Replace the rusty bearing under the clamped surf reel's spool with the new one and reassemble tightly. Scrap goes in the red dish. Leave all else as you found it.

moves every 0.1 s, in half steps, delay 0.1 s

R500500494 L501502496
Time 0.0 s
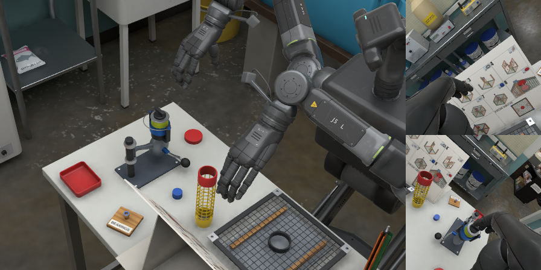C543 R516719545500600499427500431096t515488623i521606624m504606625r487607622l472604602e574687622 L537712449500600500572500569096t515512623i521394624m504394625r487393622l472396602e618686418

R500496494e511526520 L501498496
R501484496e501526525 L502484499e480494519
R501468496e493516529 L502468499e477492522
R501454496499500502500e491502529 L502456501499500502500e475482526
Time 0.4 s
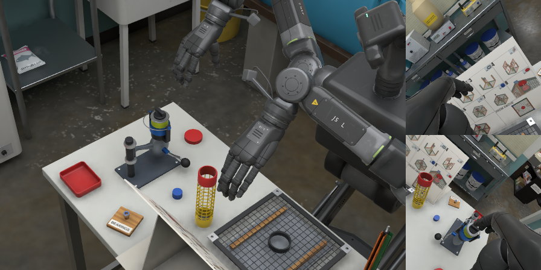C543 R516716546500600499428499431096t515488623i521606624m504606625r487607622l472604602e571687624 L537709449500600499573501569096t515512623i521394624m504394625r487393622l472396602e617687418

R500444494e492490527 L501446498e480468532
R500438494e493482523 L501442496e481462534
R498446493e496478520 L500450494e483460535
R499450491e500476519 L497456495e484460533
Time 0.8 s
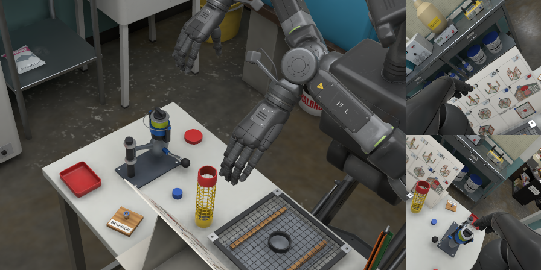C543 R516706546499600498428498431096t515488623i521606624m504606625r487607622l472604602e567682626 L537698449499600499572502569096t515512623i521394624m504394625r487393622l472396602e616683420

R499450491e502476520 L497456495e484458533
R497452491e507474519 L497456495e484458533
R497452491e507476517 L499456496e484460533
R497456491e507478517 L499462496e482462530
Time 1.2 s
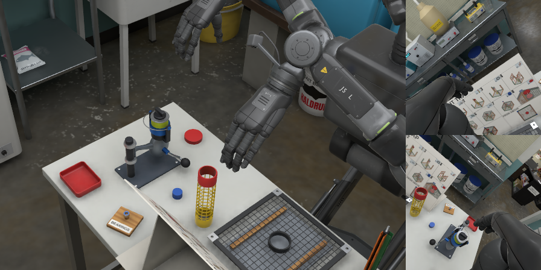C543 R516697545500600498428498431096t515488623i521606624m504606625r487607622l472604602e563674626 L537689449499600499572501569096t515512623i521394624m504394625r487393622l472396602e616677422

R497454491e507478519 L497462495e482462530
R497452489502500499500e507474517 L497458495e480462532
R497456489e507478517 L498462493501500498500e478468531
R497466489e511484520 L498474493e479476529
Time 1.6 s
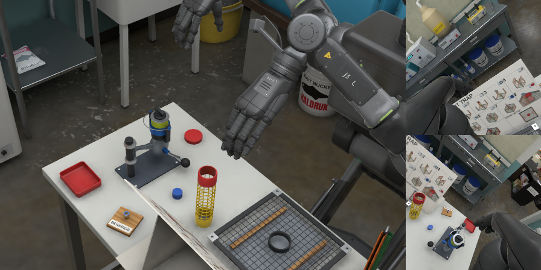C543 R516688545500600499428499431096t515488623i521606624m504606625r487607622l472604602e561666626 L537680449499600499572501569096t515512623i521394624m504394625r487393622l472396602e615671424

R497478491e513496521 L497486495e477488527
Re515510519 Le478498525
L499502496502500501500
hold
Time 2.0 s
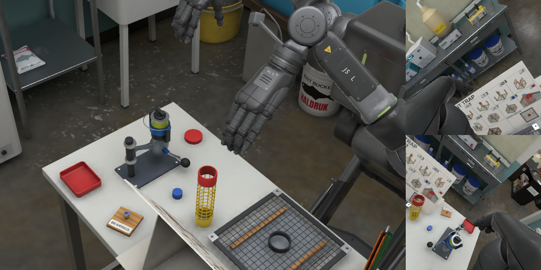C543 R516685545500600499428499431096t515488623i521606624m504606625r487607622l472604602e558662627 L537677449500600499572501569096t515512623i521394624m504394625r487393622l472396602e613671426

R499494489
hold
hold
Rr500499500
Ri501500500m501500500r500482501l500495503
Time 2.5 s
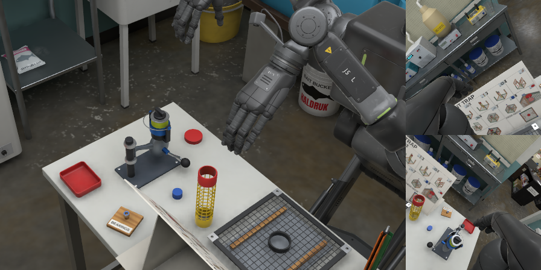C543 R516685545500600499428499431096t515488623i521606624m504606625r487607622l472604602e558663626 L537677449500600500572500569096t515512623i521394624m504394625r487393622l472396602e613671426

Ri502500500r501452490l503467506
Ri502500500m502500500r502438461l507440489
Rr502456449l507443460 L499502496
Rl502471455
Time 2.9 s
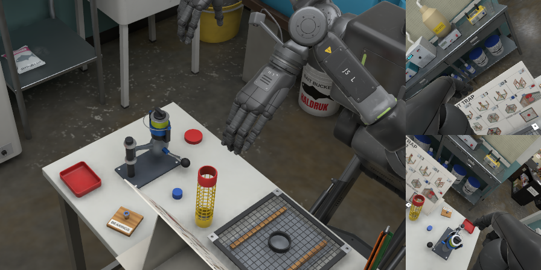C543 R516685545500600499428499431096t515488623i523605624m506606625r489547598l477555601e558662626 L537677449500600500572500569096t515512623i521394624m504394625r487393622l472396602e613671426

Rr501498481
Rl500501489
R497498489t500502501i501495501m500498500r500500495l501500495
R484514483502502501500t500507501i501489501m500492500
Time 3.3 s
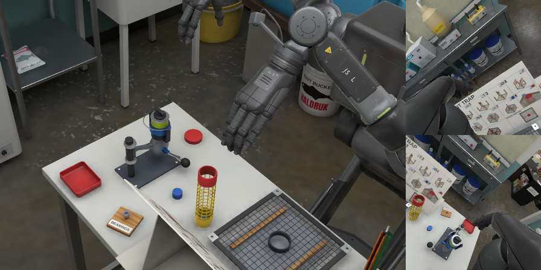C543 R516684545500600499428499431096t515488623i523606624m506606625r490540568l478539562e558662626 L537677449500600500572501569096t515512623i521394624m504394625r487393622l472396602e613671426

R470534476504504501500t500511501i500486501m500488500r500500499
R452556466504506501500t500513501i500488500m500488500
R439570460502506501500t500512500i500489500m500488500
R432578456502508501500t500511500i500496500m500489500
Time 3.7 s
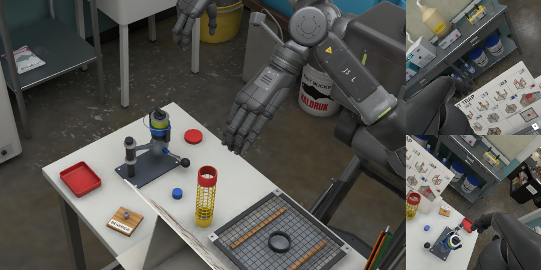C543 R509693542500600500426500433075t515501625i524589626m506593625r490540566l479539559e552666624 L537677449500600500572501569096t515512623i521394624m504394625r487393622l472396602e613671426

R429584451502508501500t500505500i500496500m500495500e460556488
R431588452502506501500t500501500i500499500m501500500e457578485
R435592453500506500500t500509500i500494500m500497500r500500499l500500499e471564487
R448592459501506502500t500501500i500499500m500498500r500501500l501500500e493520496
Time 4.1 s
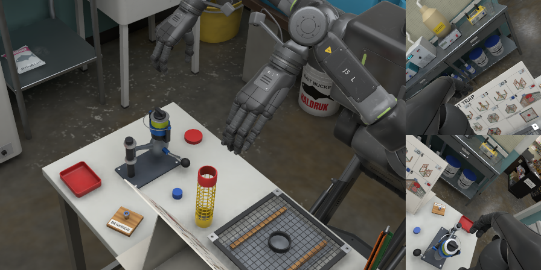C543 R497708537501600500422501437062t515508624i524584626m506586625r490540566l479539559e542680619 L537677449500600500572501569096t515512623i521394624m504394625r487393622l472396602e613671426

R461590469501504502500t500507500i500497500m500496500
R479576479t500498500i500502500m500499500l500500501
R490562486
R495536490
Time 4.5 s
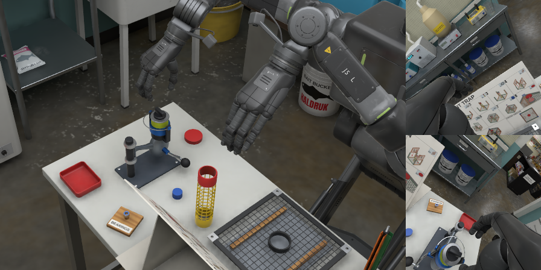C543 R489726533500600500420500440054t515513625i524582626m506583625r490541566l479539560e537689615 L537677449500600500572501569096t515512623i521394624m504394625r487393622l472396602e613671425

hold
R499504489r500499500
hold
hold
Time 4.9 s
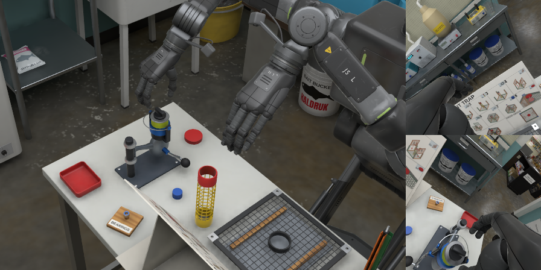C543 R489730533500600500420500440057t515511625i524583626m506583625r490541566l479539560e538688616 L537677449500600500572500569096t515512623i521394624m504394625r487393622l472396602e613671426

hold
hold
R498502487
hold
hold
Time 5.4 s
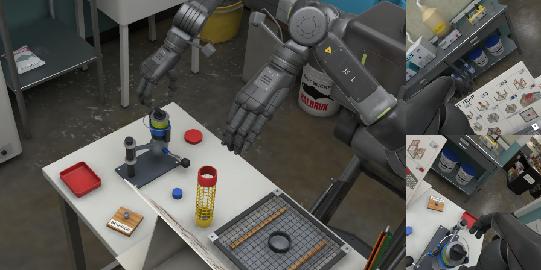C543 R489730533500600500420500440058t515511625i524584626m506583625r490540566l479539560e538689616 L537677449500600500572501569096t515512623i521394624m504394625r487393622l472396602e613671426

hold
R499506489t500502500i500498500m500498500
R499508489t500508500i500492500m500492500
R499512489t500512500i500488500m500488500
R499512489t500511500i500488500m500488500
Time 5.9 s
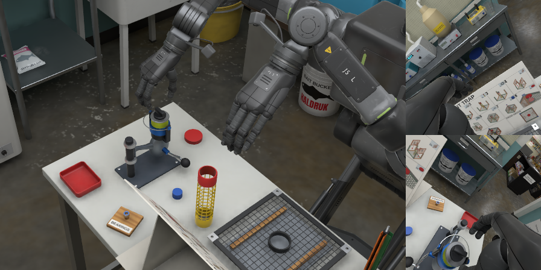C543 R489731532500600500420500440053t515513625i524581626m506580625r490540566l479539560e537689615 L537677449500600500572501569096t515512623i521394624m504394625r487393622l472396602e613671426

R499512489t500511500
R499512489t500503500i500494500m500495500
R499512489t500504500i500496500m500496500
R499512491t500504499i500497499m500497499l500500499
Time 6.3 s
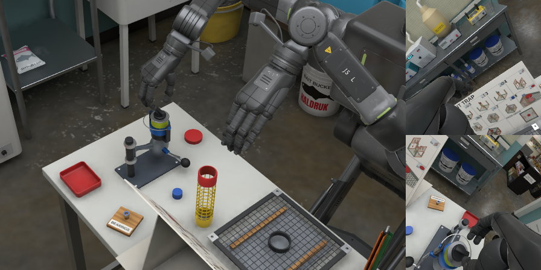C543 R489733532500600500420500440028t515525625i524569626m506568625r490540566l479539560e537689615 L537677449500600500572501569096t515512623i521394624m504394625r487393622l472396602e613671426

R499510491t501514496i499493498m500493497r500501498l500500498
R499510489t500501500i500499500m500499500r500501500l501500500
R499512489i500501501m500501501
R501512490r500500501l500500501
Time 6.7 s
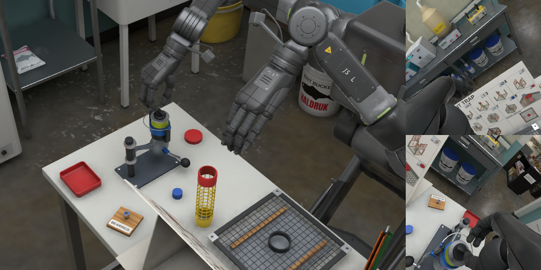C543 R489734532500600500420500440013t516534623i523563624m506563624r490540565l479539559e538689616 L537677449500600500572501569096t515512623i521394624m504394625r487393622l472396602e613671426

R499512491
R499512489m500501500
R499512489
R499512491
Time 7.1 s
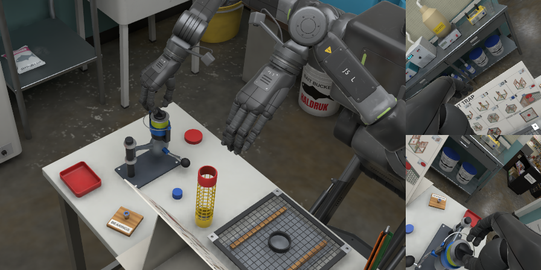C543 R489737532500600500420500440022t515528624i524565626m506565625r490541566l478539560e538689616 L537677449500600500572501569096t515512623i521394624m504394625r487393622l472396602e613671426

R499512491502498501500
R499510491t500503500i500496500m500497500
R501508490t500506500i500494500m500495500
R499508491i500494500
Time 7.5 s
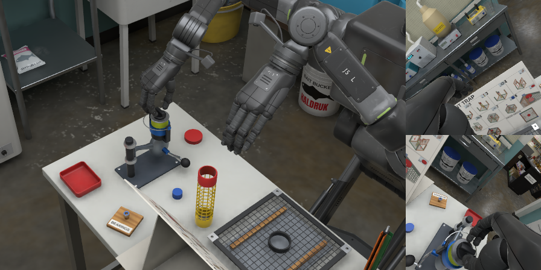C543 R489739532500600500421500439019t515529625i524563626m506564625r490541566l478539560e537690615 L537677449500600500572501569096t515512623i521394624m504394625r487393622l472396602e613671426

Rt500505500i500494500m500495500
Rt500505500i500494500m500495500
R500502492t500505500i500494500m500495500
Rt500500499i500498500m500495500
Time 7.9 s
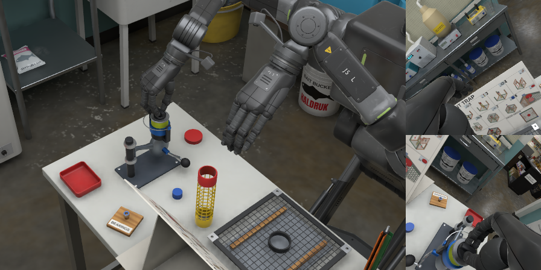C543 R489739532500600500421500439008t515534625i524557626m506559625r490541566l478539560e537690615 L537677449500600500572501569096t515512623i521394624m504394625r487393622l472396602e613671426

Rt500509497i499494498m500496498
R500504492501496498500t502524490i497486494m499489494r500500497l501500498
R500506492501484498500t505537481i495480490m499483490
R500506492501472498500t506540478i495478489m498482489r500500497l501500497
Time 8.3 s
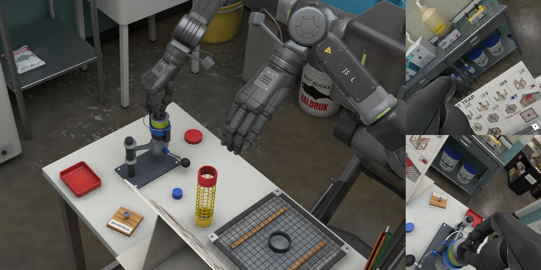C543 R489739532500600500421500439005t515536624i524555626m506557625r490540566l479539559e538689616 L537677449500600500572500569096t515512623i521394624m504394625r487393622l472396602e613671426

R501506490500462500500r500500497
R504506489500458500500m495484491r500500497l501500497
R503506490500456500500m496485491r500500497
R503506490501454498500i496477488r500500497l500500498
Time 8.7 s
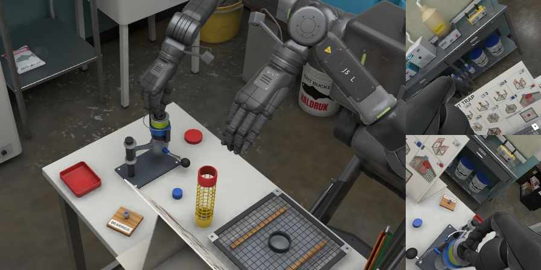C543 R489739532500600500436500423003t517537624i523556626m509555624r490540562l479539556e538687617 L537677449500600500572501569096t515512623i521394624m504394625r487393622l472396602e613671426

R501504490501452498500i496475488m498486492l500500498
R501506490500452500500t502538479i496474487m503489494r500501497l500500498
R503506490500454500500
R505504491502456499500t497538479i495473487m500492496l500501499
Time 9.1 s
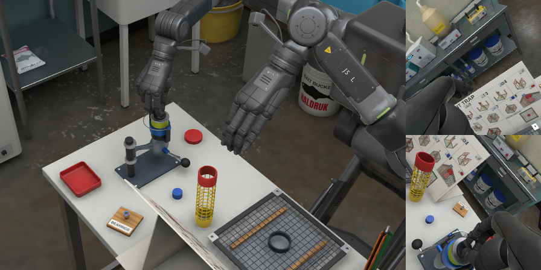C543 R488739532500600500462500408002t522537624i524558627m506551622r491540559l479539553e538689616 L536677449500600500572500569096t515512623i521394624m504394625r487393622l472396602e613671426

R507504492502456499500t495538478i495474487r499501499l500501499
R507506492501456498500
R507506492501460498500t493537479i496473488m499494497r499501499l500501499
R506506494502464499500
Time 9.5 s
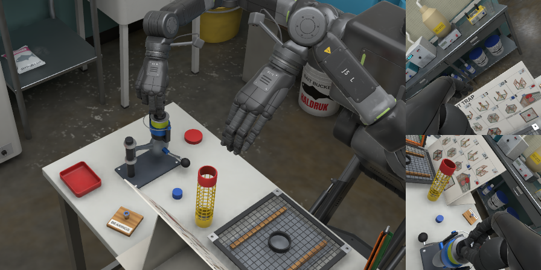C543 R488739532499600499491499400001t524539624i523560627m507550622r490542557l479540552e535695612 L536677449500600500572500569096t515512623i521394624m504394625r487393622l472396602e613671425

R506506494502476499500t491537479m499495497r500501499l500501499
R506506494t491536479i495470485m499494496r500501499
Ri494472486m499490494
Rt500536480i494476488m499483491
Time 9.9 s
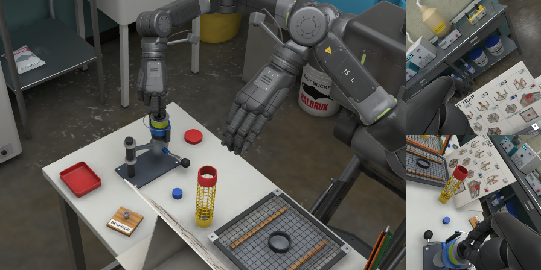C543 R489739532499600499504499400003t512539623i524556626m506558625r490543556l478541551e534697611 L537677449500600500572501569096t515512623i521394624m504394625r487393622l472396602e613671425

Rt505535481i495479490m499480490
Rt504519493i497491496m500489496
R495502494502500499500t502500500i499502500m499500500
R495500494502502499500t502499500i500503501
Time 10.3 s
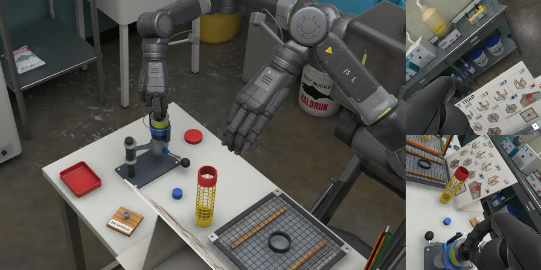C543 R489739531499600499504499400002t508539623i524553625m508560625r490543556l478541551e534698611 L537677449500600500572500569096t515512623i521394624m504394625r487393622l472396602e613671426

R496502493t502499500i500503501m499501500
R490502491500506500500t501499500i500503500m499501500
R478504489500512500500t501498500i499503500m499502500
R472504483500516500500t503491500i500510499m499508499r500499504l500499503
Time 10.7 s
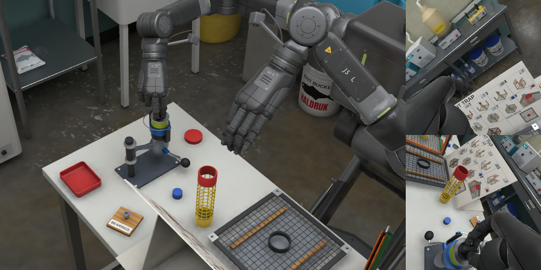C543 R489739531499600500502500400008t509536623i524556626m506562626r490543556l478541551e534698610 L537677449500600500572501569096t515512623i521394624m504394625r487393622l472396602e613671426

R476502470501518498500t504488501i501512500m500511499r500499503
R488502459501518498500i500510500m500507500r500498507l501498506
R499502456502518501500t502495501m501501500r500499504l501499504
R509502463502516501500t502499500l500500502
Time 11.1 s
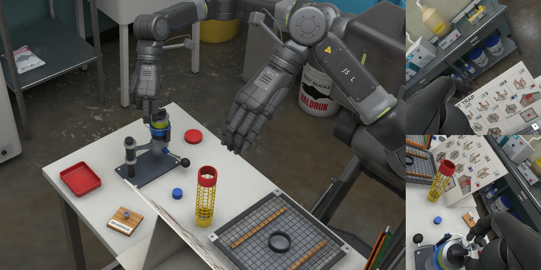C543 R484739527500600500490500400030t513525624i524568625m506572625r490541560l478540554e531702606 L537677449500600500572501569096t515512623i521394624m504394625r487393622l472396602e613671426

R520502470500516500500m500498500r500500502l500500502
R525502480500518500500t504504500m500499500r500500502
R528502492500518500500t505504500r500500502l501499502
R528502504501516498500t507503500r500500502
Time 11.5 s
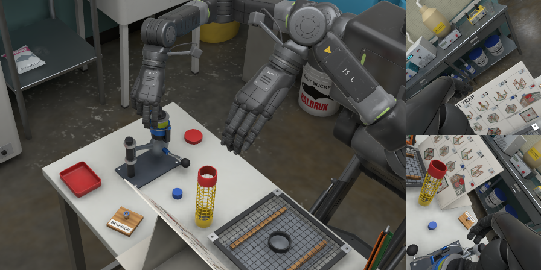C543 R487739523499600501478500402031t510523624i524570625m506570625r490541564l478539558e531702606 L536677449500600500572500569096t515512623i521394624m504394625r487393622l472396602e613671426

R523504515501516498500t508500500l501500501
R512504522501518498500t506496501
R499506525501518498500t504493502
R485506523500516500500t501491502
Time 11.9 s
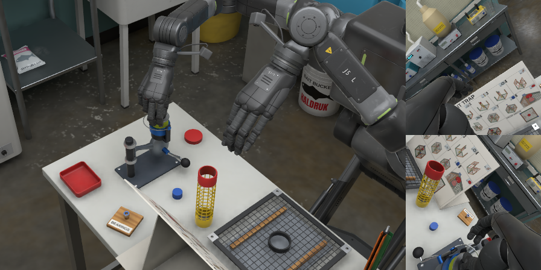C543 R491739526500600500465500406024t519531623i524570625m506570625r490541565l479539559e535694613 L537677449500600500572500569096t515512623i521394624m504394625r487393622l472396602e613671426

R474504517500516500500t498491502
R468504509500518500500t495492501
R465502498501518498500t493494500
R467502486502516501500t492497500
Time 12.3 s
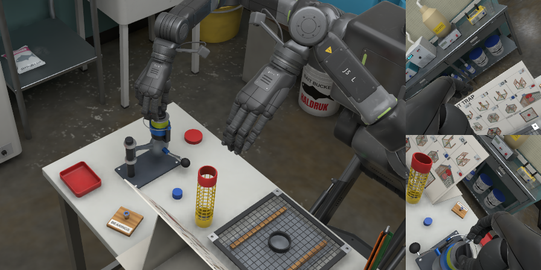C543 R487739530500600500455500410032t522522625i524570625m506570625r490541566l479539559e536692614 L537677449500600500572501569096t515512623i521394624m504394625r487393622l472396602e613671426

R472502475502516501500t492501499
R484502470502516501500t494504499
R495502467500516500500t496507499
R507502469500518500500t499508499
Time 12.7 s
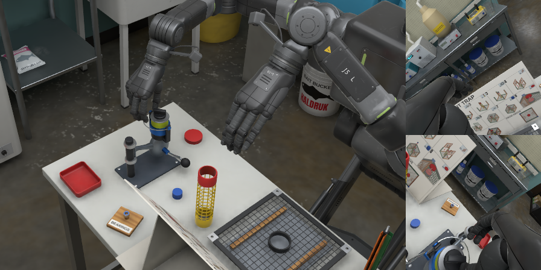C543 R482739528500600501445500417038t513516625i524570625m506570625r490541566l479539559e534698610 L537677449500600500572501569096t515512623i521394624m504394625r487393622l472396602e613671426

R517502472500518500500t501509499
R525502480500518500500t505509500
R530502490501516498500t507507500
R529504502501516498500t508504500
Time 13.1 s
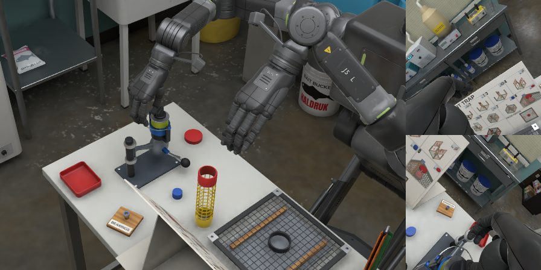C543 R484739524499600500435500424030t508525624i524570625m506570625r490541566l479539559e533700608 L536677449500600500572500569096t515512623i521394624m504394625r487393622l472396602e613671426

R525506514501518498500t508499501
R514506521501518498500t507494501
R504506526502518499500t504490502
R492506527502516499500t501487502
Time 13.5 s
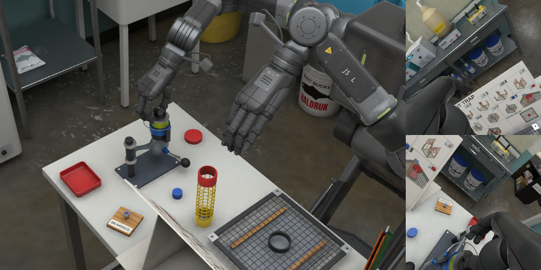C543 R488739527500600500426499432020t518535622i524570625m506570625r490541566l479539559e535695612 L537677449500600500572500569096t515512623i521394624m504394625r487393622l472396602e613671425

R480506523502518499500t496486503
R471506514502518499500t493488502
R465506504502518501500t491492501
R470504495500514500500t490498500
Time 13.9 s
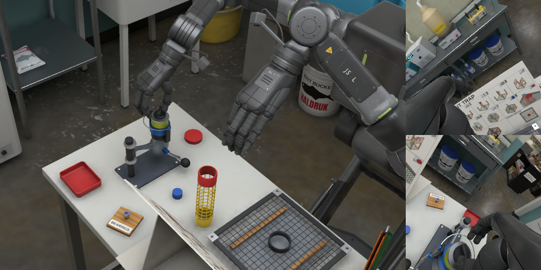C543 R485739532500600500418501443037t521518625i524570625m506570625r490541566l479539559e536694613 L537677449500600500572501569096t515512623i521394624m504394625r487393622l472396602e613671426

Rt491503499
Rt494506499
Rt497508499
Rt500509499
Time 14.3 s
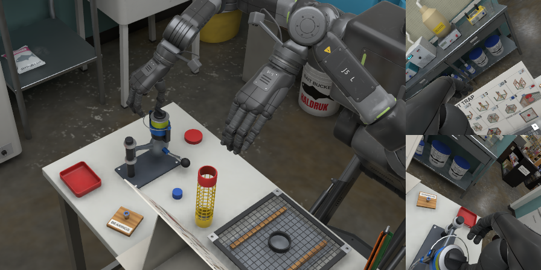C543 R482739532500600500415500447038t511517625i524570625m506570625r490541566l479539559e535695612 L537677449500600500572501569096t515512623i521394624m504394625r487393622l472396602e613671426

R499502491502500501500t502509499
R490502484502506501500t503508499
R484502476500512500500t504507500
R489504467t505505500
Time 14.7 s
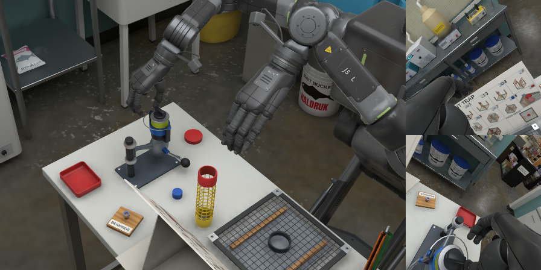C543 R481739532500600500414500449031t510524624i524570625m506570625r490541566l479539559e535696612 L537677449500600500572501569096t515512623i521394624m504394625r487393622l472396602e613671426

R500504465t506503500
R512504466t507501500
R523504472t508497501
R531504482t507494502
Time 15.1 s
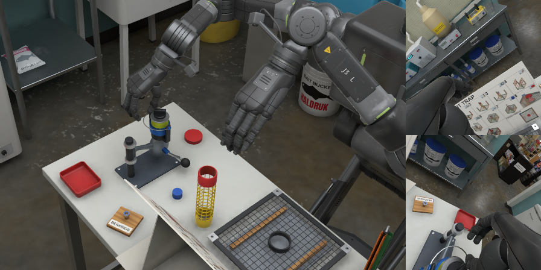C543 R480739527500600500412500452023t512532623i524570625m506570625r490541566l479539559e532702607 L536677449500600500572500569096t515512623i521394624m504394625r487393622l472396602e613671425

R534506492t505491502
R529508507t502488502
R522508517t499486502
R509506524t495485502
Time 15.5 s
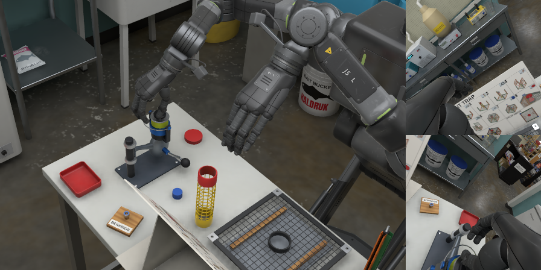C543 R486738525499600499412499452022t522533623i524570625m506570625r490541566l479539559e532701608 L537677448500600500572500569096t515512623i521394624m504394625r487393622l472396602e613671425

R498506527t492487502
R484504524t490492501
R476504518t489499500
R469502505t493504500
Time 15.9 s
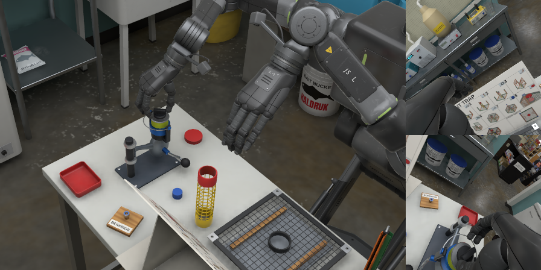C543 R486739532500600500412500452039t517516625i524570625m506570625r490541566l479539559e536694614 L537677449500600500572501569096t515512623i521394624m504394625r487393622l472396602e613671426

R471502493t499507499
R474502482t502507499
R478502475502500501500
R487502469
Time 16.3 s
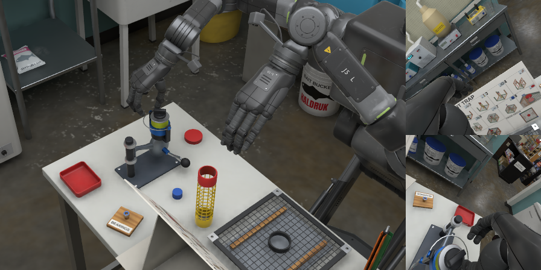C543 R481739532500600500412500452033t514522624i524570625m506570625r490541566l479539559e535696612 L537677449500600500572501569096t515512623i521394624m504394625r487393622l472396602e613671426

R497502463
R509502465t502503500
R518502470t504504500
R527502479
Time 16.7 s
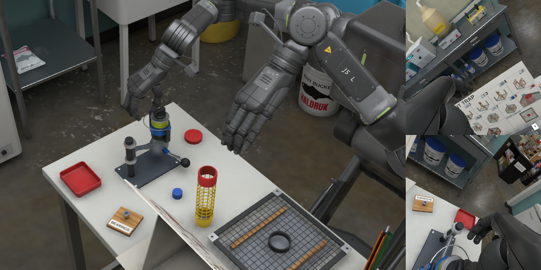C543 R480739528500600501412500452032t512522624i524570625m506570625r490541566l479539559e532703607 L537677449500600500572501569096t515512623i521394624m504394625r487393622l472396602e613671426

R531504488t506501501
R531504501t505497501
R526506510t504494501
R515506519t502492501
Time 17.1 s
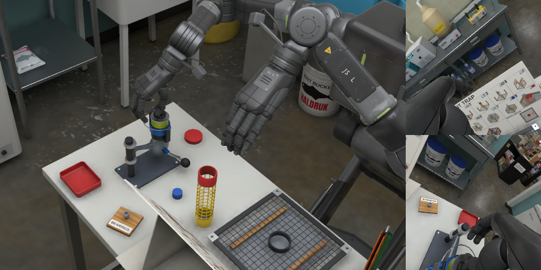C543 R485738526499600500412500452023t516531623i524570625m506570625r490541566l479539559e532702607 L537677449500600500572500569096t515512623i521394624m504394625r487393622l472396602e613671425

R504506522t499490502
R491504522t496490502
R482504519t494492501
R472504510t492495500
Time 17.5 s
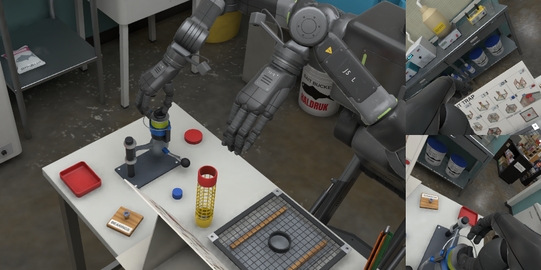C543 R487738531500600500412500452032t521522625i524570625m506570625r490541566l479539559e536694613 L537677449500600500572500569096t515512623i521394624m504394625r487393622l472396602e613671426

R470504501t492499499
Rt493503499
R496502493t495505499
R525500487t498507499
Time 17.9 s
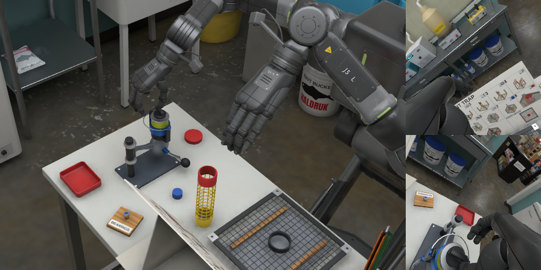C543 R483739533500600500412500452038t514517625i524570625m506570625r490541566l479539559e535695613 L537677449500600500572501569096t515512623i521394624m504394625r487393622l472396602e613671426

R545498484t500507499
R538500484t502505500
R516502488t503502500
hold
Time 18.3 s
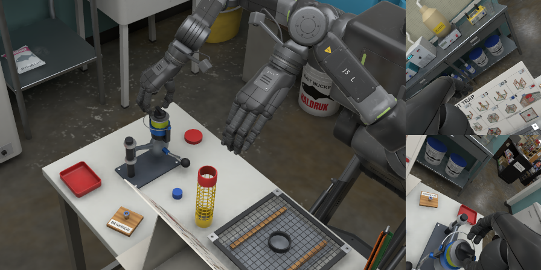C543 R489738532500600500412500452031t512524624i524570625m506570625r490541566l479539559e536693614 L537677449500600500572501569096t515512623i521394624m504394625r487393622l472396602e613671426

hold
hold
R499502491500496500500t501504500i500495500m500495500
R499500491500492500500
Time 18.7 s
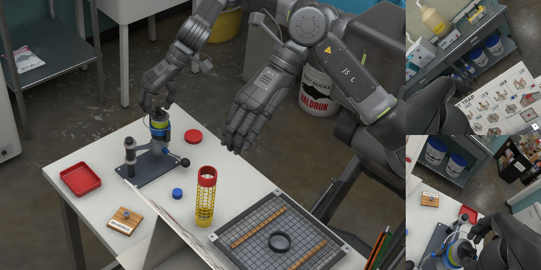C543 R489738532500600500412500452030t515525624i524570625m506570625r490541566l479539559e536693614 L537677449500600500572500569096t515512623i521394624m504394625r487393622l472396602e613671426

R499502491500490500500i500495500m500495500
R499502491500490500500t500503500i500495500m500495500
R499502491502490501500t500503500i500495500m500495500
R499502491502490501500t500503500i500495500m500495500
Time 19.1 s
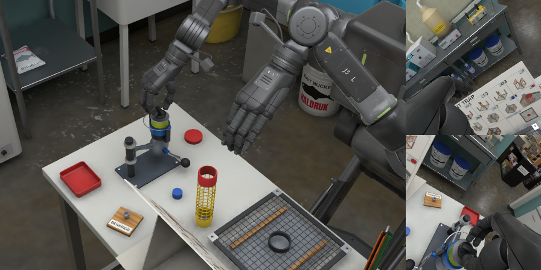C543 R489738532500600500415500447018t515529624i524563626m506563625r490541566l479539559e537691615 L537677449500600500572501569096t515512623i521394624m504394625r487393622l472396602e613671426

R499502491501490498500t500503500i500494500m500495500
R498502493501486498500t500504500i500494500m500495500
R499502491500468500500i500494500m500495500
R500502492500446500500t500504500i500499499m500494499
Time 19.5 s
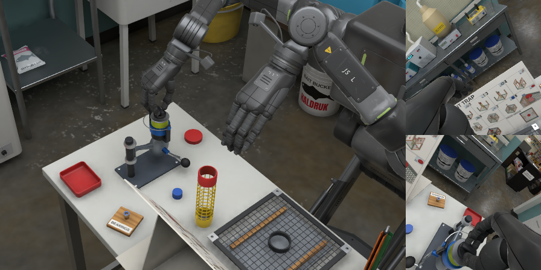C543 R489738532500600500419500441010t515533624i524557626m506558626r490541566l479539559e537690615 L537677449500600500572500569096t515512623i521394624m504394625r487393622l472396602e613671426

R502502492500434500500t499500500i499498499m500499499
R502502492500430500500t500507498i498492497m500497498
R501502490500430500500t501514495i497487496m499494496r500500497l500500498
R501502490500432500500t502518493i497484494m499490495
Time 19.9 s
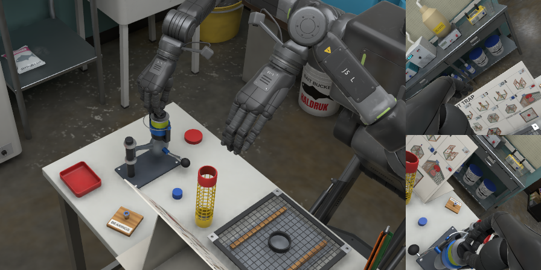C543 R489738532500600500453500412007t515535624i524558626m507556625r490541565l479539559e538688616 L537677449500600500572500569096t515512623i521394624m504394625r487393622l472396602e613671426

R500498492500444500500r500500497l501500497
R500494494500458500500r500500497l501501497
R500494494501476498500i497486495
Rr500500497l500500498
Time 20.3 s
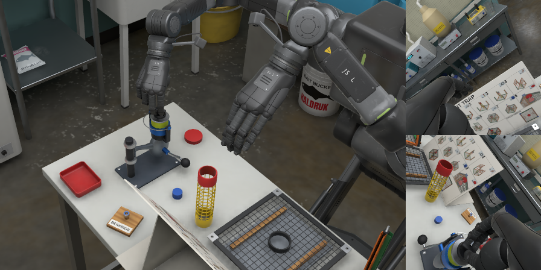C543 R489738532499600500483500401005t515536624i524557626m506555625r490541562l479539556e536693614 L537677449500600500572500569096t515512623i521394624m504394625r487393622l472396602e613671426

R502494494r500501497l500500498
hold
Rt501516494r500501497l500501498
R500498494t501508498i498492498m500495498r500500499l500500499
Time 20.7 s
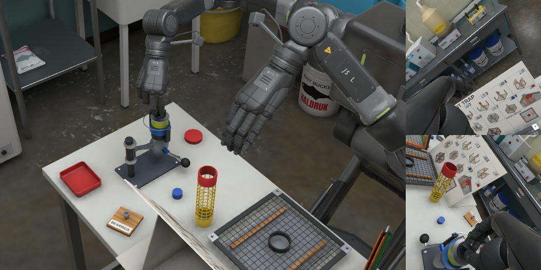C543 R489738532500600500487500401005t516536623i524557627m506555625r490541559l479540553e536694613 L537677449500600500572500569096t515512623i521394624m504394625r487393622l472396602e613671425

R500502494t500499500i500499500m500499500r500499501l500500501
Ri500501500m500501500
R500504494t500499499i500502499m500502499
R500504494t500498500i500502499m500502499
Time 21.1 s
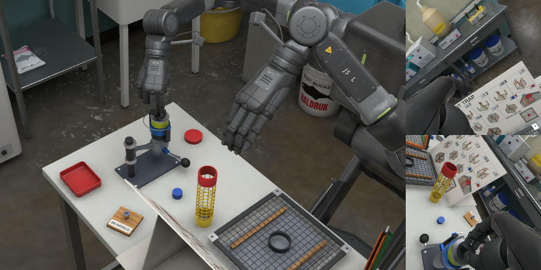C543 R489738532500600500487500401008t515535624i524559627m507557626r490541559l478540554e536694613 L537677449500600500572501569096t515512623i521394624m504394625r487393622l472396602e613671425

Rt500497500i500502499m500502499
Rt500495501i500507500m500507500r500500502l500500502
Ri499505499
Ri499503499m500504500
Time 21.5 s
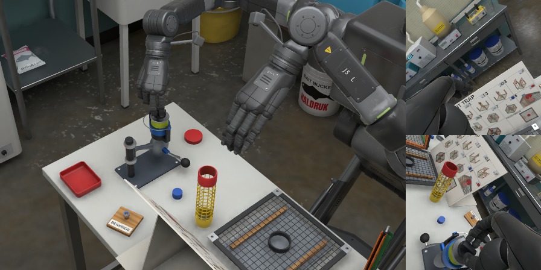C543 R489738532500600500487500401017t515531624i524564626m507562625r490540560l478540555e536694613 L537677449500600500572501569096t515512623i521394624m504394625r487393622l472396602e613671426

R497502491500502500500t500498500m500502500r500500502l500500502
R483504486500514500500t500495500i500504500m500505500
R470508482502528501500t500495500r500500502
R466506473502536499500r500500502l500500502
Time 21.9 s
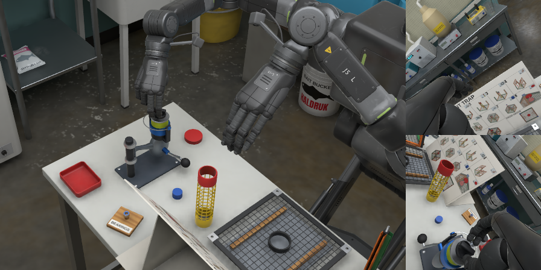C543 R487738531500600500481500402025t515527624i523567625m507567625r490540562l478540557e535694613 L537677449500600500572501569096t515512623i521394624m504394625r487393622l472396602e613671426

R471504466501538498500r500500502
R482502463500538500500r500500502l501500501
R494502465500538500500r500500502l501499501
R507502469500536500500t500504500
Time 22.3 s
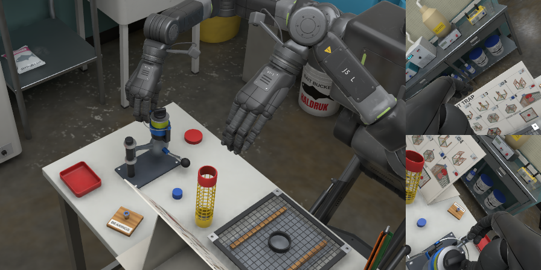C543 R482739526500600500453500412033t513521625i524569625m507569625r490540565l479540559e533700609 L537677449500600500572501569096t515512623i521394624m504394625r487393622l472396602e613671426

R516502476500536500500t503505500
R523504486500536500500
R525504495500538500500t505504500
R525504506501538498500t506500500
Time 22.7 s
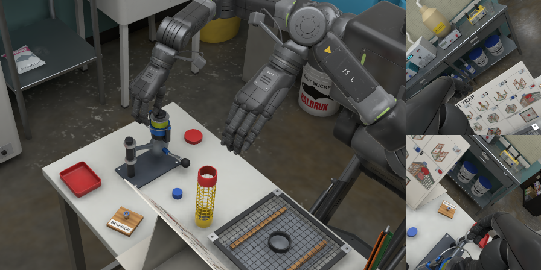C543 R484738524500600500435500424026t512528624i524569625m507569625r490540566l479539559e533700609 L537677449500600500572500569096t515512623i521394624m504394625r487393622l472396602e613671426

R522506517502538499500
R511504524502538501500t502495500
R498504529502536501500t499497500
R486504525501532498500t498498500
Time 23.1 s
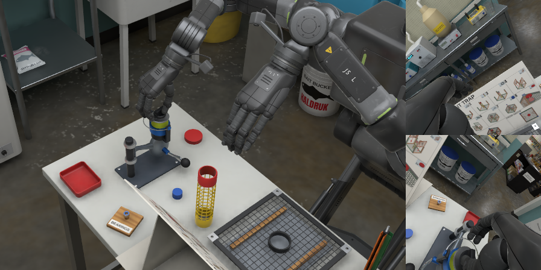C543 R488739529499600500417500444029t517525624i524569625m507569625r490540566l479539559e535696612 L537677449500600500572501569096t515512623i521394624m504394625r487393622l472396602e613671425

R478502518501524498500
R472502508500514500500
R473502500
hold
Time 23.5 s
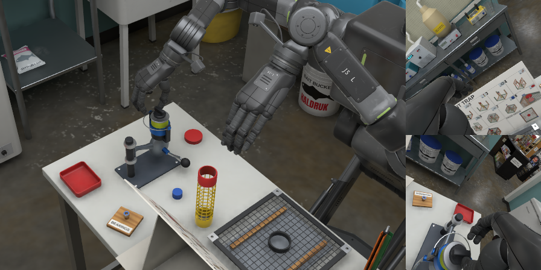C543 R484739533500600500410500457030t515524624i524569625m507569625r490540566l479539559e536694613 L537677449500600500572500569096t515512623i521394624m504394625r487393622l472396602e613671426

R499500491
R525500487
R543498482
R536500484
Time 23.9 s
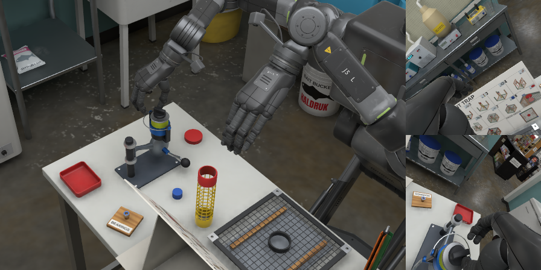C543 R485738533500600500410500457030t515524624i524569625m507569625r490540566l479539559e535694613 L537677449500600500572500569096t515512623i521394624m504394625r487393622l472396602e613671426

R514502488502500499500
R500504492
hold
hold
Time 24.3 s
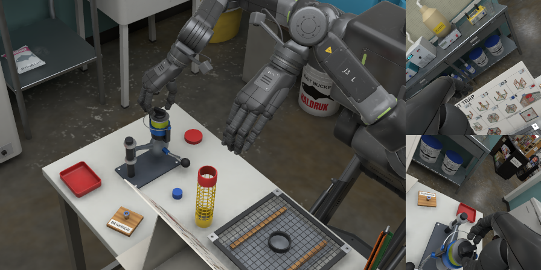C543 R489738532500600500410500457030t515524624i524569625m507569625r490540566l479539559e536694613 L537677449500600500572500569096t515512623i521394624m504394625r487393622l472396602e613671426

hold
R499500491500488500500t500502500i500498500m500497500
R499500491500474500500t500504500i500495500m500495500
R499502491500468500500m500495500
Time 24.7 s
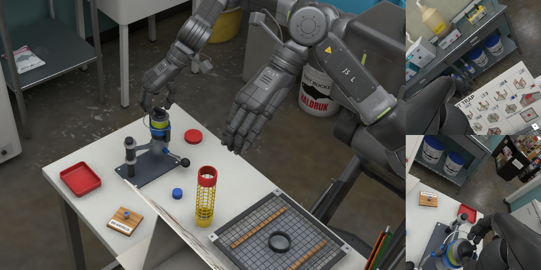C543 R489738532500600500412500453028t515525624i524568625m507568625r490540566l479539559e536693614 L537677449500600500572501569096t515512623i521394624m504394625r487393622l472396602e613671426

R500502492500468500500t500504500i500495500m500495500
R499502491500468500500t500503500i500495500m500495500
R498500493500466500500t500503500i500495500m500495500
R499502491500466500500t500503500i500495500m500495500
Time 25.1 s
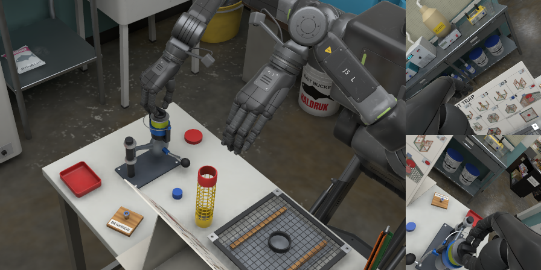C543 R489738532500600500427500432016t516530624i524561625m507561625r490540566l479539559e538688616 L537677449500600500572501569096t515512623i521394624m504394625r487393622l472396602e613671426

R500502492500464500500t499503500i500495500m500495500
R501502490501450498500t499504500i500495500m500494500
R501502490501432498500i500499500m500499500
R500502492500422500500t500504500
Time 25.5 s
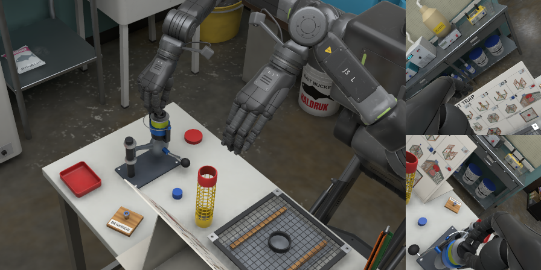C543 R489738532500600500453500412009t515534624i524559626m507556626r490540566l479539559e538688616 L537677449500600500572500569096t515512623i521394624m504394625r487393622l472396602e613671426

R502502492500418500500t501500500i499497499m499498499
R502502492500418500500t500506498i499491497m499494498r500500499
R504502493501420498500t500513495i498485495m499491496r500500497l500500498
R506500495501436498500t498520493i498482494m499491496l501500497
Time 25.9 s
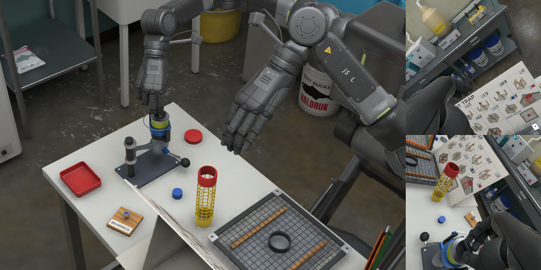C543 R488738532499600500498500400009t519533625i524563627m506553624r490540565l479539559e535694613 L536677449500600500572500569096t515512623i521394624m504394625r487393622l472396602e613671426

R507496496502454499500t495520493i498483495r500500497
R509496497502474499500t492520493r500500497l501501497
Rt489519493
Ri499482494r500500497l500500498
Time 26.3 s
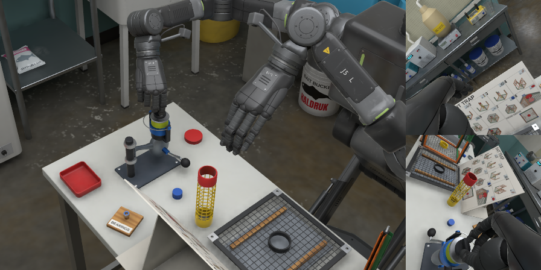C543 R488737532498600499523500403006t523534624i522564628m505545621r491540561l479540555e531701606 L536677449500600500572500569096t515512623i521394624m504394625r487393622l472396602e614671425

Rt488518493r500500497l500500498
Rt497516494i499489496m500489493l500500498
R498500499t505512495i499493497m500493496r499501498l500501498
R496486501m500492496
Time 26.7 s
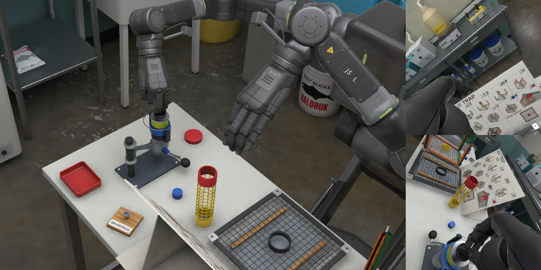C543 R489736531499600499524499403000t511543621i523551624m505553625r491540558l479540553e531701606 L537677449499600500572501569096t515512623i521394624m504394625r487393622l472396602e614671425

R498480508502508499500r500501499l500501499
R502484515502520499500i498495498m500492496r500501499l500501499
R506496521501528498500t503509497r500501499l500501499
R504502514501522498500t501494504i501502502m501500501r500499509l500498508
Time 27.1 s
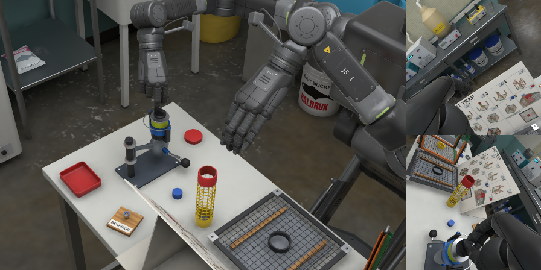C543 R490733535499600500514500401000t514545621i522551624m505551624r490542557l478541551e534696611 L537677449500600500572501569096t515512623i521394624m504394625r487393622l472396602e613671426

Rt501496504i501500502
Rt501498503m501499501
Rt501500500m500499500
R498502493t501510497i499494498m500494498r500500499l501500499
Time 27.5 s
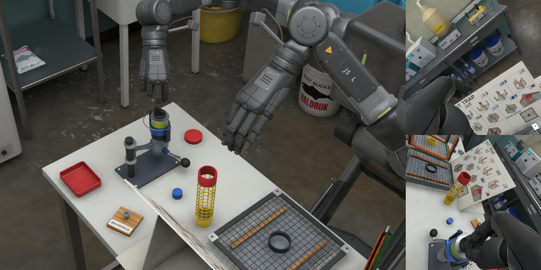C543 R490733537500600500509500400000t515541625i524551626m506551626r490540566l478539560e535694613 L537677449500600500572500569096t515512623i521394624m504394625r487393622l472396602e613671426

Rt502517493i498491496m499491495r500500497l501500497
R498500493t502516494m499492496r500500498l501500498
R497500491500510500500t501510496i499497498m500497497r500500499
R496502486501526498500t501496500i500507501m501508500r500500501l500500501
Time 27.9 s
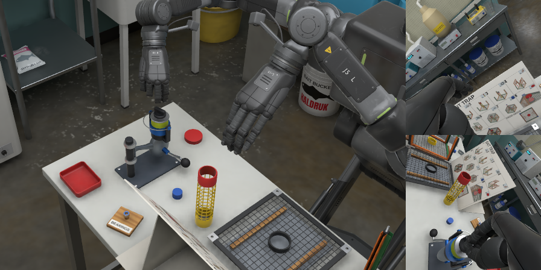C543 R490733537500600500508500400000t515544624i524549625m505549625r490540564l479539557e535694613 L537677449500600500572501569096t515512623i521394624m504394625r487393622l472396602e613671426

R498502485501536498500t500484501i501518502m501517501r500500502l500500502
R499502483501538498500t500481501i501516501m500518501
R499502483500538500500i500513500
R499504483500538500500i499505499r500500501
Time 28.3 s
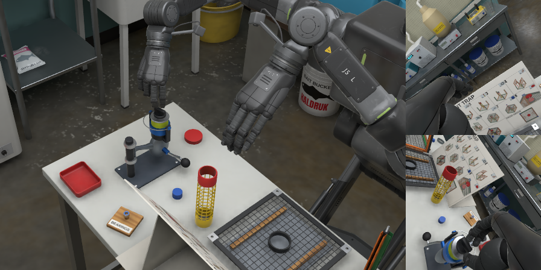C543 R489733535500600500484500401022t515529624i525566626m506567625r490540565l479539559e537690615 L537677449500600500572500569096t515512623i521394624m504394625r487393622l472396602e613671426

R499504483500538500500
R497502482501538498500
R498502480501538498500
R500502481500538500500
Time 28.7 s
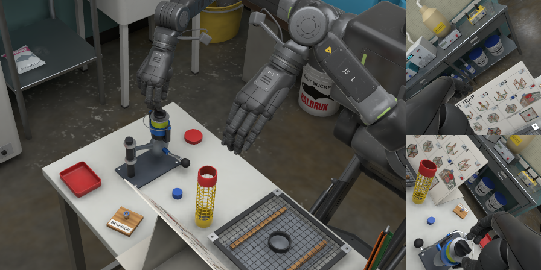C543 R489733534500600500458500409030t515525624i524569626m506570626r490540566l479539559e539686617 L537677449500600500572501569096t515512623i521394624m504394625r487393622l472396602e613671426

R500502481502538501500
R499504483502538499500
R499510483501532498500
R500520485500522500500
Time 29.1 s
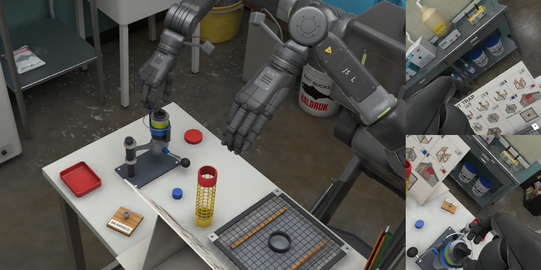C543 R489734532500600500435500424030t515524624i524569626m506570626r490540566l479539559e539686617 L537677449500600500572501569096t515512623i521394624m504394625r487393622l472396602e613671426

R500524487500512500500
R499524489
R499518491
R500512492
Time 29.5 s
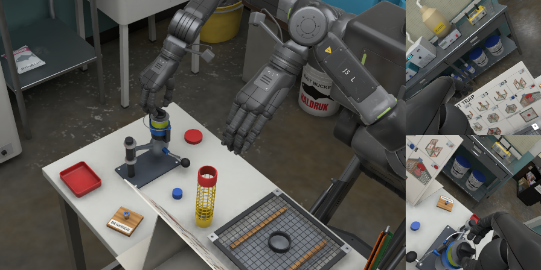C543 R489738532501600499429500429030t515524624i524569626m506570626r490540566l479539559e538687616 L537677449500600500572500569096t515512623i521394624m504394625r487393622l472396602e613671426

hold
hold
hold
R499502489502494501500t500504500i500495500m500496500
R499502489502490501500t500505500i500494500m500495500
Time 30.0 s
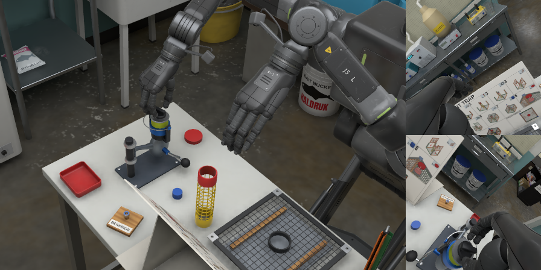C543 R489738532500600500430500428028t515525624i524568626m506569626r490540566l479539559e539687617 L537677449500600500572501569096t515512623i521394624m504394625r487393622l472396602e613671426

R499502489500488500500t500505500i500494500m500495500
R499504489501488498500t500504500i500494500m500494500
R499504491501488498500t500504500i500494500m500494500
R501504490501488498500t500504500i500494500m500494500
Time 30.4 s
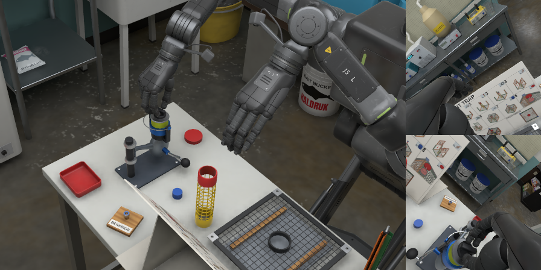C543 R489738532500600500435500424016t515530624i524561626m506563626r490540566l479539559e539687617 L537677449500600500572501569096t515512623i521394624m504394625r487393622l472396602e613671426

R501502490500488500500t500504500i500494500m500494500
R501502490502488501500t500504500i500494500m500494500
R501502490502488501500t500504500i500499499m500499499
R501504490501484498500t500501500i499496499m500498499
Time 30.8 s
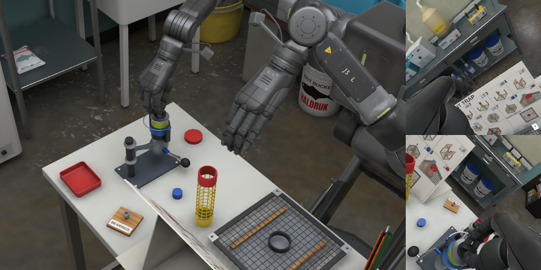C543 R489738532500600500442500419007t516535625i525557627m507557626r490540566l479539559e539687617 L537677449500600500572500569096t515512623i521394624m504394625r487393622l472396602e613671426

R501504490501464498500t500508497i498492497m499494497r500500499l500500499
R501502490500444500500t501515495i497488496m499490496r500500497l500500497
R500502492500430500500t501519492i497485494m499490495l501500497
R500502494500426500500m500492496r500500497
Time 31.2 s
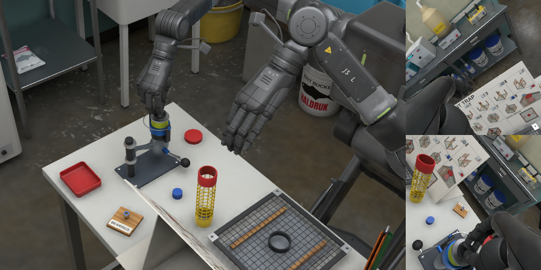C543 R489738532500600500464500407005t517536624i524558627m506554625r490540564l479539558e538689616 L537677449500600500572500569096t515512623i521394624m504394625r487393622l472396602e613671426

R502502494500426500500m500494497r500500497l501501497
R504502495502430499500t497518493i497484494m500497498
R505498497502442499500t494518493m500499500r500500497l500500498
R507496498502456499500t492518493m500501501r500500497l500500498
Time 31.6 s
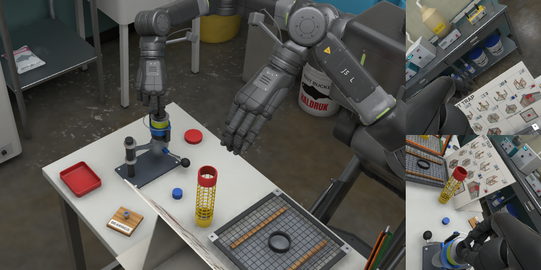C543 R488738531499600499509500400004t523536624i524561627m506550622r491540561l479540554e533699610 L536677449500600500572500569096t515512623i521394624m504394625r487393622l472396602e613671425

R509496499502474499500t489517494m500497499l500500498
hold
R508496500t487517493m500497498r499501498l500501499
Rt494518493i497487495m499492495l500501499
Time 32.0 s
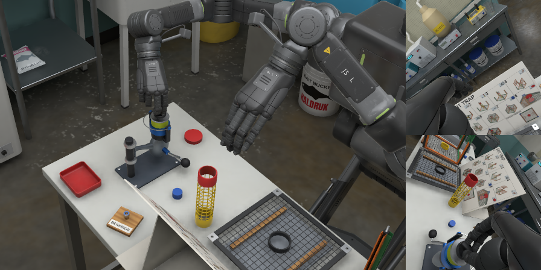C543 R489737532499600500524500403005t513535624i524555626m507555625r490540558l479540552e531703606 L537677449500600500572501569096t515512623i521394624m504394625r487393622l472396602e614671425

Rt500518493i498491497m499487493
R497496497t504518494i498493498r500501499l500501499
R495482496
R498474501502506499500
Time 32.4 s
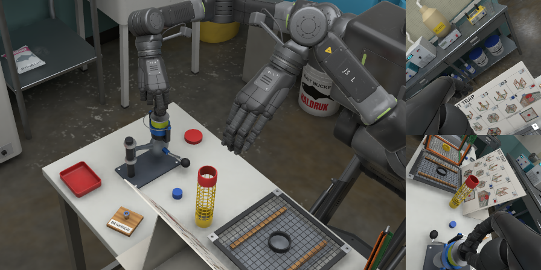C543 R489736532500600500524500403004t513534624i524553626m509554624r490541557l478541551e531703605 L537677449500600500572500569096t515512623i521394624m504394625r487393622l472396602e613671426

R501480511500518500500t503519493m496487493r500502499
R504492520500528500500
R504504526501536498500
R504512528501538498500
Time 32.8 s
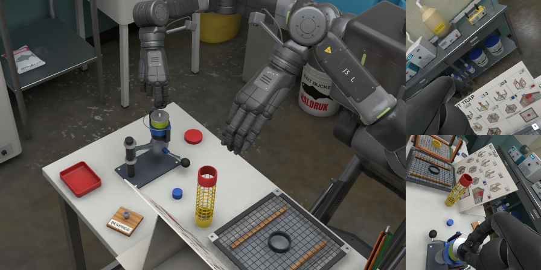C543 R490733536500600500511500401004t513534624i523554626m507554624r490543556l478542551e533698610 L537677449500600500572500569096t515512623i521394624m504394625r487393622l472396602e613671426

R505516533501540498500
R504518535500542500500t503520493i499493497
R504518535500542500500
R506518535501542498500
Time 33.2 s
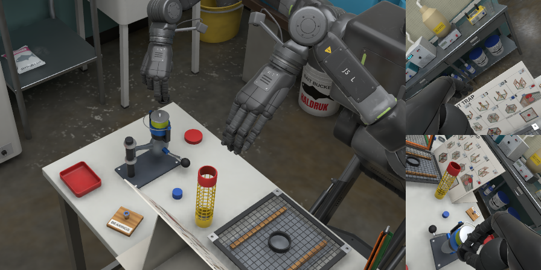C543 R491736543500600500483500402005t514534624i524554626m506554624r490543556l478542551e542677619 L537677449500600500572500569096t515512623i521394624m504394625r487393622l472396602e613671426

R506518535502542499500
R504522535502542501500
R505526533502542501500
R505534533500542500500
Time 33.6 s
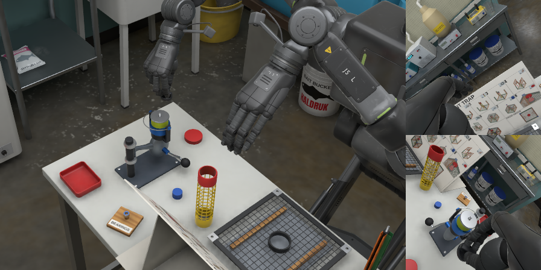C543 R492739552500600500455500410005t514534624i524554626m506553624r490543556l478542551e550662621 L537677449500600500572500569096t515512623i521394624m504394625r487393622l472396602e613671426

R505544533500542500500t504520493
R505558531500540500500
R505570525502534501500
R505580518502528501500
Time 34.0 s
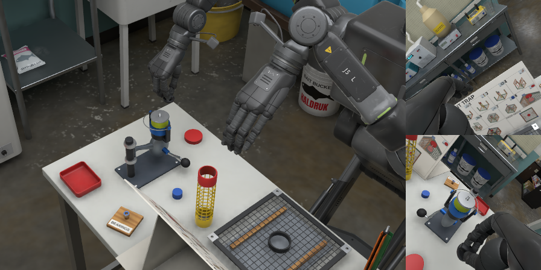C543 R494751560501600499431500428005t516534624i524554626m506553624r490543556l478542551e549647611 L537677449500600500572501569096t515512623i521394624m504394625r487393622l472396602e613671426

R501598511501520502500e440518450
R501614504501512502500e435560474
R502612499e446588505
R501598496e464590522
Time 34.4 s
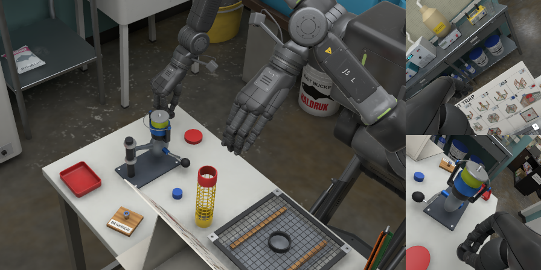C543 R494768562501600500425501434005t516534624i524554626m506553624r490543556l478542551e538648599 L537677449500600500572501569096t515512623i521394624m504394625r487393622l472396602e613671426

R502574494t502520493m499488493e482576532
R502552494500502500500t501516495i499494498m499490494e492564533
R500530494t500506498i500498499m499496498 L502502494
R500516494t500499500i500501500m499500500
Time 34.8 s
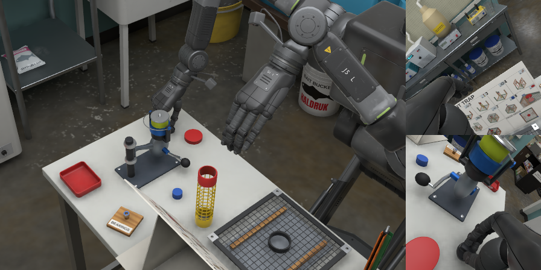C543 R494782563501600500424501435005t516533625i524554626m507553624r490543556l478542551e530660597 L537677449500600500572501569096t515512623i521394624m504394625r487393622l472396602e613671426

Rt500499500m500502500
Rt500499500i499502500m500502500
Rt500499500i500503500m500503500
Rt500496500i500506500m500506500r500499501l500500501
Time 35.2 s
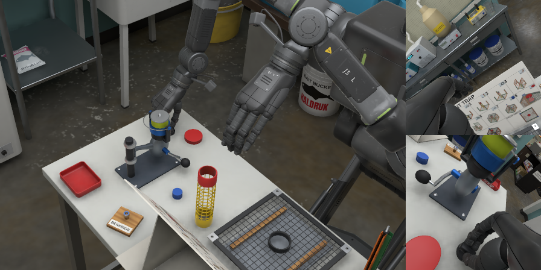C543 R494783563501600500424500435009t516531625i524556626m507555624r490543556l478542551e530662597 L537677449500600500572501569096t515512623i521394624m504394625r487393622l472396602e613671425

Ri500508500m500507501r500498504l500499503
Rt500499500m500506501
Ri500503500r500499506l501498506
R500492494t499498500i500504500m500505501r500499505l500500503
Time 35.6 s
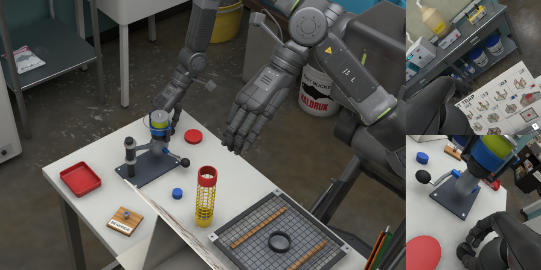C543 R494783563501600500424501435020t516528625i524564626m507562625r490541559l478540554e530662597 L537677449500600500572500569096t515512623i521394624m504394625r487393622l472396602e613671425

R500474494t499492499i500509499m500510500r500499504l500500503
R498448493t499487499i500514499m500515500r500500502l500500502
R500424494t500485500i500515500m500515500r500500502
R500404492r500500502
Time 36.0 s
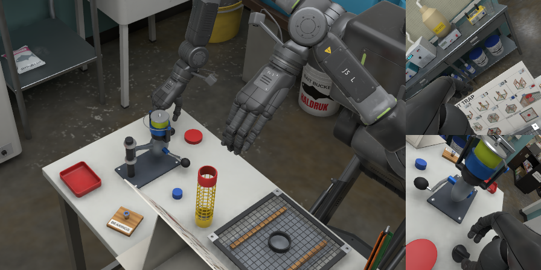C543 R494776563501600500424500435041t515519624i524575625m507575625r490540564l478540558e531658597 L537677449500600500572500569096t515512623i521394624m504394625r487393622l472396602e613671425

R500390492l501500501
R499384491
R499384489
R497388474l500499501
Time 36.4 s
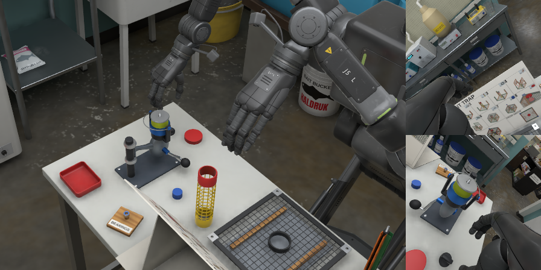C543 R494754562501600500424500435056t515511625i524582626m507582625r490540566l479540559e543642600 L537677449500600500572500569096t515512623i521394624m504394625r487393622l472396602e613671425

R493392454
R487412427e531480507
R482440402e497474463
R480472389e474476435
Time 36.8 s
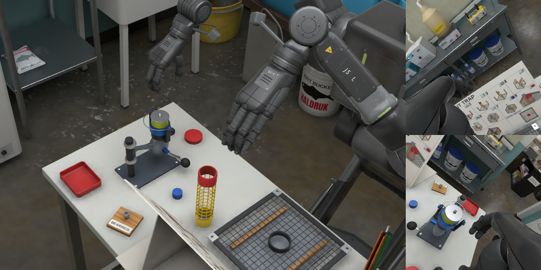C543 R493734553501600500424501435056t515511625i524582626m507582625r490540566l479539560e554634602 L537677449500600500572501569096t515512623i521394624m504394625r487393622l472396602e613671426

R479492391e467488429
R483512411e468500442
R490530443
R496534474
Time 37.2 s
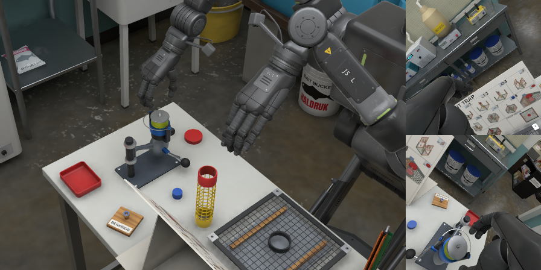C543 R489734534501600500424501435056t515511625i524582626m507582625r490540566l479539560e547628581 L537677449500600500572500569096t515512623i521394624m504394625r487393622l472396602e613671426

R499522491
R499508496
hold
hold
R499520498
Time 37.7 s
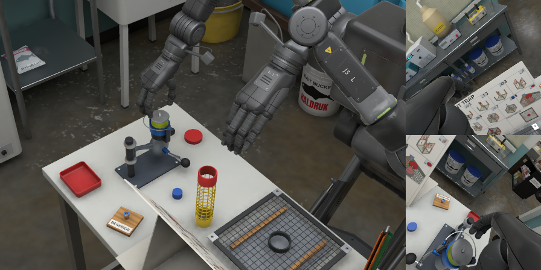C543 R489737532501600500424500435056t515511625i524582626m507582625r490540566l479539560e544628574 L537677449500600500572501569096t515512623i521394624m504394625r487393622l472396602e613671426

R499536498
R501544498
R499536496t500503500i500497500m500497500
R501522496t500508500i500492500m500495500
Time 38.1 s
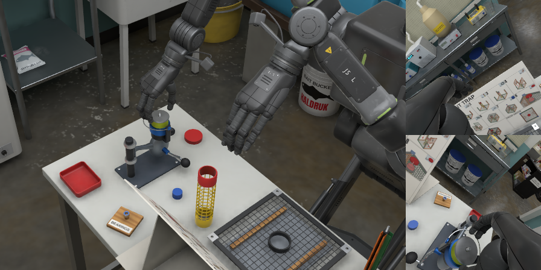C543 R489744532501600500424501435056t515511625i524582626m507582625r490540566l479539560e540631569 L537677449500600500572500569096t515512623i521394624m504394625r487393622l472396602e613671426

R499510496t500510500i500495500m500495500
R501504498t500504500i500495500m500495500
Rt500499500i500498500m500498500
Rt500505499i499495499m499498499r500500499l500500499
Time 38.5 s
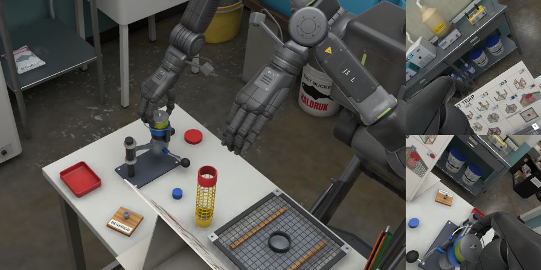C543 R489746532501600500424500435044t515517625i524576626m507576625r490540566l479539560e539632569 L537677449500600500572501569096t515512623i521394624m504394625r487393622l472396602e613671426

R499502496t501513498i499493499m499495499r500500497l501500497
Rt501518496i499492498m500493498
R499492496r500500497l501501497
R499476496t501517497i499490498m500492498r500500497l501500497
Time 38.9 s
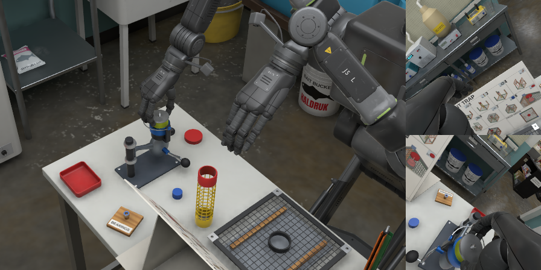C543 R489746532501600500424500435040t515519624i524575625m506574625r490540564l479539557e539632568 L537677449500600500572500569096t515512623i521394624m504394625r487393622l472396602e613671426

R499454496r500500497
R499432496r500500497l500500498
R496414501r500500497l500500498
R486402510
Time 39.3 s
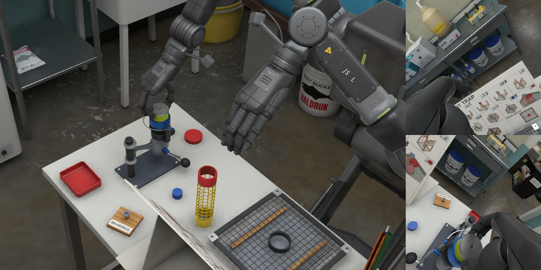C543 R489737532501600500424500435039t515520624i524575625m506574625r491540560l479539554e544628574 L537677449500600500572500569096t515512623i521394624m504394625r487393622l472396602e613671426

R465422531r499501498l500501498e528548653
R441464555e501584647
R425514569
R425550569r500501499l500501499
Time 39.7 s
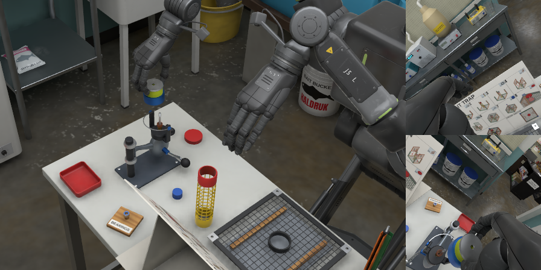C543 R481723540500600500424500435039t515520624i524575625m506574625r490541558l479540552e547637599 L537677449499600500572501569096t515512623i521394624m504394625r487393622l472396602e613671426

R437576556
R457594539
R474608523r500501499l500501499e470580529
R485614508
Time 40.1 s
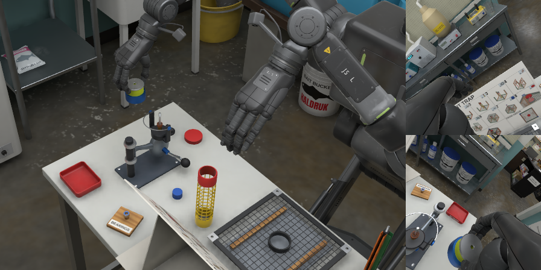C543 R470739551501600499424501435039t515520624i524575625m506574625r490541557l478541551e540653605 L537677449500600500572501569096t515512623i521394624m504394625r487393622l472396602e613671425

R491618501
R495618496
R497612497e473578506
R499598498
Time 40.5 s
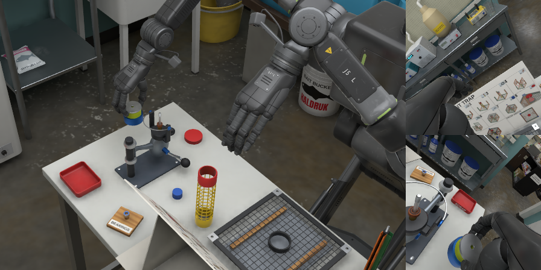C543 R469759552501600500424501435039t515520624i524575625m506574625r490542556l478542551e533662603 L537677449500600500572501569096t515512623i521394624m504394625r487393622l472396602e613671425

R501576498
R501556496
R502536494t501508499i500495500m500496499
R502518494t500501500i500499500m500499500
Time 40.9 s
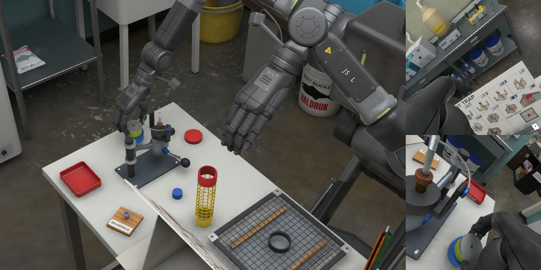C543 R469776552501600500424501435039t515520624i524575625m506574625r490542556l478542551e527670598 L537677449500600500572501569096t515512623i521394624m504394625r487393622l472396602e613671425

Rt500499500i500501500m500501500
R504502495t500499500i500502500m500502500
Rt500499500i500503500m500503500
Rt500498500i500503500m500503500
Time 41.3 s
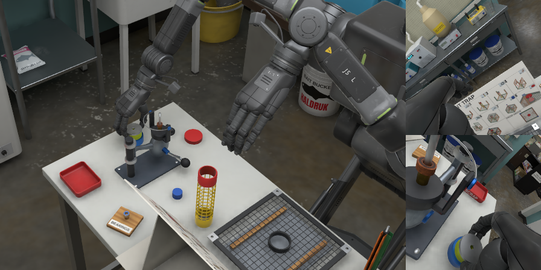C543 R469778553501600500424500435043t515517624i524576625m506575625r490542556l478542551e527671597 L537677449500600500572501569096t515512623i521394624m504394625r487393622l472396602e613671425

R502502494t500493500i500506500m500506500r500499504l500499503
Ri500504500
Rm500504500r500499507l501498506
R504498495l500499503
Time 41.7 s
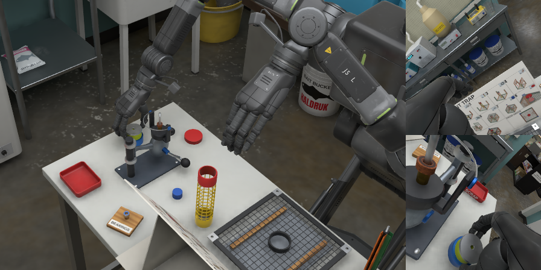C543 R469778552501600500424500435054t515512624i524582625m506581625r490541559l478541553e527671597 L537677449500600500572500569096t515512623i521394624m504394625r487393622l472396602e613671425

R504482495r500500504
R502460494t500504500i500497500m500497500r500500503l500499504
R502434494t500510500i500491500m500492500
R503416490t500512500i500488500m500488500
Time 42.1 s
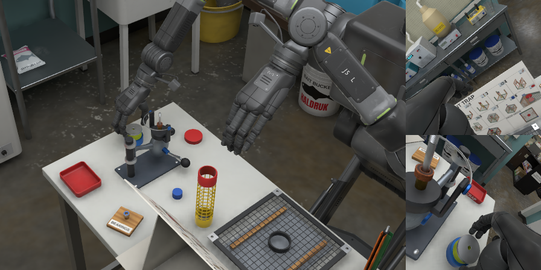C543 R469773553501600500424500435053t515512624i524580625m506581625r490541565l478539558e529667599 L537677449500600500572500569096t515512623i521394624m504394625r487393622l472396602e613671425

R510400482t500511500i500488500m500488500e543458543
R518392476t500510500m500489500
R529390467t500503500i499495500m500495500
R540396458t500504500i499496500m500496500
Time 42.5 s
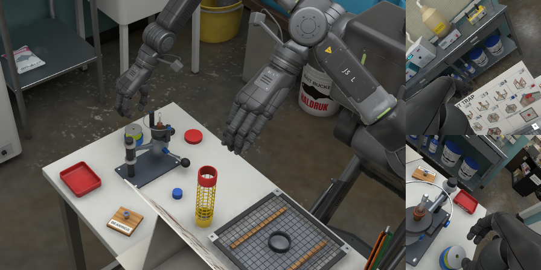C543 R471755550501600500424500435028t515525625i524568625m506568625r490541566l478539560e534656600 L537677449500600500572500569096t515512623i521394624m504394625r487393622l472396602e613671425

R552406447t500501500i500499500m500499500
R559420437t501508498i500496499m500496499r500500499l501501498
R560446433t500502500i500499500m500499500r500499500l501500500
R557474436t501506498i500496499m500497499r500500499l501500499
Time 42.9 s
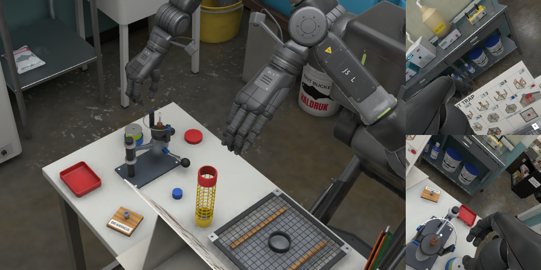C543 R482735539500600500424500435018t515530624i524563625m506563625r490540565l479539559e544634589 L537677449500600500572500569096t515512623i521394624m504394625r487393622l472396602e613671425

R539510455t500498501i500501501m500501501r500500501l500500501
R520534477i500501500
R504534493
Rm500501500
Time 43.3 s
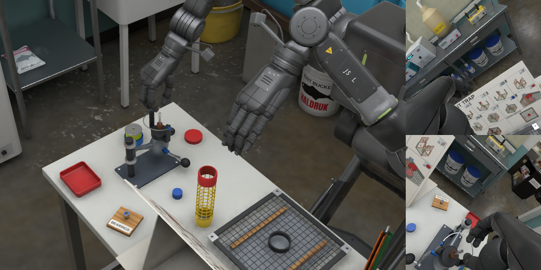C543 R489737532501600500424501435019t515530624i524563625m506563625r490540566l479539560e544628574 L537677449500600500572500569096t515512623i521394624m504394625r487393622l472396602e613671426

hold
hold
R502502494
hold
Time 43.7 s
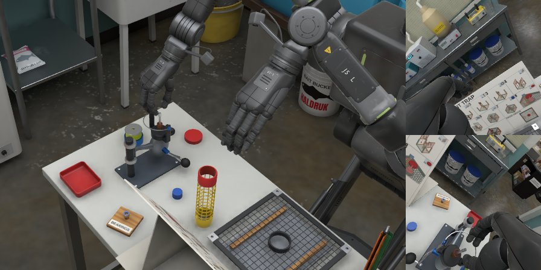C543 R489738532501600500424500435020t515529625i524564625m506564625r490540566l479539560e544628574 L537677449500600500572501569096t515512623i521394624m504394625r487393622l472396602e613671426

hold
R499518498
R501536498
R501550498e472524496
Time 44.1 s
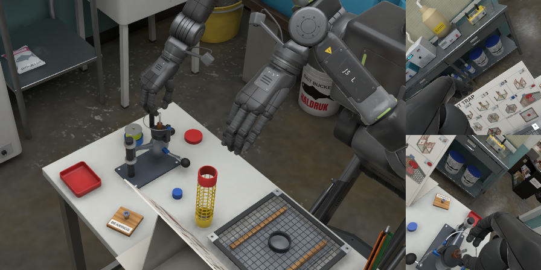C543 R489739532501600500424500435020t515529625i524564625m506564625r490540566l479539560e543629572 L537677449500600500572501569096t515512623i521394624m504394625r487393622l472396602e613671426

R501554496e468532503
R501548498e471532514
R502538499t500504500i500498500m500497500e478528523
R501522498t500506500i500496500m500495500e487520536
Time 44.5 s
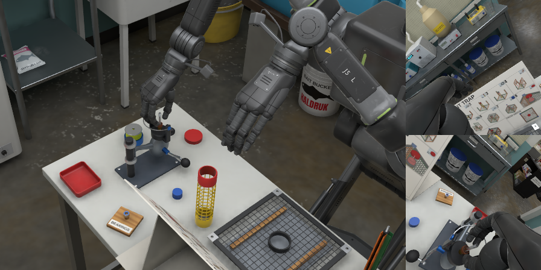C543 R489748532501600500424501435020t515529625i524564625m506564625r490540566l479539560e538632565 L537677449500600500572500569096t515512623i521394624m504394625r487393622l472396602e613671426

R501512496t500506500m500495500e492514541
Rt500506500i500496500m500495500e495510544
Rt500501500i500499500m500498500
Rt501506498i499498499m500498499r500500499l500500499
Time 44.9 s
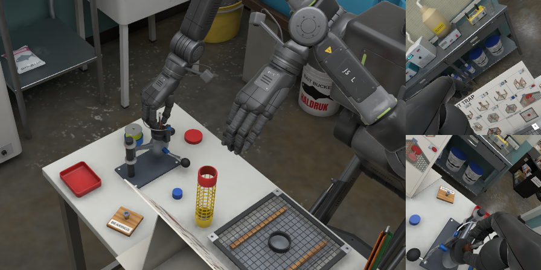C543 R489751532501600500424500435010t515535625i524560626m506558626r490540566l479539560e536634564 L537677449500600500572501569096t515512623i521394624m504394625r487393622l472396602e613671426

Rt501511496i499495498m500497498r500500497l500500497
Rt502515495i499493498m500495497l501500497
Rt502513495i499493498r500500497
R499498496t502509497i499494498m500498499r500500497l501501498
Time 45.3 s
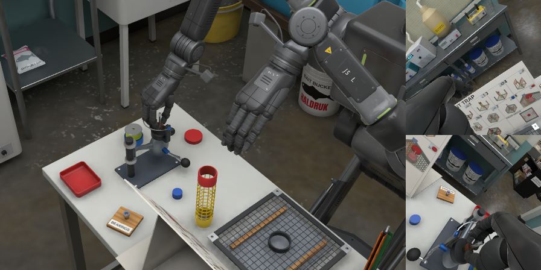C543 R489751532501600500424501435007t515537624i524560625m506557624r490540564l479539557e536634564 L537677449500600500572501569096t515512623i521394624m504394625r487393622l472396602e613671426

R499484496l501500498
R499468496r500500497l500500498
R499446496m500499500r500500497l500500498
R499432496
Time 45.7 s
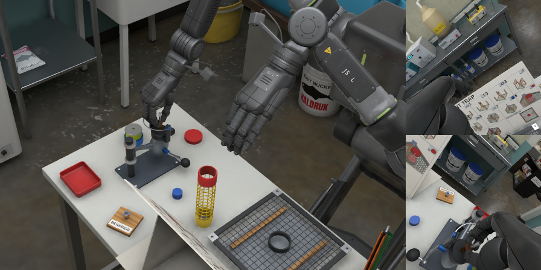C543 R489748532501600500424500435006t515537624i524560625m506556624r490540561l479540555e538633566 L537677449500600500572500569096t515512623i521394624m504394625r487393622l472396602e613671426

R499432496r500501497l500501498
R501444496t502511497i499493498m500497499l500501498
R499468496i498492498
Rr499501499l500501499
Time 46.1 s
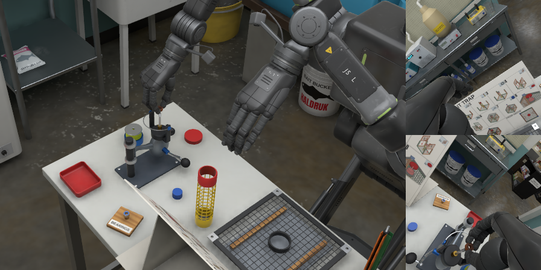C543 R490734532500600500424500435006t515537624i524561625m506556624r491541557l479541552e546627577 L537677449500600500572501569096t515512623i521394624m504394625r487393622l472396602e613671426

R499500498t502511496i498490497l500501499
Rr499501499
Rt502509497i499492497m500499499r500501499
Rm500499500
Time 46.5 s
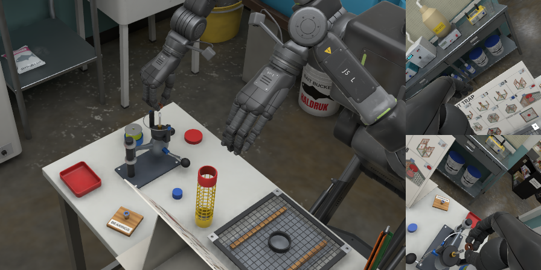C543 R489734532501600500424501435006t515537624i524561626m506556624r490542556l478542551e546627577 L537677449500600500572500569096t515512623i521394624m504394625r487393622l472396602e613671426

hold
R496500499r500501500
R493496504
R486490512500504500500
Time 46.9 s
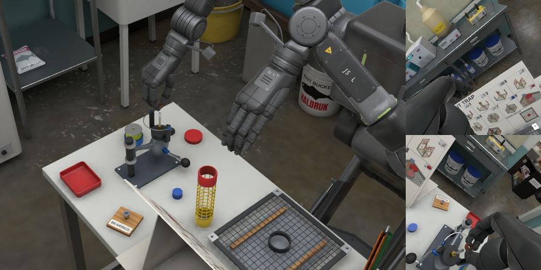C543 R489734532501600500424501435006t515537624i524561625m507556625r490542556l478542551e546627578 L537677449500600500572501569096t515512623i521394624m504394625r487393622l472396602e613671426

R481486521502506501500
R475484532502508501500
R471482541502508501500t502510497i498491497m499498499e513536600
R463482552499512502500e515552615
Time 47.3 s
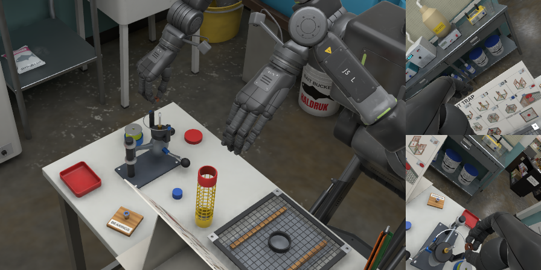C543 R485731538501600500422501438006t515537624i524561625m506556625r490543556l478542551e548630587 L537677449500600500572500569096t515512623i521394624m504394625r487393622l472396602e613671426

R461490559500512500500t503510497i498490497e513566621
R461500559500512500500t503511497m500498499e509582622
R464512550502512501500e504598616
R467522532502510501500t503512496e499612604
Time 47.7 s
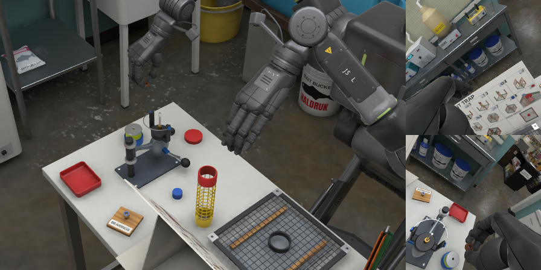C543 R478729550501600499417500444006t515537624i524561625m506555624r490543556l478542551e548642605 L537677449500600500572501569096t515512623i521394624m504394625r487393622l472396602e613671426

R472528517502508501500t503513495i498489496m500498499e497622591
R474528503e496628576
R478530491500502500500e491622551
R481532482500502500500e490610533
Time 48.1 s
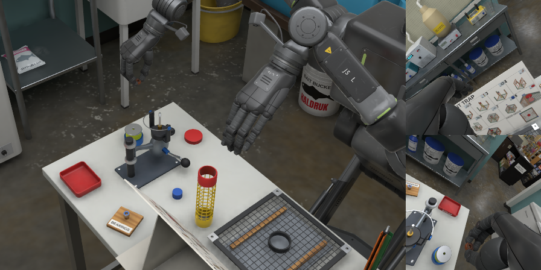C543 R473733555500600500414500448005t515538624i524561626m506555624r490543556l478542551e546660616 L537677449500600500572501569096t515512623i521394624m504394625r487393622l472396602e613671425

R480528475e488586513
R479524466e485566500
R477522459e483552493
R475518451e478544483
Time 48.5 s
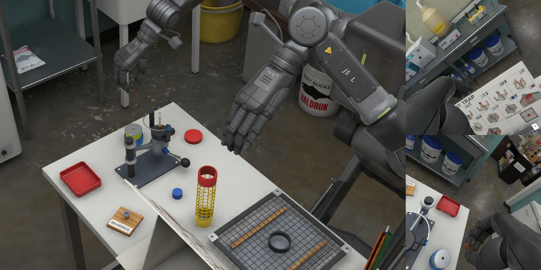C543 R469738552500600499414500450005t515538624i524561626m506555624r490543556l478542551e541682619 L537677449500600500572501569096t515512623i521394624m504394625r487393622l472396602e613671425

R474512440502498501500e475540478
R474506434502496501500e473532471
R474498427500496500500e473522467
R475490425500496500500e472512462
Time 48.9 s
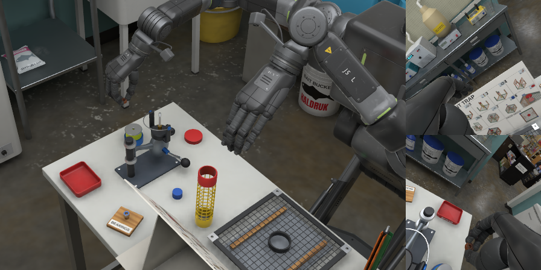C543 R464741542500600500414500448005t515538624i524561626m506555624r490543556l478542551e534694611 L537677449500600500572501569096t515512623i521394624m504394625r487393622l472396602e614671425

R479482425500496500500t502512496i498488495m500499500e472508460
R482474430e479504466
R484474437500498500500e482500469
R487474446e488498478
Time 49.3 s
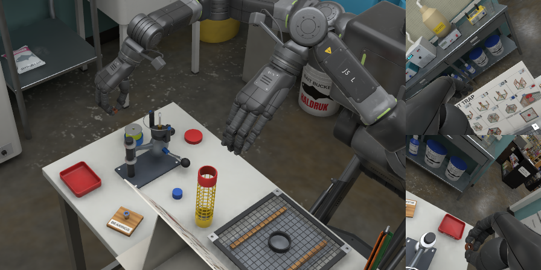C543 R459737528500600500416500446005t514538624i524560625m506555624r490543556l478542551e526697600 L537677449500600500572501569096t515512623i521394624m504394625r487393622l472396602e613671425

R491476455499498502500e493496488
R493480467e497492497
R496488478
R498494487t504512496
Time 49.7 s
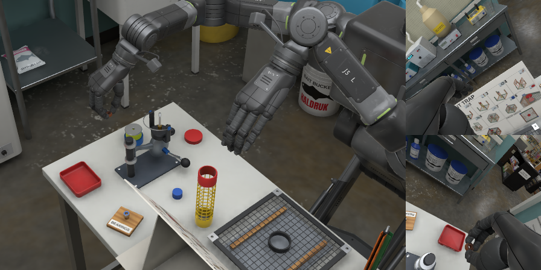C543 R457731519500600500416500445005t514538624i525560625m506555625r490543556l478542551e522697591 L537677449500600500572501569096t515512623i521394624m504394625r487393622l472396602e613671425

hold
hold
R492516493
R481532488
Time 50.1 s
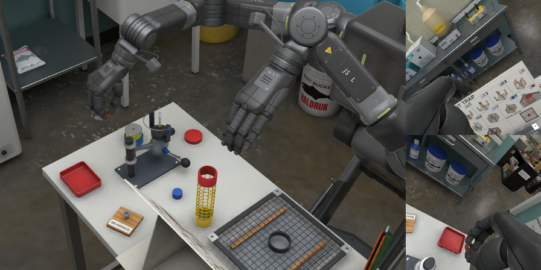C543 R457731519500600500416499445005t514538624i525560625m506555625r490543556l478542551e522697591 L537677449500600500572501569096t515512623i521394624m504394625r487393622l472396602e613671425

R468552482501502498500
R458564479
R449582476502504501500
R443592474
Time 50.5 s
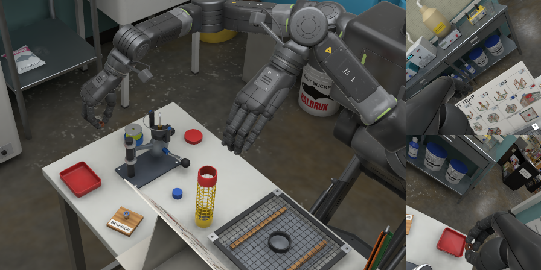C543 R452739516501600500416500446005t515538624i525560625m506555625r490543556l478542551e521700586 L537677449500600500572501569096t515512623i521394624m504394625r487393622l472396602e613671425

R442600472500504500500
R444600472500504500500t505512496i497488496
R455598478
R469592484
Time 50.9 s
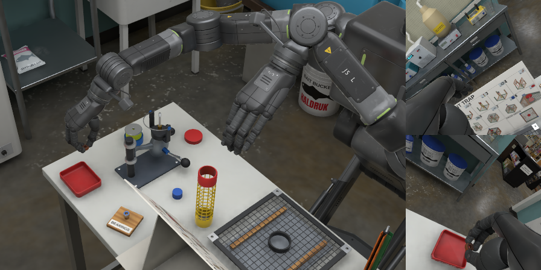C543 R439760511501600500414501448005t515537624i524560625m506555624r490543556l478542551e519709569 L537677449500600500572501569096t515512623i521394624m504394625r487393622l472396602e613671425

R482574490499502502500
R492556493
R497532495
Rt503512496m501500500
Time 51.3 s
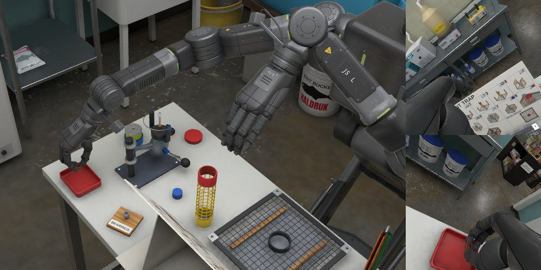C543 R436773510501600500414500449005t516537624i524561625m506555624r490543556l478542551e519714564 L537677449500600500572501569096t515512623i521394624m504394625r487393622l472396602e613671425

hold
hold
R501514496
R501528496e503504511
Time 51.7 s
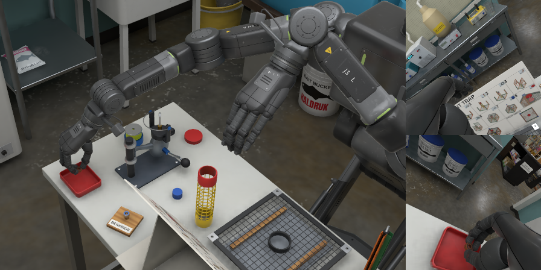C543 R436774510500600500414500449005t516537624i524561625m507555625r490543556l478542551e519714564 L537677449500600500572501569096t515512623i521394624m504394625r487393622l472396602e613671425

R501540496
R499540496
R501536496
R501528496t502509497i498491497
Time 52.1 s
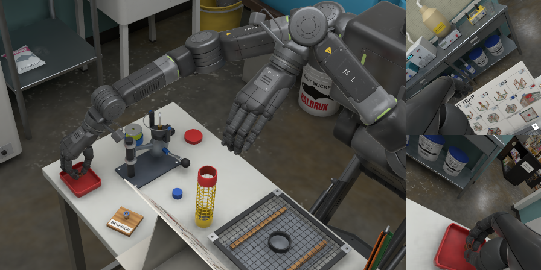C543 R436780510500600500414500449005t516537624i524561625m507555625r490543556l478542551e520715561 L537677449500600500572501569096t515512623i521394624m504394625r487393622l472396602e613671425

R501518498t501503499i499497499
R501512496t500499500i500501500m500501500
Rt500499500i500501500m500502500
Rt500498500i500502500m500503500
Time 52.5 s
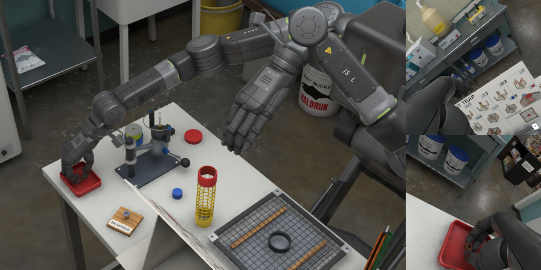C543 R436784510500600500414500449008t516536624i524562626m507556624r490543556l478542551e520717560 L537677449500600500572501569096t515512623i521394624m504394625r487393622l472396602e613671425

Rt500498500i500502500m500503500
Rt500498500
Rt500498500m500504500r500499502l500499501
Rt500498500i500499500r500500504l501497503
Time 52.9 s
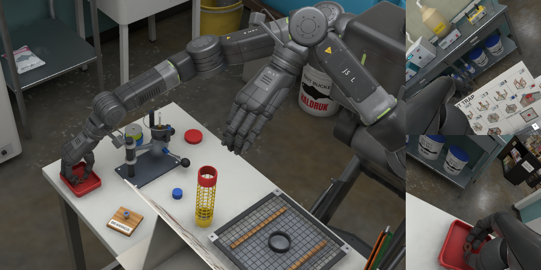C543 R436784510500600500414500449012t516534624i524564626m507559624r490543556l478542551e520717560 L537677449500600500572501569096t515512623i521394624m504394625r487393622l472396602e613671425

R501492498t499498500i500498500m500503501r500499504l500498505
R501474498r500498506l500499503
R504450495r500498505l500500502
R507428492r500499504l501500502
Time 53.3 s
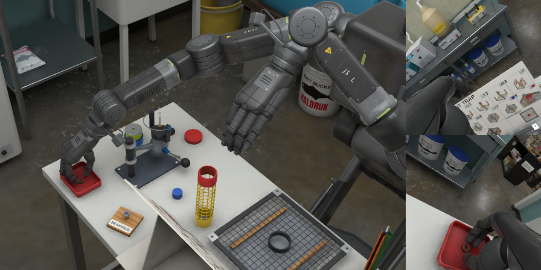C543 R436782510500600500414500449016t515532624i524563626m507562625r490541561l478539555e520716561 L537677449500600500572500569096t515512623i521394624m504394625r487393622l472396602e613671425

R524426476500496500500t500495500i500504500m500504500
R548436452500492500500r500500502l500500502
R572464430501490498500l500500502
R583488419501488498500e502496528
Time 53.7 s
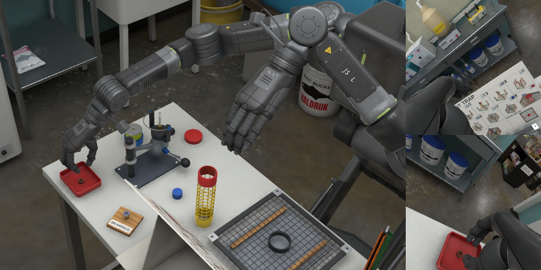C543 R441768506500600500415499447022t515528624i524565626m507565625r490540565l479539557e519712567 L537677449500600500572500569096t515512623i521394624m504394625r487393622l472396602e613671425

R589504414501488498500l500500502
R588508416500486500500
R586510418500486500500
R577516425501488498500
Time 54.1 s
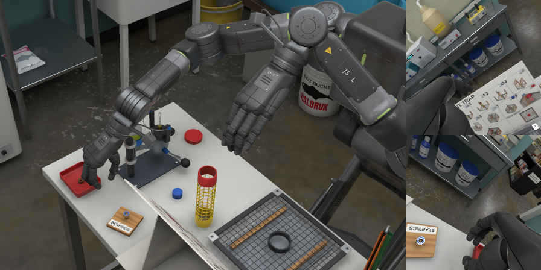C543 R458766490500600500420500440024t515527624i524566626m507566625r490540566l478539560e519712567 L537677449500600500572500569096t515512623i521394624m504394625r487393622l472396602e613671425

R560528439501492498500
R536540463500496500500
R516538482500498500500
R504524493
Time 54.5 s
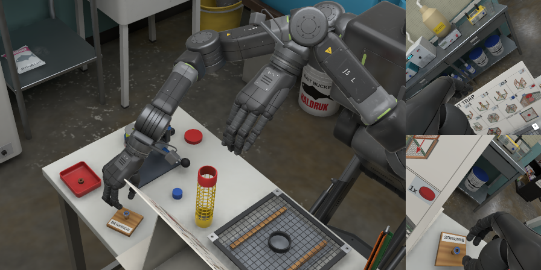C543 R470772478500600500424500435024t515527624i524567626m507566625r490540566l478539560e520717562 L537677449500600500572500569096t515512623i521394624m504394625r487393622l472396602e613671426

hold
hold
R499502496
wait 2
R497504497
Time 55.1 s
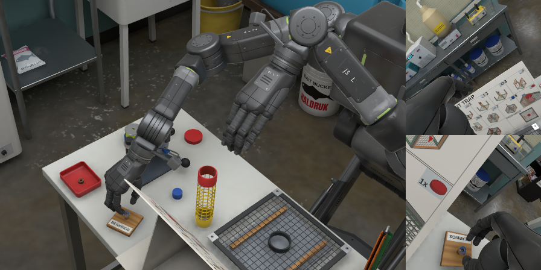C543 R471773478500600500424500435024t515527624i524567626m507566625r490540566l478539560e520717562 L537677449500600500572501569096t515512623i521394624m504394625r487393622l472396602e613671426

hold
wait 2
R499520496t500501500i500498500m500499500
R499536496t500506499i499496499m499497499r500500499l501500499
R499542496t500501500i500498500m500499500r499500500l501500500e503506518
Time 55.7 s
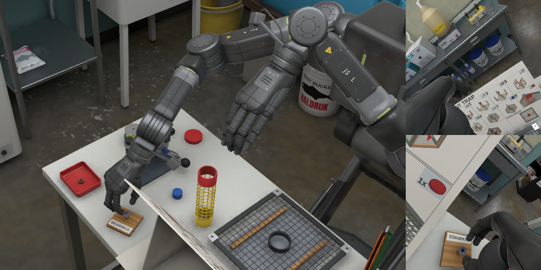C543 R470774478500600500424500435024t515527624i524566626m507566625r490540566l478539560e521718561 L537677449500600500572501569096t515512623i521394624m504394625r487393622l472396602e613671426

R499534498t500505499i499497499m500497499r500500499l500500499
R497522497t500499500i500499500m500499500r500500501l500500501
R499514496t500502500i500496500m500496500l500500501
Rt500502501m500496501l501500500
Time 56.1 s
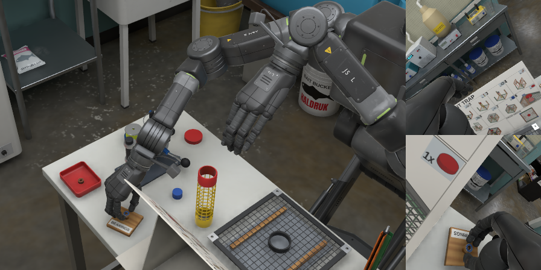C543 R470781478500600500424500435017t515531623i523563625m506563625r490540566l479539559e521719560 L537677449500600500572501569096t515512623i521394624m504394625r487393622l472396602e613671426

Ri500496500m500496500
Rt500503500i500495500m500495500
Rt500505500
Rt500503499i500499499m500499499r500500499
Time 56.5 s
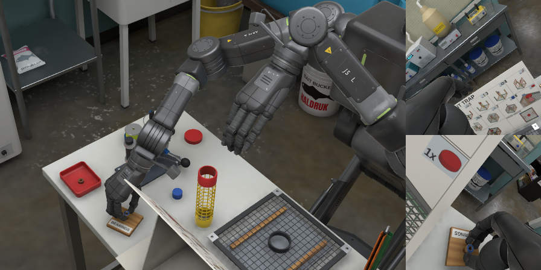C543 R470781477500600500424500435010t515532624i524558626m506558625r490540567l479539560e521719560 L537677449500600500572501569096t515512623i521394624m504394625r487393622l472396602e613671426

R499494498t501507498i499498499m500499499r500500497l500500498
R499480498l500500497
R500454500t501507498i499496499m500498499r500500497
R503432503t501507498i499494498m500497499r500500497l501500497
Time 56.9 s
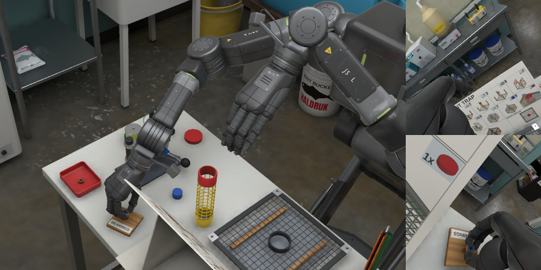C543 R470779477500600500424500435008t515535624i524559626m506557625r490540564l479539558e521719560 L537677449500600500572500569096t515512623i521394624m504394625r487393622l472396602e613671426

R505414516r500500497
R512404535t501508498i499494498m499496499r500500497l501501498
R518404556t501509497i499494498r500500497l500500498
R525416575t501510497i499493498m500495498l500500498
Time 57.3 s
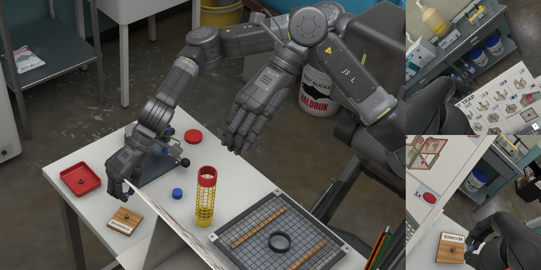C543 R472760483500600500424499435007t515535624i524558625m506557625r490540560l479540554e519711570 L537677449500600500572500569096t515512623i521394624m504394625r487393622l472396602e613671426

R532428587t501512496r500501497l500500498
R534438594i498492497l500501498e527448625
R535442597e537446626
R535442598r499501499l500501499e547440627
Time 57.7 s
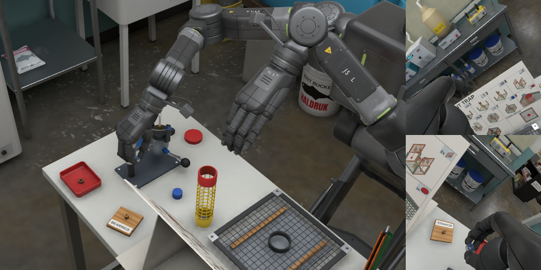C543 R477747498499600500424499435006t515536624i524558625m507556625r490541558l479540552e521705585 L537677449500600500572500569096t515512623i521394624m504394625r487393622l472396602e613671426

R535442598t502512496l500501499
R535442598
R533458592r500501499
R531484585
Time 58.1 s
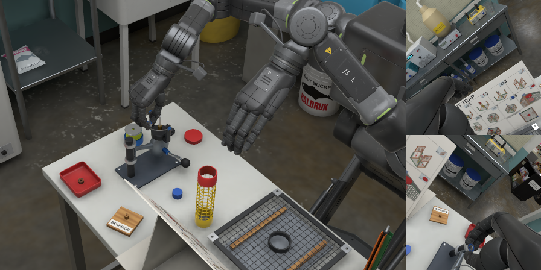C543 R484735518499600499424499435006t515535624i524558625m507556625r490541557l478541551e529695604 L537677449500600500572500569096t515512623i521394624m504394625r487393622l472396602e613671426

R523514561
R513534533t502510497i499494498r500501499
R503538509t501508498m499497498
R501524498
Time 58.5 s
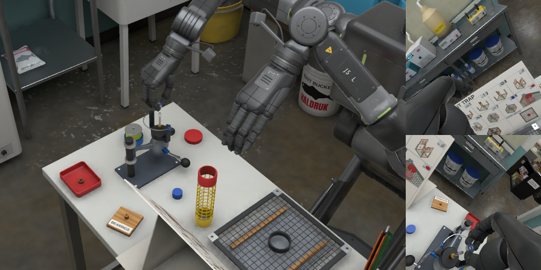C543 R489736532500600500424499435007t515535624i524558625m507556625r490543556l478541551e538689617 L537677449500600500572501569096t515512623i521394624m504394625r487393622l472396602e613671426

hold
Rm500498499
hold
hold
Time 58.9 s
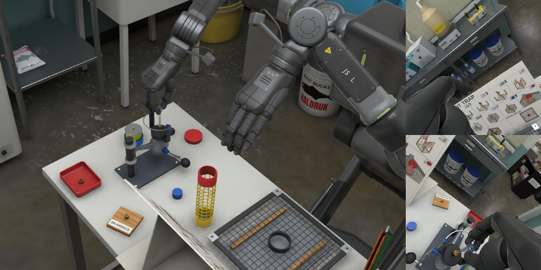C543 R489738533500600500424500435007t515535624i524558625m506556624r490543556l478541551e539689617 L537677449500600500572500569096t515512623i521394624m504394625r487393622l472396602e613671426

hold
R498508493
R499512491
R500516492
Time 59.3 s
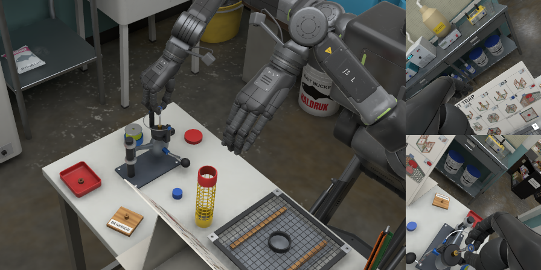C543 R489738532500600500424500435007t515535624i524558625m506556624r490543556l478541551e538689617 L537677449500600500572501569096t515512623i521394624m504394625r487393622l472396602e613671426

R500516494
R502518494
R502522494
R501534496
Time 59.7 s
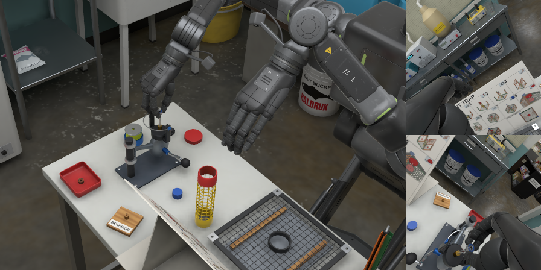C543 R489741532500600500424500435007t515535624i524558625m506556624r490543556l478541551e538689616 L537677449500600500572501569096t515512623i521394624m504394625r487393622l472396602e613671426

R499542496
R499542496
R500536494
R500526494
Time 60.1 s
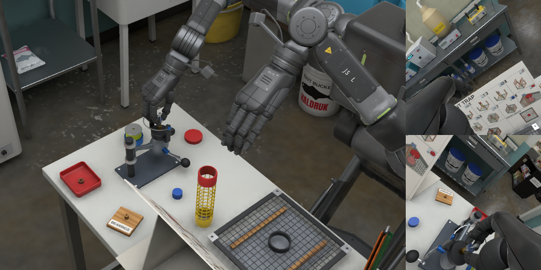C543 R489749532500600500424500435007t515535624i524558625m506556624r490543556l478541551e538690616 L537677449500600500572500569096t515512623i521394624m504394625r487393622l472396602e613671426

R501518496t501506498i499495498m500498499
R501512496t500502500i500499500m500499500
Rt500499500i500501500m500501500
R500504494t500499500i500502500m500502500
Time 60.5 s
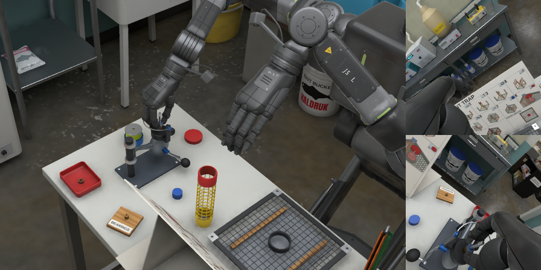C543 R489751532500600500424500435008t515534624i524558625m506557625r490543556l478541551e538690616 L537677449500600500572501569096t515512623i521394624m504394625r487393622l472396602e613671426

Rt500498500i500502500m500502500
Rt500498500i500502500m500503500
Ri500502500
Ri500502500m500503500r500500501
hold
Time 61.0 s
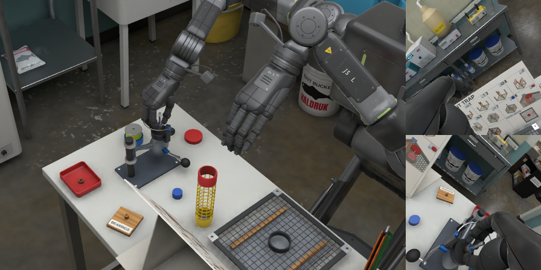C543 R489751532500600500424500435013t515532624i524561625m506559624r490543556l478541551e538690616 L537677449500600500572501569096t515512623i521394624m504394625r487393622l472396602e613671426

R499500496
R499484496m500503501
R499464496
R499438496r500499502l500499501
R496426501t500497500i500503500m500503500r500498503l500499503
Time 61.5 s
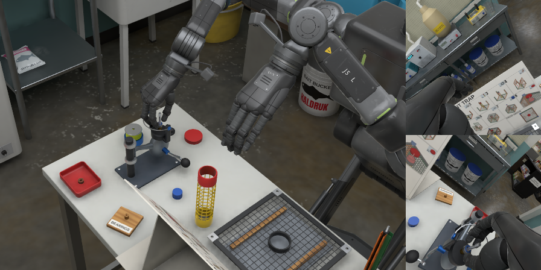C543 R489748532500600500424500435015t515532624i524562625m506562625r490543556l478541551e538690616 L537677449500600500572500569096t515512623i521394624m504394625r487393622l472396602e613671426

R472448523t500492500i499508500m500508500r500497504l501498506
R443490550t500486500i499513500m500513500r500499506
R425526569t500486500i500513500m500513501l500500503
R422548570i500509500r500501503l500500502
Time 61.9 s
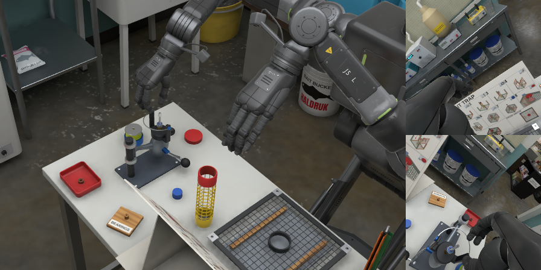C543 R484738537500600500424500435030t515524624i524570625m506570625r490540561l479539556e540688618 L537677449500600500572501569096t515512623i521394624m504394625r487393622l472396602e613671426

R436572558r500500502l500500502
R451592544r500500502
R471604527l500500502
R484600512
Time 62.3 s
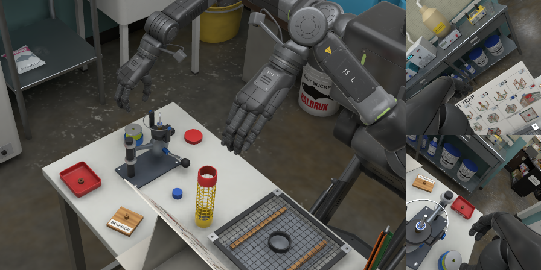C543 R471751550500600500424500435048t514515624i524578625m506578626r490540565l479539558e540688618 L537677449500600500572501569096t515512623i521394624m504394625r487393622l472396602e613671426

R496586501
R501566496
R504538495
hold
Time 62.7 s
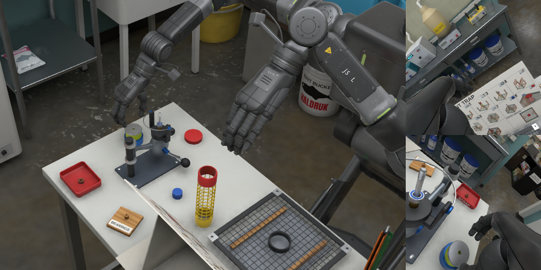C543 R468769553500600500424500435049t515515624i524579625m506578626r490541566l478539560e538691616 L537677449500600500572500569096t515512623i521394624m504394625r487393622l472396602e613671425

hold
hold
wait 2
R505500491
hold
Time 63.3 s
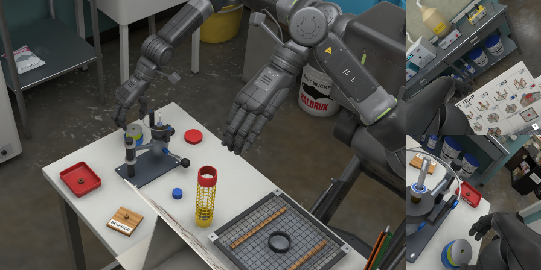C543 R468769552500600500424500435049t515515624i524579625m506578626r490541566l478539560e538691616 L537677449500600500572500569096t515512623i521394624m504394625r487393622l472396602e613671425

hold
hold
R504514495t500498500i500503500m500503500
R504526495t500496500i500504500m500505500
R504534495501498498500
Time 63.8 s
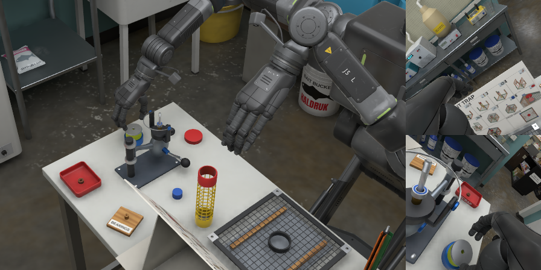C543 R468769552500600500424500435050t515514624i524579625m506579626r490541566l478539560e538692616 L537677449500600500572501569096t515512623i521394624m504394625r487393622l472396602e613671425

R504532495
R506530494
R506526494t501504500i500497500m500497500
R504518493t501506500i500491500m500491500
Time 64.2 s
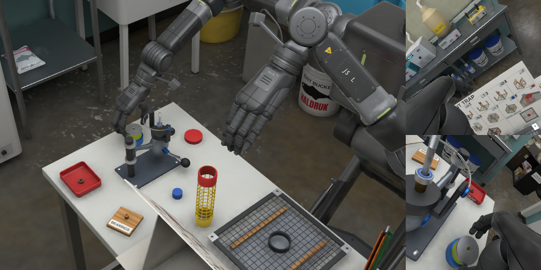C543 R469776552500600500424500435056t514511624i524582625m506583626r490541566l478539560e536694614 L537677449500600500572500569096t515512623i521394624m504394625r487393622l472396602e613671425

Ri500495500m500495500
R504506493t500505500i500495500m500494500
Rt500504500i500496500m500496500
Rt499500500i500499500m500499500
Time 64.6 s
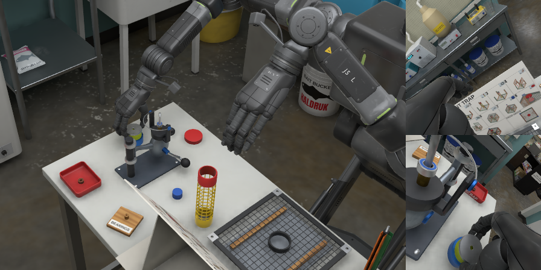C543 R469778552500600500424500435045t515516624i524576626m506576626r490541566l478539560e536694614 L537677449500600500572501569096t515512623i521394624m504394625r487393622l472396602e613671425

Rt500506499i500497499m500498499r500500499l501500499
Rt501513498i499494499m500495498r500500497l501500497
R504492495t502517497i499492499m500493498
R504476495i499492499m500493498r500500497l501500497
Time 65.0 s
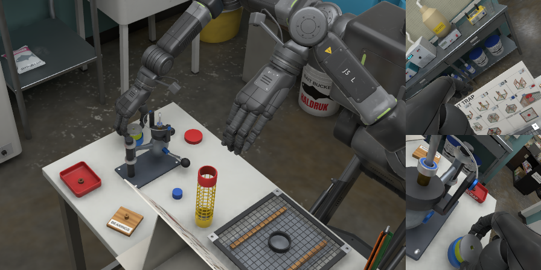C543 R469778552500600500424500435040t515519624i524575625m506574625r490541564l479539558e536694614 L537677449500600500572501569096t515512623i521394624m504394625r487393622l472396602e613671425

R502452494t501516497i499489498m500491498r500500497l501500498
R502428492500500500500l500500498
R502406492t501516497r500500497l500500498
R502392494l500500498
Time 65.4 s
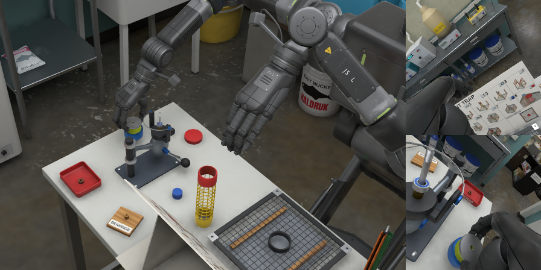C543 R468769552500600500424500435039t515519624i524574625m506573625r490540561l479539555e538691616 L537677449500600500572500569096t515512623i521394624m504394625r487393622l472396602e613671425

R504384493r500501497l500501498
R507380490
R514382481
R527386466r499501498l500501498
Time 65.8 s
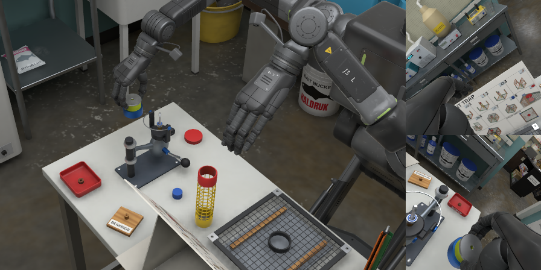C543 R469746552500600500424499435039t515519624i524574625m506573625r490541558l479540553e541686619 L537677449500600500572500569096t515512623i521394624m504394625r487393622l472396602e613671425

R545406449
R563432431
R572462422
R572486422
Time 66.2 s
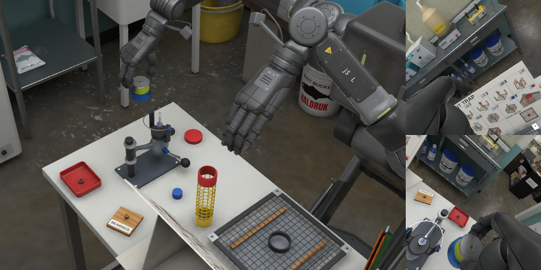C543 R477727544500600500424499435039t515519624i524574625m506573625r490542556l478541551e541686619 L537677449500600500572500569096t515512623i521394624m504394625r487393622l472396602e613671425

R559508437
R536530459
R515534477
R505522489
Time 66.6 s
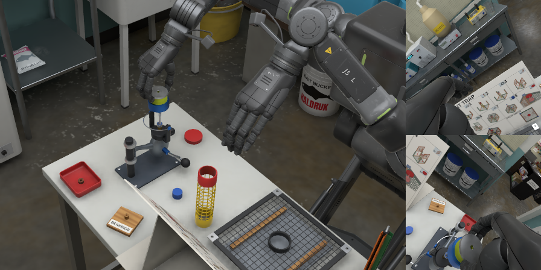C543 R489728532500600500424500435039t515519624i524574625m506573625r490542556l478541551e538689616 L537677449500600500572500569096t515512623i521394624m504394625r487393622l472396602e613671426

hold
hold
hold
hold
hold
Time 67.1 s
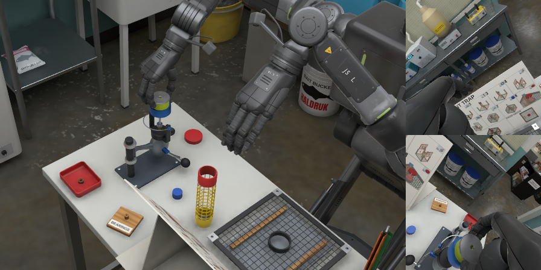C543 R489730532500600500424500435039t515519624i524574625m506573625r490542556l478541551e538688616 L537677449500600500572501569096t515512623i521394624m504394625r487393622l472396602e613671426

R497502495
hold
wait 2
R498514493
R498526493
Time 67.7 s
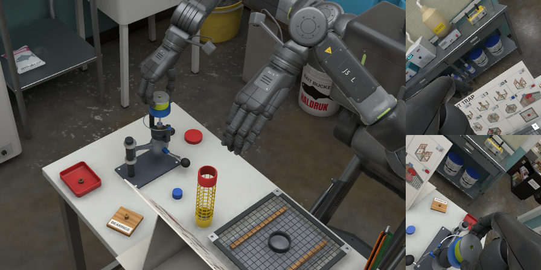C543 R489730532500600500424500435039t515519624i524574625m506573625r490542556l478541551e538689616 L537677449500600500572501569096t515512623i521394624m504394625r487393622l472396602e613671426

R498532493
R500528494
R500524494
R500520494
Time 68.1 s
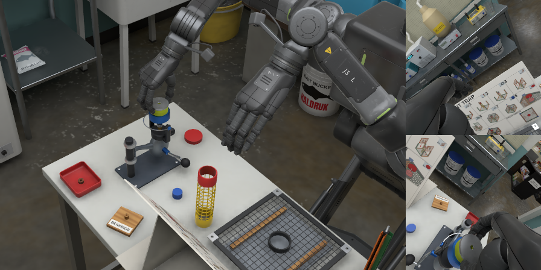C543 R489736532500600500424500435039t515519624i524574625m506573625r490542556l478541551e538689616 L537677449500600500572500569096t515512623i521394624m504394625r487393622l472396602e613671426

R499520496
R499524496
R499534496
R500540494
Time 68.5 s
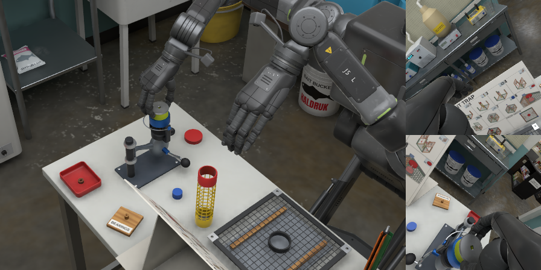C543 R489739532500600500424500435039t515519624i524574625m506572625r490542556l478541551e538689616 L537677449500600500572501569096t515512623i521394624m504394625r487393622l472396602e613671426

R500536494
R500528494t501513498i499493499m500494499r500501500
R499516496t500505500i500498500m500498500
R500510494t500499500i500501500m500501500r500499500
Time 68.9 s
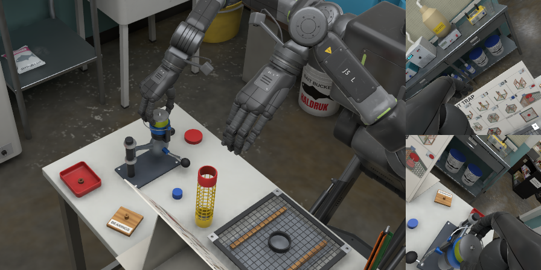C543 R489745532500600500424500435039t516518624i524574625m506572625r490542556l478541551e538690616 L537677449500600500572501569096t515512623i521394624m504394625r487393622l472396602e613671426

Rt500499500i500501500m500502500r500499500
Rt500499500i500502500m500502500
Rt500499500i500503500m500503500
Rt500495500i500506500m500507500r500500501l500499501
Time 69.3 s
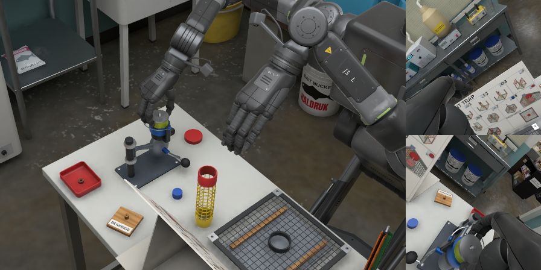C543 R489746532500600500424500435044t515516624i524575625m506574626r490541556l478541551e538690616 L537677449500600500572501569096t515512623i521394624m504394625r487393622l472396602e613671426

Rt500494500i500506500m500507500r500499502l501498503
Rt500496500r500499506l500499505
R499502496t500499500m500505500r500499504
R499500496m500505500r500500503l500500502
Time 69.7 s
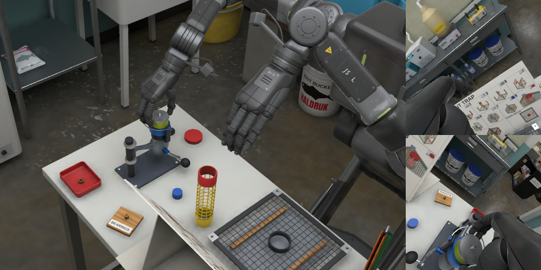C543 R489746532500600500424500435054t515511624i524581625m506579625r490540560l478540555e538690616 L537677449500600500572501569096t515512623i521394624m504394625r487393622l472396602e613671426

R499484496m500505500r500500502l501500502
R501466498t500504500i500497500m500498500r500500505l501499504
R503448511t500509500i500491500m500490500r500500504
R509444532t500512500i500488500m500488500
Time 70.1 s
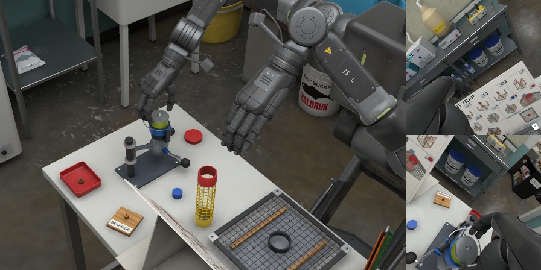C543 R489741533500600500424500435053t515513624i524580625m506581625r490540565l479539559e538689616 L537677449500600500572500569096t515512623i521394624m504394625r487393622l472396602e613671426

R516454565t500511500i500488500m500488500
R522474592t500510500i500494500m500495500
R522502605t500503500i500495500m500495500e614418566
R521530601t500504500m500496500e605436553
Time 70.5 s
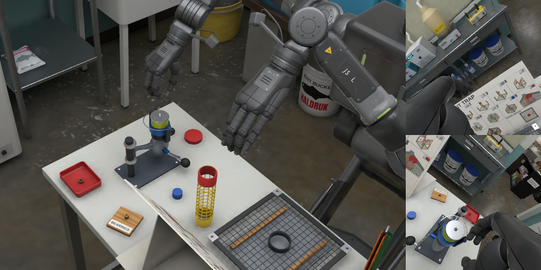C543 R492733548500600500424499435027t515526625i524568626m506568625r490540566l479539560e548679624 L537677449500600500572500569096t515512623i521394624m504394625r487393622l472396602e613671425

R517568574t500502499i499497499m500498499
R511598547t500509498i499495499m500496499r500500498l500501498
R507620519t500502500i500499500m500499500r500500501l500501500
R503622503t500506499i500497500m500497500r500500499l500500499
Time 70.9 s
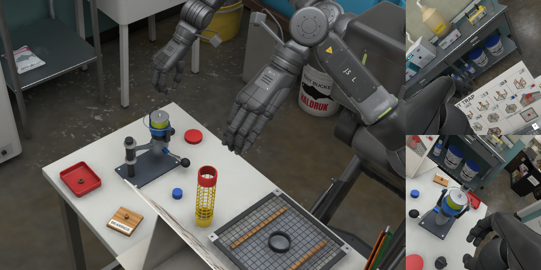C543 R495747562500600499424500435017t515531623i523563625m506564624r490540565l479539559e560671630 L537677449500600500572501569096t515512623i521394624m504394625r487393622l472396602e613671426

R504618495t500497501i500502501m500501501r500500501l500500501
R504606493i500502500
R504586493
R504566493
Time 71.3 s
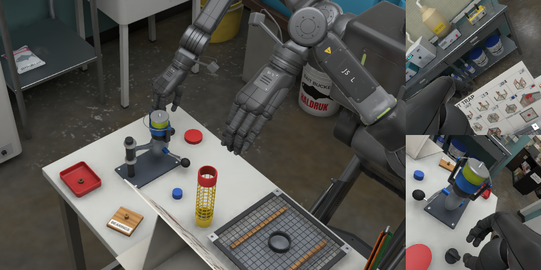C543 R495769563500600500424500435019t515530624i523564625m506564625r490540566l478539560e553677628 L537677449500600500572500569096t515512623i521394624m504394625r487393622l472396602e613671426

R504538495
hold
hold
hold
hold
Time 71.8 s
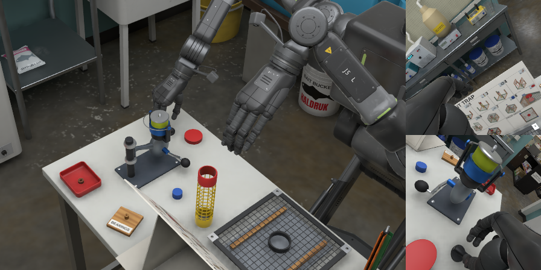C543 R495775563500600500424500435020t515529624i524565625m506564625r490540566l478539560e550681626 L537677449500600500572501569096t515512623i521394624m504394625r487393622l472396602e613671425

hold
R504504495
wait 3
R504520495500506500500
R501536496500512500500
R501542496500512500500
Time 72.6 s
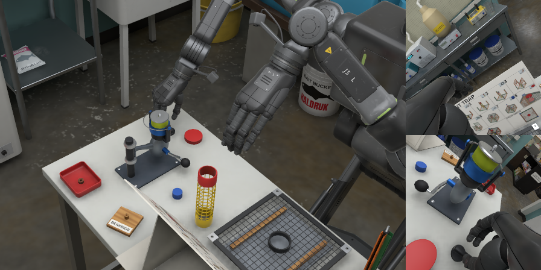C543 R495776563500600500423500436020t515529624i524565625m506564625r490540566l478539560e550681626 L537677449500600500572501569096t515512623i521394624m504394625r487393622l472396602e613671425

R501536496502510501500t500503500i500498500m500497500
R501524496t500505500i500496500m500495500
R502512494500502500500t500505500m500495500
Rt500505500i500496500m500495500
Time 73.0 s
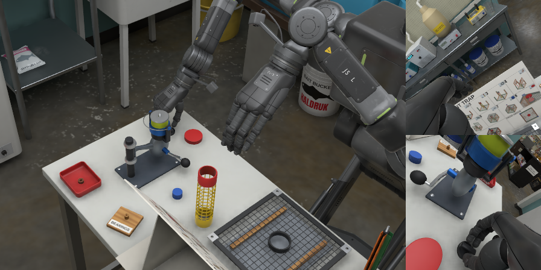C543 R495783563500600500419500441016t515532624i524563625m506562626r490540566l478539560e548685625 L537677449500600500572500569096t515512623i521394624m504394625r487393622l472396602e613671426

Rt500504500i500496500m500495500
Rt500504500i500496500m500494500
Rt499500500i500495500m500499500
R499502498t500505498i500499499m500498498
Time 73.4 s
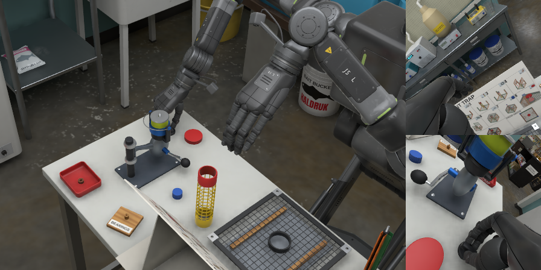C543 R495783563500600500419500441007t516535625i524559625m506557626r490540566l478539560e548685625 L537677449500600500572501569096t515512623i521394624m504394625r487393622l472396602e613671425

R499494498t501513496i499497499m500495497r500500498l501500498
R499478496t502519493i499495498m499492496r500500497
R499456496i498493497m499491496l501500497
R501434496i498491497m499490496r500500497e537466522
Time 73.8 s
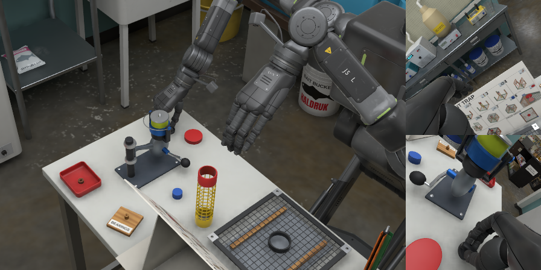C543 R495781563500600500419500441005t516537624i524559626m506557626r490540564l479539558e549684625 L537677449500600500572500569096t515512623i521394624m504394625r487393622l472396602e613671425

R502414494r500500497l501500498e542458521
R503398490r500500497l500500498e546452520
R501392484r500500497l500500498e546454520
R498390472501498498500e536466513
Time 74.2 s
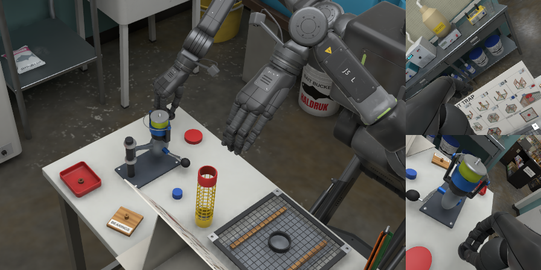C543 R495765563499600500419499442005t516537624i523558625m506556626r490540561l479540555e555678629 L537677449500600500572501569096t515512623i521394624m504394625r487393622l472396602e613671426

R494396456501496498500r500501497l500501498e522478509
R492406437501494498500e499496498
R487418419501494498500e476516489
R484434403501492498500i499492497r499501499l500501498
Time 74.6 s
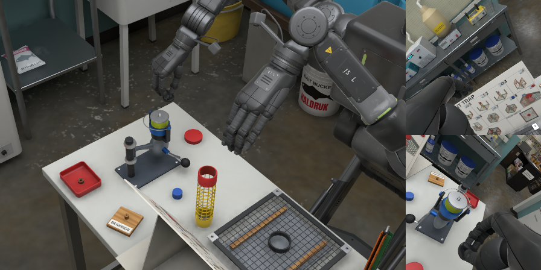C543 R494743556499600500420499440005t516537624i523558625m506556626r490541558l479540553e557675629 L537677449500600500572501569096t515512623i521394624m504394625r487393622l472396602e613671426

R481450398500492500500
R482464400500492500500
R485486420t501516494r500501499
R492516450500496500500
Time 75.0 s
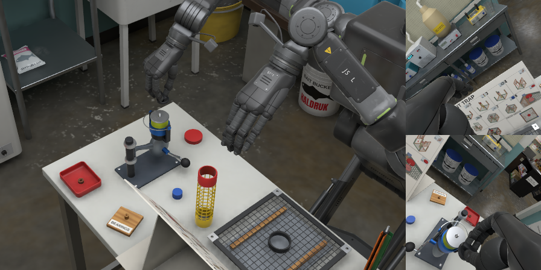C543 R490732538500600500423500436005t516537624i523558625m506556626r490541557l478541551e543685620 L537677449500600500572500569096t515512623i521394624m504394625r487393622l472396602e613671426

R497528476
hold
hold
hold
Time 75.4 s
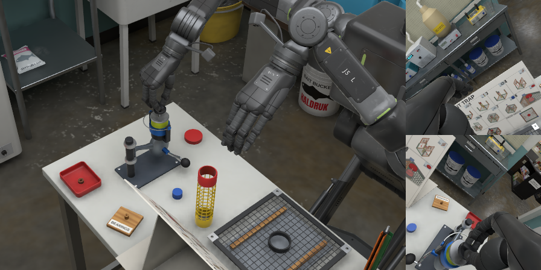C543 R489735532500600500424500435005t516537624i523558625m506556626r490542556l478541551e538688616 L537677449500600500572501569096t515512623i521394624m504394625r487393622l472396602e613671425

R500504494
hold
R500508494
R499512491
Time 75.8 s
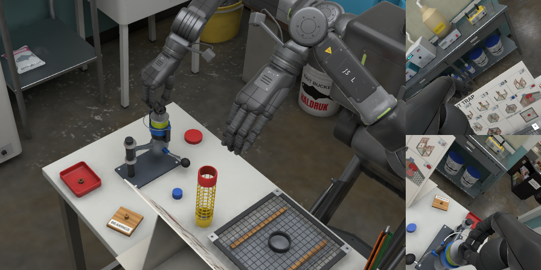C543 R489735532500600499424500435005t516537624i523558625m506556626r490542556l478541551e538688616 L537677449500600500572501569096t515512623i521394624m504394625r487393622l472396602e613671426

R500516492
R500516494
R500514494
R500510494502506501500
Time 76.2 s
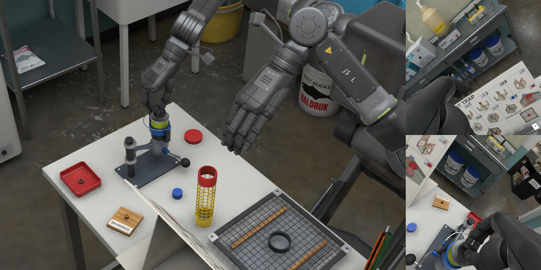C543 R489738532500600499424500435005t516537624i523558625m506556626r490542556l478541551e538689616 L537677449500600500572500569096t515512623i521394624m504394625r487393622l472396602e613671426

R502508494502536501500
R501506496501566498500
R499504496501586498500
R497504495500586500500t500513496i499495498m500493497r500501500
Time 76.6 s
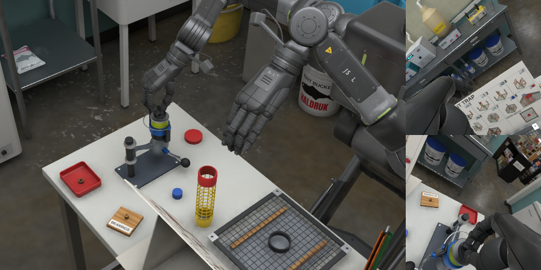C543 R489738532500600499408500460005t515537624i523557625m506556626r490542556l478541551e536691614 L537677449500600500572501569096t515512623i521394624m504394625r487393622l472396602e613671426

R497502495502562501500t500504499i500498500m500498499
R497502495502532501500t501500500i500501500m500501500r500499500
R495504494502514501500t501499500i500502500m500501500r500499500
R496504493500508500500t501499500i500503500m500502500
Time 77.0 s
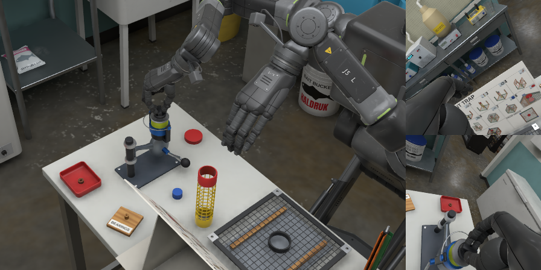C543 R489738532500600500400500495008t515534625i523557625m506557626r490542556l478541551e530696606 L537677449500600500572500569096t515512623i521394624m504394625r487393622l472396602e613671426

R493504481500502500500t501499499i500504500m500502500
R488504471500494500500t501496499i500506500m500507500r500500501l500499501
R476506470500488500500t501491499i500510500m500513499r500498503l501498503
R465504477500486500500t501492499m500514499r500499506l501498505
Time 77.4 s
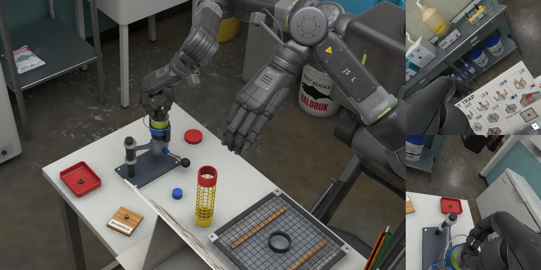C543 R487739528500600500400500494024t514525625i523564625m506564625r490541558l478540552e528698603 L537677449500600500572501569096t515512623i521394624m504394625r487393622l472396602e613671426

R461502490500486500500t502495499m500506500
R464502502500486500500t502501499r500500503
R471504514502488501500t500506499r500500502l500500502
R481504521502488501500t498508499m500499500r500500502
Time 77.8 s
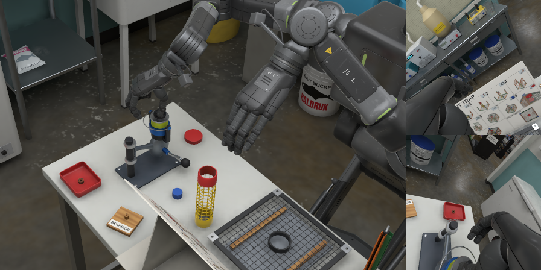C543 R480739528500600500401500485039t519516624i523569625m506570625r490540563l479539556e529698603 L537677449500600500572500569096t515512623i521394624m504394625r487393622l472396602e613671426

R494504527500486500500t496510499r500500502l500500502
R506504529500486500500t493507500r500500502l500500502
R520504523500486500500t492503500r500500502
R530504511502486501500t494499501
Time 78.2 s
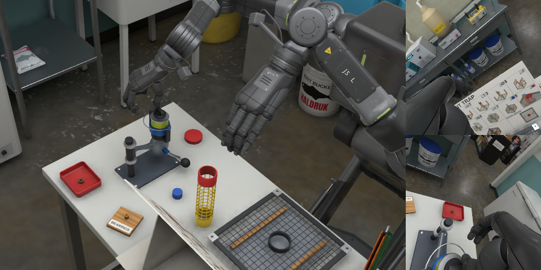C543 R480739533500600500403500477026t517529623i523569625m506570625r490540565l478539559e531695608 L537677449500600500572500569096t515512623i521394624m504394625r487393622l472396602e613671426

R534504498500486500500t496496501
R532504485500486500500t498494502
R525504474501486498500t500493502
R517504465501486498500t502493502
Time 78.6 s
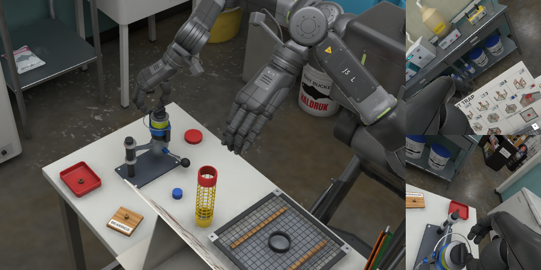C543 R486739533500600500406500467027t510527624i523569625m506570625r490540566l478539559e534693612 L537677449500600500572501569096t515512623i521394624m504394625r487393622l472396602e613671425

R505504462500486500500t503494501
R495502461500486500500t505496501
R483502468500488500500t507498500
R472502475500488500500t508502500
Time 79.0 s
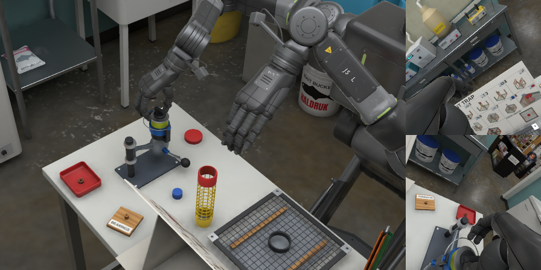C543 R487739527500600500409500459037t509518625i523569625m506570625r490540566l478539559e532695609 L537677449500600500572501569096t515512623i521394624m504394625r487393622l472396602e613671426

R469502486500488500500t508506499
R467502498499486502500t505512499
R471504512499486502500t501516498
R477504522499488502500t498516498
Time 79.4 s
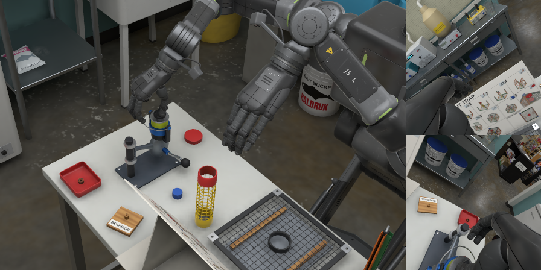C543 R482739526501600500413501451040t521515625i523569625m506570625r490540566l478539559e531696607 L537677449500600500572501569096t515512623i521394624m504394625r487393622l472396602e613671426

R490504526499488502500t495514498
R502504528499488502500t492507499
R519504520500486500500t492501500
R528504511502486501500t493496501
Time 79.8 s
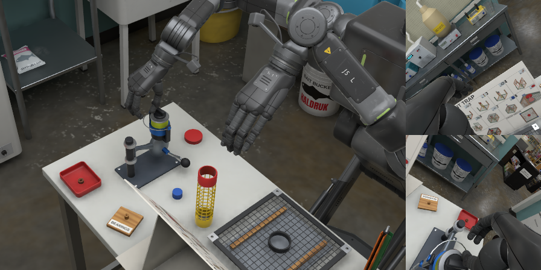C543 R482739531500600499418500443020t517535622i523569625m506570625r490540566l478539559e535692613 L537677449500600500572500569096t515512623i521394624m504394625r487393622l472396602e613671426

R532504497502486501500t494493502
R531504487500486500500t497490502
R527504475501486498500t500488502
R518504468501486498500t503488502
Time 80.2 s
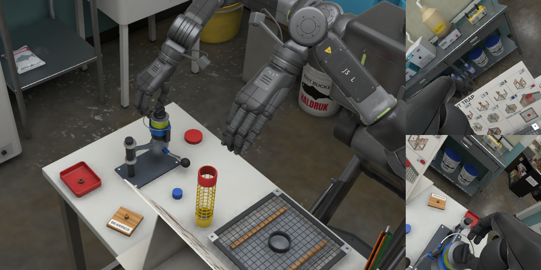C543 R487739531499600500423499437024t509531623i523569625m506570625r490540566l478539559e537690615 L537677449500600500572501569096t515512623i521394624m504394625r487393622l472396602e613671425

R507504462501486498500t505491502
R497504463500488500500t508495501
R494502473500492500500t509500501
Rt508505500
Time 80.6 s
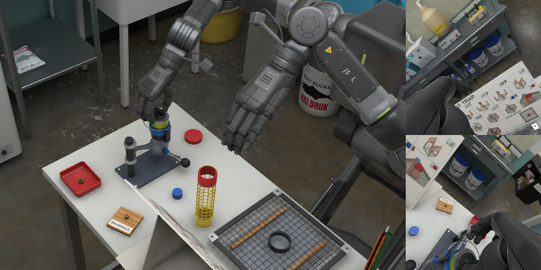C543 R488739526500600500428500430040t511515625i523569625m506570625r490540566l478539559e534693612 L537677449500600500572501569096t515512623i521394624m504394625r487393622l472396602e613671425

Rt506508500
Rt504510499
Rt503511499
Rt502512499
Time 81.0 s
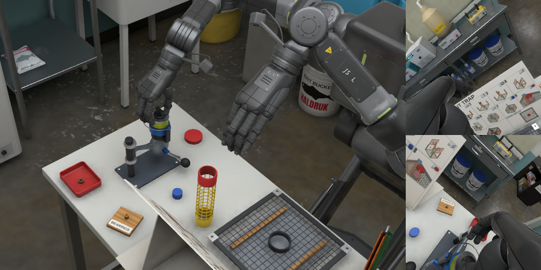C543 R488739525500600500429500429037t518517625i523569625m506570625r490540566l478539559e534693611 L537677449500600500572501569096t515512623i521394624m504394625r487393622l472396602e613671426

Rt500511499
Rt499510498
R494504494t497509498
R485504489500494500500t496508498
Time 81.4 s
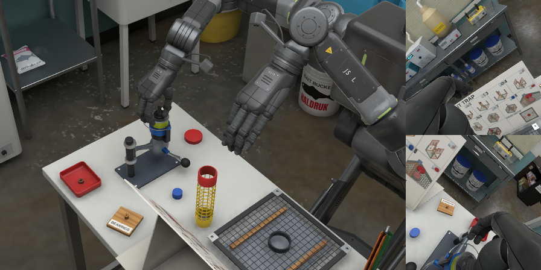C543 R488739525500600500429500429030t520524625i523569625m506570625r490540566l478539559e534693611 L537677449500600500572501569096t515512623i521394624m504394625r487393622l472396602e613671426

R477504487500490500500t495506499
R471504493499488502500t495504499
R472502504499488502500t495502500
R479502514500486500500t495500500
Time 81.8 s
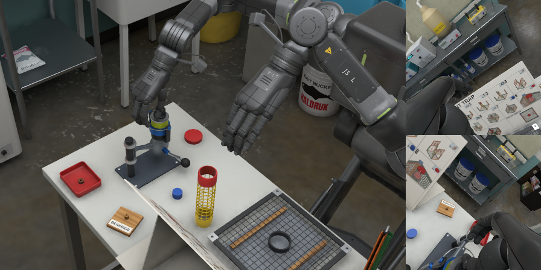C543 R483740524500600500435500424024t517530623i523569625m506570625r490540566l478539559e532695609 L537677449500600500572500569096t515512623i521394624m504394625r487393622l472396602e613671426

R487502521500486500500t495497500
R499502525500486500500t496495500
R511502524502486501500t497493501
R524504518502486501500t498492501
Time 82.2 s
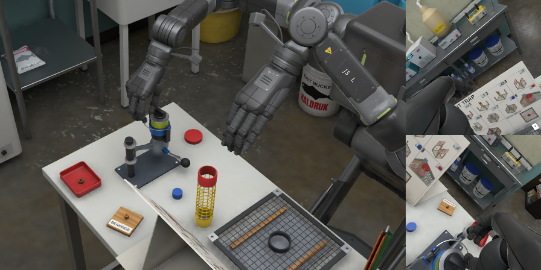C543 R482739528500600499441499419024t513531623i523569625m506570625r490540566l478539559e534693611 L537677449500600500572500569096t515512623i521394624m504394625r487393622l472396602e613671426

R531504509500486500500t499492502
R533504495501486498500t501492501
R531502482501488498500t502493501
R525502472501488498500t504495501
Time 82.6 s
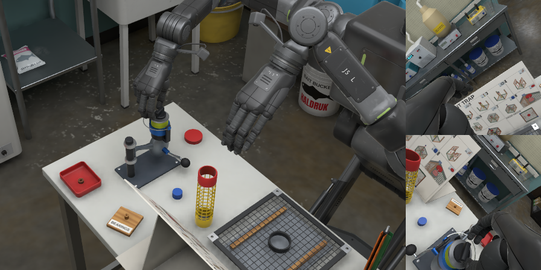C543 R487739531500600500449500414031t511524624i523569625m506570625r490540566l478539559e537690615 L537677449500600500572501569096t515512623i521394624m504394625r487393622l472396602e613671425

R517502465500486500500t505497501
R505502462500486500500t506500501
R495502463500486500500t506503500
R482502469500486500500t506506500
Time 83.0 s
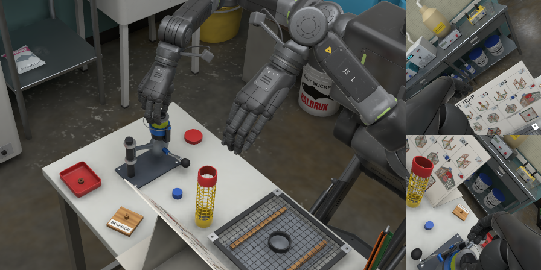C543 R490739525500600500458500409041t514514625i523569625m506570625r490540566l478539559e534693612 L537677449500600500572501569096t515512623i521394624m504394625r487393622l472396602e613671425

R473504477500486500500t504510499
R470504489498488499500t500515499
R468504501498486499500t495519498
R473506515499486502500t493518498
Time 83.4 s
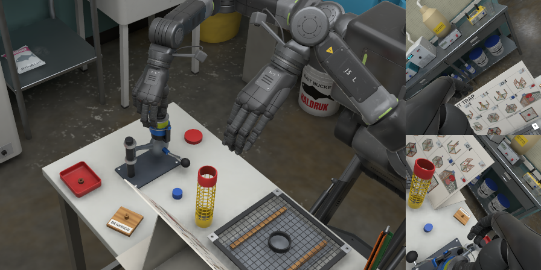C543 R487739523501600500465500407039t524516625i523569625m506570625r490540566l478539559e532695608 L537677449500600500572501569096t515512623i521394624m504394625r487393622l472396602e613671426

R480506523499486502500t491514497
R494506527500486500500t489504499
R510504528500486500500t491498500
R523502520502486501500t492493501
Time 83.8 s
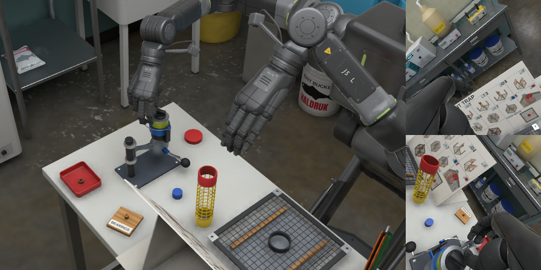C543 R484740527500600499474500404018t516536622i523569625m506570625r490540566l478539559e532695609 L536677449500600500572500569096t515512623i521394624m504394625r487393622l472396602e613671426

R531502509502488501500t496490502
R533504495500492500500t499488503
R529504486t503488503
R524504476t506490502
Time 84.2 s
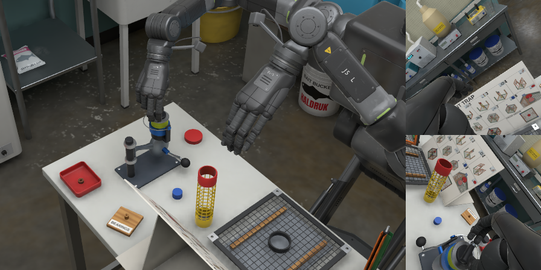C543 R489740530499600500480499402027t507528623i523569625m506570625r490540566l478539559e535692613 L537677449500600500572500569096t515512623i521394624m504394625r487393622l472396602e613671425

R515502471t509495501
Rt509499501
R500502494t508503500
R488500517t506505500
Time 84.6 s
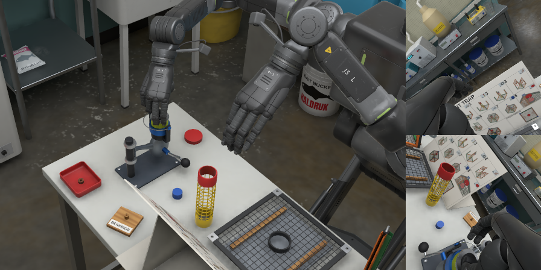C543 R492740527500600500480500402038t513516625i523569625m506570625r490540566l478539559e535693612 L537677449500600500572501569096t515512623i521394624m504394625r487393622l472396602e613671425

R479500533t505507499
R484498526t501505500
Rt498503500
Rt497501500
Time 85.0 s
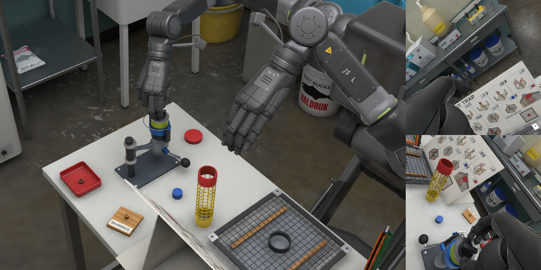C543 R489739532500600499480499402031t518523625i523569625m506570625r490540566l478539559e537691614 L537677449500600500572501569096t515512623i521394624m504394625r487393622l472396602e613671425

hold
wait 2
R500502494500502500500t499503500i500498500m500497500
R500502494500504500500t500505500i500496500m500495500
R500502494502506499500t500505500m500495500
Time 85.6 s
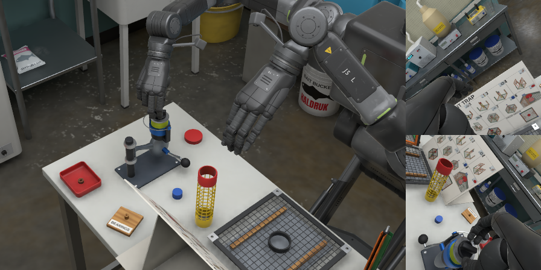C543 R489739532500600499478499402026t515526624i523568625m506567625r490540566l478539559e537690615 L537677449500600500572500569096t515512623i521394624m504394625r487393622l472396602e613671425

R502502494502506499500t500505500i500496500m500495500
R502500494500508500500t500504500i500496500m500495500
R500502494500508500500t500504500m500495500
R499502496500506500500t500504500i500496500m500495500
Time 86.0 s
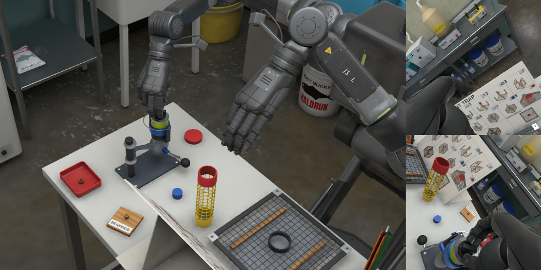C543 R489739532500600500473500404015t515532624i523563625m506562626r490540566l478539559e537690615 L537677449500600500572501569096t515512623i521394624m504394625r487393622l472396602e613671425

R500502494501506498500t500504500i500496501m500500499
R501502496500506500500t500505500i500496500
R501502496500506500500t500505500i500495500m500500499
Rt500505500i500494500
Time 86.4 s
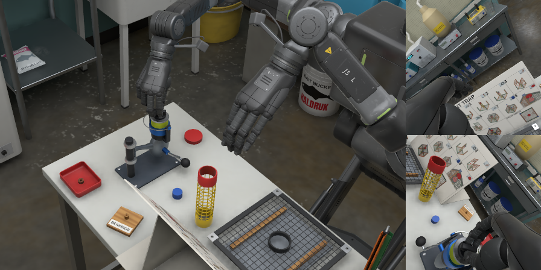C543 R489739532500600499470499405009t515536625i523559626m506562625r490540566l478539559e537690615 L537677449500600500572500569096t515512623i521394624m504394625r487393622l472396602e613671425

Rt500501500i500499500m500499500
R500502494t502518493i498491496m500491496r500500499l501500499
Rt504534481i497483491m499483491r500500497l501500497
Rt507543472i496477488m499477488
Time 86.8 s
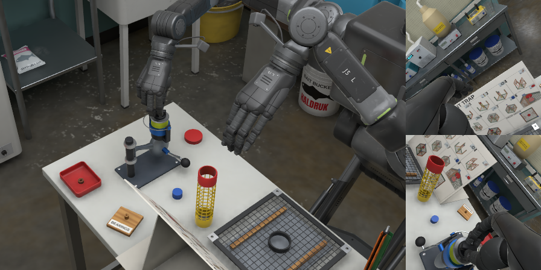C543 R489739532500600499469499405006t515539624i523557626m506562625r490540565l479539559e538689616 L537677449500600500572501569096t515512623i521394624m504394625r487393622l472396602e613671426

R500502492502516501500r500500497
R500502492502546501500t507536480i496480491m500481491r500500497l501501498
R500502494501568498500t506535481i498480491m502485493l501501498
R500502494501576498500t505539477i500477489m501485492r500500497l500500498
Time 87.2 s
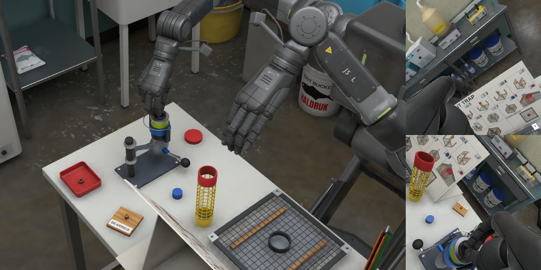C543 R489739532500600500451500413003t517539624i517558625m506558624r490540561l479540555e538689616 L537677449500600500572501569096t515512623i521394624m504394625r487393622l472396602e613671426

R500502494500578500500t504538477r500500497l500500498
R500502492502580501500t504539476l500500498
R498502493500574500500t506542473i498477488m498480489r500501497l500501498
R498504493500560500500t509542473i497478489m498478488
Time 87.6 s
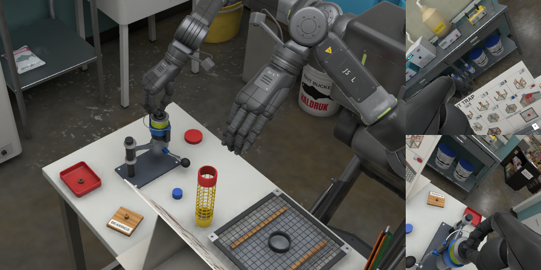C543 R489739532500600500414500449004t512540623i522556625m507561625r491540558l479540553e537690615 L537677449500600500572501569096t515512623i521394624m504394625r487393622l472396602e613671426

R497504495500548500500i497480490l500501499
R497504495502542501500t514542473i496483492m496477487r499501499l500501499
R499504498502540501500e498494499
R498504499502542499500
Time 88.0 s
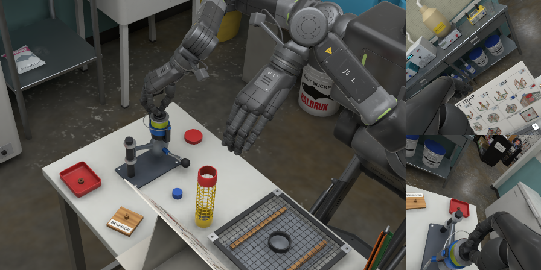C543 R489739531499600499401499483002t507540623i520553624m507562625r490542556l478541551e532696609 L537677448500600500572500569096t515512623i521394624m504394625r487393622l472396602e613671426

R498504499501536498500t518542473i499483491r500502499
R498504501502524499500
R498504501502514499500t520543472m498475486
R498504499502510499500i496488493m498474485
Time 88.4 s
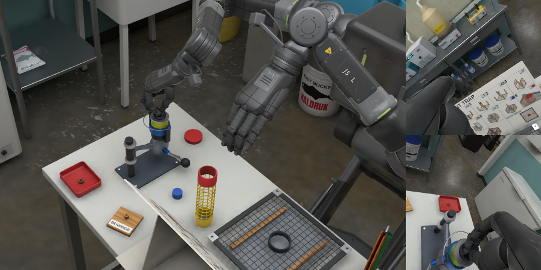C543 R489739531499600499400499500001t506540623i524550623m507563625r490543556l478541551e530697605 L537677449500600500572500569096t515512623i521394624m504394625r487393622l472396602e613671426

hold
R498504499501504498500t521543472i497487494m497473485
Rt522543471i500485493
hold
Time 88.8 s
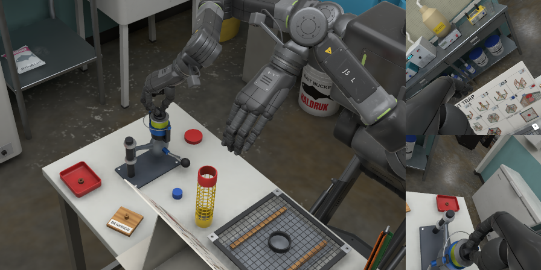C543 R489739531499600499400499503001t507540623i526549623m508563625r490543556l478541551e529698604 L537677449500600500572501569096t515512623i521394624m504394625r487393622l472396602e613671426

Rt522543471i494489495m497473484
hold
hold
Rt523544470i499484492
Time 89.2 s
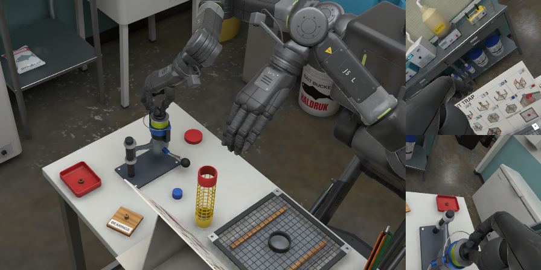C543 R489739531499600499400499503003t507540623i520553624m507563625r490543556l478541551e529698604 L537677449500600500572500569096t515512623i521394624m504394625r487393622l472396602e613671426

hold
hold
hold
hold
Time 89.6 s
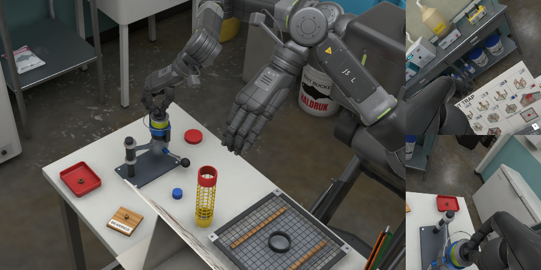C543 R489739531499600499400499503004t507539623i518553624m506562625r490543556l478541551e529698604 L537677449500600500572500569096t515512623i521394624m504394625r487393622l472396602e613671426

hold
hold
hold
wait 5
R498504501502506499500
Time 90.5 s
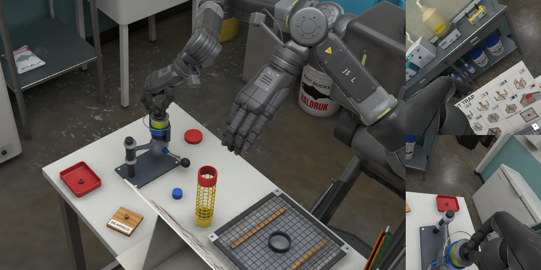C543 R489739531499600499400499503004t508539623i518554624m506562625r490543556l478541551e529698604 L537677449500600500572500569096t515512623i521394624m504394625r487393622l472396602e613671426

R498504501502510499500
R498504501502514499500
R498504501501514498500
R498504501501514498500
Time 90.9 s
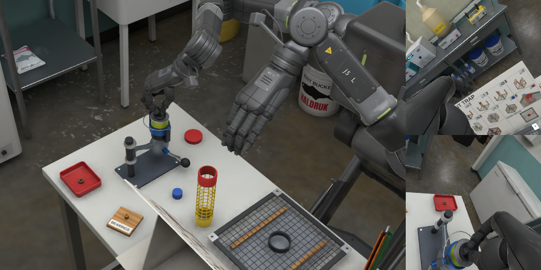C543 R489739531499600499400499509004t507539623i518553624m506562625r490543556l478541551e529699603 L537677449500600500572500569096t515512623i521394624m504394625r487393622l472396602e613671426

R499504502502512499500
R499504502502510499500
hold
hold
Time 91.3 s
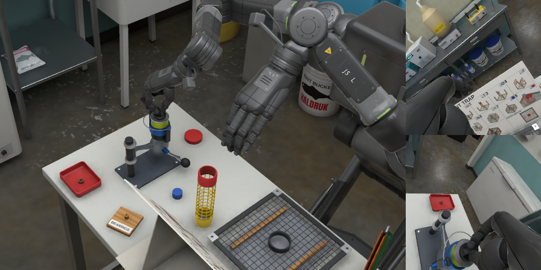C543 R489739531499600499401499515004t507539623i518553624m507562625r490543556l478541551e528700601 L537677449500600500572500569096t515512623i521394624m504394625r487393622l472396602e613671426

R499502502503486497500t519535482i502487494m499479490
R499500502503472497500t507513496i501496498m499493497
R500498500501462498500t499499500i499500500m499501500
R499498498500460500500t498499500i497501500m497503501
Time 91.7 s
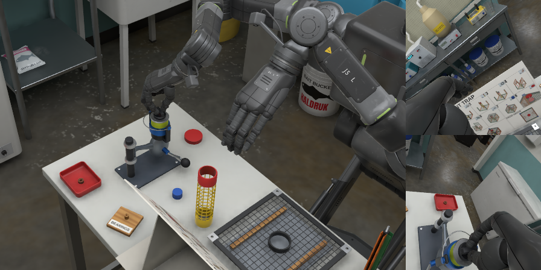C543 R489739532500600500400500499006t508538624i519555624m508562625r490543556l478541551e530698605 L537677449500600500572500569096t515512623i521394624m504394625r487393622l472396602e613671426

R498496499500458500500t499499500i499501500m499503500
R501496498500460500500t500499499i499501499m499503500
R501488496501468498500t502492500i500506500m499506500r500499502l500499501
R502478494501478498500t505486500i502514500m499511500r500496504l501497503
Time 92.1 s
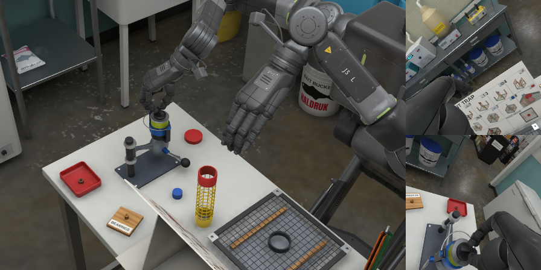C543 R489738532499600500403499477010t507536623i518557624m507565625r490543556l478541551e533694610 L537677449500600500572501569096t515512623i521394624m504394625r487393622l472396602e613671426

R501464496500482500500t506484501i502518501m500513500r500499505l500498505
R503456497500478500500t505490501i504512501m500508500r500499503
R511446505500472500500i504505500m500502500r500501505l500500502
R521442513500470500500t502499500m500497500l501500502
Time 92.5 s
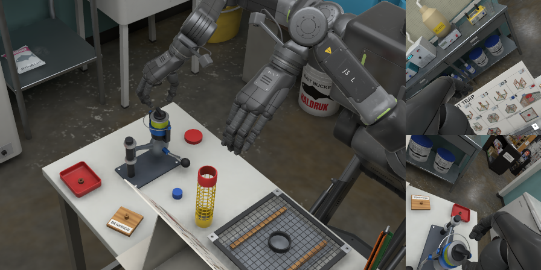C543 R490731533500600500407500463041t513520624i521574625m506578625r490541561l478539556e535692612 L537677449500600500572500569096t515512623i521394624m504394625r487393622l472396602e613671426

R531444522500472500500i502500500
R536452526501474498500r500500502l501500502e569454563
R533462523501478498500l500500502e568456556
R526472516501484498500r500499501e561466548
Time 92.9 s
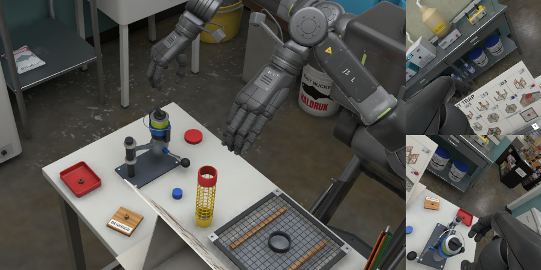C543 R497719539500600499417499445039t515520624i524574625m506574625r490541565l479539558e543684621 L537677449500600500572500569096t515512623i521394624m504394625r487393622l472396602e613671426

R515486507501490498500r500499501l500500502e548474536
R505496497l500500501e538476526
Re533480523
hold
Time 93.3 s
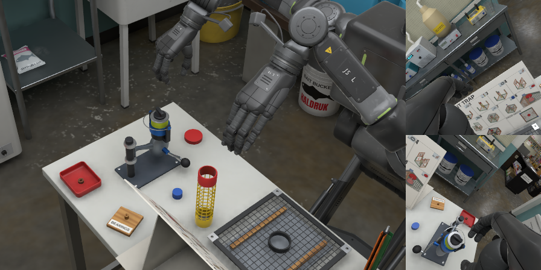C543 R499717540500600499419500441039t515520624i524574625m506574625r490540566l479539560e545683623 L537677449500600500572500569096t515512623i521394624m504394625r487393622l472396602e613671426

hold
hold
R500500494502500501500
hold
hold
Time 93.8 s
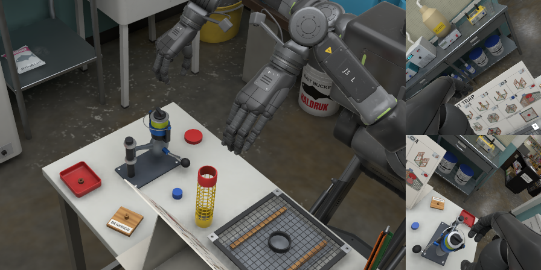C543 R498717540500600500419500441039t515520624i524574625m506574625r490540566l478539560e545683623 L537677449500600500572501569096t515512623i521394624m504394625r487393622l472396602e613671426

R498502493
hold
hold
hold
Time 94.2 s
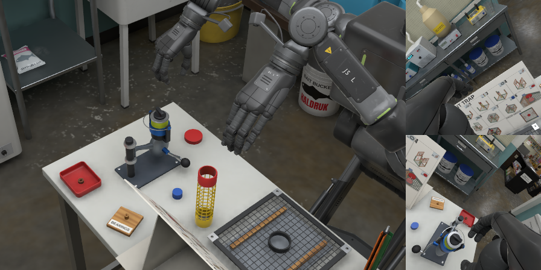C543 R498717540500600500419500441039t515520624i524574625m506574625r490540566l478539560e545683622 L537677449500600500572501569096t515512623i521394624m504394625r487393622l472396602e613671426

hold
hold
hold
hold
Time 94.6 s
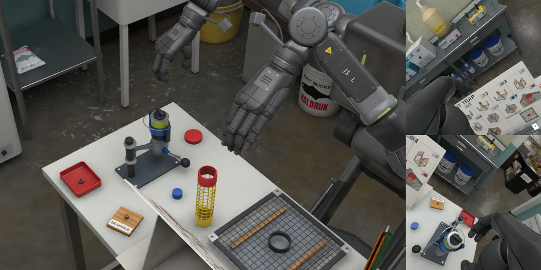C543 R498717540500600500419500441039t515520624i524574625m506574625r490540566l478539560e545683622 L537677449500600500572501569096t515512623i521394624m504394625r487393622l472396602e613671426

done
